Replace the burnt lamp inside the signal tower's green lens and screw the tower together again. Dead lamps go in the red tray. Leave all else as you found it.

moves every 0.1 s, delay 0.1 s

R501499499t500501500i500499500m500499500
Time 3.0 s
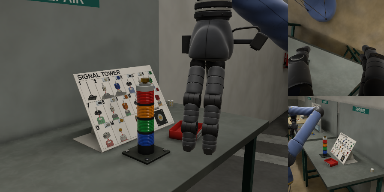C512 R528532358501600500461500408152t500408677i515590678m485590678e559443463

R499494504500502500500t500509500i500491500m500491500e506493504
R497486512500504500500t500512500i500488500m500488500e517482508
R494480523500508500500t500511499i500489499m500489499e530470515
R490477535500513500500t500508499i500490499m500490499e541463520
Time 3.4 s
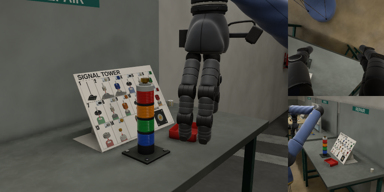C512 R527528362501600500457500410139t500418677i515580679m485580679e563439464

R486476544500517500500t500507500i500489500m500489500e547460522
R485478547500519500500t500506500i500488500m500488500e547464520
R485480547500521501500t500506500i500488500m500488500e540473519
R485481548500523501500t500507500i500488500m500488500e536479518
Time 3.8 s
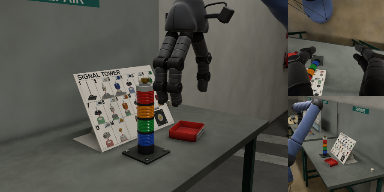C512 R522520378501600500439501421120t500426677i515569678m485569678e582423472

R485482548500524500500t500508500i500488500m500488500e526488520
R485482548500525500500t500508500i500488500m500488500e518494520
R484485548501525501500t500509500i500488500m500488500e520492514
R484485547501525501500t500509500i500488500m500488500e518492512
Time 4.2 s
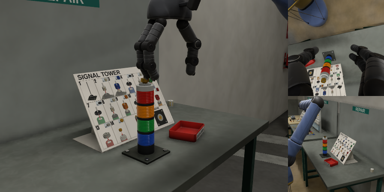C512 R514512402501600499412500452094t500436677i515552678m485552678e594417481

R485485547501525500500t500510500i500488500m500488500e512498514
R485486549501525500500t500510500i500488500m500488500e509500513
R484488549501523500500t500510500i500490500m500490500e514494505
R485488548501521500500t500511500i500495500m500495500e513494503
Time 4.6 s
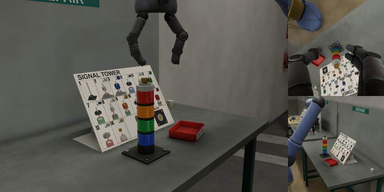C512 R508507421501600499401500483071t500446677i515540678m485540678e601415488

R485490547501518501500t500512500i500496500m500496500e506500507
R485494547501516501500t500512500i500498500m500498500e501504510
R487499539501513500500t500504499i500495499m500495499
R491505526501508500500t500515496i500486497m500486497
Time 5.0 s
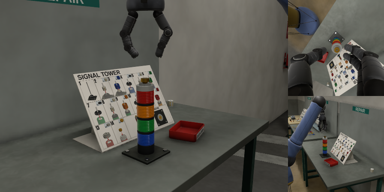C512 R500503445500600499401500514050t500461677i515534678m485534678e605414491

R496506512502504500500t500504499i500498499m500498499
R499502502t500514497i500493498m500493498
R501499498501500501500t500496502i500508502m500508502
R501499498
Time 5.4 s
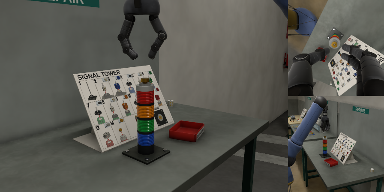C512 R498505450501600500402501520032t500472674i515526676m485526676e603416493

hold
R503506498
R508516498
R509526499e496511519
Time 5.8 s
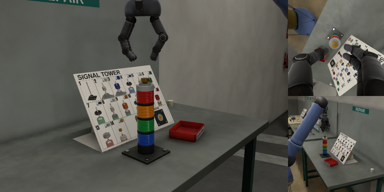C512 R499508450500600500402500520045t500465676i515533678m485533678e604416495

R505532499e492513519
R502532498e489514516
R500526498
R500514498
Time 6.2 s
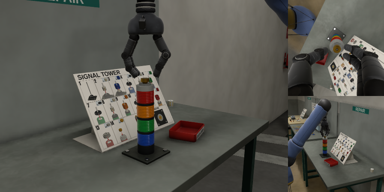C512 R501520450500600500402500520045t500465676i515533678m485533678e601421502

hold
R502499499
hold
hold
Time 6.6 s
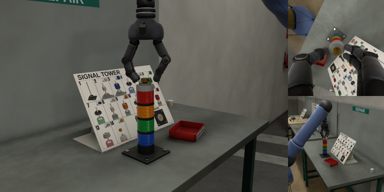C512 R501523450500600500402500520045t500465676i515533678m485533678e600423504

hold
hold
R500498497
hold
R501498498
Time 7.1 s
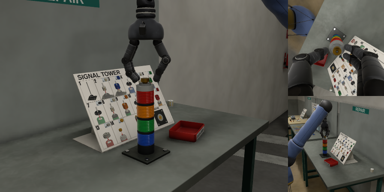C512 R501523450500600500402500520045t500465676i515533678m485533678e600423504

hold
hold
Rt500505500i500495500m500495500
hold
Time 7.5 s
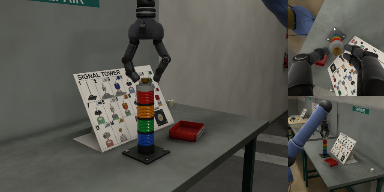C512 R501523450500600500402500520045t500465676i515533678m485533678e600423504

Ri500495500m500495500
Rt500505500i500495500m500495500
Ri500495500m500495500
Rt500504500i500495500m500495500
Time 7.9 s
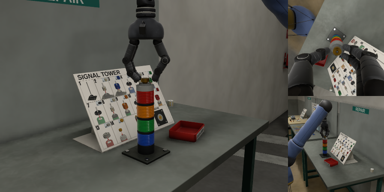C512 R501523450500600500402500520036t500470676i515528678m485528678e600423504

Rt500504500i500495500m500495500
Rt500504500i500495500m500495500
Rt500504500i500495500m500499500
Rt500504501i500495500
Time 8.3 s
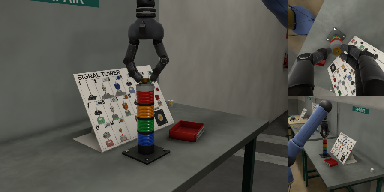C512 R501523450500600500402500520025t500475676i515523678m485523678e600423504

Rt500504500i500495500
Rt500505500i500499500
Rt500503500
Rt500507497i500493497m500493498
Rt500514494i500487495m500487496
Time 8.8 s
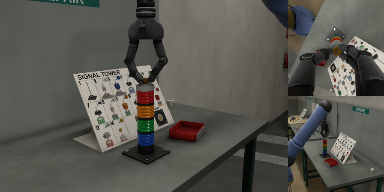C512 R501523450500600500402500520016t500481677i515519678m485523678e600423504

Rt500519491i500483493m500483494
R501499499500495500500t500518492
R501499499500477500500t500512495i500489496m500489496
R500498499501460500500e506491489
R500498499501452500500t500513495i500488496m500489496e508487484
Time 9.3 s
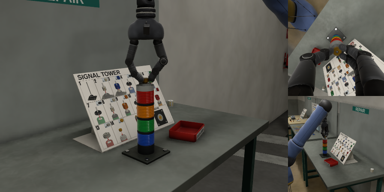C512 R501523450500600500400500497014t500482676i515517678m485521678e601422504

R500498499501448500500t500516494i500487496m500488496
R500498499500447500500t500518492i500486495m500486495e508488486
R500499499500449500500t500519492m500486495
R499498498500448500500e508488484
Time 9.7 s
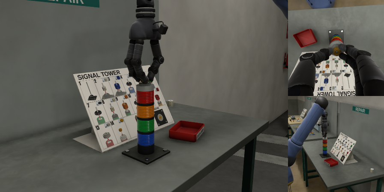C512 R501523451501600500430500428014t500481676i515516678m485520678e605416497

R499498497500448500500
R499499497501448501500e508489482
R499498497500448501500
R500498496500448500500e508489480
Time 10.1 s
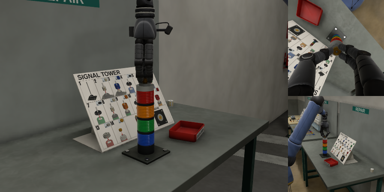C512 R501523451500600500500500400014t500481676i515515678m485520678e608411489

R500499496500448500500e508489478
R500499495500448501500e507490479
R500498495500448501500
R500499495500448500500
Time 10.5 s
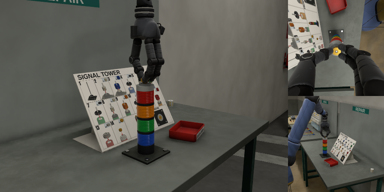C512 R500523451500600500570500429014t500480677i515515678m485519677e612406479

R501499495500448500500t500520491m500490496
R501499494500449500500e505493478
R502498494500451500500e503496483
R502498494500452500500e500499493
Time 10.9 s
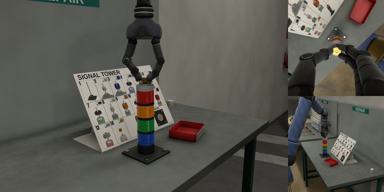C512 R500523451500600500600500497013t500481676i515515678m485518677e615402470

R503499495500453500500e498501501
R503499495500453500500e498501503
R503499495500453500500e498501503
R504499495500453500500e498501502
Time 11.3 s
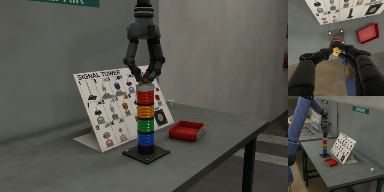C512 R500523451500600500583500556013t500481676i515516678m485518677e616401467

R504499496501452500500e498501502
R504499496501453500500e497502502
R504499497500453499500e497502502
R504499497500453499500e498502502
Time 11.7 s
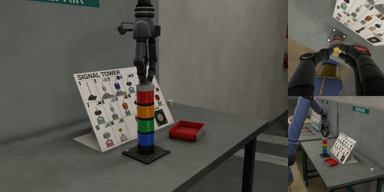C512 R500523450499600500518500598013t500482676i515517678m485519677e616401467

R504499498500453500500e498501503
R504499498501455500500i500485494e498501503
R504499499501469500500e497501503
R503499499500487499500
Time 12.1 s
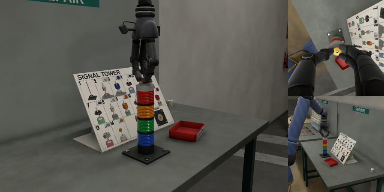C512 R500523450499600500453499588013t500483676i515517678m485520677e617401467

hold
hold
R502499499500502500500t500515494i500486495m500490497
R502499499500503500500t500506498i500494498m500496499e496504509
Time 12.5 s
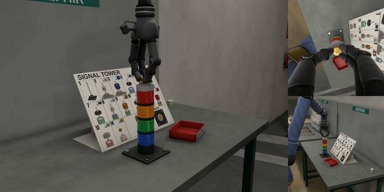C512 R501523450500600500448500586013t500482676i515517678m485520677e616401468

R502499499500503500500t500499500i500501500m500501500e494505512
R502499499500506500500t500498500i500502500m500502500e493506513
R502500498500523499500t500498500i500503500m500503500e487513530
R501500498500541499500t500497500i500503500m500504500e482519541
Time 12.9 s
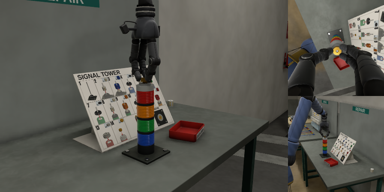C512 R501523450499600500456500590018t500480676i515520679m485522677e616402472

R500500500500550500500t500492500i500508499m500508500
R500499499500552500500i500508499m500506500
R500498497500552500500t500494500m500502500
R500499497500552499500i500502500
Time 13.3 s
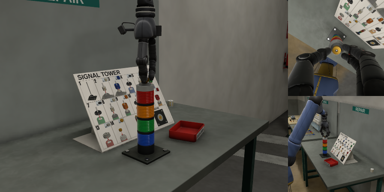C512 R501523450499600500518500598030t500474676i515526678m485528678e610409486

R500500499500552499500
R499500500500552500500i500499500e488513517
R500499500500552500500
R501498499500552500500
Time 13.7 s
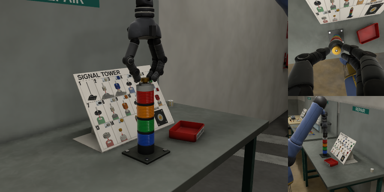C512 R500523450500600500582500557034t500471676i515528678m485527677e605415495

R500499499500551500500e488514514
R500499499500552500500
R501500499500551500500
R501499499499550500500e490513512
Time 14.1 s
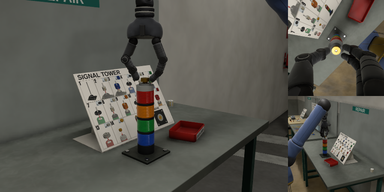C512 R500523450499600500596501473034t500471676i515528678m485527677e601420501

R501499499499549500500
R501499499500550499500
R502500499500550499500e489513509
R501499498500549500500
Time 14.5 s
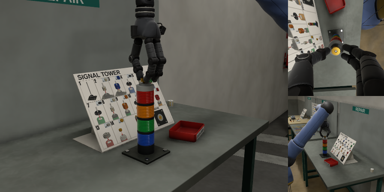C512 R500523451500600500552500415034t500471676i515528678m485527677e598426507

R502499499500550500500e492512509
R501499499499549500500
R501499498499548500500
R501499499500545499500e496503501
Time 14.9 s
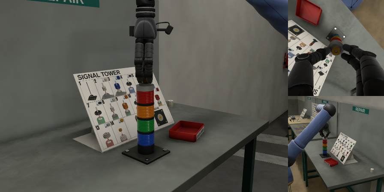C512 R501523451499600500481500402034t500471676i515528678m485527677e595431511

R502499498500545499500e502495495
R502498497500546500500
R501498498500548500500e496505504
R500499499500546500500e501497498
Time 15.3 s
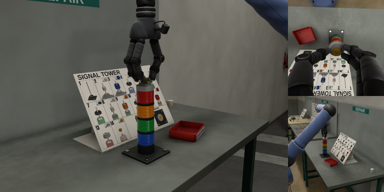C512 R501523450500600500429500430034t500471676i515528678m485527677e594431511

R501499498500544500500e501498498
R502498497500532500500
R501499498500514500500
hold
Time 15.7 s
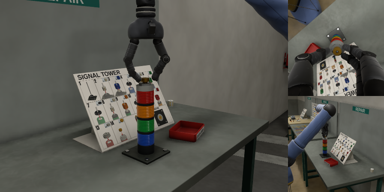C512 R501523450500600500401500486034t500471676i515528678m485527677e594431511

hold
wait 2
Rt500505500i500495500m500496500
hold
hold
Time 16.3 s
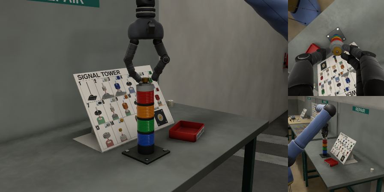C512 R501523450500600500401500486030t500473676i515526678m485526677e594431511

Rt500505500i500495500m500496500
Ri500496500
Rt500504500i500496500m500497500
Rt500504500i500495500m500501500
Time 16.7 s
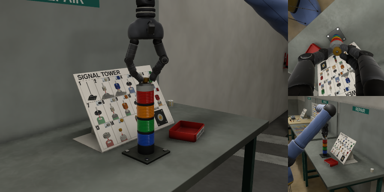C512 R501523450500600500401500486019t500479676i515520678m485522678e594431511

Rt500499500
R500499499500496501500t500499500i500495500e503496498
R500499499500479500500t500505498i500497499m500496499e511484489
R501498499500462500500t500514495i500493497m500491497e513482485
R501498499500453500500t500520492i500488495m500486496
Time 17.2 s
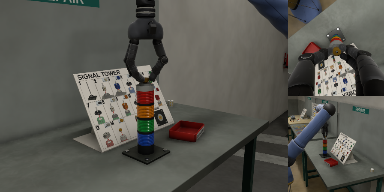C512 R501523450500600500404500473018t500479677i515517678m485523678e596428509

R500498499500452501500t500519492i500488495m500486496e507490491
R499498499501454501500i500488495
R499498498501456500500
R499498498500457500500
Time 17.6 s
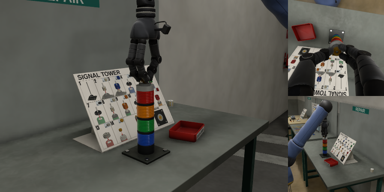C512 R501523451500600500437500423014t500482676i515516677m485520677e600422504

R499498497500455500500m500487495
R499498497500451501500
R499498496501449501500
R500498496501448500500e507489485
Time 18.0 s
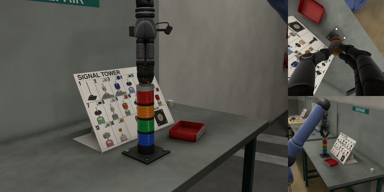C512 R501523451500600500508500400014t500481676i515515677m485519677e603419500

R500498495500448500500e508488483
R500498495500448500500e508488484
R500498495500448500500e507489483
R501498495500448500500e507490483
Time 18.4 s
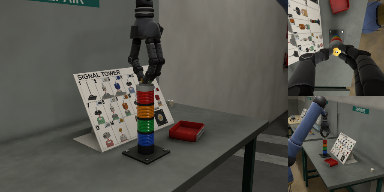C512 R500523451500600500576500435013t500481676i515515677m485519677e606413493

R501498494500448501500e508490482
R502498494500448500500
R503498494500448500500
R503498494500448500500
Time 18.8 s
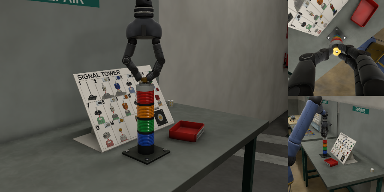C512 R500523451500600500600500507013t500481676i515515677m485518677e610408484

R504498495500448500500
R504498495501448500500e507490476
R504498495501447500500e507490474
R504498496500448500500e506492477
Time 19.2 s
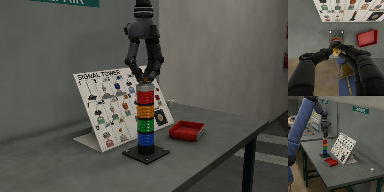C512 R500523450500600500567500575013t500481676i515515677m485518677e614404475

R504498497500450500500e504496486
R505498497500452500500e500499495
R504498498500454500500e499501501
R504498498500454500500e498501502
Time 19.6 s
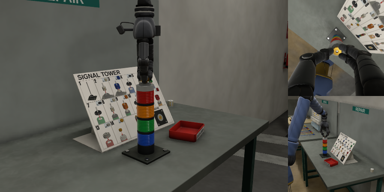C512 R500523450500600500497500600013t500482676i515517677m485519677e616401467

R504498499501453500500e497501502
R503498499501453500500e497501502
R503498499501465499500e497502501
R502498499500484499500
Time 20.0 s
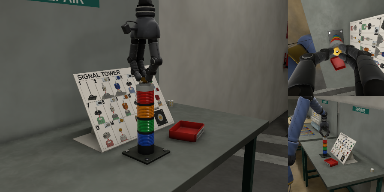C512 R501523450499600500434500575013t500482676i515517677m485520677e617401468

R502499499500496500500
hold
Rt500516493m500488496
R501499499500502500500t500508497i500494498m500494498
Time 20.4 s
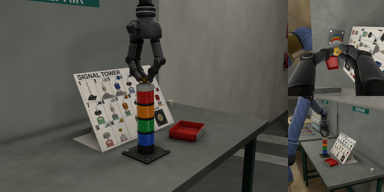C512 R501523450499600500423500564013t500483676i515517677m485520677e617401468

R501498499500503500500t500499500i500500501m500500501e495503506
R501498499500503499500t500498500i500502500m500501500e494504509
R501499499500503499500t500497500i500503500m500502500e494505510
R501500498500515500500t500497500i500503499m500504499e493506514
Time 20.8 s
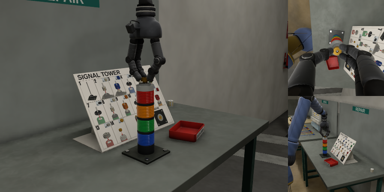C512 R501523450500600500425500566016t500481676i515519678m485521678e616402470

R501500498500534500500t500492500i500508500m500508500
R500499498500547500500i500509500e483517537
R499499499500550500500t500494500i500508500m500503501e480521541
R499499500500550500500i500503500
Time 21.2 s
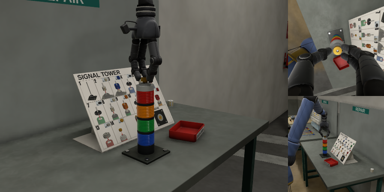C512 R501523450500600500459500591030t500474676i515526678m485528678e613406480

R500499498500550499500i500499500
R501499496500552499500m500499500
R500499498500552500500i500499500
R499499499500552500500
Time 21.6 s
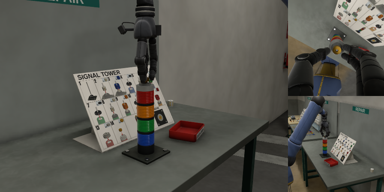C512 R501523450500600500533500594034t500471676i515528678m485528678e607412492

R500499500500552500500e488514515
R500499499500551500500
R500499498500552500500
R500499499500551499500e488513512
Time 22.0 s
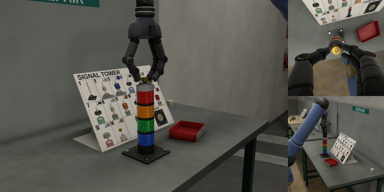C512 R500523450499600500590501544034t500471676i515528678m485528678e603418499

R500499500499551499500
R501499499500550500500e490513512
R501499500500549500500
R501499499500549500500e491512510
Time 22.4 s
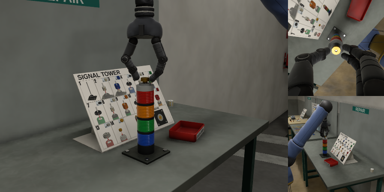C512 R500523451500600500595500469034t500471676i515528678m485528678e599424505

R501499499500549500500
R501499498500549500500
R501499499499550499500e491512509
R502499499499550499500
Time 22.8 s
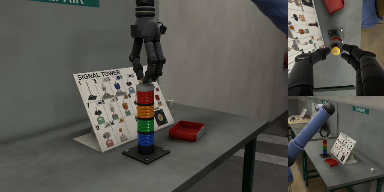C512 R500523451499600500550501413034t500471676i515528678m485528678e595429509

R502499499500547500500e493510506
R501500498500544500500e500500499
R502499498500545500500e501498497
R502498497500547500500
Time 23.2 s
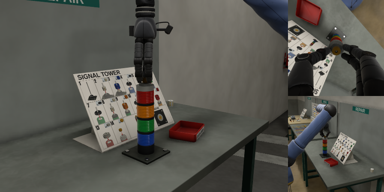C512 R501523451500600500489500401034t500471676i515528678m485528678e594431511

R501499498499548500500e499502501
R501499499499546500500e502496498
R502498498500544500500
R501498498500543500500e495507505
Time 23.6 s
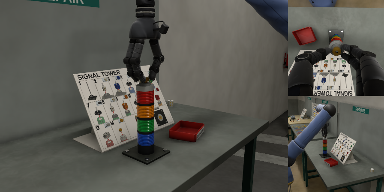C512 R501523451500600500422500437034t500471676i515528678m485528678e595431511

R500500499499542500500e498504502
R501499498500530500500
R501499498500513500500
hold
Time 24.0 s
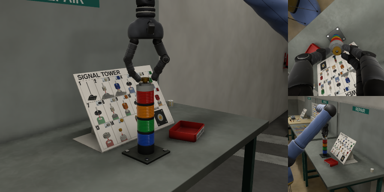C512 R501523450500600500401500489034t500471676i515528678m485528678e594432511

hold
Rt500501500i500499500m500498500
Rt500504500i500495500m500495500
Rm500495500
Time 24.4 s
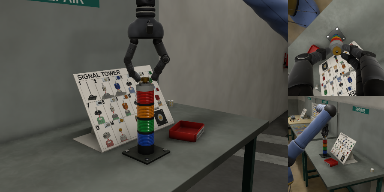C512 R501523450500600500400500492033t500472676i515527678m485527678e593432512

Rt500504500i500495500m500495500
Rt500504500i500495500m500495500
Rt500504500i500495500m500495500
Rt500504500i500495500m500495500
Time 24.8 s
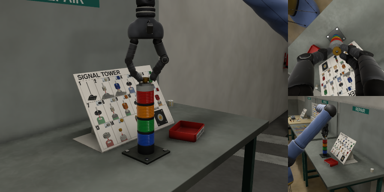C512 R501523450500600500400500492021t500477676i515521678m485521678e593432512

Rt500504500i500495500m500500499
Rt500501500i500495500
R501499498500486500500t500504499i500497499m500494498e508486490
R501498499501467500500t500510496i500493497m500488497e514479484
R501497499501455501500t500514494i500490495m500486496
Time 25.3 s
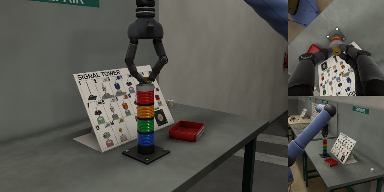C512 R501523450500600500401500484017t500479676i515517679m485520678e595430510

R500498499500452500500t500515494i500489495m500485495e508490491
R500498499500450500500t500517492i500488495m500484494
R500497498501450500500e508488489
R500497498501452500500
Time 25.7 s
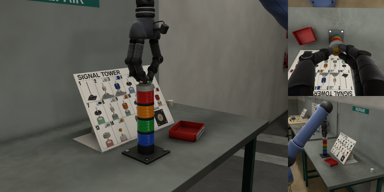C512 R501523451500600500435500424014t500480676i515516677m485519678e599424505

R500497498500455500500
R500498498500457500500
R500498498500454501500
R500497497500450501500
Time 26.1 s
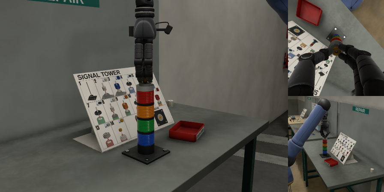C512 R501523451501600500497500400014t500480676i515515677m485518678e602419500

R500497497501449500500
R500497496501449500500e507488482
R500497496500448500500e509487481
R500497496500448500500e509488482
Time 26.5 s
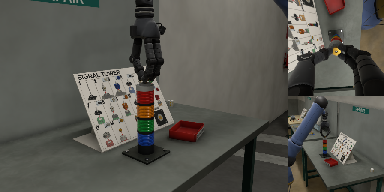C512 R500523451500600500566500425014t500480676i515515677m485517678e605415494

R501497496500448501500t500519492i500491496m500487495e508489482
R501497495500448501500
R501497495500447500500
R502497495501448500500
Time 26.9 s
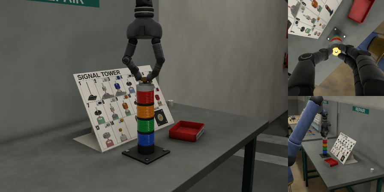C512 R500523451500600500600500494013t500479676i515515677m485517678e610409486

R502498495501448501500e508489478
R503497495500448500500e508490478
R503497495500448500500e507492479
R503498496500448500500e507492479
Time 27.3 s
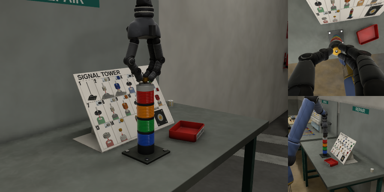C512 R500523450500600500575500566013t500480676i515516677m485517678e613404476

R504497496500450500500i500488495
R504497497500451500500e503496488
R504498497500453500500e501500497
R504498498500453500500e499501502
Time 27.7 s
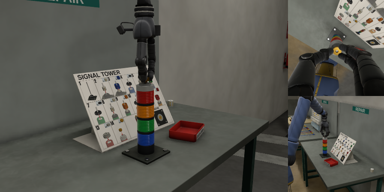C512 R500523450500600500510500599013t500481675i515517677m485518678e616401467

R503498498500453500500e498501503
R503498498500453500500e498501502
R503498498500459500500e498501502
R502498498500477500500
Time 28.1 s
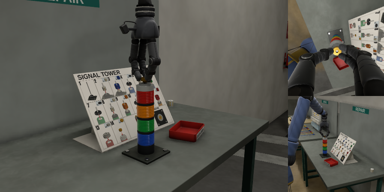C512 R501523450500600500443500582013t500482675i515517677m485518678e617401467

R502498498500492500500
hold
hold
R502498498500502500500t500510496i500491497m500490497e496503507
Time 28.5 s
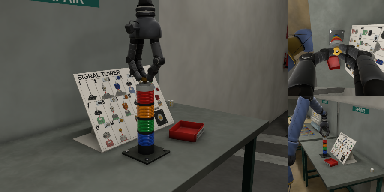C512 R501523450500600500427500568013t500482675i515517677m485518678e617401467

R502498498500503500500t500502499i500498499m500498499e495505511
R501498498500503500500t500499500i500501500m500501500e494505512
R501498498500507500500t500498500i500502500m500502500e493505512
R501498498500525500500t500497500i500503500m500503500
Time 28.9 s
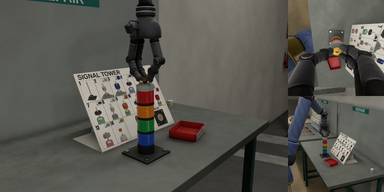C512 R501523450500600500428500570016t500481675i515519678m485520678e616402470

R500499498500544500500t500494500i500505499m500505499e488512526
R500500499500552500500t500493501i500508500m500507500
R500500500499553500500t500494501i500508500m500505500
R500498498499553500500t500496501i500505501m500502500
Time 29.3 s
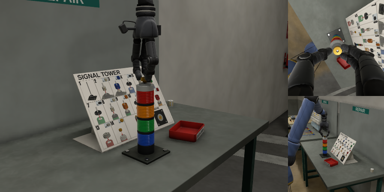C512 R501522450499600500465500594024t500477676i515523677m485524678e613406480

R499498498500553499500i500501500
R499499498500552499500i500499500
R500500499500552500500t500499500
R500500500500551500500
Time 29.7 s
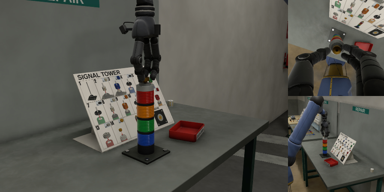C512 R500522450500600500552500585033t500472677i515529678m485527678e608411490

R500499500500552500500e487513515
R500499499500553499500
R500499498500552499500
R501499499500552500500e489514514
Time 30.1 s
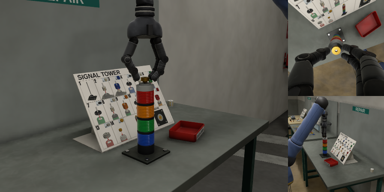C512 R500522450500600500597500524034t500471677i515528678m485527678e604417498

R501499500500551500500
R501498499500550500500
R501499499500550500500e489513511
R501499499500549500500
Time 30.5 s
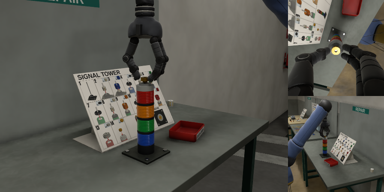C512 R500522451500600500586500449034t500471677i515528678m485527678e600423504

R501499498499550500500e491513510
R501500499499549500500
R502499499500550499500
R502499498500550499500e491511508
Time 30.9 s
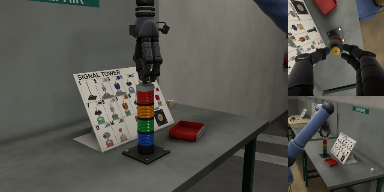C512 R500523451499600500530500405034t500471677i515528678m485527678e597428509

R501499498500548500500
R501499499500546500500e495507506
R501499498499545500500e501498499
R502499498499545500500
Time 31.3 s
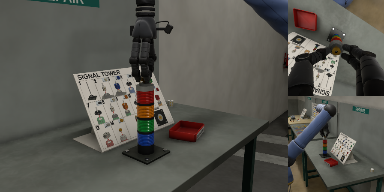C512 R501522451500600500459500409034t500471677i515528678m485527678e594432512

R502498497500547500500e497504502
R500499498500546500500e498503501
R501499498500544500500e500499498
R501499498500536500500e504494496
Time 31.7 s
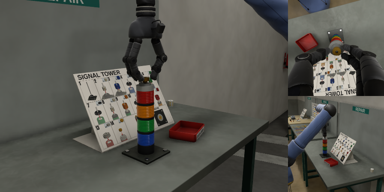C512 R501522450500600500410500456034t500471677i515528678m485527678e594432511

R501498498500519500500
hold
hold
hold
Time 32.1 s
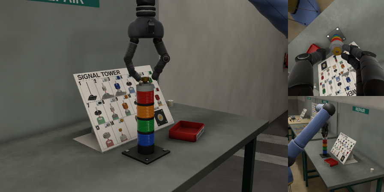C512 R501522450500600500401500488034t500471677i515528678m485527678e595430510

hold
Rt500505500i500495500m500495500
hold
Rt500505500m500495500
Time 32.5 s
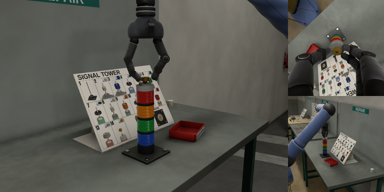C512 R501522450500600500401500488030t500473677i515526678m485525678e595430510

Rt500505500i500495500m500495500
Rt500505500i500495500m500495500
Rt500505500m500500499
Rt500501500i500495500m500501499
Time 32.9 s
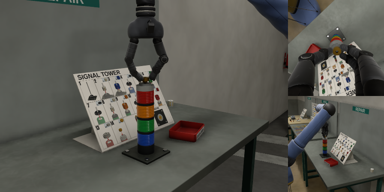C512 R501522450500600500401500488019t500479677i515520678m485522679e595430510

Ri500499500m500498500
Rt500507497i500495498m500492498
Rt500513495i500491497m500487497
R501500499500491500500t500514494i500490496m500488496e507491493
R501499499500473500500t500514495m500488496e514482485
R501498499500458500500t500515494i500490496m500487496
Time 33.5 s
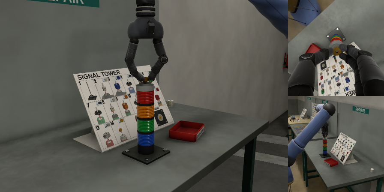C512 R501523450500600500401500483016t500481676i515518678m485521678e596428509

R500499499500452500500t500517493i500488495m500485495e509488489
R500499499500451501500t500518492i500487495m500484494
R500498498501454501500e504494494
R500499498501457500500
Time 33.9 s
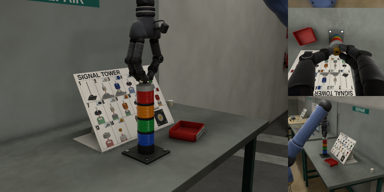C512 R501522451500600500434500425015t500481676i515517677m485520678e601421503

R499499498500455500500i500489496
R499498497500452500500e506490488
R500498497501449500500
R500499496501448501500e508488484
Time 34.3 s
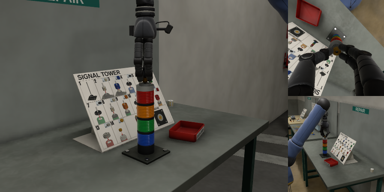C512 R501523451500600500486500401015t500481676i515516677m485520678e603418499

R500499496500448501500e509489485
R500498496500448500500e508489483
R500498495500448500500e507489482
R500498495500448500500e507489482
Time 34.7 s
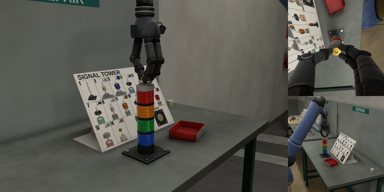C512 R500522451500600500559500419015t500480676i515516677m485519678e607412491

R501499495500448500500e507490482
R501499495500447500500
R502499495500447500500
R502498494500448501500
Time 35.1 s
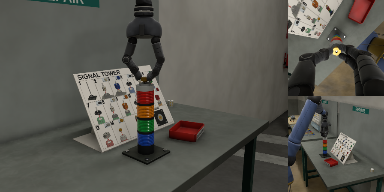C512 R500522451500600500599500485014t500480676i515516677m485519678e611407482

R503499494500448501500e508490478
R503499495501449500500e507491475
R504499495501449500500e505493477
R504498495500450500500e504495483
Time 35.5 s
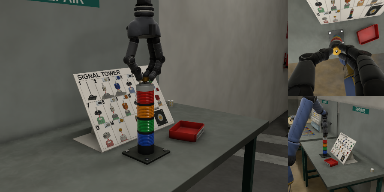C512 R500522451500600500576500565014t500480676i515516677m485519678e615403472

R504499496500453500500e500498493
R504499497500453500500e498500500
R504499498500453500500e498501502
R504499498501453500500e498502502
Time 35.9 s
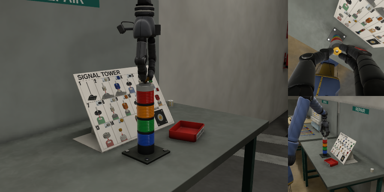C512 R500522450499600500513500599014t500482676i515517677m485519677e617401467

R504499498501453500500e497502502
R503499498501453499500e497502502
R503499499501454499500e497501502
R503499499500469499500
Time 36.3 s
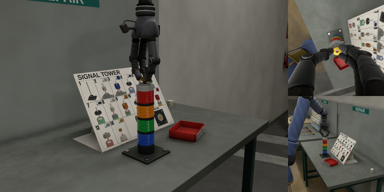C512 R501522450499600500445500584014t500482676i515517677m485519678e617401467

R502499499500488500500
hold
hold
R502499498500502499500t500510496i500492497m500491497e495503506
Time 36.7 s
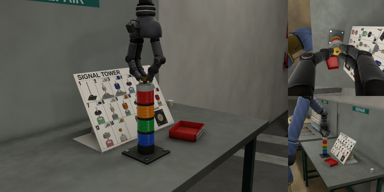C512 R501522450499600500424500565014t500482676i515518677m485519678e617401467

R502499498500503499500t500502500i500499500m500498500e494505510
R501499499500503500500t500499500i500501500m500501500e495505511
R501499499500507500500t500497500i500502500m500502500e494505512
R501500498500525500500t500497500i500503500m500503500
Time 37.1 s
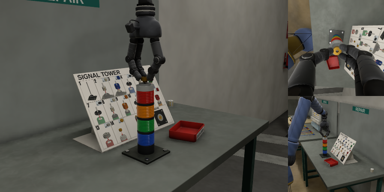C512 R501522450500600500425500567016t500481676i515519678m485521678e617402470

R500500498500544500500t500493500i500506500m500506500e488511525
R500499498500552500500t500493500i500508500
R500499498500554500500t500494500i500507500
R500499498500553500500i500504500
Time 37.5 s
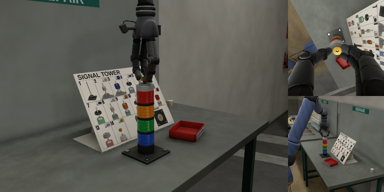C512 R501522450500600500471500596028t500475676i515525678m485526678e613406480

R499499498499552500500i500501500
R499499499499553500500i500499500
R500499499500553499500
R500499499500551499500
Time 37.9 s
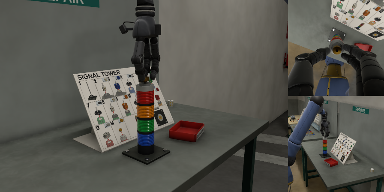C512 R500522450499600499548501588034t500472676i515528678m485527678e609411490

R500499499500552500500
R500499499500552500500
R500499499500552499500e488513512
R501499499500552499500
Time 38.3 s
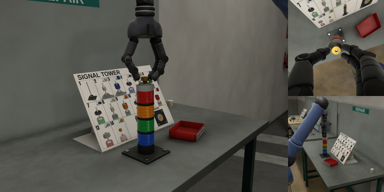C512 R500522450499600500596501528033t500472676i515528678m485527678e604417498

R501499499500550500500
R501499499500549500500e490513513
R501500499499549500500
R501499499500550500500e490512510
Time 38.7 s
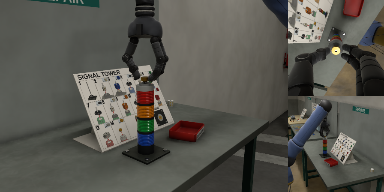C512 R500522451500600500589500454033t500472676i515528678m485527678e600423504

R501499500500550499500
R501498498500550499500e491512509
R501500499500549500500
R502499499500549500500e492512509
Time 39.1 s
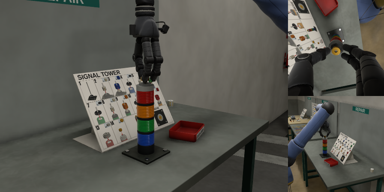C512 R500522451500600500533500406033t500472676i515528678m485527678e596428509

R502499498499548500500
R501499498499546500500e495507505
R501499498500545500500e501497497
R502499498500546499500e500498498
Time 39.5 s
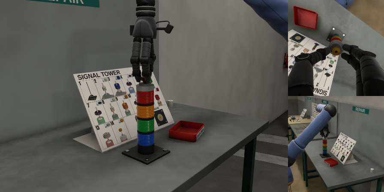C512 R501522451499600500463499407033t500472676i515528678m485528678e594432512

R502498497499546500500e497505503
R500499499499546500500e497505503
R501499499500545500500e499500499
R501499497500536500500e503494495
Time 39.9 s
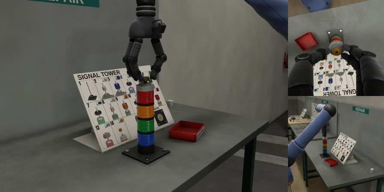C512 R501522451500600500412500452033t500472676i515528678m485528678e594432512

R501499497500518500500
hold
hold
hold
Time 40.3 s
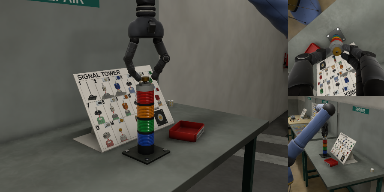C512 R501522450500600500401500484033t500472676i515528678m485528678e595430510

hold
Rt500504500i500495500m500495500
hold
Rt500504500i500495500m500495500
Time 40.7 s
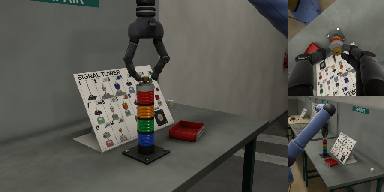C512 R501522450500600500401500483030t500473676i515526678m485526678e595430510

Rt500504500i500495500m500495500
Rt500504500i500495500m500494500
Rt500504500i500495500m500499499
Rt500504500i500495500m500500499
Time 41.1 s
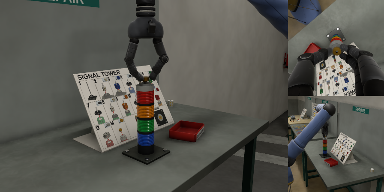C512 R501522450500600500401500483020t500478676i515520678m485522679e595430510

Rt500499500i500499500m500497499
Rt500505498i500495498m500491498
Rt500511495i500491496m500487496
R501499498500491500500t500514495i500489496m500486496e506490492
R501498499500473500500t500515494i500489495m500486495e513481485
R501497499501458501500t500516494i500488496m500485495
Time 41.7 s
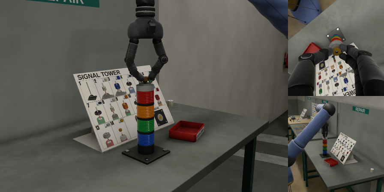C512 R501523450500600500402500478016t500480676i515517677m485520678e596428509

R501498499501452501500t500516493i500487495m500484494e509488488
R500498499500451500500
R500498499500454500500i500489496
R500498498500458500500t500517493
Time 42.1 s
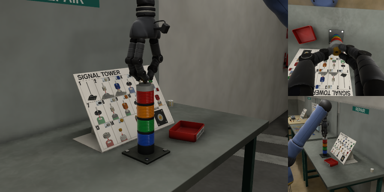C512 R501522451500600500430500428015t500481676i515516677m485520678e601421503

R500498498501456500500
R499498497501452501500
R500498497501449501500
R500498497500448500500e508488484
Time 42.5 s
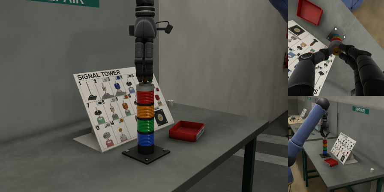C512 R501522451500600500500500400015t500480676i515516677m485519678e604418499

R499498497500447500500
R500498496501448500500
R500498496501448501500e508488482
R500498495500448500500e509488481
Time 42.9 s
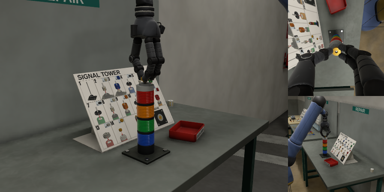C512 R500522451500600500570500429015t500480676i515515677m485519678e607413491

R501498495500448500500e508489481
R501498495500448500500e507490481
R502498495500447500500e507491480
R502498494500448500500m500487495e507491480
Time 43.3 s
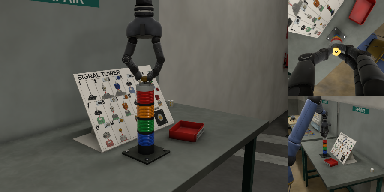C512 R500522451500600500600500498015t500479676i515515677m485519678e611407482

R503498495500449501500e507492479
R503498495500448501500e507492479
R503498495500449500500
R503498496501451500500e503495483
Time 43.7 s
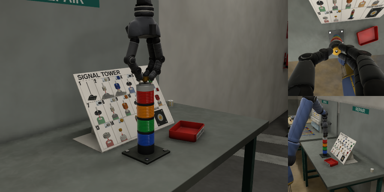C512 R500522450500600500573500569014t500480676i515516677m485518677e615403472

R503499497501452500500e500498492
R503499497500453500500e499500500
R503499498500453500500e498501503
R503499498500453500500e498502503
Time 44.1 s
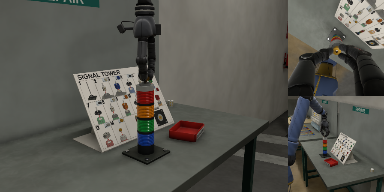C512 R500522450500600501517499598014t500481676i515517677m485518678e617401467

R503499498500453500500e497502502
R503499498501453499500e497502502
R502499498501454500500e497502502
R502497498500469500500e497502504
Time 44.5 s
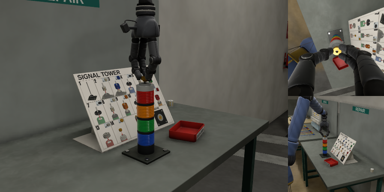C512 R501522450500600500442500581014t500481676i515517677m485519678e617401467

R502494499500487500500e497502507
Re496502506
R501497498
hold
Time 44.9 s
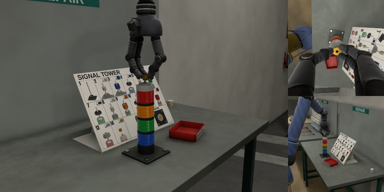C512 R501521450499600500421500561014t500481676i515517677m485519678e617401469

hold
R501490498e498502505
R500482497e498503509
R494481491500504500500e490506508
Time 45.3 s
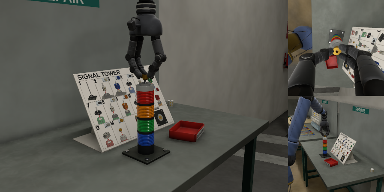C512 R501521450500600500421500562014t500481676i515517677m485519678e618401470

R486488483500507499500e479510504
R477503473500511499500e467514497
R472518468500515500500e460517493
R473529469500518500500e457520496
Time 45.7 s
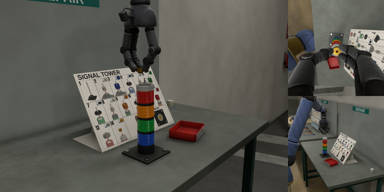C512 R497515445500600500426500567014t500481676i515517677m485519678e611405472

R476534473500520500500e458523501
R481538478500522501500e457529512
R484542480500523501500e455535518
R486545483500524501500
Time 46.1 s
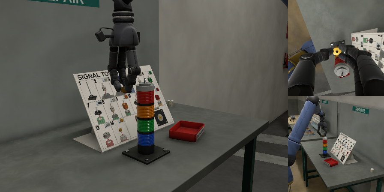C512 R485530432501600500451500587014t500481676i515517677m485519678e593414472

R488547485500524501500
R491547488500522501500
R493548490500521500500
R495548493500520500500
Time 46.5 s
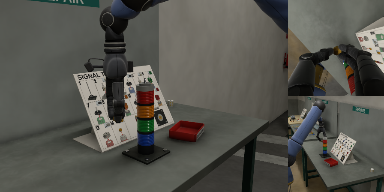C512 R479551426500600500484500599014t500481676i515517677m485519678e577428477

R496549494500519501500
R498548496500516501500
R499545498500512501500
R500534498500506501500
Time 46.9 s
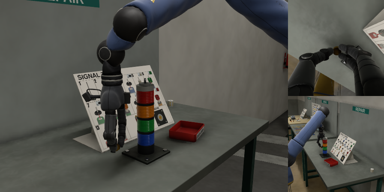C512 R477572424501600500512500599014t500481676i515517677m485519678e565442481

R501521499
R501511499
R501507499
hold
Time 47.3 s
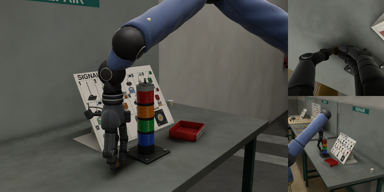C512 R477584424500600500517500598014t500481676i515517677m485519678e560448483

hold
hold
Rt500509497i500494498m500494499
R500499499t500500499i500499500m500499500
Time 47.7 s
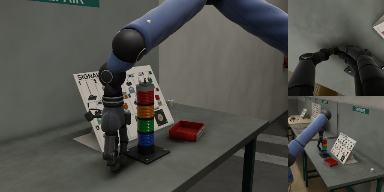C512 R477585424500600500517500598014t500481676i515517677m485519678e560449484

Rt500498500i500501500m500501500
R500498498500499500500t500497500i500503500m500502500
R501494498t500497500i500504500m500504500
R501488499500501500500t500492500i500509500m500509500e503494498
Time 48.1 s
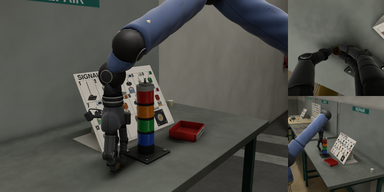C512 R477585424500600500517500599017t500479676i515518678m485520678e560449483

R501474499500504500500t500484501i500517500m500516500e508488498
R501461499500507500500t500477501i500524500m500522500e512484498
R502452500500510500500t500481500i500520500m500518500
R502447501500514500500
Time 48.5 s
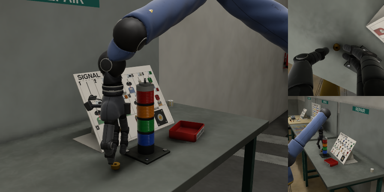C512 R477575424499600500522500598048t500464677i515534678m485535678e564443483

R503446501500516499500m500505500
R504447501500517499500
R504447503500518499500
R505446504500519500500
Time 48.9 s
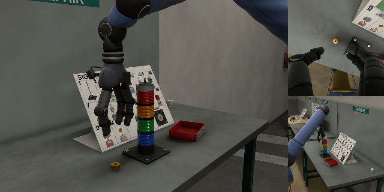C512 R478552425499600500544501590071t500452676i515546678m485546678e572435483

R507447506500520500500
R509448508500520499500e519481493
R512449512501520499500e520481493
R516452515501520499500e520483498
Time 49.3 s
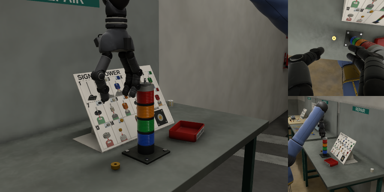C512 R481529428499600499568501573071t500452676i515546678m485546678e581426483

R521459521500520499500e524484507
R526470527500518499500e532481509
R530490532500516499500e530489521
R531510531501515499500
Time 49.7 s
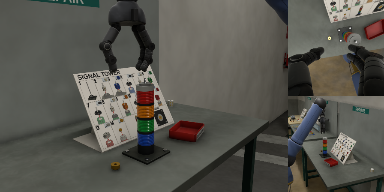C512 R488513436499600499585501553071t500452676i515546678m485546678e594418486

R524530527500513499500
R516540519500511500500
R508542508
R504537500501502499500e488516514
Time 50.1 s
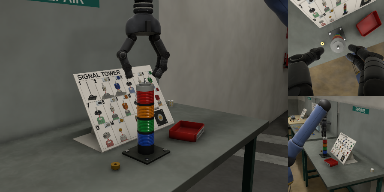C512 R500523450499600499595501532071t500452676i515546678m485546678e600423503

R501527497e489511507
R501517498500500500500
R501508500
hold
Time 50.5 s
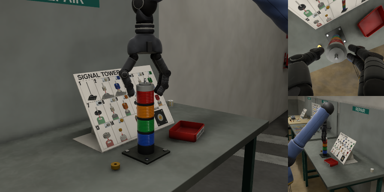C512 R500535450500600500595500530071t500452676i515546678m485546678e596428507

hold
hold
hold
hold
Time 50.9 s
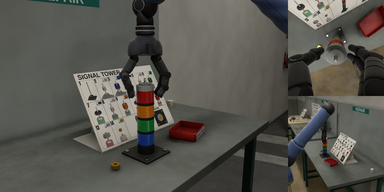C512 R500536450500600500595500531071t500452676i515546678m485546678e595428508

Rt500505500i500495500m500495500
hold
Rt500505500m500495500
Rt500505500i500495500m500495500
Rt500505500i500495500m500495500
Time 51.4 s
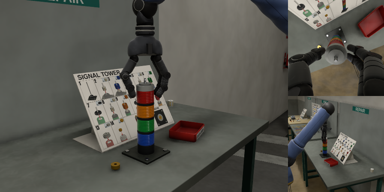C512 R500536450500600500595500531064t500456676i515543678m485542678e595428508

Rt500505500i500495500m500495500
Rt500504500i500495500m500495500
Rt500504500i500495500m500495500
Rt500499500i500495500m500494500
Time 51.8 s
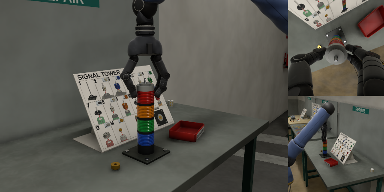C512 R500536450500600500595500531052t500462676i515537678m485537678e595428508

Rt500502500i500499500m500498500
Rt500507499i500496499m500496499
Rt500513497i500494498m500494498
R501493498t500513497i500492498m500492498
R501484498t500513497i500491498m500490498
R501473498i500490498
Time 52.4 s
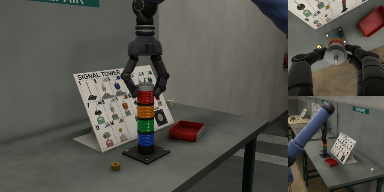C512 R500536450500600500595500531049t500463676i515535678m485534678e596428508

R501464499
R501459499
R500458498e512482481
R500463495
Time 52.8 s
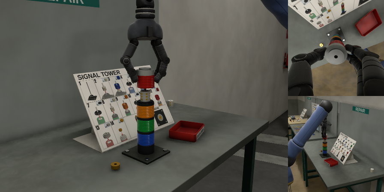C512 R501522450500600500595500531048t500464676i515535678m485534678e600422504

R499471488
R497487479
R495508469
R494526465
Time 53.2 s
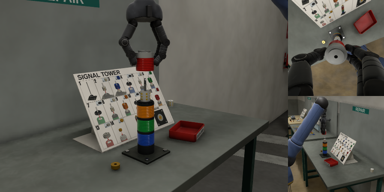C512 R500510447500600500595500531048t500464676i515535678m485534678e602417496

R494536465
R495540468
R496543469e472520499
R496544473e473521499
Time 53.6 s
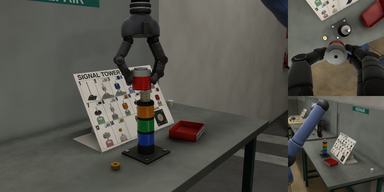C512 R497524432500600500595500531048t500464676i515535678m485534678e591423493

R497546475e472524500
R497547478e472525501
R497549481
R498549484
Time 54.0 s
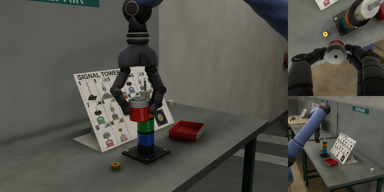C512 R496545421500600500595499531048t500464676i515535678m485534678e579432491

R499550487
R499549490e476527501
R499548493e478526501
R500541496
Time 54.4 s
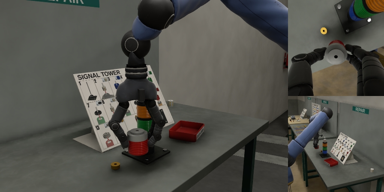C512 R494567416500600500595500531048t500464676i515535678m485534678e568443491

R501528498
R501516499
R501509499
R500505499
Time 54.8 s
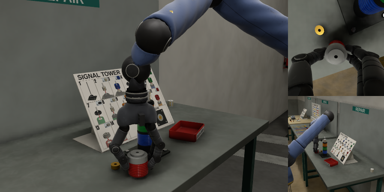C512 R494580415500600500595500531048t500464676i515535678m485534678e562451492

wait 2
Rt500509498i500493499m500493498
Rt500503500i500498500m500498500
R501499499500499500500t500499500i500501500m500501500
Rt500498500i500502500m500502500
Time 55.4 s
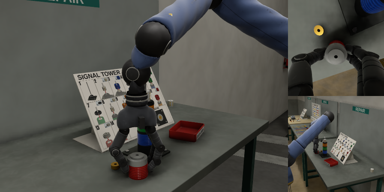C512 R494582415500600500595500531049t500463676i515535678m485534678e562452492

R501500499500499500500t500497500i500503500m500503500
R500498499t500496500i500504500m500504500
R500491498t500492500i500507500m500509500
R501483498t500494500
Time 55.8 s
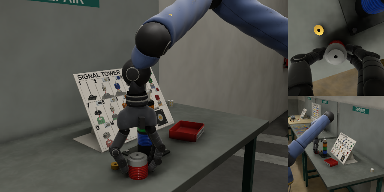C512 R494582415500600500595500532055t500460677i515538678m485537678e562452492

R501475499m500505500
R501467499e512482496
R501459500
R501452502
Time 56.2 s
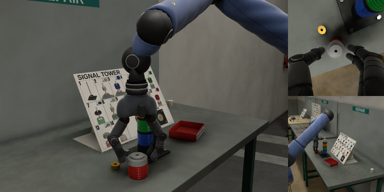C512 R494572415500600500595500532067t500454676i515544678m485544678e566446492

R502451506
R502451510
R502453514e523478500
R503454517
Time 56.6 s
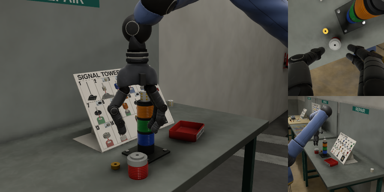C512 R495552418500600499595501532067t500454676i515544678m485544678e575436492

R505456522
R505459527501501500500
R505464531
R506469534
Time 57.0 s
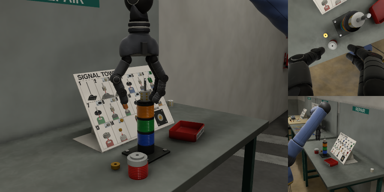C512 R496533428499600500595501531067t500454676i515544678m485544678e587427494

R507478539e523490513
R507491540e518496516
R505509531e508505518
R503524520e498512519
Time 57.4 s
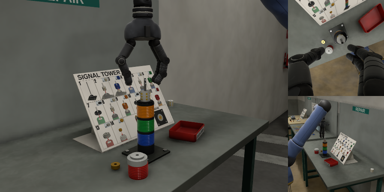C512 R499524442499600500595501531067t500454676i515544678m485544678e597423501

R501529509e492514514
R500523502e491511509
R501513498500501500500
hold
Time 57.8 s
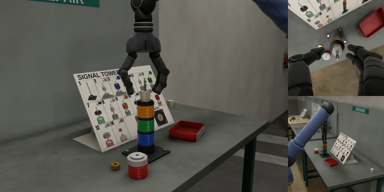C512 R499535451500600500595500531067t500454676i515544678m485544678e595428507

hold
hold
Rt500504500i500496500m500496500
Rt500505500i500495500m500495500
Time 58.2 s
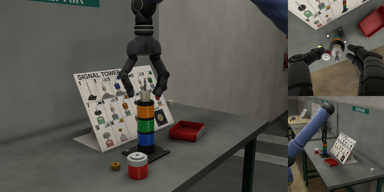C512 R500536450500600500595500530067t500454676i515544678m485544678e595428508

Rt500505500i500495500m500495500
Rt500505500i500495500m500495500
Rt500505500i500495500m500494500
Rt500505500i500495500m500494500
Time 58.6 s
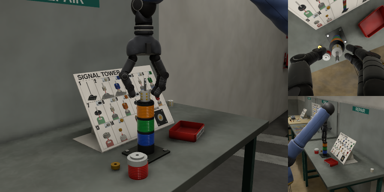C512 R499536450500600500595500530055t500460677i515538678m485538678e595428508

Rt500505500i500495500m500494500
Rt500505500i500495500m500494500
Rt500505500i500495500m500494500
Rt500505500i500495500m500494500
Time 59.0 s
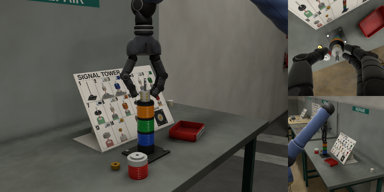C512 R499536450500600500595500530043t500466677i515532678m485531678e595428508

Rt500505500i500495500m500494500
Rt500505500i500495500m500494500
Rt500505500i500495500m500494500
Rt500505500i500495500m500494500
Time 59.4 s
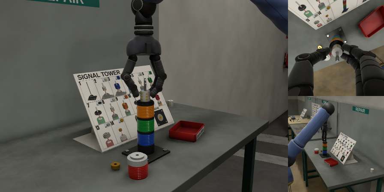C512 R499536450500600500595500530030t500472677i515527678m485524678e595428508

Rt500505500i500495500m500494500
Rt500505500i500495500m500499499
Rt500505500i500495500m500500499
Rt500502499i500499499m500496498
Rt500505498i500496498m500492498
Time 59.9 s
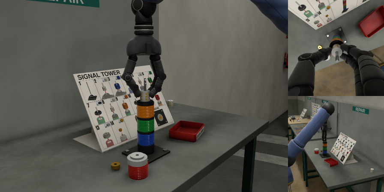C512 R500536450500600500595500530022t500478677i515522679m485522678e595428508

Rt500506497i500495498m500491498
R501497499
R501489499
R501479499
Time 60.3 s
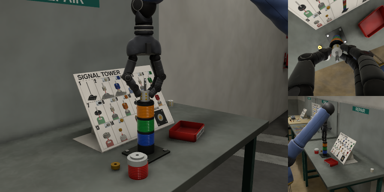C512 R500536450500600500595500530020t500478676i515521678m485520678e595428508

R501469498
R501464498t500507498i500495499m500492498
R500461498e511483482
R499462498
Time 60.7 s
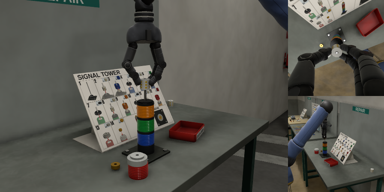C512 R500524450500600499595501530020t500478676i515521678m485520678e599424504

R493472496t500508497i500495498
R484486493t500509497m500492497
R473506491i500494498
R467522488t500508497i500496498
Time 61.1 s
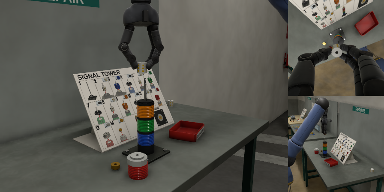C512 R498513450500600499595501530019t500478676i515521678m485519678e600419496

R466533488t500507498i500496499m500494498
R468537488m500493498
R470539489t500509497i500495498m500492497
R472541489i500494498
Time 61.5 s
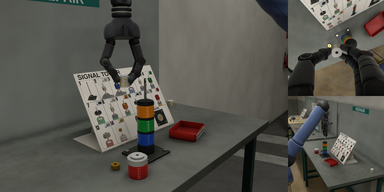C512 R483523446501600500595499530020t500478676i515521678m485519678e585426490

R474542490
R476544490
R479545491e472527495
R481547493
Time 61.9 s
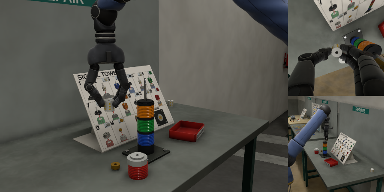C512 R470544441501600500595499530019t500478676i515521677m485519678e572437487

R484548494
R487548494
R491548496
R495546497
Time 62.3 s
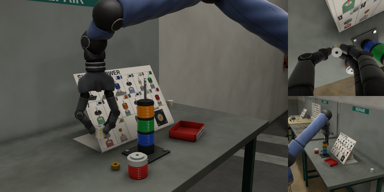C512 R463565439501600500595499530019t500478676i515521677m485519678e561449486

R498534498
R500523498
R501512499
R501507499t500506497i500497499m500495498
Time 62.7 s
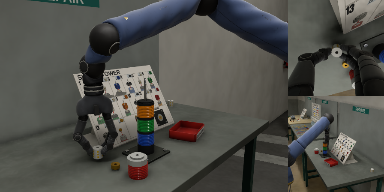C512 R461581438500600500595500530019t500478676i515521677m485519678e556458489

hold
Rt500506498
hold
R501499499
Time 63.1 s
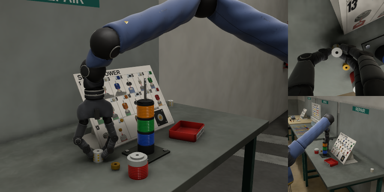C512 R461583438500600500595500530020t500478676i515521678m485520678e555459489

hold
hold
Rt500503499i500498499m500497499
R500499499501499500500t500500499i500499500m500499500
Rt500498500i500502500m500502500
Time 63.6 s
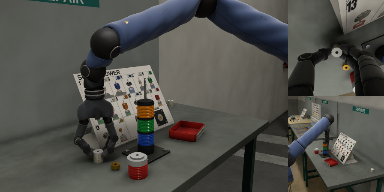C512 R461583438500600500595500531020t500478676i515521678m485520678e555459489

R501497498500499500500t500497500i500503500m500503500
R501489499t500496500i500505500m500504500
R501479499t500492500i500508500m500510500e504489494
R502464499t500485500i500516500m500517500
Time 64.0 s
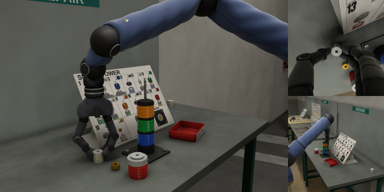C512 R461580438500600500595500532028t500474676i515525678m485523678e556458489

R505452499t500480501i500521501m500522500
R508447501i500516500
R511444502t500491500
R514445503
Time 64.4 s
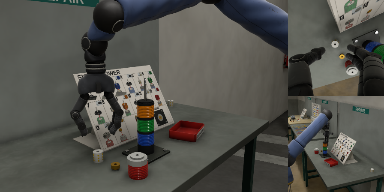C512 R463560439499600500595501532067t500454677i515544678m485544678e562448487

R517447503
R519448504e524472494
R521449506
R525450507
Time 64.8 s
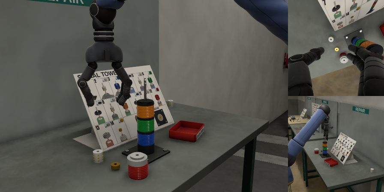C512 R471537441499600500595501532071t500452676i515546678m485546678e573435486

R528453507
R533456509500501499500
R537463510
R539480511
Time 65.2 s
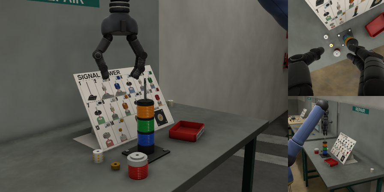C512 R483518445499600500595501531071t500452676i515546678m485546678e587424489

R538500511
R530525509e512507528
R520544505e499516527
R511553502
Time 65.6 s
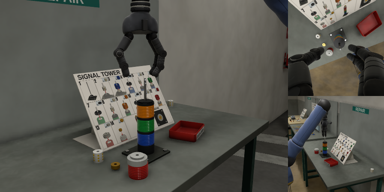C512 R497519450499600500595501531071t500452676i515546678m485546678e599421500

R505550500
R502543499
R502533498
R501522498
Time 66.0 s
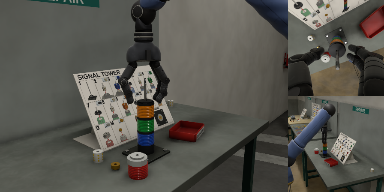C512 R499543451500600500595500531071t500452676i515546678m485546678e593431509

R501512499
R501505499
R501501499
hold
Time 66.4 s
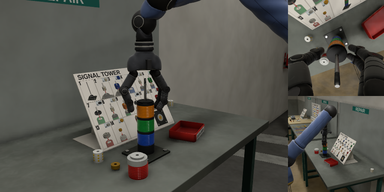C512 R500548451500600500595500531071t500452676i515546678m485546678e591434511

hold
Rt500505500i500495500m500495500
hold
Rt500505500i500495500m500495500
Rt500505500i500495500m500495500
Rt500505500i500495500m500495500
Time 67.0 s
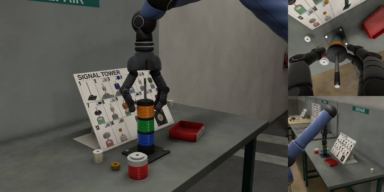C512 R500548451500600500595500531062t500457677i515542678m485542678e591434512

Rt500505500i500495500m500495500
Rt500505500i500495500m500495500
Rt500505500i500495500m500495500
Rt500501500i500500501m500499500
Rt500504499i500497499m500497499
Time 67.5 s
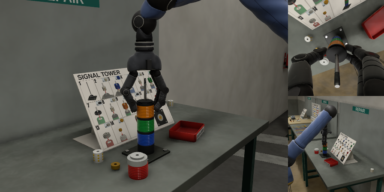C512 R500548451500600500595500531051t500462677i515536678m485537678e591434512

Rt500509497i500494498m500493498
Rt500513497i500491498m500490498
R500493499t500512497
R500481499i500491498m500490498e505491494
R501469498e510485490
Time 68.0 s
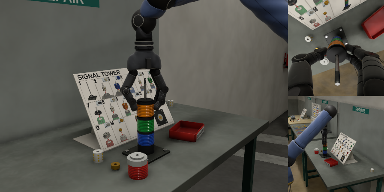C512 R500546451500600500595500531048t500464676i515535678m485536678e591434511

R501460498
R501456498
R501456498
R501456498
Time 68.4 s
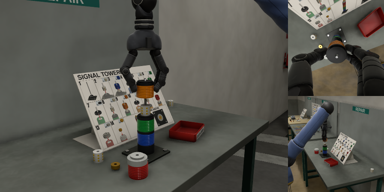C512 R500529451500600499595501531048t500464676i515535678m485536678e597427507

R500455498
R498457495e508481475
R492459490
R483473480
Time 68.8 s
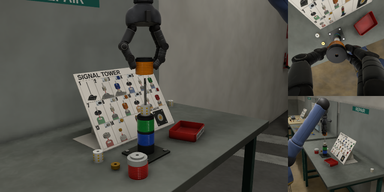C512 R499511449500600499595500531048t500464676i515535678m485536678e602419499

R473494469
R468514464
R468526464
R471532467
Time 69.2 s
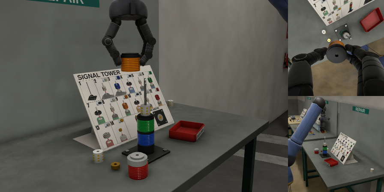C512 R487511437501600500595499531048t500464676i515535678m485536678e593418485

R474536468
R475539469500500501500
R475541471e466525484
R476543472
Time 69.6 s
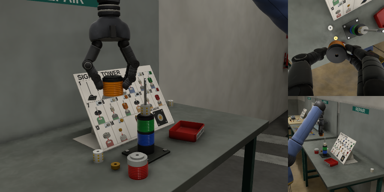C512 R475527424501600500595499531048t500464676i515535678m485536678e578427476

R478545474
R480546477
R482549478
R483550481
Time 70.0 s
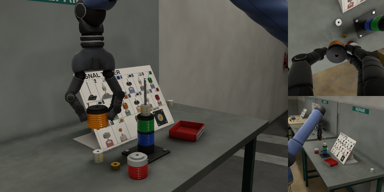C512 R466546413501600500595499531048t500464676i515535678m485536678e564438469

R485552483
R489552487
R493552490
R496544495e484526501
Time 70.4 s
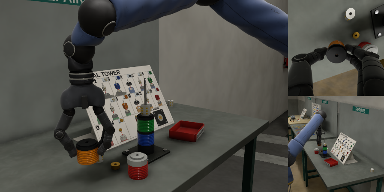C512 R460566407501600500595499531048t500464676i515535678m485536678e553452466

R499530498
R501517499
R501509499
R501505499
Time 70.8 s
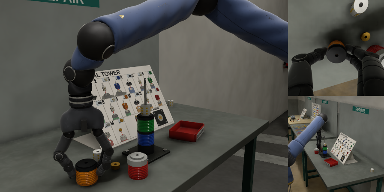C512 R459581406500600500595500531048t500464676i515535678m485536678e548460467

hold
hold
R501499499
hold
hold
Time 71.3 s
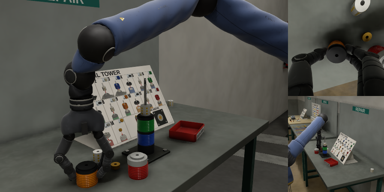C512 R459582406500600500595500531048t500464676i515535678m485536678e548461467

Rt500509499i500493499m500493499
Rt500503500i500498500m500497500
Rt500499500i500501500m500501500
R501499499500499500500t500498500i500502500m500502500
Rt500497500i500503500m500503500
R501496500501499500500t500496500i500504500m500504500
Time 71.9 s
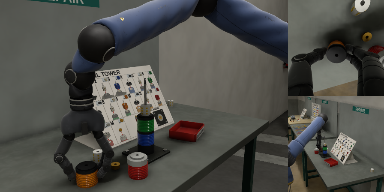C512 R459582406500600500595500531052t500462677i515537678m485537678e548461467

R501482500t500492500i500507500m500507500
R501465499
R505453503
R509447508
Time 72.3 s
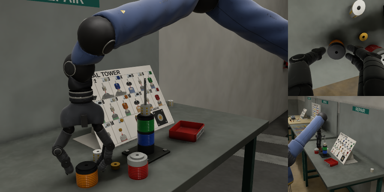C512 R459577406500600500595500532062t500457677i515541678m485542678e550456466

R514445513
R517447516
R518448518
R519449519e527471509
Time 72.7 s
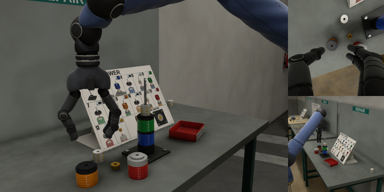C512 R464553412499600500595500532067t500454677i515544678m485544678e560444469

R521451520e528472509
R522451522500501499500e529474509
R523454524e529476510
R525456525e530477510
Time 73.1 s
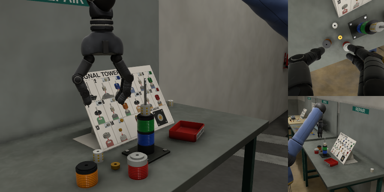C512 R473531421499600500595501532067t500454677i515544678m485544678e573431475

R527459527e531478512
R529463530e532480514
R532473534e533485522
R533487536e530492529
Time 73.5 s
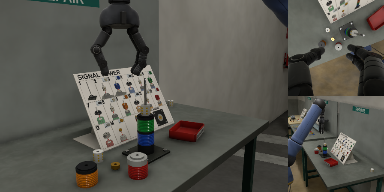C512 R484514433499600500595501531067t500454677i515544678m485544678e588420482

R530511532e520502536
R523533525e508512539
R515548516501501499500e497520536
R509554508e489524530
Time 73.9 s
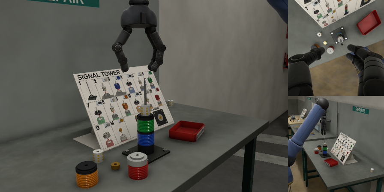C512 R497517447499600500595501531067t500454677i515544678m485544678e598420498

R505553503e485525524
R503550501500500500500e484524520
R502539500e487520515
R501527499e490515510
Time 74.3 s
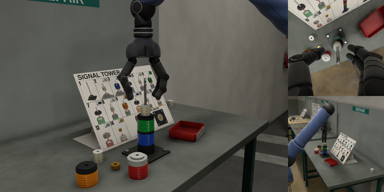C512 R499538450500600501595500531067t500454677i515544678m485544678e593430508

R501513499
hold
hold
hold
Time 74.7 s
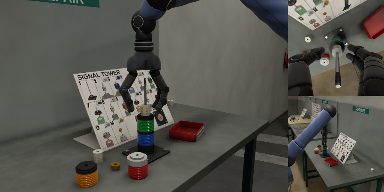C512 R500548451500600500595500531067t500454677i515544678m485544678e591434510

Rt500504500i500496500m500496500
Rt500505500i500495500m500495500
Rt500505500m500495500
Rt500505500i500495500m500495500
Rt500505500i500495500m500495500
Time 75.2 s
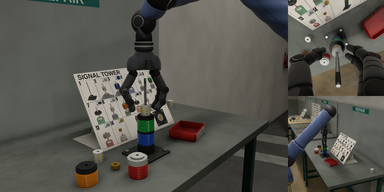C512 R499548451500600500595500531059t500459677i515540678m485540678e591434510

Rt500505500i500495500m500495500
Rt500505500i500495500m500494500
Rt500505500i500495500m500494500
Rt500505500i500495500m500494500
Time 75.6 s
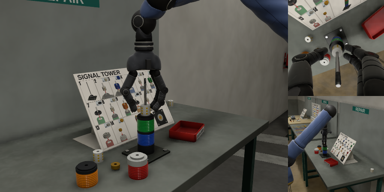C512 R499548451500600500595500531048t500464677i515535678m485535678e591434510

Rt500505500i500495500m500494500
Rt500505500i500495500m500494500
Rt500505500i500495500m500494500
Rt500505500i500495500m500494500
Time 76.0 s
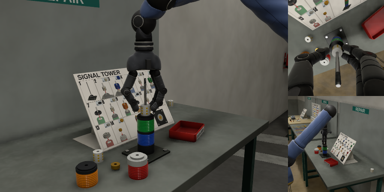C512 R499548451500600500595500531034t500471677i515528678m485527678e591434510

Rt500505500i500495500m500494500
Rt500505500i500495500m500494500
Rt500505500i500495500m500499500
Rt500505500i500495500
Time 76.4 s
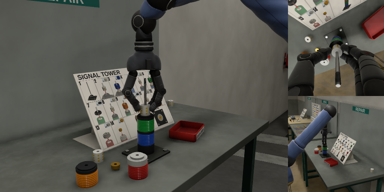C512 R500548451500600500595500531023t500476677i515523678m485522679e591434511

Rt500501500i500499500m500498499
Rt500504498i500498499m500494498
Rt500506497i500495498m500491497
R501497498t500507497m500492498
R501488498
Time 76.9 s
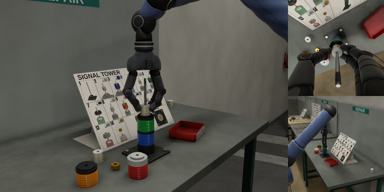C512 R500548451500600500595500531020t500478676i515521678m485521678e591434510

R500476498
R501465499
R501458499t500507498i500495499m500492498
R501456498t500508497i500494498m500491497e513481486
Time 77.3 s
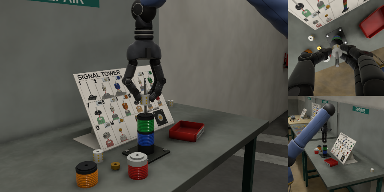C512 R500539451500600500595500531020t500478676i515521678m485521678e594430509

R500456498t500509497i500493498e513481483
R500456498m500491497e512482482
R500457498i500494498e510484481
R498459492e506484477
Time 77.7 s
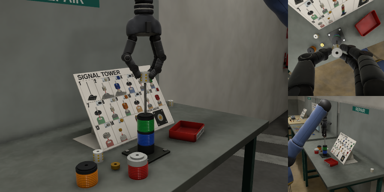C512 R499518450500600500595500530019t500478676i515520678m485521678e600422502

R496465483e500487473
R491482470e489494473
R487502460e478503475
R484516456e471510479
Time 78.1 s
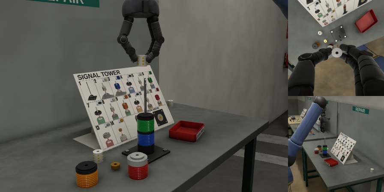C512 R497507442500600500595500530019t500478676i515520678m485521678e601416492

R485525458e470514484
R487529460
R488532461
R488533463
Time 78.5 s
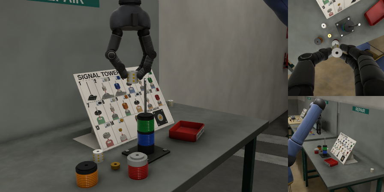C512 R490519424500600501595499530019t500478676i515520678m485521678e589421483

R488535465
R489537466
R489538467
R490540468
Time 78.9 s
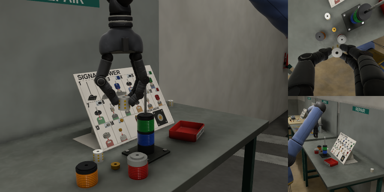C512 R485535409500600501595499530019t500478676i515520678m485521678e576429477

R490540471e473523487
R491541473e474524488
R492542474e474526488
R492544477e475528490
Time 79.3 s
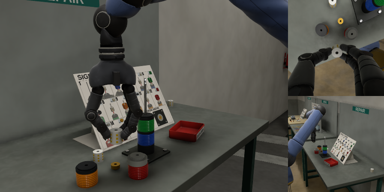C512 R481553397501600501595499531019t500478676i515520678m485520678e564439470

R493546480e475529491
R495547486e477530495
R498543491e481528499
R500534495e486522501
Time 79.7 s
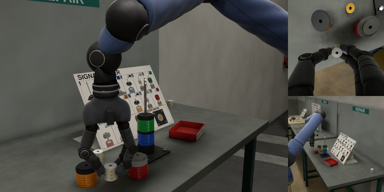C512 R478573390500600501595499531019t500478676i515520678m485520678e554450465

R500521498
R501512499
R501508499
hold
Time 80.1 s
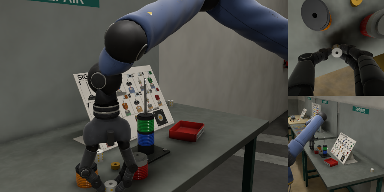C512 R478582389500600500595500531019t500478676i515520678m485520678e550457465

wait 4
R501499500
hold
hold
hold
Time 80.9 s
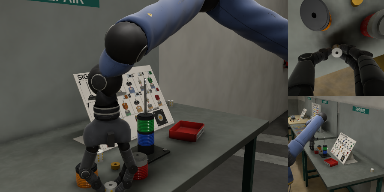C512 R478583389500600500595500531019t500478676i515520678m485520678e550457466

Rt500505499i500497499m500496499
Rt500501500i500499500m500499500
R501499500500499500500t500499500i500502500m500502500
R501498499t500497500i500503500m500503500
R501490499t500496500i500504500m500504500
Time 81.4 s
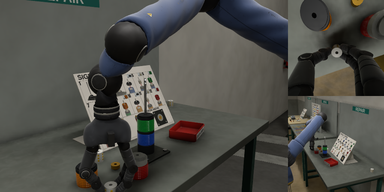C512 R478583389500600500595500531022t500477677i515521678m485522679e550457466

R501479500t500492500i500508500m500509500
R502465503498504500500t500485500i500516500m500516500
R504455507496509499500t500479500i500522500m500521500
R506451516494514498500i500517500
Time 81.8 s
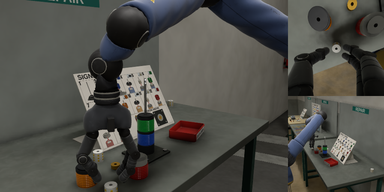C512 R478572390500600498596501527045t500465677i515533678m485533679e552453468

R509453522493516498500m500510499e520487537
R512458530493518499500
R514462536492520499500
R516468540491521500500
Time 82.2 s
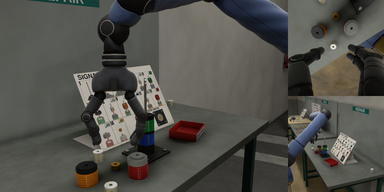C512 R482553401499599488600501502071t500452677i515546678m485546678e562447484

R517474543491521500500
R518478546491521501500
R518482547491521502500e538515567
R519489547491521502500e540518563
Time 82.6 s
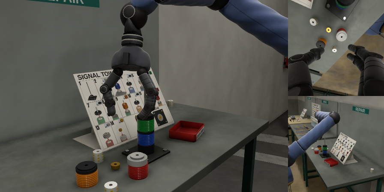C512 R489542420491597476596501471071t500452677i515546678m485547678e576450514

R520494549492521502500e543522561
R520502548493518503500e543525556
R519509546494516504500
R515522538495514503500
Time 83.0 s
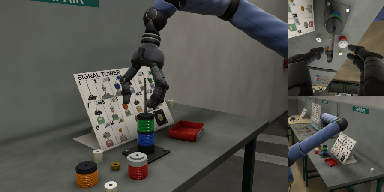C512 R497541442479593469583501444071t500452677i515546678m485547678e594458540

R511533526496511502500
R505536513498507501500e509525520
R502532503
R501523498
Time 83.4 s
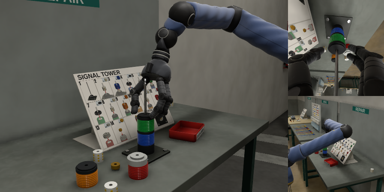C512 R500555452472591468574500433071t500452677i515546678m485547678e604471554

R501513499
R501505500
hold
hold
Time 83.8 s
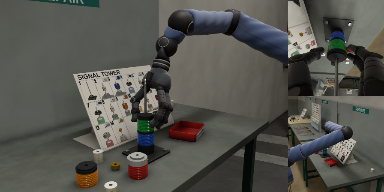C512 R501561452472591468574500433071t500452677i515546678m485547678e603474555

hold
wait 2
R500499498
hold
hold
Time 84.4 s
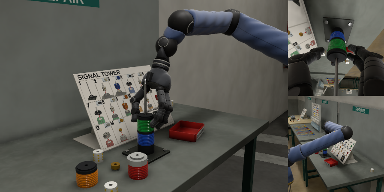C512 R500561452472591468574500433071t500452677i515546678m485547678e603474555

hold
Rt500505500i500495500m500495500
hold
Rt500505500i500495500m500495500
Rt500505500i500495500m500495500
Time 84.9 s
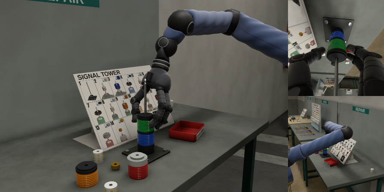C512 R500561452472591469574500433064t500456677i515542678m485543678e603474555

Rt500505500i500495500m500495500
Rt500505500i500495500m500495500
Rt500505500i500495500m500495500
Rt500505500i500499500m500495500
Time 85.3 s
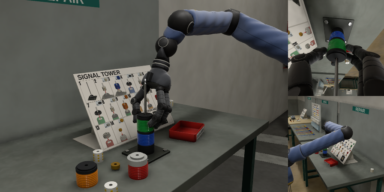C512 R500561452472591469574500433053t500462677i515537678m485538678e603474555

Rt500501500i500501500m500495500
Rt500501500i500499500m500499500
Rt500506498i500495499m500497499
Rt500511497i500492498m500494498
Rt500513497i500490498m500491498
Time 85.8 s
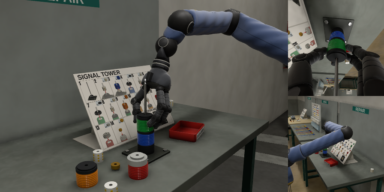C512 R500561452472591469574500433050t500464677i515537678m485535678e603474555

hold
R501491498
R501479498m500491498
R501467498e508485496
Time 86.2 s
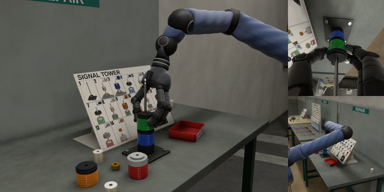C512 R500558451472591468574500433048t500465676i515536678m485535678e603474555

R501458499e509480494
R500454499e509479493
R500452498
R501453498
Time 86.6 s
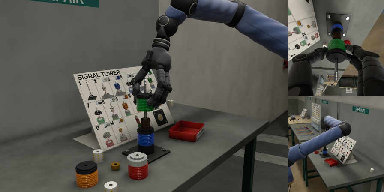C512 R500541452472591469574500433048t500465676i515536678m485535678e606465552

R501453498
R500453499e508479490
R500452498e508477488
R502453498e508479489
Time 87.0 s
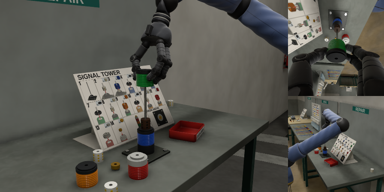C512 R500521452472591468574500433048t500465676i515536678m485535678e610457548

R505453498e509480490
R512463499
R520481499
R527505500
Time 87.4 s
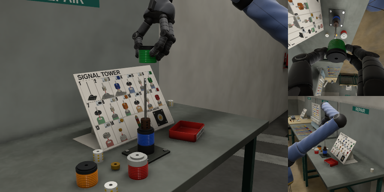C512 R503505451471591468574500433048t500465676i515536678m485535678e614448544

R530525501
R529539500e514522523
R527544500e512524522
R525545499e510525521
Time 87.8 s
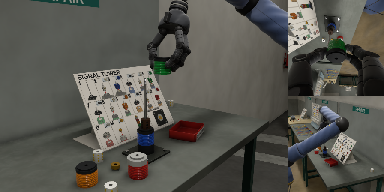C512 R516516452471591469574500432048t500465676i515536678m485535678e621453552

R523546499e508526520
R522548499e507527519
R520548500e506527517
R519549500e505527516
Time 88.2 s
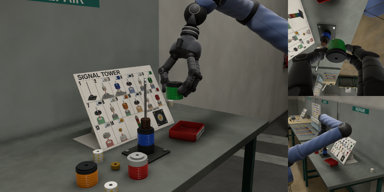C512 R525534453471591469574500432048t500465676i515536678m485535678e624463559

R517548500e503527515
R516549500e501528514
R514550499e499528512
R511550500e497528511
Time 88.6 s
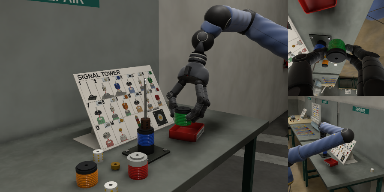C512 R533559453472591469574500433048t500465676i515536678m485535678e624474565

R508548499
R505540499
R503528499
R501516499
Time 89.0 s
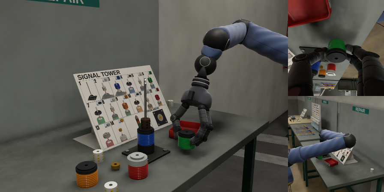C512 R536578453472591469574500433048t500465676i515536678m485535678e621485568

R500510499
R500505499
hold
hold
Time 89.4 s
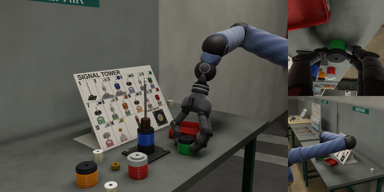C512 R536583453472591468574500433048t500465676i515536678m485535678e620488569

Rt500509498i500493499m500493499
R501499499501499500500t500503500i500498500m500498500
Rt500499500i500501500m500501500
R500499499500499500500t500498500i500502500m500502500
Rt500497500i500503500m500503500
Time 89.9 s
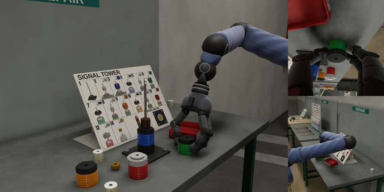C512 R536582453472591469575500433050t500464677i515537678m485536678e619488569

R500497499t500496500i500504500m500504500
R501482498t500492500i500508500m500508500e508490500
R500465498i500505500m500506500e513481499
R496453498e512477496
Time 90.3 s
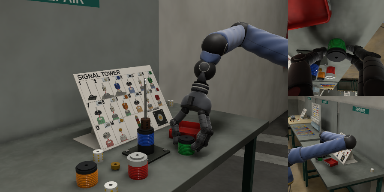C512 R536582453472591468575500434056t500460677i515540678m485539678e620487569

R490451498i500501500e508479495
R481454498500500500500e501480492
R472460497e492483490
R463466497500500501500e485485488
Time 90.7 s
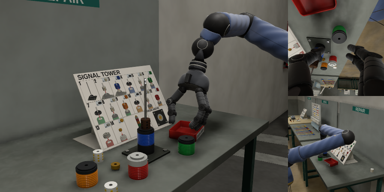C512 R531560453472591468575500434067t500455677i515544678m485544678e623476565

R458474497e480489487
R454483497500501501500e475494486
R453493497e472499486
R461509497500501501500e475506491
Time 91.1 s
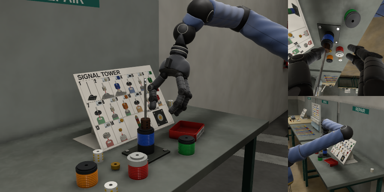C512 R516550452472590468575500434067t500455677i515544678m485544678e613470559

R472521498e480513496
R485525499e488516502
R496524499e494515505
R501514498
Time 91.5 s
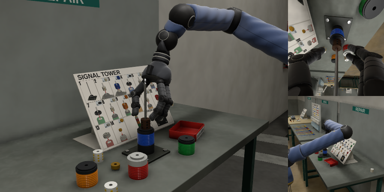C512 R500556452472590468574500433067t500454677i515544678m485544678e604473555

hold
hold
hold
Rt500504500i500496500m500496500
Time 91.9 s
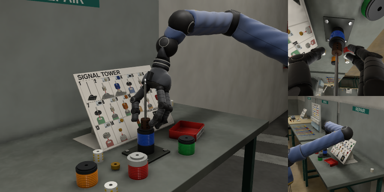C512 R500560452471590468574500433067t500454677i515544678m485544678e603475556

Rt500505500i500495500m500495500
Rt500505500
Rt500505500i500495500m500495500
Rt500505500i500495500m500495500
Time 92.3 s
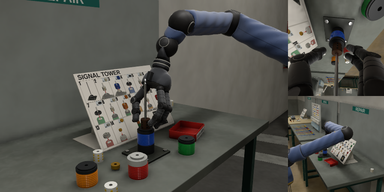C512 R500560452471590468574500433059t500459677i515540678m485540678e603475556

Rt500505500i500495500m500495500
Rt500505500i500495500m500495500
Rt500505500i500495500m500495500
Rt500505500i500495500m500495500
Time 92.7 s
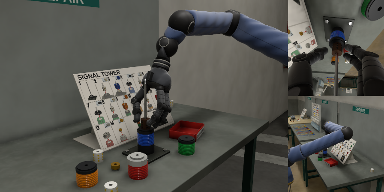C512 R500560452471590468574500433048t500464677i515535678m485535678e603475556

Rt500505500i500495500m500495500
Rt500505500i500495500m500495500
Rt500505500i500495500m500495500
Rt500505500i500495500m500495500
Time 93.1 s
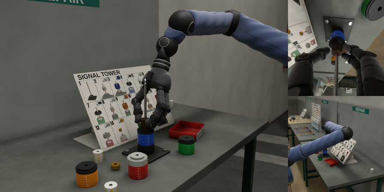C512 R500560452471590468574500433035t500471677i515529678m485528678e603475556

Rt500505500i500495500m500495500
Rt500505500i500495500m500496500
Rt500505500i500495500m500495500
R501497499t500500499i500501500m500495500
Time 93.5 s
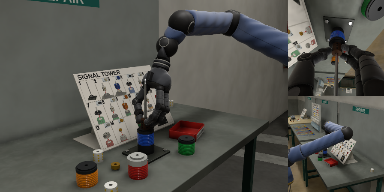C512 R500560452471590468574500433025t500476677i515524678m485523678e603475556

R501487499t500502499i500498499m500499500
R500474499t500506498i500495499m500497499
R500461499t500510497i500492498m500496498e509484497
R501453498t500508498i500493498e510479494
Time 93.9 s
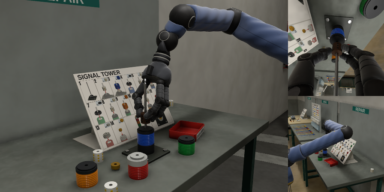C512 R500553452471590468574500433023t500477676i515524678m485522678e604473555

R501449498500500500500m500495498e510478493
R501451498i500493498e509479493
R501461499e507484494
R501473499e504490496
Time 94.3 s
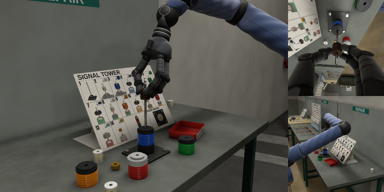C512 R500533452470590468574500433022t500477677i515523678m485522678e608463552

R500485499e502496498
hold
hold
hold
R501489498
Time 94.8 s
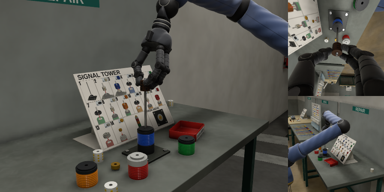C512 R500528452470590468574500433022t500478677i515523678m485522678e609460550

R501478498
R501469498
R502468500
R508477506500496500500e512492501
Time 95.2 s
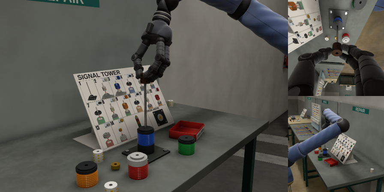C512 R500520452470590468574500433022t500477677i515523678m485522678e611457549

R516490515500493500500
R525505524500488500500
R530516530500483500500
R530523531500480499500t500508497e526519523
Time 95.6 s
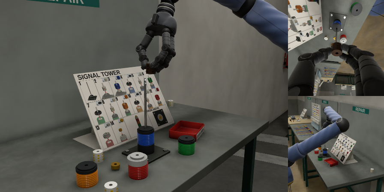C512 R507515458474590465581500441022t500478677i515523678m485521678e618456553

R530527530501477499500t500509497i500492497m500494498e523517519
R529529528501475500500t500510496i500491497e519516516
R527531527501474499500e515513512
R526533526501473499500e509509508
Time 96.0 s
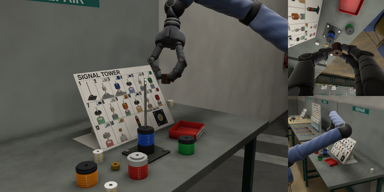C512 R520527472486590458596501471022t500478676i515523678m485521678e629464562

R526535526501472499500t500509497e505507505
R524535524501473499500e501503502
R523538523501474499500e497502500
R521540520501475499500e495494496
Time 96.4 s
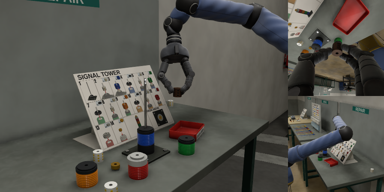C512 R530540482502590456600501506021t500478676i515523678m485521678e632467564

R519542518501477499500e493488492
R516543515501480500500e489494493
R511542511502483500500e486503497
R507534506502488500500e485506498
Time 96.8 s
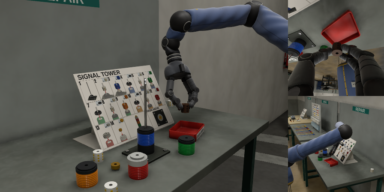C512 R540560492519590460590501543021t500478676i515523678m485521678e630465562

R503523502501493500500e489505499
R501510499
Rt500506499i500493498m500496499
R501498499
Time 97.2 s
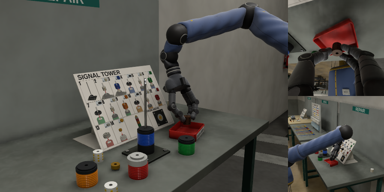C512 R542572494524590463584500554021t500478676i515523678m485521678e625467562

Rt500506498
R500501499
R501512498
R501523497
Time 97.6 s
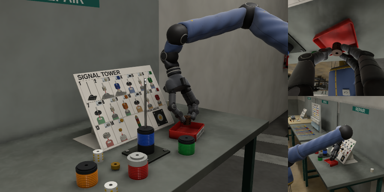C512 R542572494523590463584500554022t500478677i515523678m485521678e625467562

R501524498
R501518498
R500508498t500508498m500495499
hold
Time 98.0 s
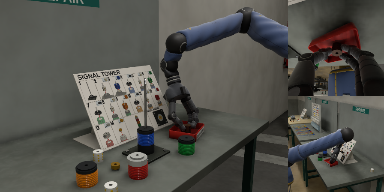C512 R542582493524590463584500554022t500478677i515523678m485521678e623472564

Rt500508497i500492497m500495498
R501500499t500509497i500491497m500494498
Rt500507497i500493498m500495498
R501500499500499500500t500502500i500498500m500499500
Rt500499500i500501500m500501500
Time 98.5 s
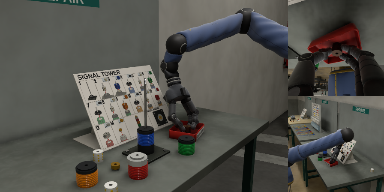C512 R542582493523590463584500554022t500478676i515523678m485521678e623473564

R501500499500499500500t500498500i500502500m500503500
R501498499t500497500i500504500m500504500
R501489498t500496500i500505500m500505500
R501478498t500491500i500508500m500508500e504489496
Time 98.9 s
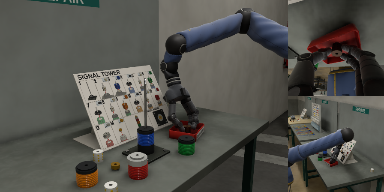C512 R542582493524590463584500555028t500475677i515526678m485524678e623472564

R501464501500504500500i500504500e512485497
R500453505500508500500t500495500e520485499
R501450514500511500500e525487501
R501451522500513500500e527490502
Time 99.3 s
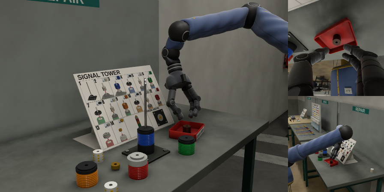C512 R542566495521590462588500548042t500467677i515531678m485531678e629467563

R500457531500515499500e528494504
R500463537500516499500e528495504
R500470544500517499500e529489500
R500478548500518500500e527492501
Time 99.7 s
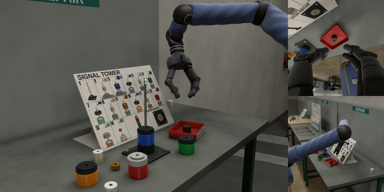C512 R542548510511590457596500526042t500467677i515531678m485531678e642463564

R499485550501519500500e525503506
R500490553501520500500e522510509
R500495554501521500500e521514510
R499498554501521500500e520516510
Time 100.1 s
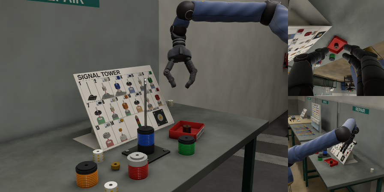C512 R541543533499590456600500498042t500467677i515531678m485531678e654463566

R500502552501521500500e517517510
R500505552501521500500e516519510
R499507552501521500500e515519509
R499510551501521500500e513520509
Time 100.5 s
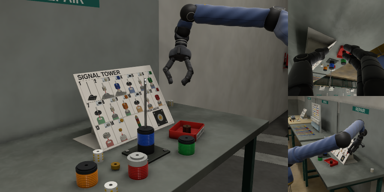C512 R540544556485590458594500467042t500467677i515531678m485531678e662470571

R499513552501521500500e512520509
R500515551501520500500e509523510
R500517550501519500500
R499519549501518500500
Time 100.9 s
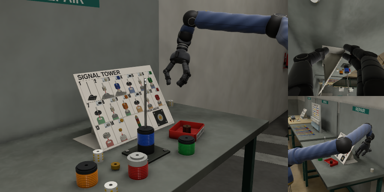C512 R539550579474590464580499440042t500467677i515531678m485531678e667478574

R499521547502517500500
R499525546502516500500
R499529542501514501500e501516505
R500532537501512501500e501517505
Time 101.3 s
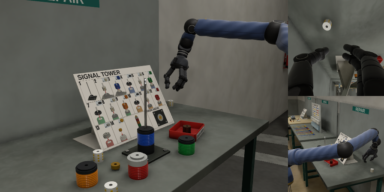C512 R539560600467590471564499423042t500467677i515531678m485531678e669486577

R500528524502509500500e501521506
R500522511502506500500
R500511502501503501500
R500502499
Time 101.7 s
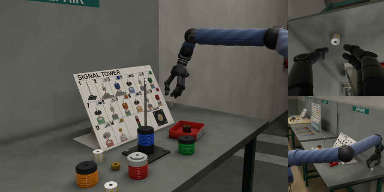C512 R538572609464590476555499416042t500467677i515531678m485531678e669492579

hold
hold
R501511503t500497500i500503500m500503500e496512503
R502522506e495519505
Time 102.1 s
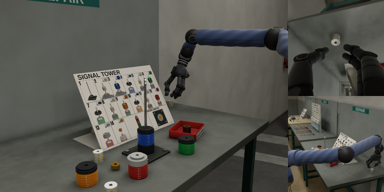C512 R538572609463590476554500416042t500467677i515531678m485532678e670494579

R502526505
R500521501
R500511498
hold
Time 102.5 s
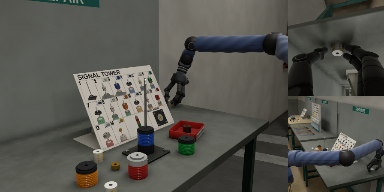C512 R538583611463590476554500416047t500464677i515534678m485534678e670500581

hold
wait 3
Rt500506500i500495500m500495500
hold
Rt500506500i500495500
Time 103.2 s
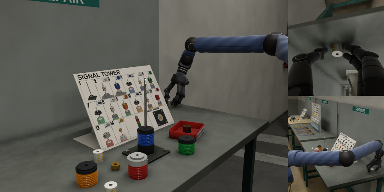C512 R538583611463590476554500416047t500464677i515534678m485534678e670500581

Rt500506500i500495500m500495500
Rt500506500i500495500m500495500
Rt500506500i500495500
Rt500506500i500495500m500496500
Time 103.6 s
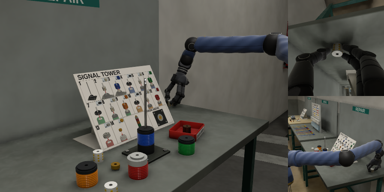C512 R538583611463590476554500416031t500473677i515527678m485527678e670500581

Rt500506500i500495500m500496500
Rt500503500i500495500m500496500
Ri500499499m500500501
Rt500505498i500497499m500498499
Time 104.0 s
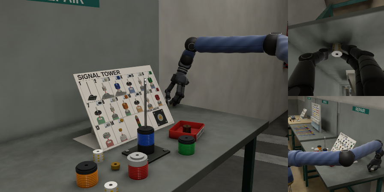C512 R538583611463590476554500416023t500478677i515524679m485524678e670500581

Rt500509497i500494498m500495498
Rt500511495i500492497m500492497
Rt500510496
R501492499i500491498m500492498
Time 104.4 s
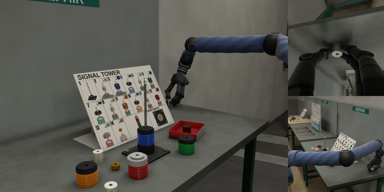C512 R538583611463590476554500416021t500480677i515523678m485524678e670500581

R501480499i500492498
R500466497
R500455495
R499448491500499499500e491477494
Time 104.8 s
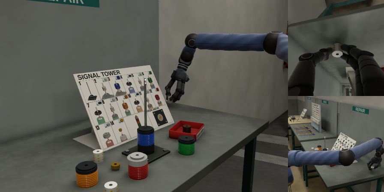C512 R538578611463590476554500416020t500480676i515522678m485524678e670498580

R498447486500498499500
R495447480
R495450475500498500500
R493453470500497500500
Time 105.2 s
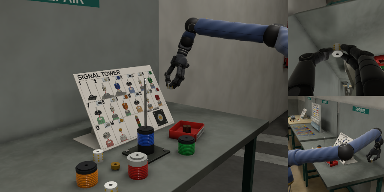C512 R537554606463590476555500417020t500480676i515522678m485524678e668489578

R492457465e491473491
R491460459499498499500e494468488
R491463457500497499500
R490468456500497500500
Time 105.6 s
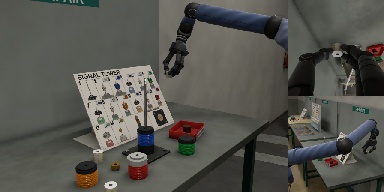C512 R534536591464590475558500418020t500480676i515522678m485524678e667478574

R489471454499497500500e495482492
R490474452499497500500e496476489
R489475449e494481491
R489478448499498500500e492489494
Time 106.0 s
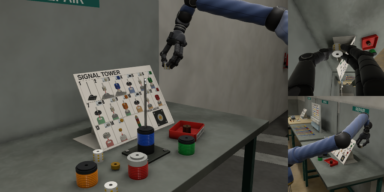C512 R529524572465590474561500421020t500480676i515522678m485524678e665468570

R488481449499497500500e490491495
R488484449499497500500e489492495
R488485447500497501500e488492495
R488486446500497501500e487493495
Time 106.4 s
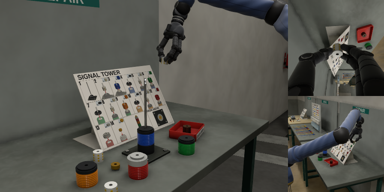C512 R524516550467590472564500423020t500480676i515522678m485524678e661463567

R488488447499497500500t500508498i500493498e485493495
R487490446499497500500t500509497i500492497m500491497e483493495
R487491446499497500500e483493494
R488492446499497500500e482494494
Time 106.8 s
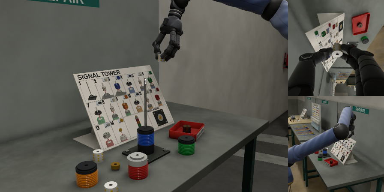C512 R519511527468590472567500426020t500480677i515522678m485523678e655458563

R488493446499497501500i500493498e481494493
R488495446499497501500e480494493
R487497446e478494492
R487498446499498500500
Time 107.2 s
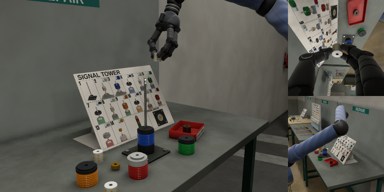C512 R513509504469590470570500428020t500480677i515522678m485523678e646453559

R488499446499497500500
R488500446e470502493
R487501446499498501500e470501491
R487504446e471498488
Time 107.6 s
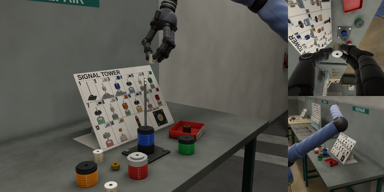C512 R508509484470590469572500430020t500480677i515522678m485523678e634450554

R488505446499498501500e470497486
R489508451e472500488
R491512459
R495513473500499500500
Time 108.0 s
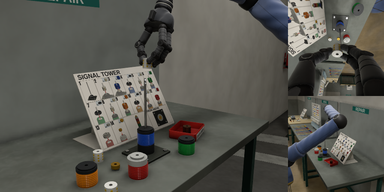C512 R503511462470590468573500432020t500480677i515522678m485523678e621447547

R498510488
R500505497t500508498i500494499m500493498
R501501500499500501500t500506498i500495499m500494498
hold
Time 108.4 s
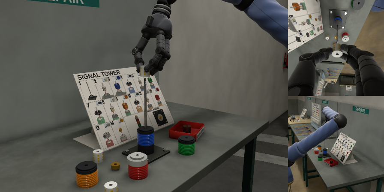C512 R501517452471590468574500433020t500480677i515522678m485523678e615448545

hold
hold
R500499498503500497500
R501499499506500494500
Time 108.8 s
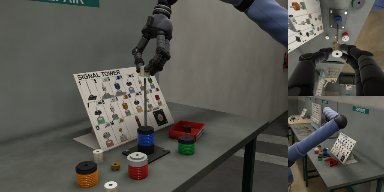C512 R501517452470590468574500433021t500479677i515522678m485523678e616449546

R500499498505500495500
Rt500508497i500494498m500493498
R500502498t500507497i500495498m500494498
R499504497t500507498
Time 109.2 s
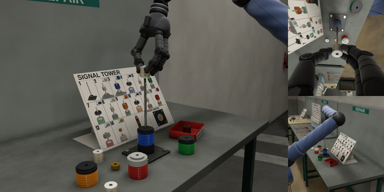C512 R501517452476593473574499433020t500479677i515522678m485523678e613445541

R499504497
R501502498i500496499
hold
hold
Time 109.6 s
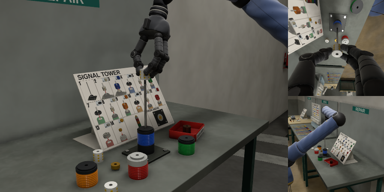C512 R500519452476593473574499433020t500479677i515522678m485523678e612445541

R500498499
hold
R500500499
R501504499
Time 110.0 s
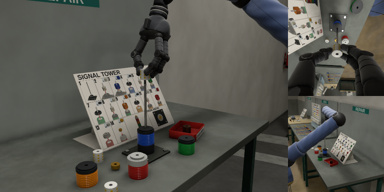C512 R500519452476593473574499433021t500479677i515522678m485523678e612446541

R502508499
R501508498
R500506498e498501500
R500503498
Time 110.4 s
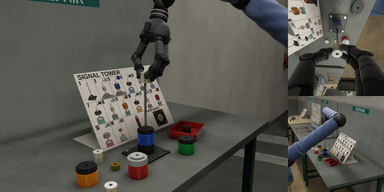C512 R500522452476593473574499432020t500479677i515522678m485523678e611447542

R501501498
hold
hold
hold
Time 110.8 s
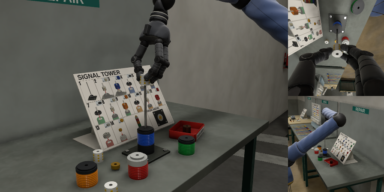C512 R500523452476593473574499433020t500479677i515522678m485523678e611447542

R501509499
R501521499
R500530499499500501500
R501533499497500503500
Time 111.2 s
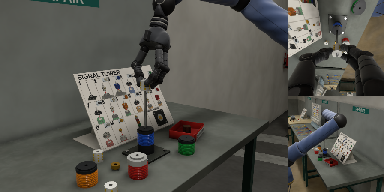C512 R500528452476593473574499433020t500479677i515522678m485523678e610449543

R502534500496500504500e503528522
R502534500496500504500e504527520
R501534499498500503500e500524516
R501534499t500508497i500494498m500492497e495521511
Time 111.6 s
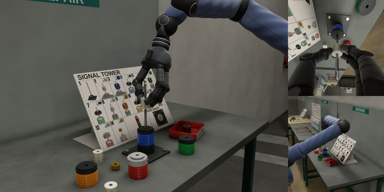C512 R501543452472591468574500433020t500479677i515522678m485524678e610459550

R501532499t500509496m500491497e494519509
R501529499e495516507
R501520499
R501512499t500509497
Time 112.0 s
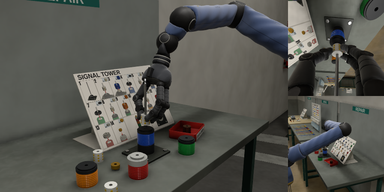C512 R501558452471590468574500433020t500480676i515521678m485523678e607466553

hold
R501501499
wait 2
Rt500507498i500496499m500493498
R500499499500499500500t500502499i500499499m500498499
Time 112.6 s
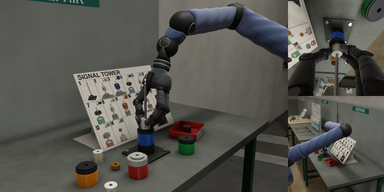C512 R501560452471590468574500433020t500479677i515521677m485523678e606468554

Rt500499500i500501500m500501500
R501497499t500498500i500502500m500502500
R501489499t500497500i500503500m500503500
R502480499t500496500i500505500m500504500
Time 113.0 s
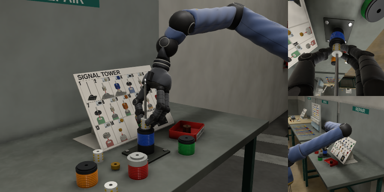C512 R501560452471590468574500433024t500477677i515523677m485525678e606468554

R512474499t500486500i500513501m500513500
R525474498t500479500i500520501m500520500e522490506
R538484499t500479500i500519501m500518500e529494511
R547497500i500512500m500510500e532502515
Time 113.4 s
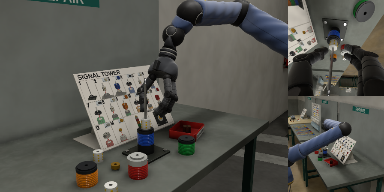C512 R508550452470590468574500433055t500461677i515538678m485540678e612464555

R550511500500500499500e530509517
R548519499
R540528499501500498500
R532533499
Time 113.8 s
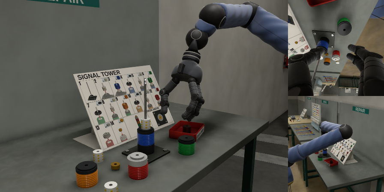C512 R528556453470590468574501433071t500452677i515546678m485546678e625466561

R520529498
R510521499e502511506
R504511499
R501503499
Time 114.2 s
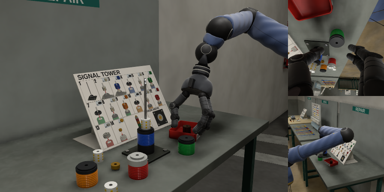C512 R536567453472591469574500433071t500452677i515546678m485546678e626472565

hold
hold
R501508500
R502518501
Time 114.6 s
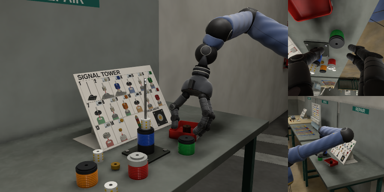C512 R536568453472591469574500433071t500452677i515546678m485546678e626472565

R501526501
R501528500e494516505
R501524499
R501515498
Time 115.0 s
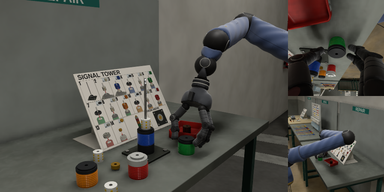C512 R536578454472591469574500433071t500452677i515546678m485546678e623478566

R501507499
hold
hold
hold
Rt500505500i500495500m500495500
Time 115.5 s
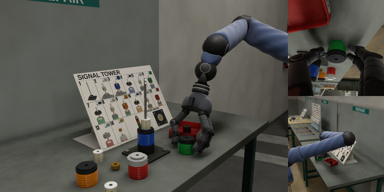C512 R536583454472591469574500433071t500452677i515546678m485546678e622480567

hold
Rt500505500i500495500m500495500
Rt500505500i500495500m500495500
Rt500505500i500495500m500495500
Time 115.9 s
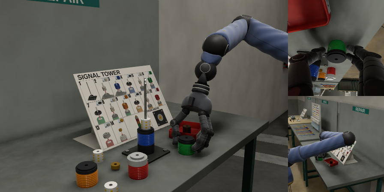C512 R536583454472591469574500433063t500456677i515542678m485542678e622480567

Rt500505500i500495500m500495500
Rt500506500i500495500m500495500
Rt500506500i500494500m500495500
Rt500501500i500494500m500499500
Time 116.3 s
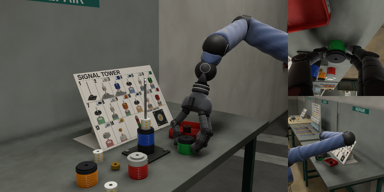C512 R536583454472591469574500433051t500462677i515536678m485537678e622480567

Rt500502499i500499499
Rt500507498i500496499m500495499
Rt500512497i500494498m500492498
Rt500514497i500491498m500490498
Ri500490498m500490498
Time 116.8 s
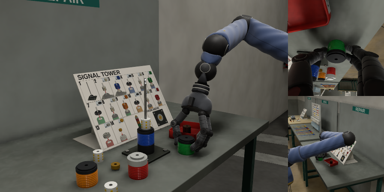C512 R536583454472591469574500433049t500464677i515535678m485536678e622480567

R500492499
R500481499m500489498
R500467498e513485498
R500456498e516479496
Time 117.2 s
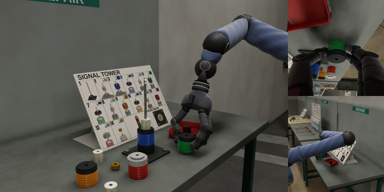C512 R536581454472591469574500433048t500465677i515534678m485536678e623479567

R498450498e516479496
R496448498e515479495
R495446498e514479494
R493446498e512479493
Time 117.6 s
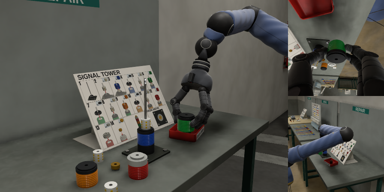C512 R535559454472591469574500433048t500465677i515534678m485536678e629469564

R492447498e509479491
R490447498e507480491
R488448497e504480489
R487449498e502480488
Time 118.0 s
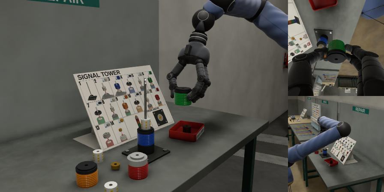C512 R532536454472591469574500433048t500465677i515534678m485536678e633459559

R485449498e500480487
R483449497e499479485
R482451497e496479483
R479451497e494479481
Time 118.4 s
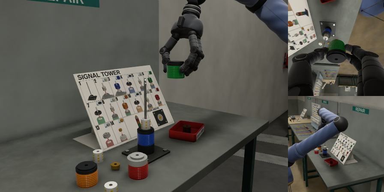C512 R525515453472591468574500433048t500465677i515534678m485536678e633449553

R475453497e489479479
R470457497e486480477
R468472497e482485480
R468491497e479494486
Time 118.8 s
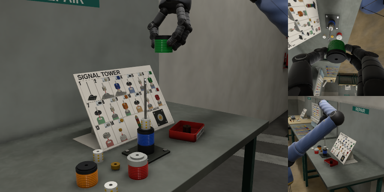C512 R514495453472591468574499433048t500465677i515534678m485536678e628439543

R473513497e479505496
R481534498e483516506
R489545499e486523513
R495548499e489525516
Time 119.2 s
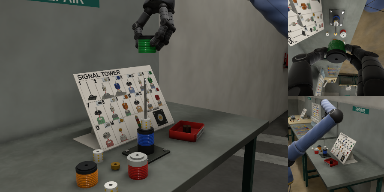C512 R502500452473591469574499433048t500465677i515534678m485536678e619439539

R499543498e492522516
R501536498e494519513
R501529498e495516511
R501524498e496514509
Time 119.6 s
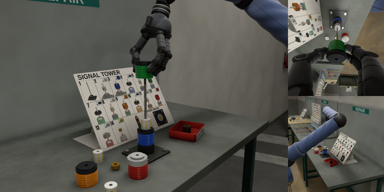C512 R501519452472591469574500433048t500465677i515534678m485536678e615447544

R501516499
hold
hold
R501498498
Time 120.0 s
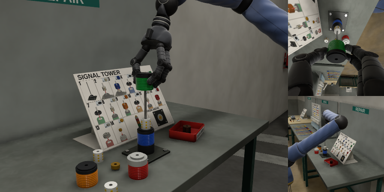C512 R501526452472591469574500433048t500465677i515534678m485536678e613451546

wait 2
R500499499
hold
R501499499
R502499499
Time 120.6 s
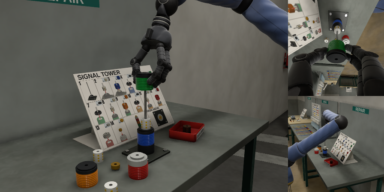C512 R501526452472591469574500433048t500465677i515534678m485536678e613451546

R502500499
R501502498
R500505498
R500505498
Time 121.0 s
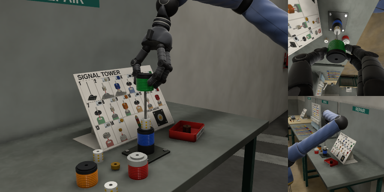C512 R501527452472591469574500433048t500465677i515534678m485536678e613451547

hold
hold
hold
R501504499
R501509499
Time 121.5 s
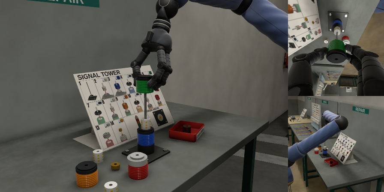C512 R501529452472591469574500433048t500465677i515534678m485536678e613452547

R501510499
R501509499
R501509498
R500508498
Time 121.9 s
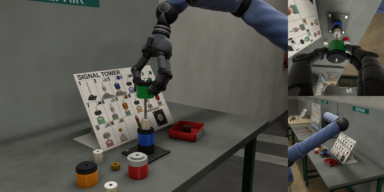C512 R501533452472591469574500433048t500465677i515534678m485536678e612454548

R500505498
hold
hold
hold
R500511499e499505503
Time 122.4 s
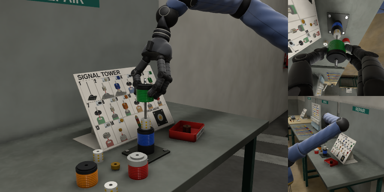C512 R501536452472591469574500433048t500465677i515534678m485536678e611456549

R500524499e496511506
R500532499e493517508
R500535500e493519509
R501536499e492519508
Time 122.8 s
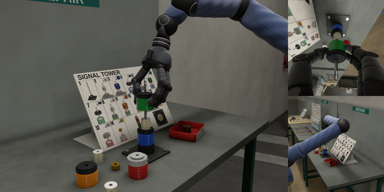C512 R501545452472591469574500433048t500465677i515534678m485536678e609459550

R501533498e493518507
R501524499e495515506
R501514499e497511505
R501505499e499505503
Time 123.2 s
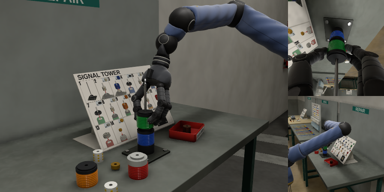C512 R501559452472591469574500433048t500465677i515534678m485536678e606466552

hold
hold
Rt500509498i500493498m500492498
R500499499t500503500i500497500m500497500
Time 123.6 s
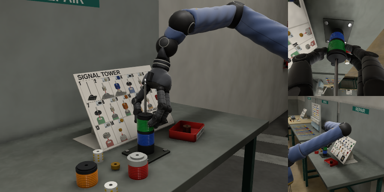C512 R501561452472591469574500433048t500465677i515534678m485536678e606466552

R500499499500499500500t500499500i500501500m500501500
Rt500498500i500502500m500502500
Rt500497500i500504500m500503500
R501496498t500496500i500504500m500504500
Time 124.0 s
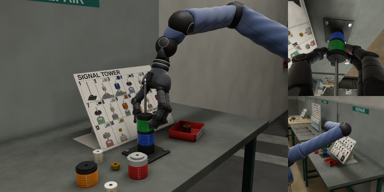C512 R501561452472591468575500434052t500462677i515536678m485538678e605467553

R501481498500499500500t500492500i500508500m500508500
R500465497501498500500m500506500
R498455490502495499500e500476485
R493454479504490497500e489468472
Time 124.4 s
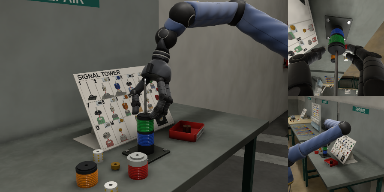C512 R501551452473591468576500435066t500455677i515543678m485544678e607464552

R487466465506485496500e472469459
R482481453507482496500e460473450
R480495449507481496500e455477444
R481504449508480496500e452487444
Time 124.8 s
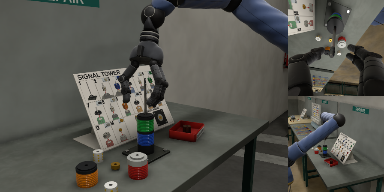C512 R495539436485595471589500454068t500454677i515544678m485545678e597450535

R482511451509479497500e451494442
R483515452509479498500e451503443
R484519452509479499500e454505440
R483523452510478500500
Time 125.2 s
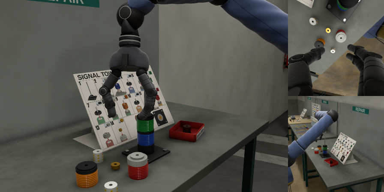C512 R487545416498598480599499484068t500454677i515544678m485545678e576446509

R484528454510479501500
R485532455509480501500
R487536462508482502500
R489538469506485502500e474518458
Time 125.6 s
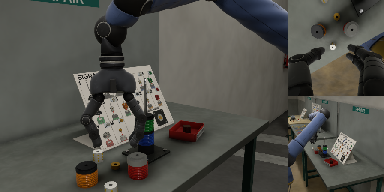C512 R481556399502600492599499513068t500454677i515544678m485545678e561446480

R493535479504489502500
R497527489503493502500
R500514496
hold
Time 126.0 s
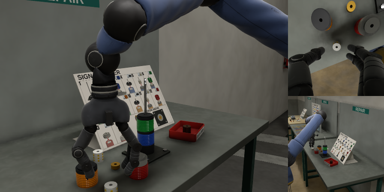C512 R478572389501600500595499531068t500454677i515544678m485545678e553452466

R501499500
hold
hold
hold
hold
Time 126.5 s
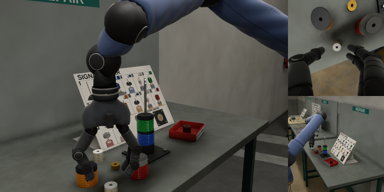C512 R478572389500600500595500530068t500454677i515544678m485545678e552453466

R501499500
hold
R501499500
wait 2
R500511499t500505500i500495500m500495500
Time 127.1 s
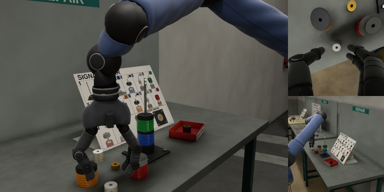C512 R478572390500600500595500530068t500454677i515544678m485545678e552453467

R500523499
R500526499t500505500i500495500m500495500
R501519499t500505500i500495500m500495500
R501510499t500506500i500495500m500494500
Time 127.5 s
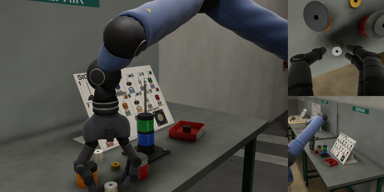C512 R477581390501600500595499530058t500459677i515540678m485540678e550458467

Rt500502499i500498499m500498499
Rt500506499i500495499m500495499
Rt500503500i500498500m500498500
Ri500497500m500497500
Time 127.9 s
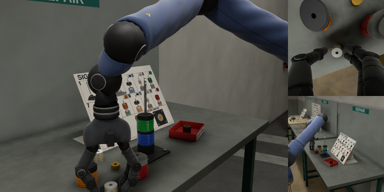C512 R478583389500600500595500530048t500464676i515535678m485535678e549459468

Rt500504500i500496500m500496500
Rt500505500i500496500m500495500
Rt500505500i500496500m500495500
Rt500505500i500496500m500496500
Rt500505500i500496500m500495500
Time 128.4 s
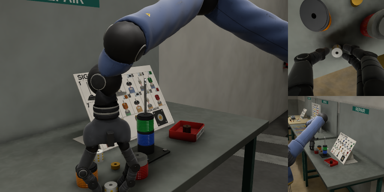C512 R478583389500600500595500530039t500469676i515531678m485531678e549459468

Rt500505500i500496500
Rt500505500i500496500m500496500
Rt500505500i500496500m500496500
Rt500505500i500496500m500496500
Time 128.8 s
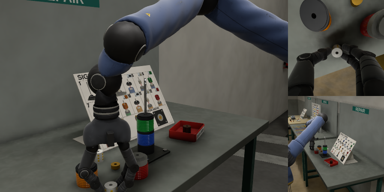C512 R478583389500600500595500530027t500476676i515526678m485525678e549459468

Rt500505500i500496500m500495500
Rt500499500i500496500m500501500
R501497499t500501499i500501500m500499499
R501487499t500505498i500498499m500496499
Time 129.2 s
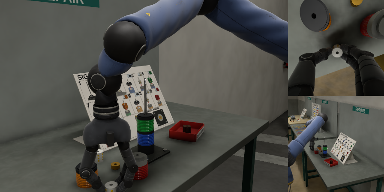C512 R478583389500600500595500530022t500478677i515522678m485524678e549459468

R501474500t500510497i500496499m500493498
R502462503t500508498m500494499
R504455507i500495499m500494498
R507452514e520473506
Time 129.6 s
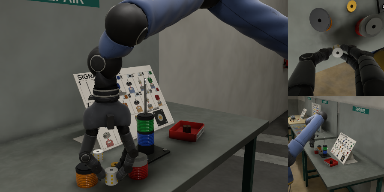C512 R478571391500600500595500530020t500480676i515522678m485523678e552454468

R508453520t500507497i500494498m500492498e523472509
R510454525t500508497
R511458528t500509497i500493498
R512460530
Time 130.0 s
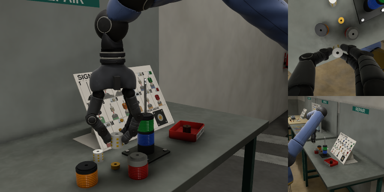C512 R481551400500600500595500530019t500480676i515522678m485523678e562442473

R513461532m500492497
R514463534
R514464535
R514466537
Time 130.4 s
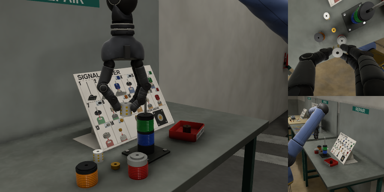C512 R486537413500600499595501530019t500480676i515522678m485523678e574433483

R514468537e533476510
R515469538e538472505
R516469539e535478508
R516474541t500506498i500496499m500495499
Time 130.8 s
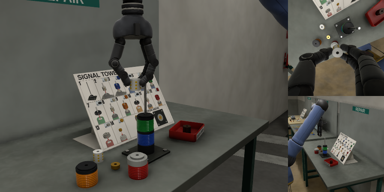C512 R493521432500600499595500530019t500480676i515522678m485523678e589423489

R515479541t500507497i500495498m500494498
R513488535t500508497m500493498
R510497526501500500500t500509497i500494498m500492498
R506503512
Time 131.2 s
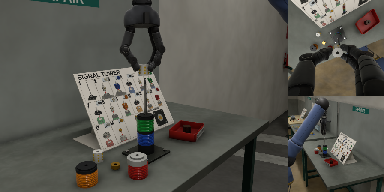C512 R499514449500600499595501530019t500480676i515522678m485523678e601419497

R502505503t500507497i500495498m500493498
R500503498t500506498i500496499m500494498
hold
R501499498t500506498
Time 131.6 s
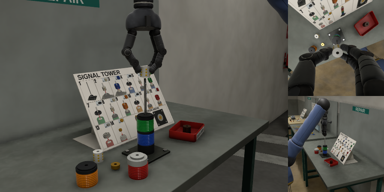C512 R499516451500600500595500530019t500480676i515522678m485523678e602419500

hold
hold
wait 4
R500499497
R499499497500500499500
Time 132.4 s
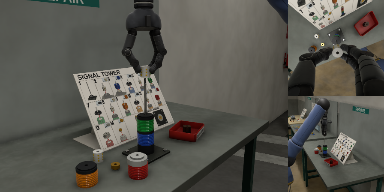C512 R499516451500600500595500530020t500480676i515522678m485523678e602419500

hold
R500500499
R501503499
R501505499
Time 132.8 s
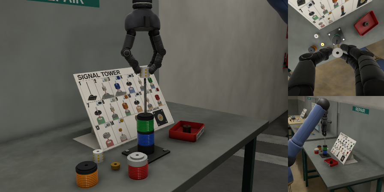C512 R499517450501600500595499530020t500480676i515522678m485523678e601419499

R501503499
hold
R501499498
hold
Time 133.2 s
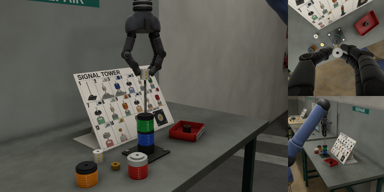C512 R499518451501600500595499530020t500480676i515522678m485523678e601420500

R500500498
R500504499
R501509499
R501510499
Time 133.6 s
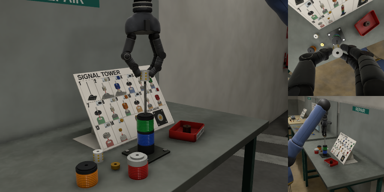C512 R499520450501600500595499530020t500480676i515522678m485523678e600421500

R501507498
R501503498
R501500498
hold
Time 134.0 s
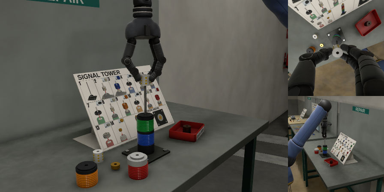C512 R499523450501600500595499530020t500480676i515522678m485523678e599422502

hold
R500511499e496505505
R500524499e492510509
R500533499e488515513
R501536499500500501500e487518514
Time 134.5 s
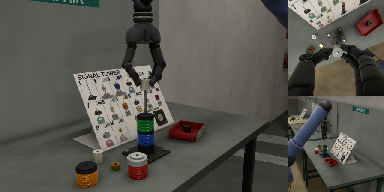C512 R499528450501600500595499530020t500480676i515522678m485523678e598424503

R501536498e487518514
R501533498i500494498m500493498
R500523498t500507498
R501515498
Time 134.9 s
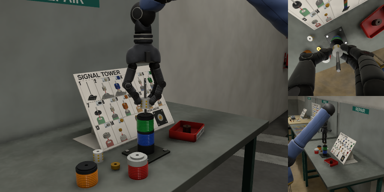C512 R499542450500600500595500530020t500480676i515522678m485523678e592431508

R501505499t500508497i500494498m500492497
Rt500505498i500495498m500494498
hold
Rt500506498i500496499
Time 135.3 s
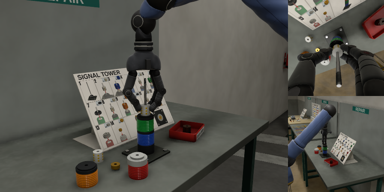C512 R499548450500600500595500530019t500480677i515522677m485522678e591433510

Rt500505498i500497499m500496499
Rt500502500i500499500m500499500
R500499498500499500500t500499500i500501500m500501500
Rt500498500i500502500m500502500
R501498498t500497500i500503500m500503500
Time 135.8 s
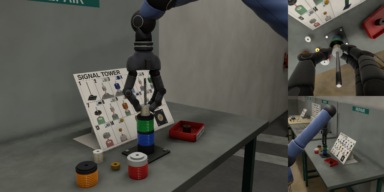C512 R499548450500600500595500530021t500479677i515522677m485523678e591433510

R501490499t500495500i500504500m500504500
R501479499t500486500i500514500m500513500
R500464498t500479500i500520500m500519500
R499453497t500479500i500520501m500519500e513480483
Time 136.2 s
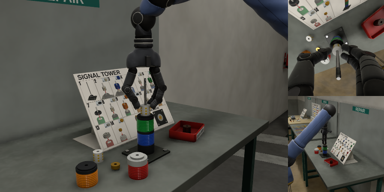C512 R499544450500600499595500531033t500473677i515528678m485528678e592431509

R498449494i500512501m500512500e513477477
R495448492i500505500m500505500
R490449488
R485454482
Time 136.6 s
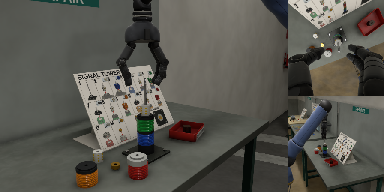C512 R498523449500600499595501531071t500452677i515546679m485546678e599422501

R477470473501500500500
R471487466
R469508464
R469522465
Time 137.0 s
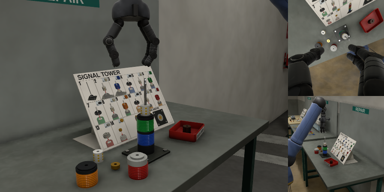C512 R490510440500600500595500531072t500452677i515546678m485546678e594418484

R472532468
R475536471
R477539473e468524487
R478541474e468525487
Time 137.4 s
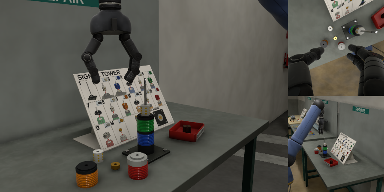C512 R476522425501600500595499531072t500452677i515546678m485546678e579425474

R479543474e468528490
R480545476e469529491
R482546479
R484546480500501501500
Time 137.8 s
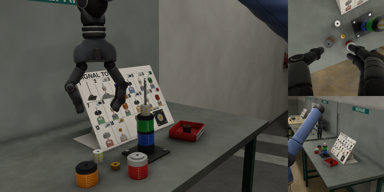C512 R467541415501600500595499531072t500452677i515546678m485546678e566436468

R486546482
R488545484
R492535490
R497524495
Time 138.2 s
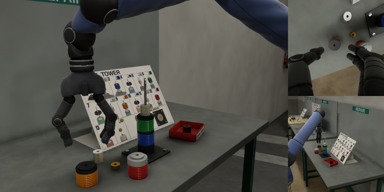C512 R460561407501600501595499530072t500452677i515546678m485546678e555448464

R500512498
hold
hold
hold
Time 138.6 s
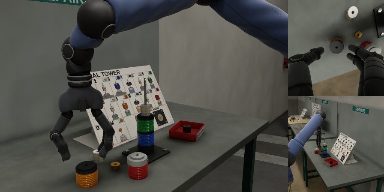C512 R459567406500600500595500530072t500452677i515546678m485546678e552452464

R500508499
R500518499
R500526499
R500527499
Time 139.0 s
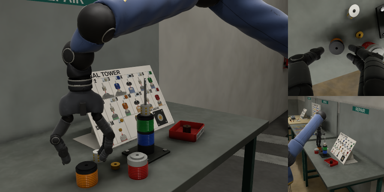C512 R459570406500600500595500530072t500452677i515546678m485546678e551454465

R501523499
R501516499
R501507499
hold
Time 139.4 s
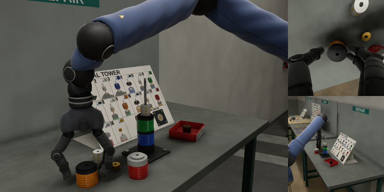C512 R459581406500600500595500530072t500452677i515546678m485546678e548460466

hold
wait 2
R501499500
hold
hold
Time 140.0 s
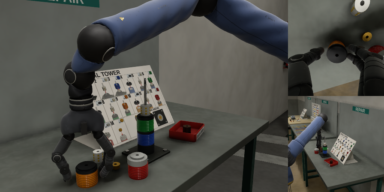C512 R459582406500600500595500530072t500452677i515546678m485546678e548460467

hold
Rt500505500i500495500m500495500
hold
Rt500505500i500495500m500495500
Rt500505500i500495500m500495500
Rt500506500i500495500m500495500
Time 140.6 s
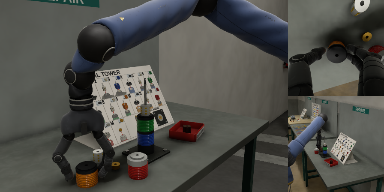C512 R459582406500600500595500530062t500457677i515542678m485541678e548460467

Ri500495500m500495500
Rt500506500i500495500m500495500
Rt500506500i500495500m500495500
Rt500501500i500495500m500499500
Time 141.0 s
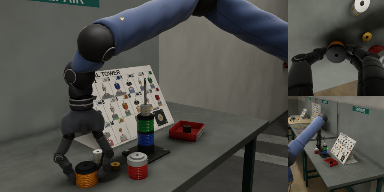C512 R459582406500600500595500530051t500463677i515536678m485536678e548460467

Rt500503499i500499500m500498500
Rt500508498i500496499m500494499
Rt500513497i500493498m500491498
R501493500t500514497i500491498m500490498
R501481499i500490498m500489498
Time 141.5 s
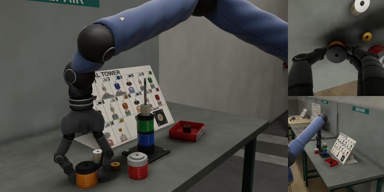C512 R459582406500600500595500530048t500464677i515535678m485536678e548460467

R502466500e510483495
R504455502e515476495
R507448506
R510445509
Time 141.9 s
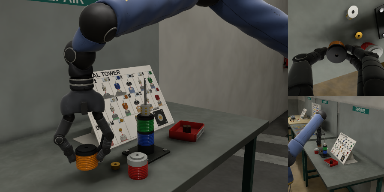C512 R460567407499600500595501530048t500465677i515535678m485536678e552453466

R512445511
R513446512
R514447513
R515448515
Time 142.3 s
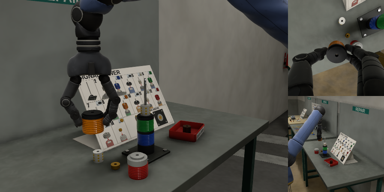C512 R465544412499600500595501530048t500465677i515535678m485536678e562440467

R516449516
R517448517e527473497
R518450517e527474495
R519450517
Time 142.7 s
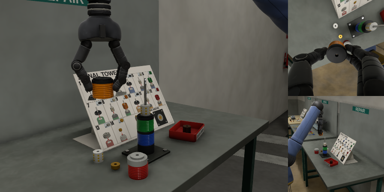C512 R472522420499600500595501530048t500465677i515535678m485536678e574428469

R520451519
R521452521
R522453522
R524456523e533476488
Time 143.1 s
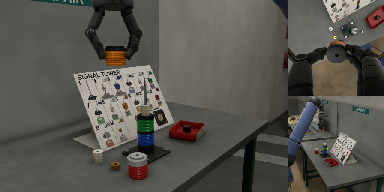C512 R480501429499600500595501530048t500465677i515535678m485536678e588417469

R527460526e538475489
R530466530e537479498
R529486531e528489516
R525511528
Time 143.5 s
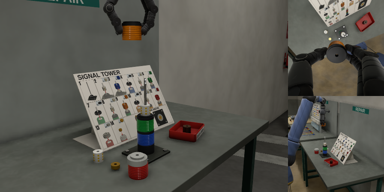C512 R490487440499600500595501530048t500465677i515535678m485536678e605407468

R519533522e504511547
R513546513e493519550
R507550505e488521541
R504550500e486521533
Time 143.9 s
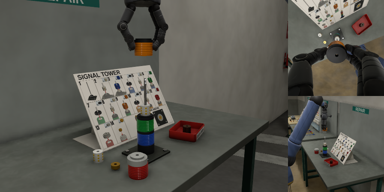C512 R499498450500600500595500530048t500465677i515535678m485536678e608410486

R502544498e486519526
R501538499e487517522
R501529499
R501523499
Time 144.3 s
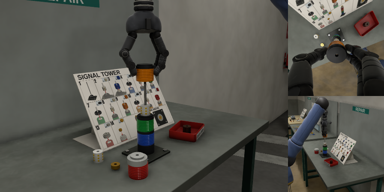C512 R500520451500600501595500530048t500465677i515535678m485536678e603417497

R501516499
hold
hold
hold
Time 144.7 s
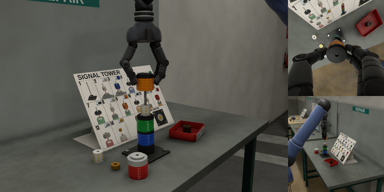C512 R500526451500600500595500530048t500465677i515535678m485536678e601421501

hold
R500499498
hold
R500499497
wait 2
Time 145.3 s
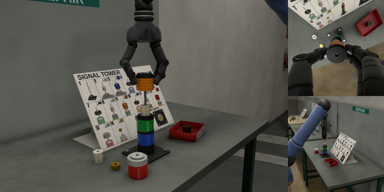C512 R500526450500600500595500530048t500465677i515535678m485536678e600421501

hold
R501499499
R501500499
R501500499
R501501499
R501503499
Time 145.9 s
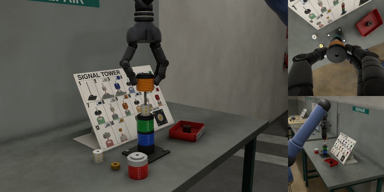C512 R500526450500600500595500530048t500465677i515535678m485536678e600421501

R501505498
R500503498
hold
hold
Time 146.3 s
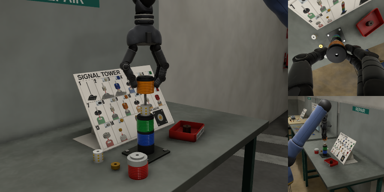C512 R500528450500600500595500530048t500465677i515535678m485536678e600422502

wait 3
R501498499
hold
hold
R501499499
hold
R501500499
R500504498
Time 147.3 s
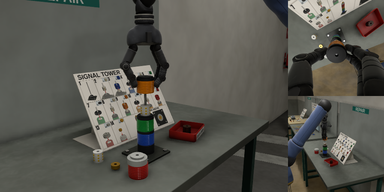C512 R500528451500600500595500530048t500465677i515535678m485536678e600422502

R500508498
R501510499
R501510499
R501516498
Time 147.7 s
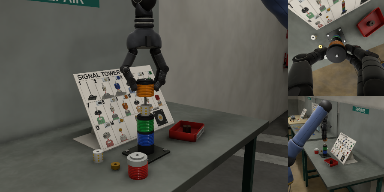C512 R500531451500600500595500530048t500465677i515535678m485536678e598423503

R500523498e490511507
R500529499e489513508
R500529499
R501522499
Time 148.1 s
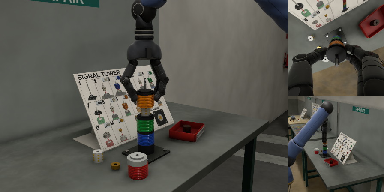C512 R500541451500600500595500530048t500465677i515535678m485536678e595427506

R501513499
R501505499
hold
hold
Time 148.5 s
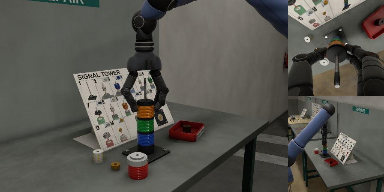C512 R500548451500600500595500530048t500465677i515535678m485536678e592430508

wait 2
Rt500506499i500495499m500494499
R501500498500499500500t500499500i500499500m500499500
Rt500499500i500502500m500502500
Rt500498500i500503500m500503500
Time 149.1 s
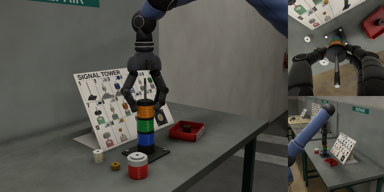C512 R500548451500600500595500531050t500463677i515535678m485536678e592430508

R500500499500499500500t500497500i500504500m500504500
R500496499t500492500i500508500m500508500
R501481499t500491500
R501465498t500494500m500505500
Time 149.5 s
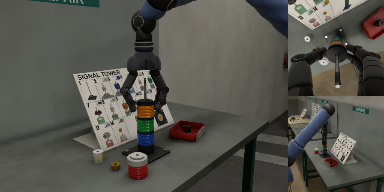C512 R500547451500600500595500532061t500458677i515541678m485542679e592430508

R500452498e515480486
R497446497e515478479
R491444495e511479473
R485450493
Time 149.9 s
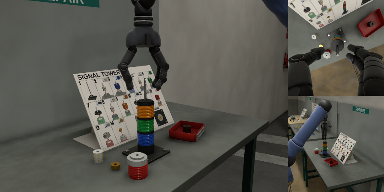C512 R499526450500600500595500532068t500454677i515544678m485545678e599422502

R473465490
R463485487
R458510486
R460530487
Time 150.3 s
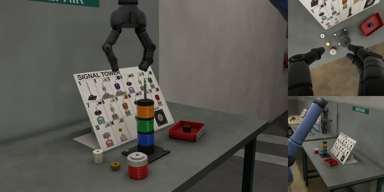C512 R486515446500600500595500532068t500454677i515544678m485545678e595418488

R465541488500501501500
R470546489
R474549490
R477552491e468530499
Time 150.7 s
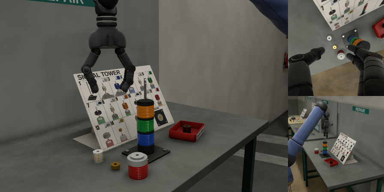C512 R471533442501600500595499531068t500454677i515544678m485545678e579428482

R481554492
R484554493
R488554495500501501500
R491553496
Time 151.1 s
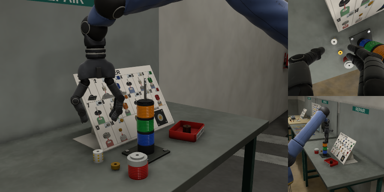C512 R463555439501600500595499531068t500454677i515544678m485545678e567440482

R496541497
R499529498
R501513499
R501504499
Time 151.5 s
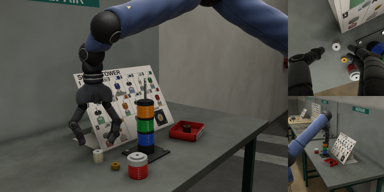C512 R461572438501600500595500530068t500454677i515544678m485545678e560450485

hold
hold
R499511498t500505500i500496500m500495500
R499522498i500495500
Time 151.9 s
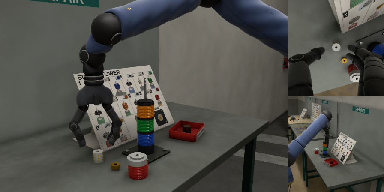C512 R461572438500600500595500530068t500454677i515544678m485545678e559451485

R499526498t500505500i500495500m500495500
R500520499t500506500i500495500m500494500e492511500
R501511499t500506500i500495500m500494500
Rt500502500i500499500m500499500
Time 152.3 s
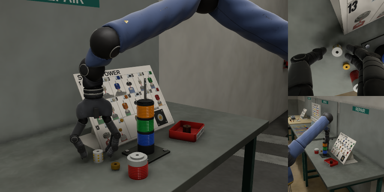C512 R461583438500600500595500530055t500461677i515539678m485538679e556456486

Rt500505499i500496499m500496499
Rt500501500i500497500m500498500
Rt500505500i500496500m500495500
Rt500505500i500496500m500495500
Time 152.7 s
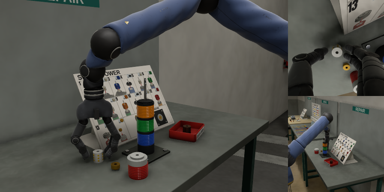C512 R461583438500600500595500530047t500465677i515535678m485535678e556456486

Rt500506500i500495500m500494500
Rt500506500i500495500m500494500
Rt500506500i500495500m500495500
Rt500506500i500495500m500494500
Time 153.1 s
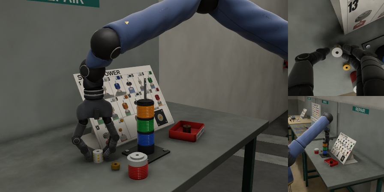C512 R461583438500600500595500530035t500472677i515530678m485528678e556456486

Rt500506500i500495500m500494500
Rt500506500i500495500m500495500
Rt500506500i500495500m500494500
Rt500501500i500495500m500499500
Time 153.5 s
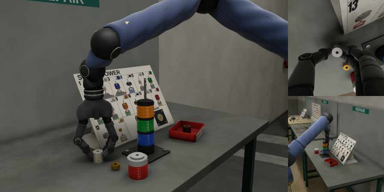C512 R461583438500600500595500530024t500478677i515525678m485523678e556456486

R501497499i500495500
R501487499t500505498i500498499m500496498
R501474499t500510497i500497499m500493498
R503462499i500497498
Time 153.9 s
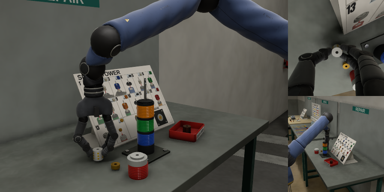C512 R461579438500600500595500530021t500478677i515522678m485522678e557455486

R506455500
R511451502i500495498m500493498
R515450503m500492497
R518451504t500509497i500494498m500491497
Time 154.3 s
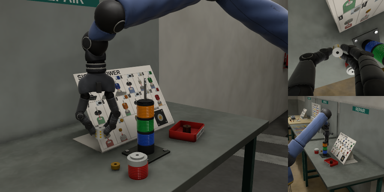C512 R464560439500600500595501530020t500480677i515523678m485522679e563446485

R520453505t500510496i500493498e524474499
R523455506m500491497
R525455507
R527456508
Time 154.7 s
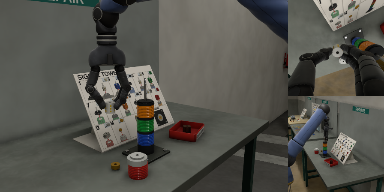C512 R473541442499600500595501530019t500480677i515522678m485522678e575434487

R529458507
R530459508
R532461508
R534465509
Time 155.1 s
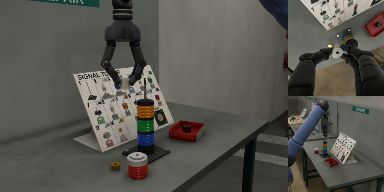C512 R485523446499600500595501530019t500481677i515522678m485522678e589423490

R534471509e531483507
R528486508
R520501505
R509508502t500508497i500494498
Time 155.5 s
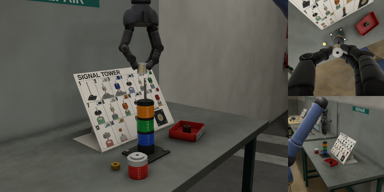C512 R498514450499600500595501530019t500481677i515522678m485522678e603416495

R503507500t500507498i500495499m500492498
R501503498m500493498
hold
hold
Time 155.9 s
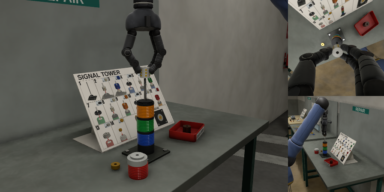C512 R499517451500600500595500530019t500480677i515522678m485522678e603417498

hold
hold
R500499498
R500502498
R500505498
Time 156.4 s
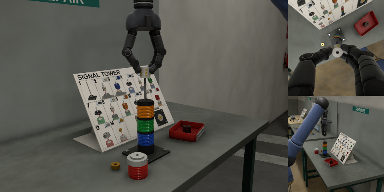C512 R499517450500600500595500530019t500480677i515522678m485522678e603417497

R500504499
hold
hold
R501499498
R501500498
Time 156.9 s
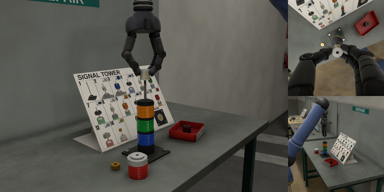C512 R499518451500600500595500530019t500480677i515522678m485522678e603418498

R501504499
R501509499
R500510499
R500507498
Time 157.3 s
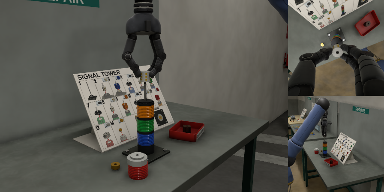C512 R499521451500600500595500530019t500480677i515522678m485522678e602419499

R501503498
hold
hold
hold
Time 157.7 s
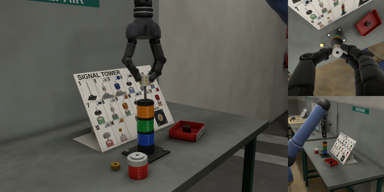C512 R499523451500600500595500530019t500480677i515522678m485522678e601420500

R500508498
R500519498
R500525499
R501524499
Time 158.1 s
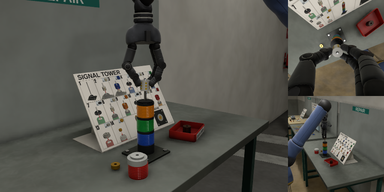C512 R499529450500600500595500530019t500480677i515522678m485522678e599422502

R501517498e494508507
R501511498e496505504
R501504498
hold
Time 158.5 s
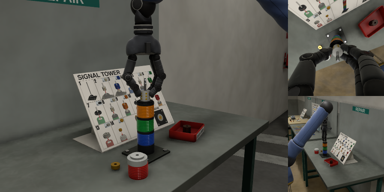C512 R499536450500600500595500530019t500480677i515522678m485522678e597425504

hold
Rt500504499i500497499m500496499
R501499499500499500500t500499500i500499500m500499500
Rt500498500i500502500m500502500
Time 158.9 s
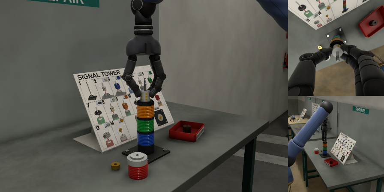C512 R499536450500600500595500530020t500480677i515522678m485522678e597425505

R500498499t500497500i500503500m500503500
R500490499t500497500i500505500m500505500
R500481497t500491500i500509500m500508500
R500475486t500484499i500515500m500515499
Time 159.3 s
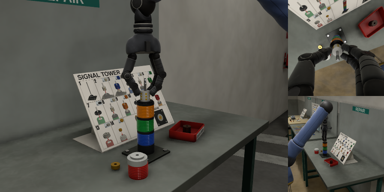C512 R499533451500600500595500531027t500476677i515526678m485526679e597425504

R498476474t500478499i500521500m500521499
R495483461i500516500m500516500
R493494454t500490500i500509500m500509500e483498473
R494509453t500496500e478504476
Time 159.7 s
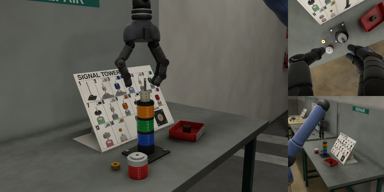C512 R498525438500600500595500531068t500454676i515546678m485545678e596421497

R494521456e474511483
R495532464e472517491
R496540471e472521496
R498544478e473523501
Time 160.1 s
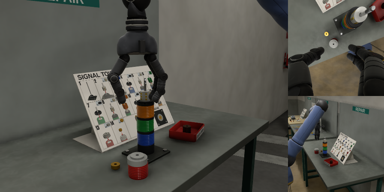C512 R495534423500600500595499531071t500452677i515547678m485546678e586424487

R499546484
R500546490500501501500
R500544493
R500534496
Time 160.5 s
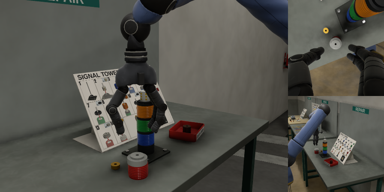C512 R494554416500600500595500531072t500452677i515547678m485546678e575434487

R500522498
R501510499
hold
hold
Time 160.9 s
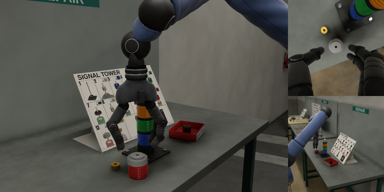C512 R494565415500600500595500530072t500452677i515547678m485546678e570440489

hold
R498510499e494505499
R497522500e489512500
R498530500e486517502
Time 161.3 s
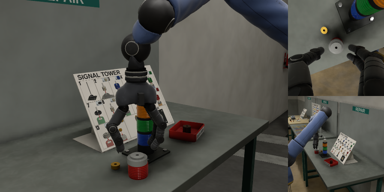C512 R494568415500600500595500530072t500452677i515547678m485546678e569440489

R500532500e486519503
R501527499
R501518499
R501509499
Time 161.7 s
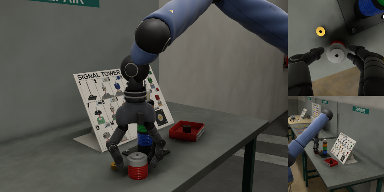C512 R494580415500600500595500530072t500452677i515547678m485546678e564447489

hold
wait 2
Rt500505500i500495500m500495500
hold
Rt500505500i500495500m500495500
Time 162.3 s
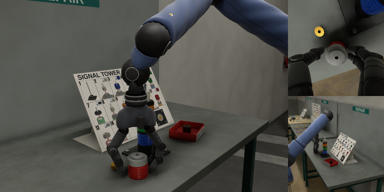C512 R494582415500600500595500530072t500452677i515547678m485546678e563449490

Rt500505500i500495500m500495500
Rt500505500i500495500m500495500
Rt500505500i500495500m500495500
Rt500505500i500495500m500495500
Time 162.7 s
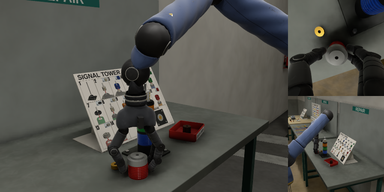C512 R494582415500600500595500530059t500459677i515541678m485540678e563449490

Rt500505500i500495500m500495500
Rt500501500i500495500m500499500
Rt500501500i500499500m500499500
Rt500506499i500496499m500495499
Rt500511497i500494498m500492498
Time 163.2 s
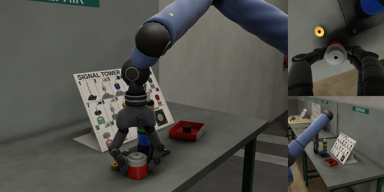C512 R494582415500600500595500530051t500463677i515535678m485537678e563449490

Rt500514497i500491498m500490498
hold
R500492498i500490498m500489498
R500481498t500512497
R501467499
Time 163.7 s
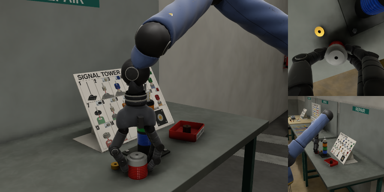C512 R494581415500600500595500530048t500465677i515535678m485536678e563448490

R502457500e516479498
R501450501e520475496
R501448502e521476495
R502447504e522476495
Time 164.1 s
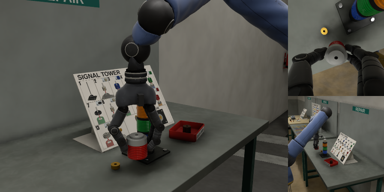C512 R494564416499600500595501530048t500465677i515535678m485536678e571439489

R502447506e522477495
R502447508e522477494
R502448509e522478493
R502448510e522479492
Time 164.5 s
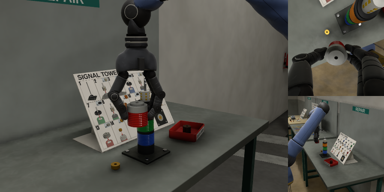C512 R494542419499600500595501530048t500465677i515535678m485536678e581428488

R503448512e523480491
R504448514e523479489
R504449515e523480488
R504451517e522481486
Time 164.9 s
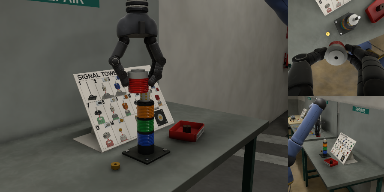C512 R495519425499600500595501530048t500464677i515535678m485536678e593419485

R504452520e522482485
R505454524e522483485
R506458528e521484486
R506471530
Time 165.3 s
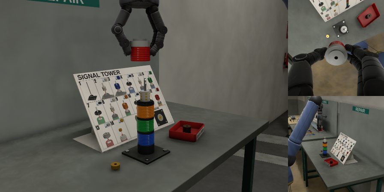C512 R497499434499600499595501530048t500464677i515535678m485536678e604411480

R506490531
R505514526
R503535519
R502546511
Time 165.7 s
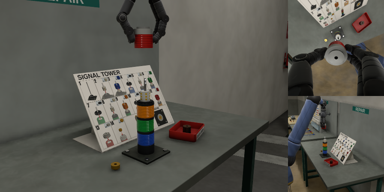C512 R499493446499600500595501530048t500465677i515535678m485536678e609409484

R501547504
R501542499e487517523
R501536498e488515518
R502529498e489513515
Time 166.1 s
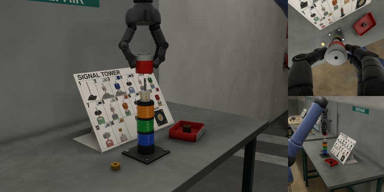C512 R499512451500600500595500530048t500465677i515535678m485536678e604416496

R501523499e491512513
R501515499e493509509
R501506499e496505504
hold
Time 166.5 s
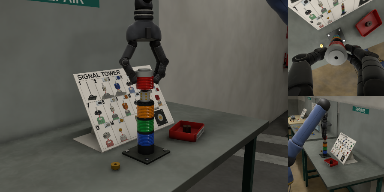C512 R500525451500600500595500530048t500465677i515535678m485536678e601420501

hold
R501499498
R502500499
hold
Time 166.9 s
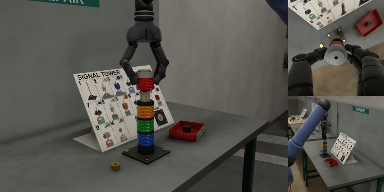C512 R500526451500600500595500530048t500465677i515535678m485536678e601420501

R501500499
R500503498
R500505498
R501503499
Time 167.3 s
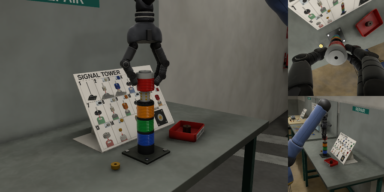C512 R500527451500600500595500530048t500465677i515535678m485536678e601421502

R501500499
hold
hold
R500504498
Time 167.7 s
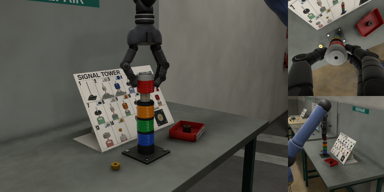C512 R500528451500600500595500530048t500465677i515535678m485536678e600421502

R500510499
R501511499
R501509499
R500507498
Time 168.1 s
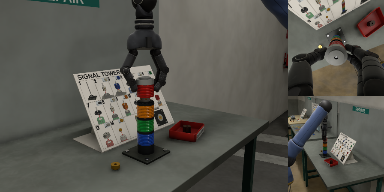C512 R500532451500600500595500530048t500465677i515535678m485536678e599423503

R499508497
R499507497
R500506498
R501502499
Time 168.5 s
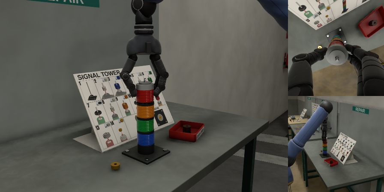C512 R499536450500600500595500530048t500464677i515535678m485536678e597425504

hold
hold
R500500499
R499499499
hold
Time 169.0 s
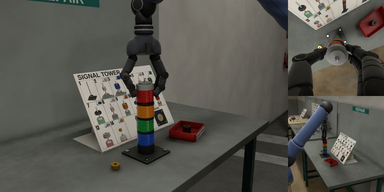C512 R500536450500600500595500530048t500464677i515534678m485535678e597425504

R501499498
hold
R502499498
hold
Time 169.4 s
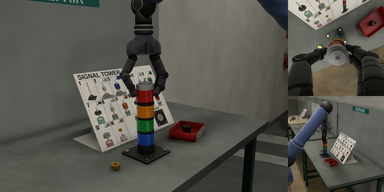C512 R499536450500600500595500530048t500464677i515534678m485535678e597425504

R502500499
hold
R501500500
hold
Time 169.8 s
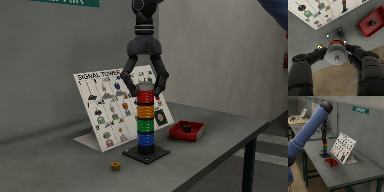C512 R500536450500600500595500530048t500464677i515534678m485535678e597425505

R500499500
R499498499
R499498498
R500500498
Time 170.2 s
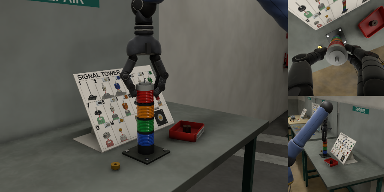C512 R500536451500600500595500530048t500464677i515534678m485536678e597425505

R501500498
R501500498
R501499498
hold
hold
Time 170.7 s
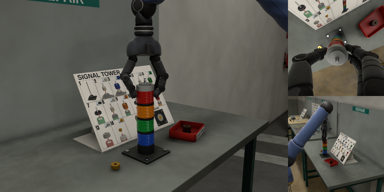C512 R500536451500600500595500530048t500464677i515534678m485536678e597425505

hold
Rt500509498i500494499m500493499
R501499499500499500500t500503500i500498500m500498500
Rt500499500i500501500m500501500
R501499499500499500500t500498500i500502500m500502500
Rt500497500i500503500m500503500
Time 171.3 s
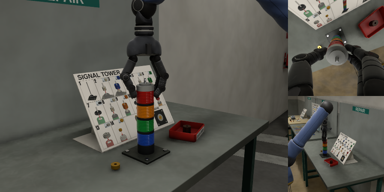C512 R500536451500600500595500531051t500463677i515536678m485537678e597425505

R500498498t500496500i500505500m500504500
R500491498t500491500i500508500m500507500
R501483498t500493500e505492493
R501474498
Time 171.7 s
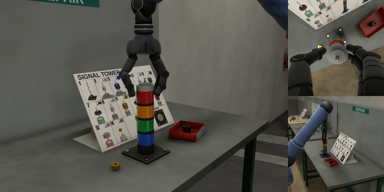C512 R499534451500600500595500532063t500456677i515542678m485542678e597425505

R500467497500499500500
R495460492500495500500
R488455484501490500500
R479459474501487500500
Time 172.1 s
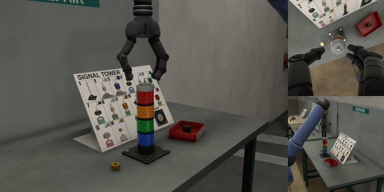C512 R498519449500600499593501537068t500454677i515544678m485545678e601419499

R474472466501485500500e484490450
R471495464500483500500e477499457
R472517466500482500500e471509469
R477535473500481500500e469516485
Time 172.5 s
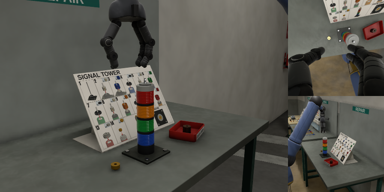C512 R488510437500600500584500554068t500454677i515544678m485545678e596414479

R483545480500479501500
R489551485500478501500
R492552488500479501500
R494554490500480501500
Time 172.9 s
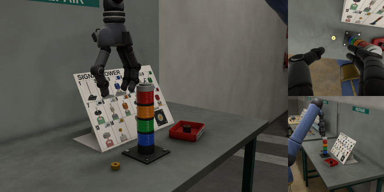C512 R479531427501600501560499580068t500454677i515544678m485545678e585421474

R495554493499481501500
R497555495499481501500
R498555496500482501500
R500553497500485501500e479521502
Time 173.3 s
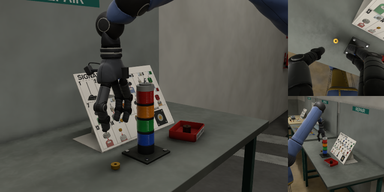C512 R477554425501600500535500594068t500454677i515544678m485545678e575429475

R500550497500487501500
R501539498500491501500
R501527499500495501500
R501512500
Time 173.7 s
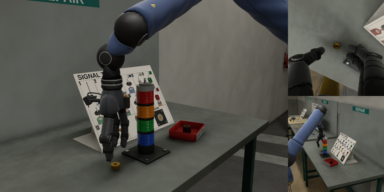C512 R477573424500600500520499598068t500454677i515544678m485545678e567437475

R501503499
R501499498500500500500
hold
R500501499t500504500i500496500m500495500
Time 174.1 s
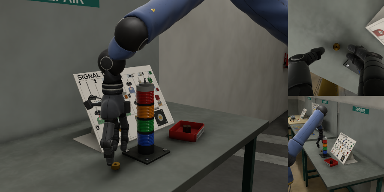C512 R477576424500600500518500598068t500454677i515544678m485545678e566438476

R500509498t500512500i500488500m500488500
R500517497t500512500i500488500m500488500
R500519498t500508500i500493500m500493500
R501515499t500504499i500497499m500496499e490514507
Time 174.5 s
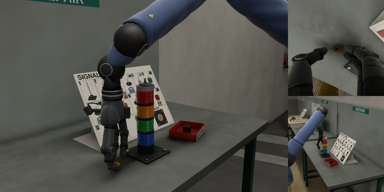C512 R477581424500600500518500598047t500464677i515534678m485534679e564441476

R502508499t500504500i500496500m500496500e493512508
Rt500504499i500497499m500497499e496506504
R501498499500500500500t500508498i500494499m500494499
Rt500502500i500499500m500498500
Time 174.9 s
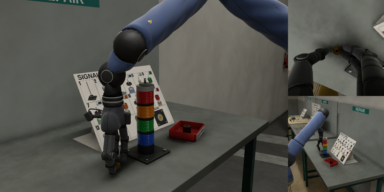C512 R477585424500600500518500598040t500468677i515531678m485531678e562444478

Rt500502501i500498501m500498501
Rt500502501i500497501m500496501
R500499499t500504500i500496500m500495500
Rt500505500i500495500m500494500
Rt500505500i500495500m500494500
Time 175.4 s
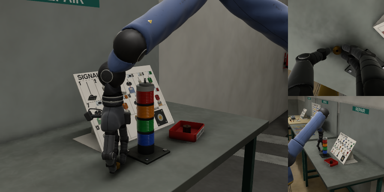C512 R477584424500600500518500598030t500473676i515527678m485526678e562444478

Rt500504500i500495500m500495500
Rt500505500i500495500m500494500
Rt500505500i500495500m500494500
Ri500495500m500498500
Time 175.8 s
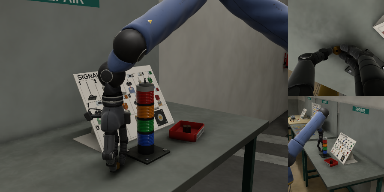C512 R477585424500600500518500598019t500479676i515521678m485520678e562444478

Rt500501500i500499500m500498499
Rt500505498i500497499m500495498
Rt500509496i500494497m500491496
Rm500492497
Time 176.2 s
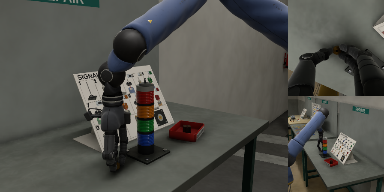C512 R477584423500600500518500598017t500480677i515520679m485519679e562444478

Ri500494498
Rt500508497
hold
hold
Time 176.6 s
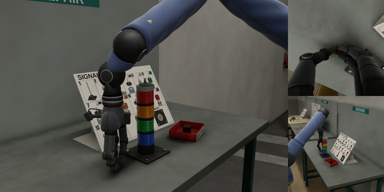C512 R477585423500600500518500598014t500481676i515519678m485518678e562444478

R501487499
R501473499500499500500
R501460499500495500500
R502453499500491500500
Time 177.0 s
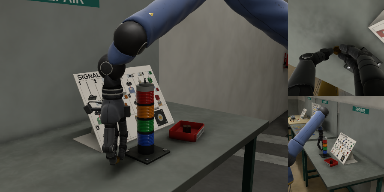C512 R477577424500600500516500599014t500481676i515519678m485518678e564441478

R503449501500487500500
R504448503501484500500e525472487
R506448505501482500500t500509497i500493498m500492498e527472485
R508448506500481500500t500511496i500492497m500491497e527474489
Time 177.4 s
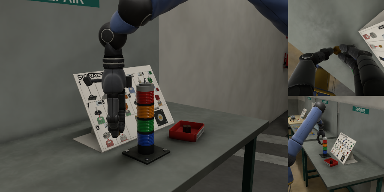C512 R478556425499600500496500600014t500481676i515519678m485518678e575429475

R510448509500480499500t500512496i500491497m500490497e524480500
R512449512500478499500e524481500
R514452515501478499500e527480498
R517453516501479500500e527483503
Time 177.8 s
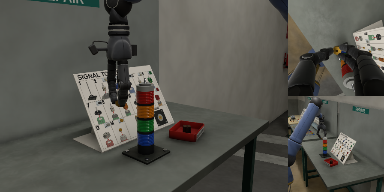C512 R483534430500600500465500594014t500481676i515518678m485517678e587419473

R521457519501480500500e529484506
R524461525500481499500
R528468529500483499500
R529479530501485499500
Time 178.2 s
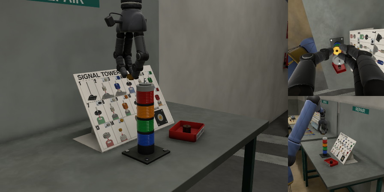C512 R490518438499600500442500581014t500481677i515518678m485517678e602410476

R523497525501489499500
R515511516501493499500
R507515507501496499500t500510496i500493498m500492498
R503509501t500508497i500494498m500494498
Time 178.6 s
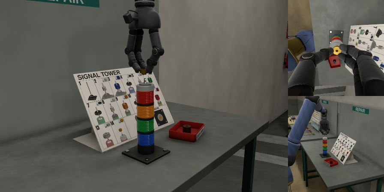C512 R501517450500600500428500569014t500481677i515518678m485517678e613406481

R501502498500500500500
R501499498
hold
hold
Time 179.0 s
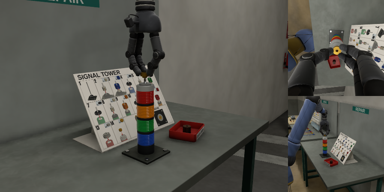C512 R501518450500600500428500569014t500481677i515519678m485518678e613406482

R501499500
hold
R501499500
R501500499
R501504499
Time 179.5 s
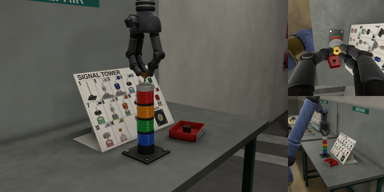C512 R501518450500600500428500569014t500481677i515519678m485518678e613406482

R501507498
R501505498
hold
hold
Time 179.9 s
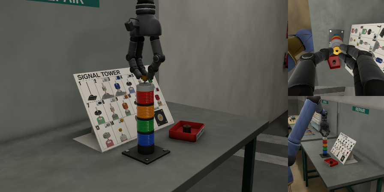C512 R501521450500600500428500569014t500481677i515519678m485517678e612407483

R501501499t500510496i500493498m500492497
R500504499500504500500t500513494i500490496m500489496
R500503499500522500500e489510515
R500501499500542500500t500515494i500488496m500488496
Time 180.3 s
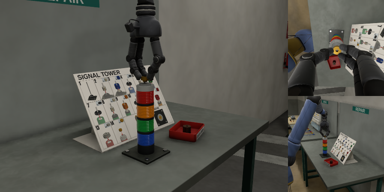C512 R501522450500600500428500569014t500481676i515519678m485517678e612408484

R499502499500551500500t500516493i500487495m500486495
R500501499500553500500t500519492i500486495m500486495
R500501499500553500500
R500501500500554500500
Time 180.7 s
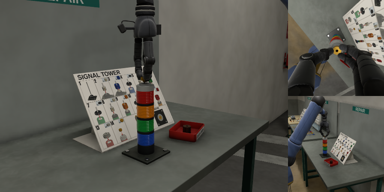C512 R501522450500600500489500599013t500482676i515518678m485516678e607413492

R500501500500553500500
R500501500500552500500
R500501501500551499500e488514513
R500502501500552499500
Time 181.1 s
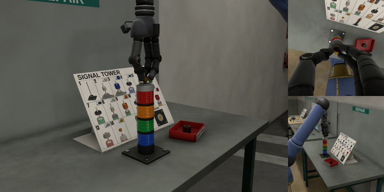C512 R500522450499600500562501578012t500482676i515518678m485516678e602419500

R501502501500551500500
R501501501500551500500e490514512
R501501501500551499500
R501502500500551499500
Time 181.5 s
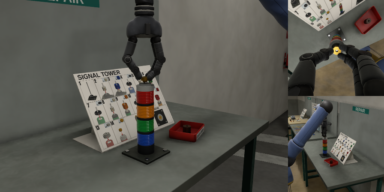C512 R500522450499600500599501514012t500482676i515517677m485516678e598425506

R502502500500551499500e490513511
R502501500500551500500
R502502500500550499500e491512509
R502502500499548499500e493510507
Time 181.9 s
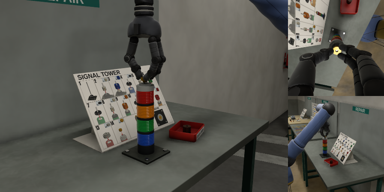C512 R500522451499600500587500451012t500482676i515517678m485516678e595429510

R502501499500545499500e496506503
R502501499500544500500e497505502
R502502498500545500500e501498498
R502501498499546500500e500499500
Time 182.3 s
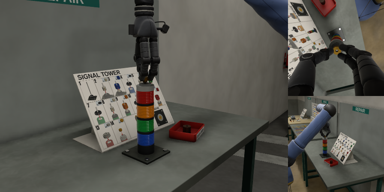C512 R500522451500600500535500406012t500482676i515518678m485516678e594432511

R502501498499547500500
R501502498499547500500e497504502
R501502498499546499500e500498497
R501501497500545499500
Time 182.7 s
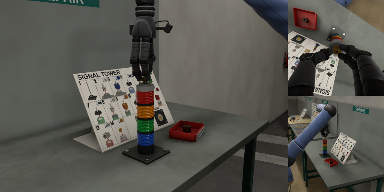C512 R500522451499600500459500409012t500482676i515518678m485516678e594431511

R500501497500545500500e497504503
R500502497499544501500e502499500
R500502497499545501500
R500501497499548500500e493510507
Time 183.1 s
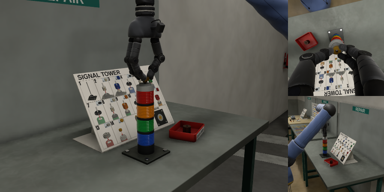C512 R501522451500600500412500453012t500482676i515517677m485516678e595430510

R499502497499547500500e494507504
R499502497500546500500e500499499
R499501497500541500500e499500500
R498501498500524500500
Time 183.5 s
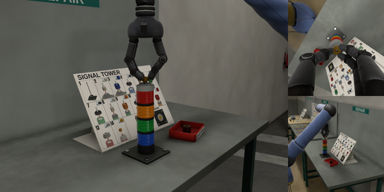C512 R501522451500600500402500521012t500482676i515517677m485516678e594431511

R498502499500508501500
R499502498
hold
Rt500513495i500491497m500490497
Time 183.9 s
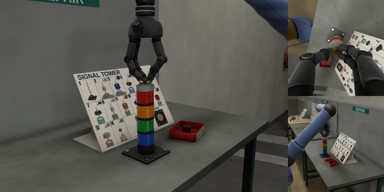C512 R501522450500600500409500541012t500482676i515517677m485516678e593432511

R499502498500499500500t500504499i500497499m500497499e502498499
Rt500499500i500501500m500501500e504495496
R499501498500498500500t500498500i500502500m500502500e505494496
R499501499500493500500t500497500i500504500m500504500e505494496
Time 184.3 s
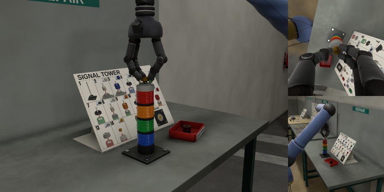C512 R501522451500600500409500541014t500480676i515518678m485516678e594430510

R500501499500476501500t500497500i500505500m500505500
R501500499500460501500t500492500i500508501m500511500e508491494
R501498500500452500500t500492500
R501497500501451500500m500506500e507489489
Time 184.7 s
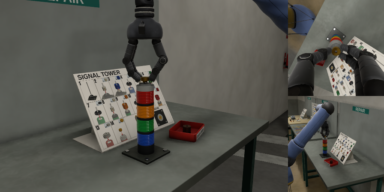C512 R500523450500600500401500517023t500476677i515522678m485521678e597426507

R500498499501453501500t500499500i500502500m500501500
R500499499500455501500t500502500
R500499500500456500500
R500499500501454500500
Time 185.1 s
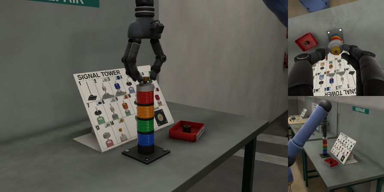C512 R500523451500600500419500441035t500470677i515527678m485528678e600422503

R500499498501451500500
R500498498501449500500e507489486
R500498499500449500500
R500499499500449500500e508488484
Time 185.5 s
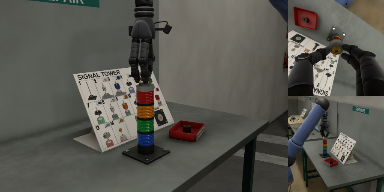C512 R500523451500600500478500402033t500471677i515527678m485528678e603418498

R500499499501449501500
R500499497501448501500
R500498498500447500500e508489481
R500498499500447500500
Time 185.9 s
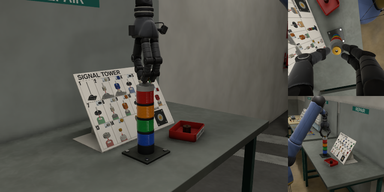C512 R500523451500600500544500410033t500471677i515527678m485528678e607412491

R500498498500447501500
R500499498501446501500e507489479
R501499497501447500500
R501498497500447500500
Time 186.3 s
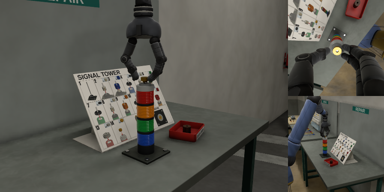C512 R499523451500600500598500479033t500471677i515527678m485528678e611407481

R501499498500447501500e507492478
R501499499500449501500
R502498498500451500500
R501498498500452500500e501498491
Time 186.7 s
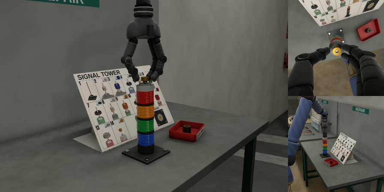C512 R500523450500600500583500556033t500471677i515527678m485528678e615403470

R501499498501452501500e499500499
R501499499500452501500e499501503
R501498499500451500500e498501502
R501499498501451500500e497501502
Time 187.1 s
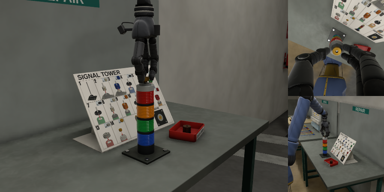C512 R500523450500600500525500597033t500471677i515527678m485528678e616402468

R501499498501451500500e498501502
R502499499500452500500e498501502
R502499499500453500500e499501502
R501498499501454500500e498501501
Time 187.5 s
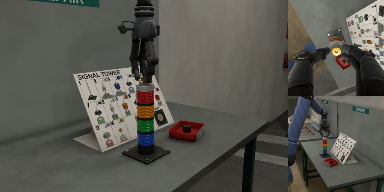C512 R500523450500600500455500589033t500471677i515527678m485528678e616402468

R501499499501469500500
R501499498500487500500
hold
hold
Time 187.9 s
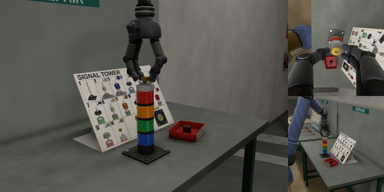C512 R500523450500600500419500559033t500471677i515527678m485528678e616401467

Rt500503500i500497500m500497500
Rt500505500i500495500m500494500
Rt500505500i500495500
Rt500505500i500495500m500494500
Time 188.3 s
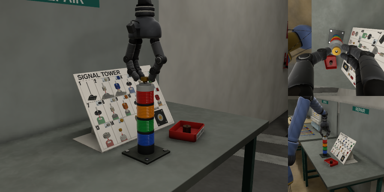C512 R500523450500600500420500560027t500474677i515524678m485524678e616401468

Rt500505500i500495500m500494500
Rt500505500i500495500m500494500
Rt500499500i500495500m500494500
R500499499t500499500i500494500m500499500
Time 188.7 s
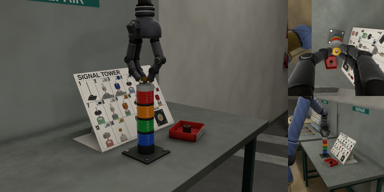C512 R500522450500600500420500560018t500478677i515519678m485519679e616401468

Rt500507498i500496499m500494498
Rt500516495i500492497m500490496
R501499498500501500500t500519493i500491496m500487495
R500499499500518500500t500515494i500492496m500489496
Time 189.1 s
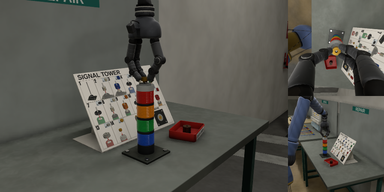C512 R500523450500600500420500560015t500479677i515516678m485518679e616401468

R499499499500539500500
R499499499500550500500t500515494i500491496m500488495
R499499498500552500500t500517493i500490496m500486495e488512529
R499499498500552500500t500520492i500489496m500485494
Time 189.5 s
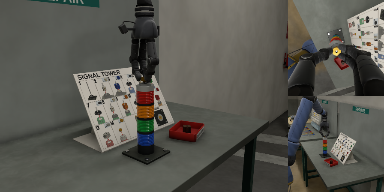C512 R500523450500600500456500590014t500480677i515516678m485518678e614404474

R499498499500553500500i500488495
R500499499500553500500
R500499499500554500500m500484493
R500499499500554500500
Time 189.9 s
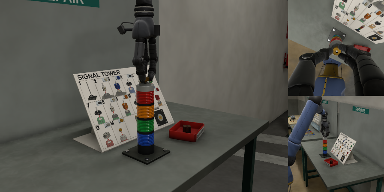C512 R500523450500600500542500591014t500480676i515516677m485518678e610409485

R500499499499553500500
R500499499499553500500
R500499499500552500500e488514515
R500499499500551499500
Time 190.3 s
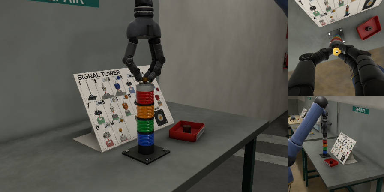C512 R500523451500600499594501534013t500481676i515516677m485518678e605415496

R500499499500551500500
R500499499500551500500e489514514
R501499499500552500500
R501499498500551500500e489513512
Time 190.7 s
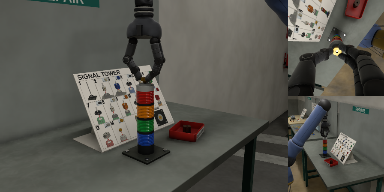C512 R500523451500600500591500459013t500481676i515516677m485518678e601421502

R500499498499551500500
R500499498499551500500e490513511
R500499498499550500500
R500499497500549500500
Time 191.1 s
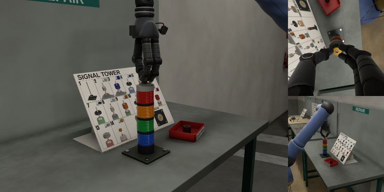C512 R500523451500600500546500411013t500481676i515516677m485518678e597426507

R500499498500548499500e491511507
R500499498500548500500
R499499497500547500500e493511507
R499499498499544500500e497505503
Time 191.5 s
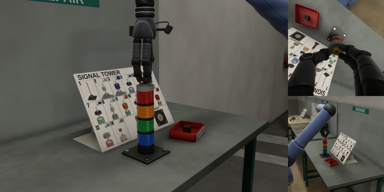C512 R501523451500600500475500403013t500481676i515516677m485518678e594431511

R499499498499542500500
R499499498500543500500e501498498
R499499498500543500500e503495496
R499499498500543501500
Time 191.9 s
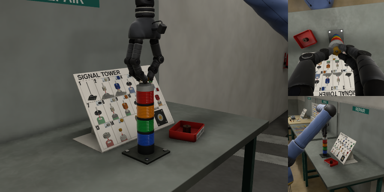C512 R501523451501600500417500445013t500481677i515516677m485517678e593432511

R499499498500543501500e496507506
R499499498500542500500e501497498
R499499498500542500500e501496497
R499499498500541500500
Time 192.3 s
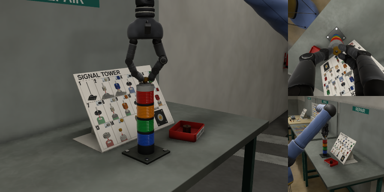C512 R501523450500600500400500505013t500480677i515516677m485517678e593432511

R499499499500527501500
R499499499500510501500
Rt500519491i500489496m500486495
hold
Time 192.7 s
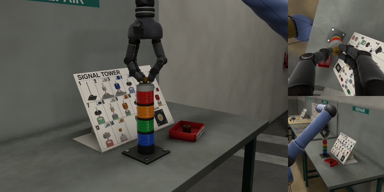C512 R501523450500600500407500537013t500480677i515515677m485517678e592433512

Rt500516493i500491497m500489496e501499498
R500499499500499500500t500506498i500497499m500496499e503496496
R500499499500498500500t500500501i500501500m500501500e504494495
R500499499500497500500t500498500i500502500m500502500e503496497
R500499499500494500500t500497500i500503500m500503500
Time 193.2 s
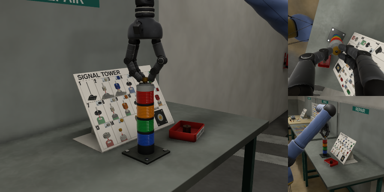C512 R501523450500600500407500536015t500479677i515516677m485517678e594431511

R500499500500479500500t500497500i500504500m500504500
R501499500501462501500t500493499i500510500m500509500e505492495
R501499499501454501500t500493499
R501498498500452500500t500495499m500505500e507490491
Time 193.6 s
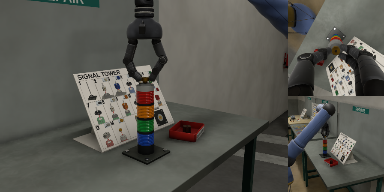C512 R500523451500600500400500506025t500474677i515521677m485522678e596429509

R500498499500451500500t500499500m500502500
R500498499501451500500e507489490
R500499499501451500500
R500499499501450500500t500501500e507489488
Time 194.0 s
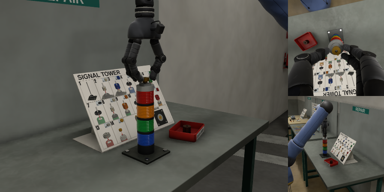C512 R500523451500600500422500438035t500470676i515527678m485527678e599424505

R500499500500450500500
R500498499500450500500e509488487
R499498498500449501500
R500498497501449501500e508488485
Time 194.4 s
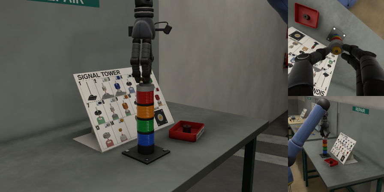C512 R500523451500600500486500401034t500471676i515527678m485527678e603418499

R500499499501448500500
R500499499501449500500e508488482
R500498498500447500500
R500498498500447500500e509489481
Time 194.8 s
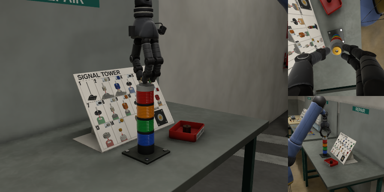C512 R500523451500600500550500414034t500471676i515527678m485527678e606413491

R500498498500446501500
R500499498500446501500
R501498498501447501500e507489479
R501499497501446500500
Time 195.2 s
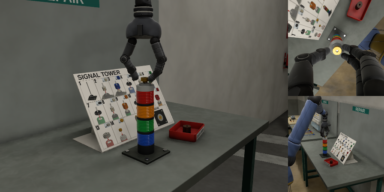C512 R499523451500600500597500476034t500471676i515527678m485527678e611408483

R501498497500446500500e507490476
R501499498500446500500
R502498498500447501500
R501498498500449501500e503497489
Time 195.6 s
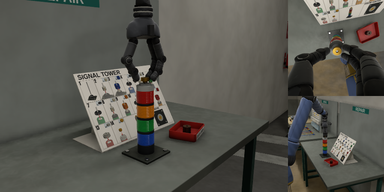C512 R499523450501600500578499562034t500471676i515527678m485527678e614403471

R501499499500451500500e500500496
R501500499500452500500e498501501
R501499498500452500500e499501503
R502498498501451501500e499501502
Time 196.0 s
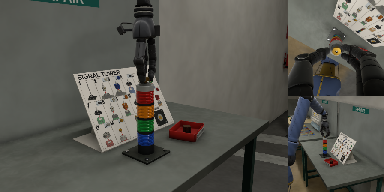C512 R500523450500600500515500599034t500471676i515527678m485527678e616402467

R502498499501452501500e499501502
R501498499500452500500e498501502
R501499499500453499500e497501501
R501499499501457500500e497501501
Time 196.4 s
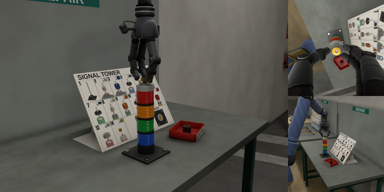C512 R500523450500600500445500584034t500471676i515527678m485527678e616402468

R501499499501474500500
hold
hold
Rm500499500
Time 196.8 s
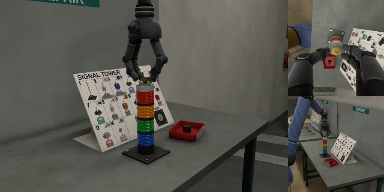C512 R500523451500600500417500555034t500471676i515527678m485527678e616401467

Rt500504500i500496500m500495500
hold
Rt500504500m500495500
Rt500504500i500496500m500495500
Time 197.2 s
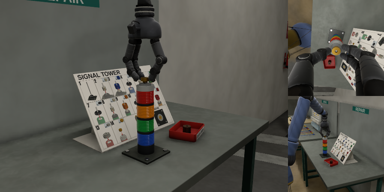C512 R500523451500600500417500556027t500474676i515524678m485523678e616401467

Rt500504500m500495500
Rt500504500i500496500m500495500
Rt500499500i500496500m500495500
Rm500499500
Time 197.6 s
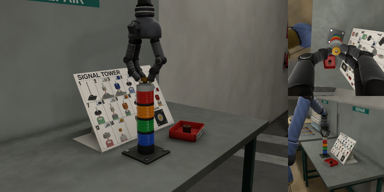C512 R500523450500600500417500556020t500477677i515521678m485519678e616401467

R500499498500514500500i500496501
R500499498500535500500i500496500m500500499
R500499498500548500500i500496500
R500499498499552500500t500504499i500498499m500495498
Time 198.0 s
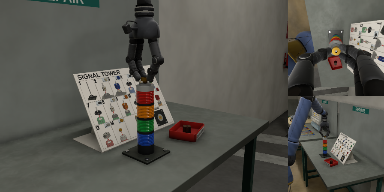C512 R500523450500600500440500580020t500475676i515517678m485520678e615403471

R500499498500553500500t500511496i500493497m500490497e487515532
R500499498500553500500t500518494i500488495m500485495
R500499498500553500500t500517493i500487495m500484494
R500499498500553500500t500517493m500484494
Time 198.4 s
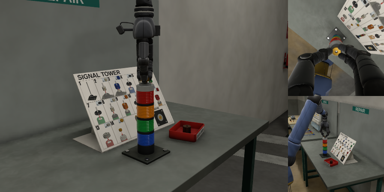C512 R500523450500600500514500599014t500479676i515514677m485518678e611408484

R500499498500554500500
R500499498500554500500m500484494e487513517
R500499498500552500500t500516494
R500499498499552499500
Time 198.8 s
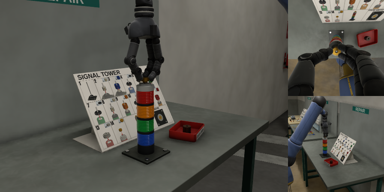C512 R500523451499600500575500566014t500480675i515514677m485518678e606413493

R500499498499551499500e488514515
R500500498500551500500
R500500498500551500500
R499500498500551500500e488514513
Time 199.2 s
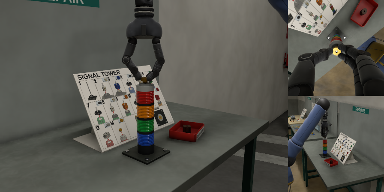C512 R500523451500600500599500486013t500480675i515514677m485517678e602419500

R499500498500550500500
R499500498500550500500
R499500498499551500500e490514511
R499500498499550500500
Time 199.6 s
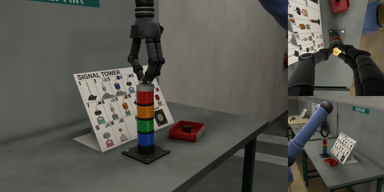C512 R500523451500600500562500421013t500480675i515515677m485518678e598425506

R499500498500549500500
R499500498500548500500e490512509
R499500498499549500500
R499500498499547500500e492511508
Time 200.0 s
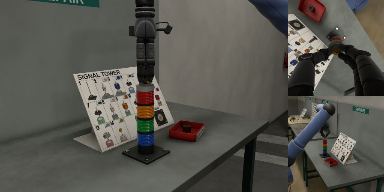C512 R501523451500600500493500400013t500480676i515514677m485517678e595430510

R499500499500544500500e495507504
R499500499500543500500e497504502
R499500499500543500500e501498499
R499500499500542500500e503495497
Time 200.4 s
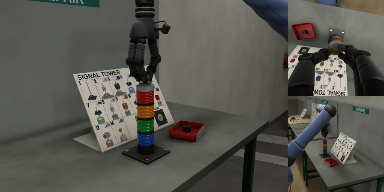C512 R501523451500600500432500427013t500480676i515514677m485517678e593432512

R499500499500542501500e500501501
R499500499500543501500
R499500499499542500500e500501501
R499500499499542500500e503496498
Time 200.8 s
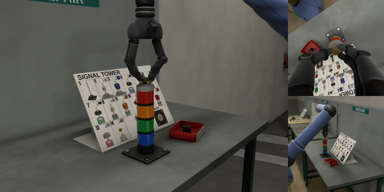C512 R501523450500600500403500474013t500480676i515514677m485517678e593433512

R500500499500543501500
R500500499500530501500
R500500499500512500500
hold
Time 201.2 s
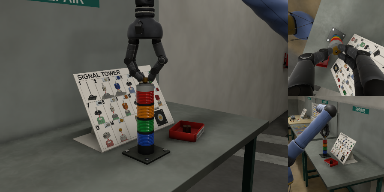C512 R500523450500600499405500532013t500479676i515514677m485516678e593433512

hold
Rt500511496i500492497m500490496e503495496
R501500499501498500500t500502499i500498499m500498499
R501500499501497500500t500499500i500501500m500501500e503495496
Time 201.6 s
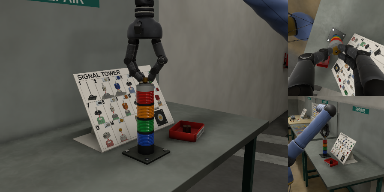C512 R500523450500600500405500532014t500479676i515514677m485517678e593432511

R500500500500493501500t500497500i500502500m500502500e503497499
R501500500500477501500t500497500i500503500m500503500
R501500500501461500500t500495500i500507500m500507500e505493494
R500499499501453500500t500493500i500512500m500508500
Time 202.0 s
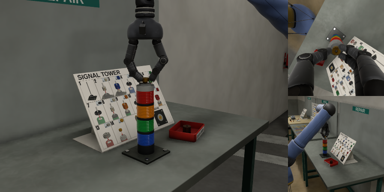C512 R500523451500600500400500509020t500476676i515518678m485519678e595430510

R500498498500451500500t500496500i500512500m500507500e507490491
R500498499500451500500i500507500
R501498500501450500500i500501500e507489489
R500499499501450500500
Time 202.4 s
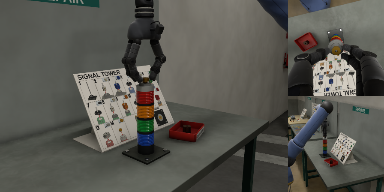C512 R500523451500600500420500439035t500471676i515529677m485527678e598425506

R500499498500450500500e508488488
R500499499500449500500t500500501
R500498499501449501500i500500501
R500498499501449501500e508489486
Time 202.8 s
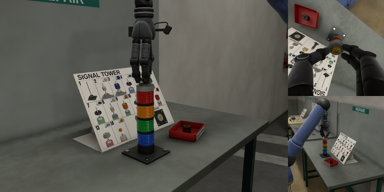C512 R500523451500600500485500401034t500471676i515527677m485527678e602419500

R500498498500450500500
R500498498500449500500e508488484
R499499499501448500500
R500499498501448501500
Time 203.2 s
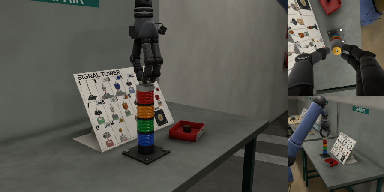C512 R500523451501600500557500418034t500471677i515528678m485527678e606414493

R500499498500447501500e509489482
R501498498500447500500
R501498497500447500500
R500499498500447501500
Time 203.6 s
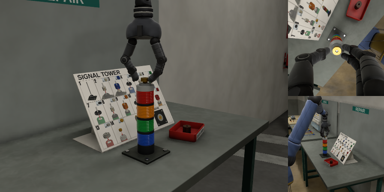C512 R500523451501600500599499484034t500471677i515528678m485527678e610409484

R501499498500447501500e508490478
R501498498501447501500
R501498497501447501500
R501498498500448500500
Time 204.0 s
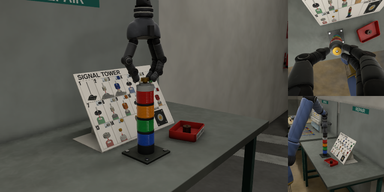C512 R499523450500600500586500552034t500471677i515528678m485527678e614404474

R501499499500449500500e502496487
R501499499500451500500e500499496
R502499499500452500500e499501502
R502498498500452500500e499501503
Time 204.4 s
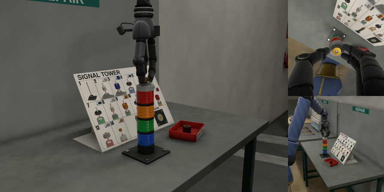C512 R500523450500600500526500597034t500471677i515528678m485527678e615402467

R501498498501452501500e499501502
R501499498501451501500e498501502
R502499499501451500500e498501502
R502499500500452500500e497501501
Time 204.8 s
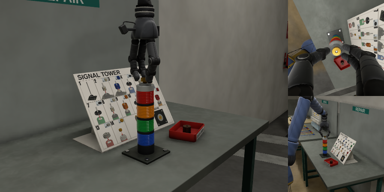C512 R500523450500600500447500585034t500471677i515528678m485527678e616402468

R501499499500461500500e497502501
R501499499500480500500
hold
hold
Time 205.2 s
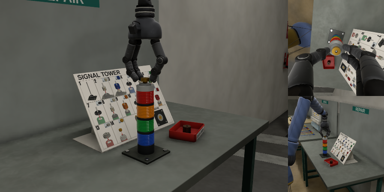C512 R500523451500600499415500553034t500471677i515528678m485527678e616402468

R500499498501500500500
hold
hold
R501498499t500506500i500494500m500495500
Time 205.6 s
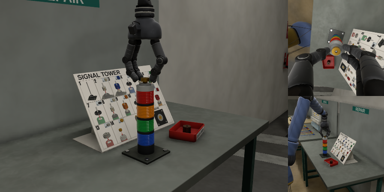C512 R500523450500600500415500553034t500471677i515528678m485527678e616401467

hold
Rt500506500i500494500
Rt500506500i500494500m500495500
Rt500501500i500494500m500495500
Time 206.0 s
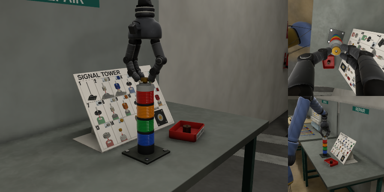C512 R500523451500600500415500553024t500476677i515522678m485523678e616401467

Ri500494499m500495500
Ri500498499m500495500
Rt500505498i500497499m500499499
R501499498t500513496i500493498m500494498
Rt500519493i500487496m500489496
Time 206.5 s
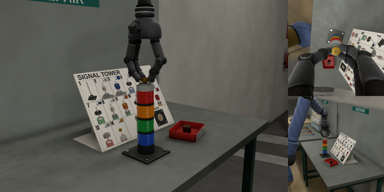C512 R500523451500600500415500553020t500476677i515518678m485518678e616401467

R500499498500510500500t500515494i500489496m500491496
R500499498500531500500m500490496
R500499499499547500500t500515494i500490496m500489496
R499499499499552500500t500517494i500489496m500487496e488512530
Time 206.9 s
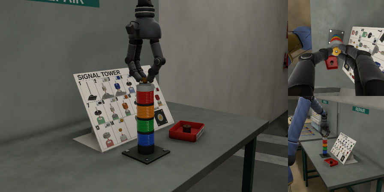C512 R500523450500600500422500563016t500479676i515516678m485519678e615402470

R499499499500551500500t500519492i500487495m500485495e486514530
R500499498500552500500
R500499498500553500500
R500499499500553500500
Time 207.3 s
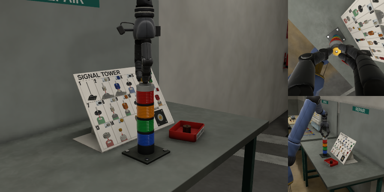C512 R500523450500600500498500600015t500479676i515516678m485518678e611408483

R500499499500554500500
R500499499499553500500
R500499499499553500500e487514516
R500499498500552499500
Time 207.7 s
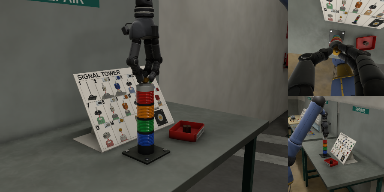C512 R500523451500600500563500578015t500479676i515515678m485518678e606413493

R500499498500551499500
R500499498500550500500
R500499498500551500500e489513515
R500499498500552500500
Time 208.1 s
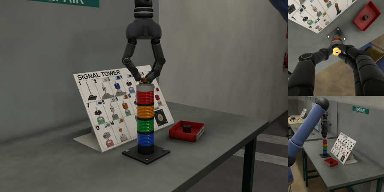C512 R500523451500600500600500502015t500480676i515516678m485518678e602419499

R500499498500551500500
R500500498499550500500e491514512
R500500498499550500500
R500499498500549500500
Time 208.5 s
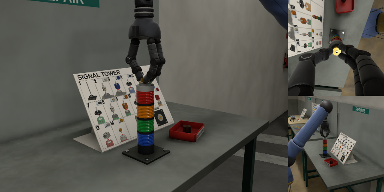C512 R500523451500600500573500432014t500480676i515516678m485518678e598424505

R500499498500549500500e490512509
R499500498500549500500
R499499498500549500500t500518493m500484494
R499500498500547500500e492511508
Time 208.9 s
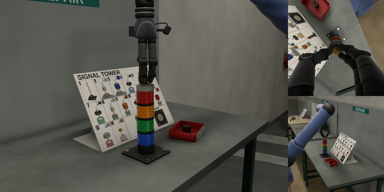C512 R500523451500600500508500400014t500480676i515516678m485518678e595430510

R499500498500545500500
R499499498500543500500e498504503
R499500498499543500500e501499499
R500500498500542501500e504494496
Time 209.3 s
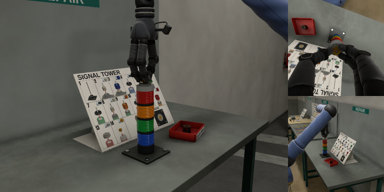C512 R501523451500600500443500418014t500480676i515516678m485517678e593433512

R499500499500543501500e501499500
R499499498500543500500
R499500499499542500500e498503502
R499500499499542500500e503497499
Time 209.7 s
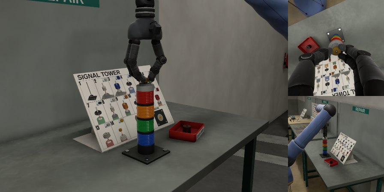C512 R501523451500600500405500468014t500479676i515515678m485517678e593432511

R500499498500543501500
R500500498500533501500
R500500499500516500500
hold
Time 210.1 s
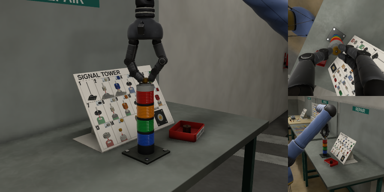C512 R501523450500600500403500526014t500479676i515515678m485517678e593433512

hold
hold
R500500499500498501500t500510497i500494498m500493497e504495496
R500499499500497501500t500499500i500499500m500499500e506492494
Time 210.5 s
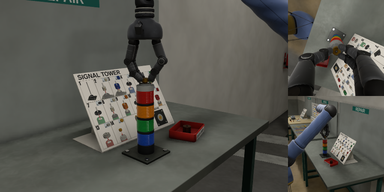C512 R501523450500600500405500530014t500479676i515515678m485517678e592433512

R500499499501497500500t500499500i500502500m500502500e503495496
R500500499500494500500t500497500i500502500m500503500e500498499
R501500499500478500500t500497500i500504500m500504500
R501499500501461500500t500493500i500511500m500509500
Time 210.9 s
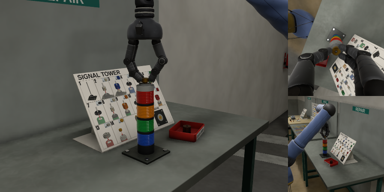C512 R500523450500600500403500525019t500476677i515517678m485519678e594430510

R501498499501453501500i500512500e507490492
R500498498500451500500t500497500i500508500
R500498499500450500500i500503500e507489490
R500499500501450500500
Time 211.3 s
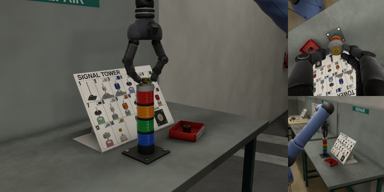C512 R500523451500600500408500461034t500470677i515528678m485527678e597426507

R501498499501449500500e508489489
R500499499500450500500e508490489
R499499499500449500500
R500499499500449501500e508488487
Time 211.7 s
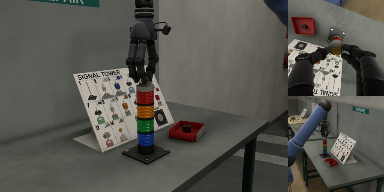C512 R500523451500600500459500409034t500471677i515528678m485528678e601421502

R500498499501450501500
R501498498501450500500
R500498498500449500500e507489484
R499499498500448500500
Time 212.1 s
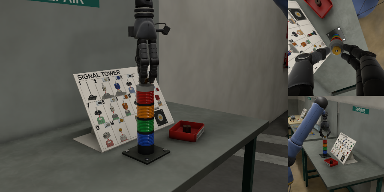C512 R500523451500600500533500406034t500471677i515528678m485528678e605415495

R500498498500447501500
R500499498501446501500e508489481
R500498498501447501500
R501498497500447500500e507489479
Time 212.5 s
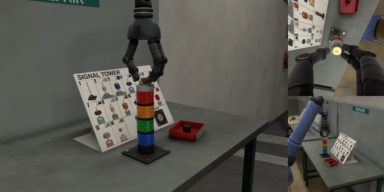C512 R499523451500600500591500458034t500471677i515528678m485528678e609410487

R501499498500447500500
R501499498500447501500
R501499498500446501500e507492477
R501498498501447500500
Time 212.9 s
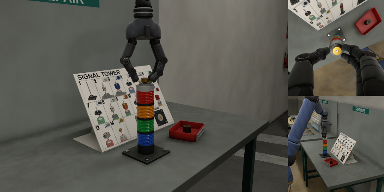C512 R499523450500600500593500536034t500471677i515528678m485528678e612405477

R501498498501448500500
R501498498500449500500e503496490
R502499499500451501500e500499500
R501499500500451501500e499501503
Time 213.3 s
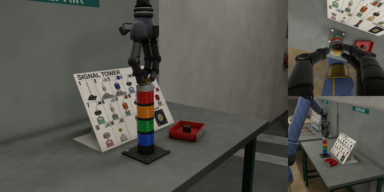C512 R500523450501600500541499591034t500471677i515528678m485528678e615402467

R501499499500452500500e498502502
R502499498500452500500e498502502
R502498498501452500500e498501502
R502498498501451500500e497501502
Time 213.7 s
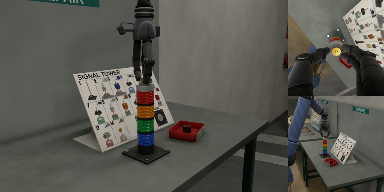C512 R500523450500600500470500595034t500471677i515528678m485528678e616402468

R501499499501452500500e497501501
R501499499500461500500e497501501
R501499499500480500500
hold
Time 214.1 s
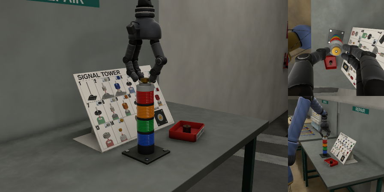C512 R500523450500600500417500555034t500471677i515528678m485528678e616402468

hold
hold
Rt500506500i500495500m500496500
hold
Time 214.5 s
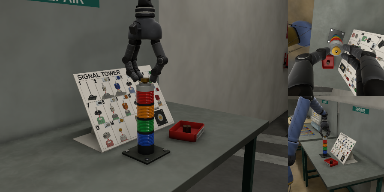C512 R500523450500600500414500551034t500471677i515528678m485528678e616401468

Rt500506500i500495500m500496500
Rt500506500i500495500m500496500
Rt500501499i500495500m500496500
Rt500500499i500495500m500496500
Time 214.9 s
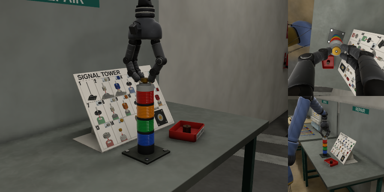C512 R500523450500600500414500551022t500477677i515522678m485523678e616401468

Ri500495500m500496500
Ri500495500m500495500
R500499498500510500500i500499500m500499500
R500499498500530500500t500507498i500496498m500496498
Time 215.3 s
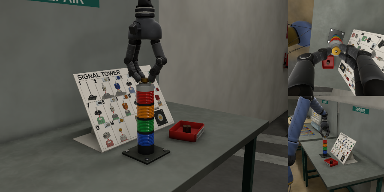C512 R500523450500600500414500551020t500476677i515518678m485519678e616401468

R500499498500544500500t500514495i500491496m500491496
R500500498500549500500t500519492i500486494m500485494e484517538
R500499498500550500500t500517493e481521544
R499499499499550500500i500487495m500486495
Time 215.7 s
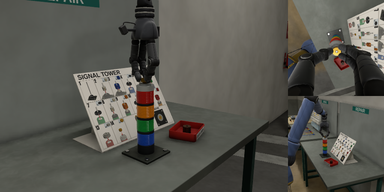C512 R500523450500600500455500589014t500480675i515515677m485518677e613405478

R499499498500551500500
R500499498500551500500
R500499498500551500500
R500499499500551500500
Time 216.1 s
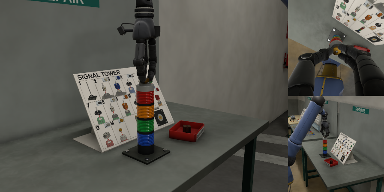C512 R500523450499600500538500593013t500480675i515515677m485518677e607412491

R500499498499551499500e488513514
R500499498499551499500
R500499498500551500500
R500499498500551500500
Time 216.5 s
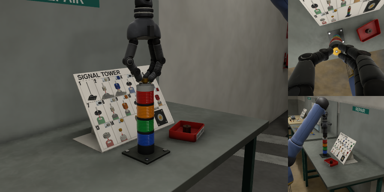C512 R500523451500600500592500540013t500481675i515515677m485518677e603417498

R500499498500550500500e488514512
R500499498500551500500
R500500498500551500500e489513511
R499500498499549500500
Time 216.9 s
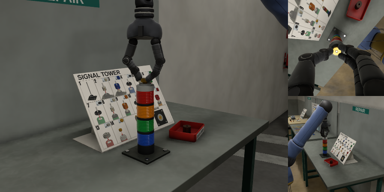C512 R500523451499600500594501466013t500481675i515515677m485518677e599423504

R499499498499549500500
R500499498500548500500e490512508
R500500498500549499500
R499501497499549500500i500490496m500483494e491512508
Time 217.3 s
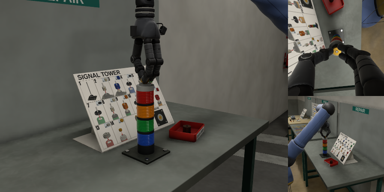C512 R501523452500600500547501412011t500482675i515512676m485520678e596428509

R497502497499549500500t500512495i500495498m500482493
R497503498500548500500t500506499m500488496e491512507
R496504498500544500500i500499500e499501500
R496504498499532501500m500489497e503497499
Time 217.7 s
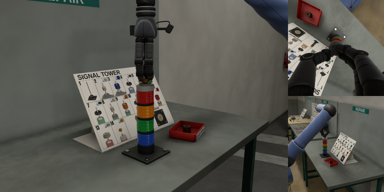C512 R501522451500600500486501401001t500489671i515506675m485518677e593432511

R495504499499515501500t500504500i500499499m500488496
Rm500487496
hold
hold
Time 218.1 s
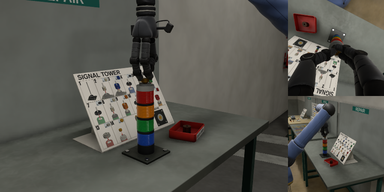C512 R502522451501600500459501409000t500489672i515504674m485518677e594430510

Rt500502500m500494499
R495505500t500500499i500501500m500501500e502499500
Rt500498500i500502500m500502500e505495498
R495505500500500501500t500497501i500504501m500503500e505495498
R496497500t500496501i500506501m500504500e508491494
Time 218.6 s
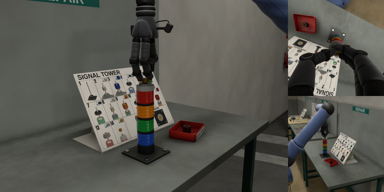C512 R501522451501600500459500409001t500488671i515504674m485519677e595428508

R496486499t500487503i500520503m500510500e514483487
R500471496t500472505i500536503m500520500e524471475
R505454490500499502500t500468504i500542503m500524501e530465470
R519455482t500472502i500534501m500523500e528473478
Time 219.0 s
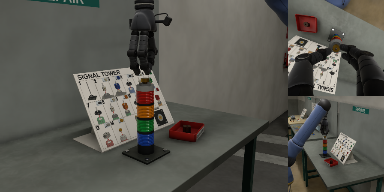C512 R501515450501600500459500409038t500469675i515527677m485533678e601420501

R527460476t500485501i500517501m500513500e524481487
R531472473e520488494
R533483470e516492498
R529491472t500499500e512496501
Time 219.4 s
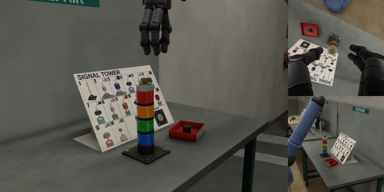C512 R512500440499600500459500409079t500449677i515551678m485550678e613411494

R522496478e506498502
R513499486e502500502
R505500493
hold
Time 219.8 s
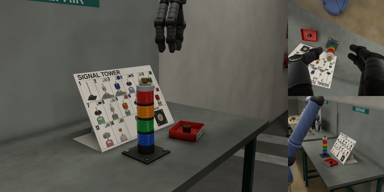C512 R520499433500600500460500409079t500448677i515551678m485550678e617409494

hold
hold
hold
hold
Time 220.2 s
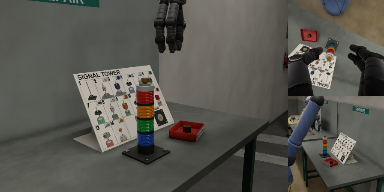C512 R520499433500600500460500409079t500448677i515551678m485550678e617409494

hold
hold
hold
hold
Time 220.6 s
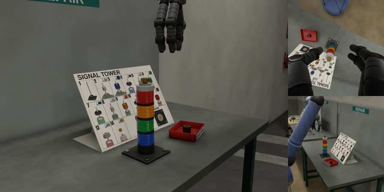C512 R520499433500600500460500409079t500448677i515551678m485550678e617409494

hold
hold
hold
hold
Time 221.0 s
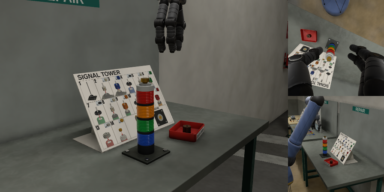C512 R520499433500600500460500409079t500448677i515551678m485550678e617409494

done
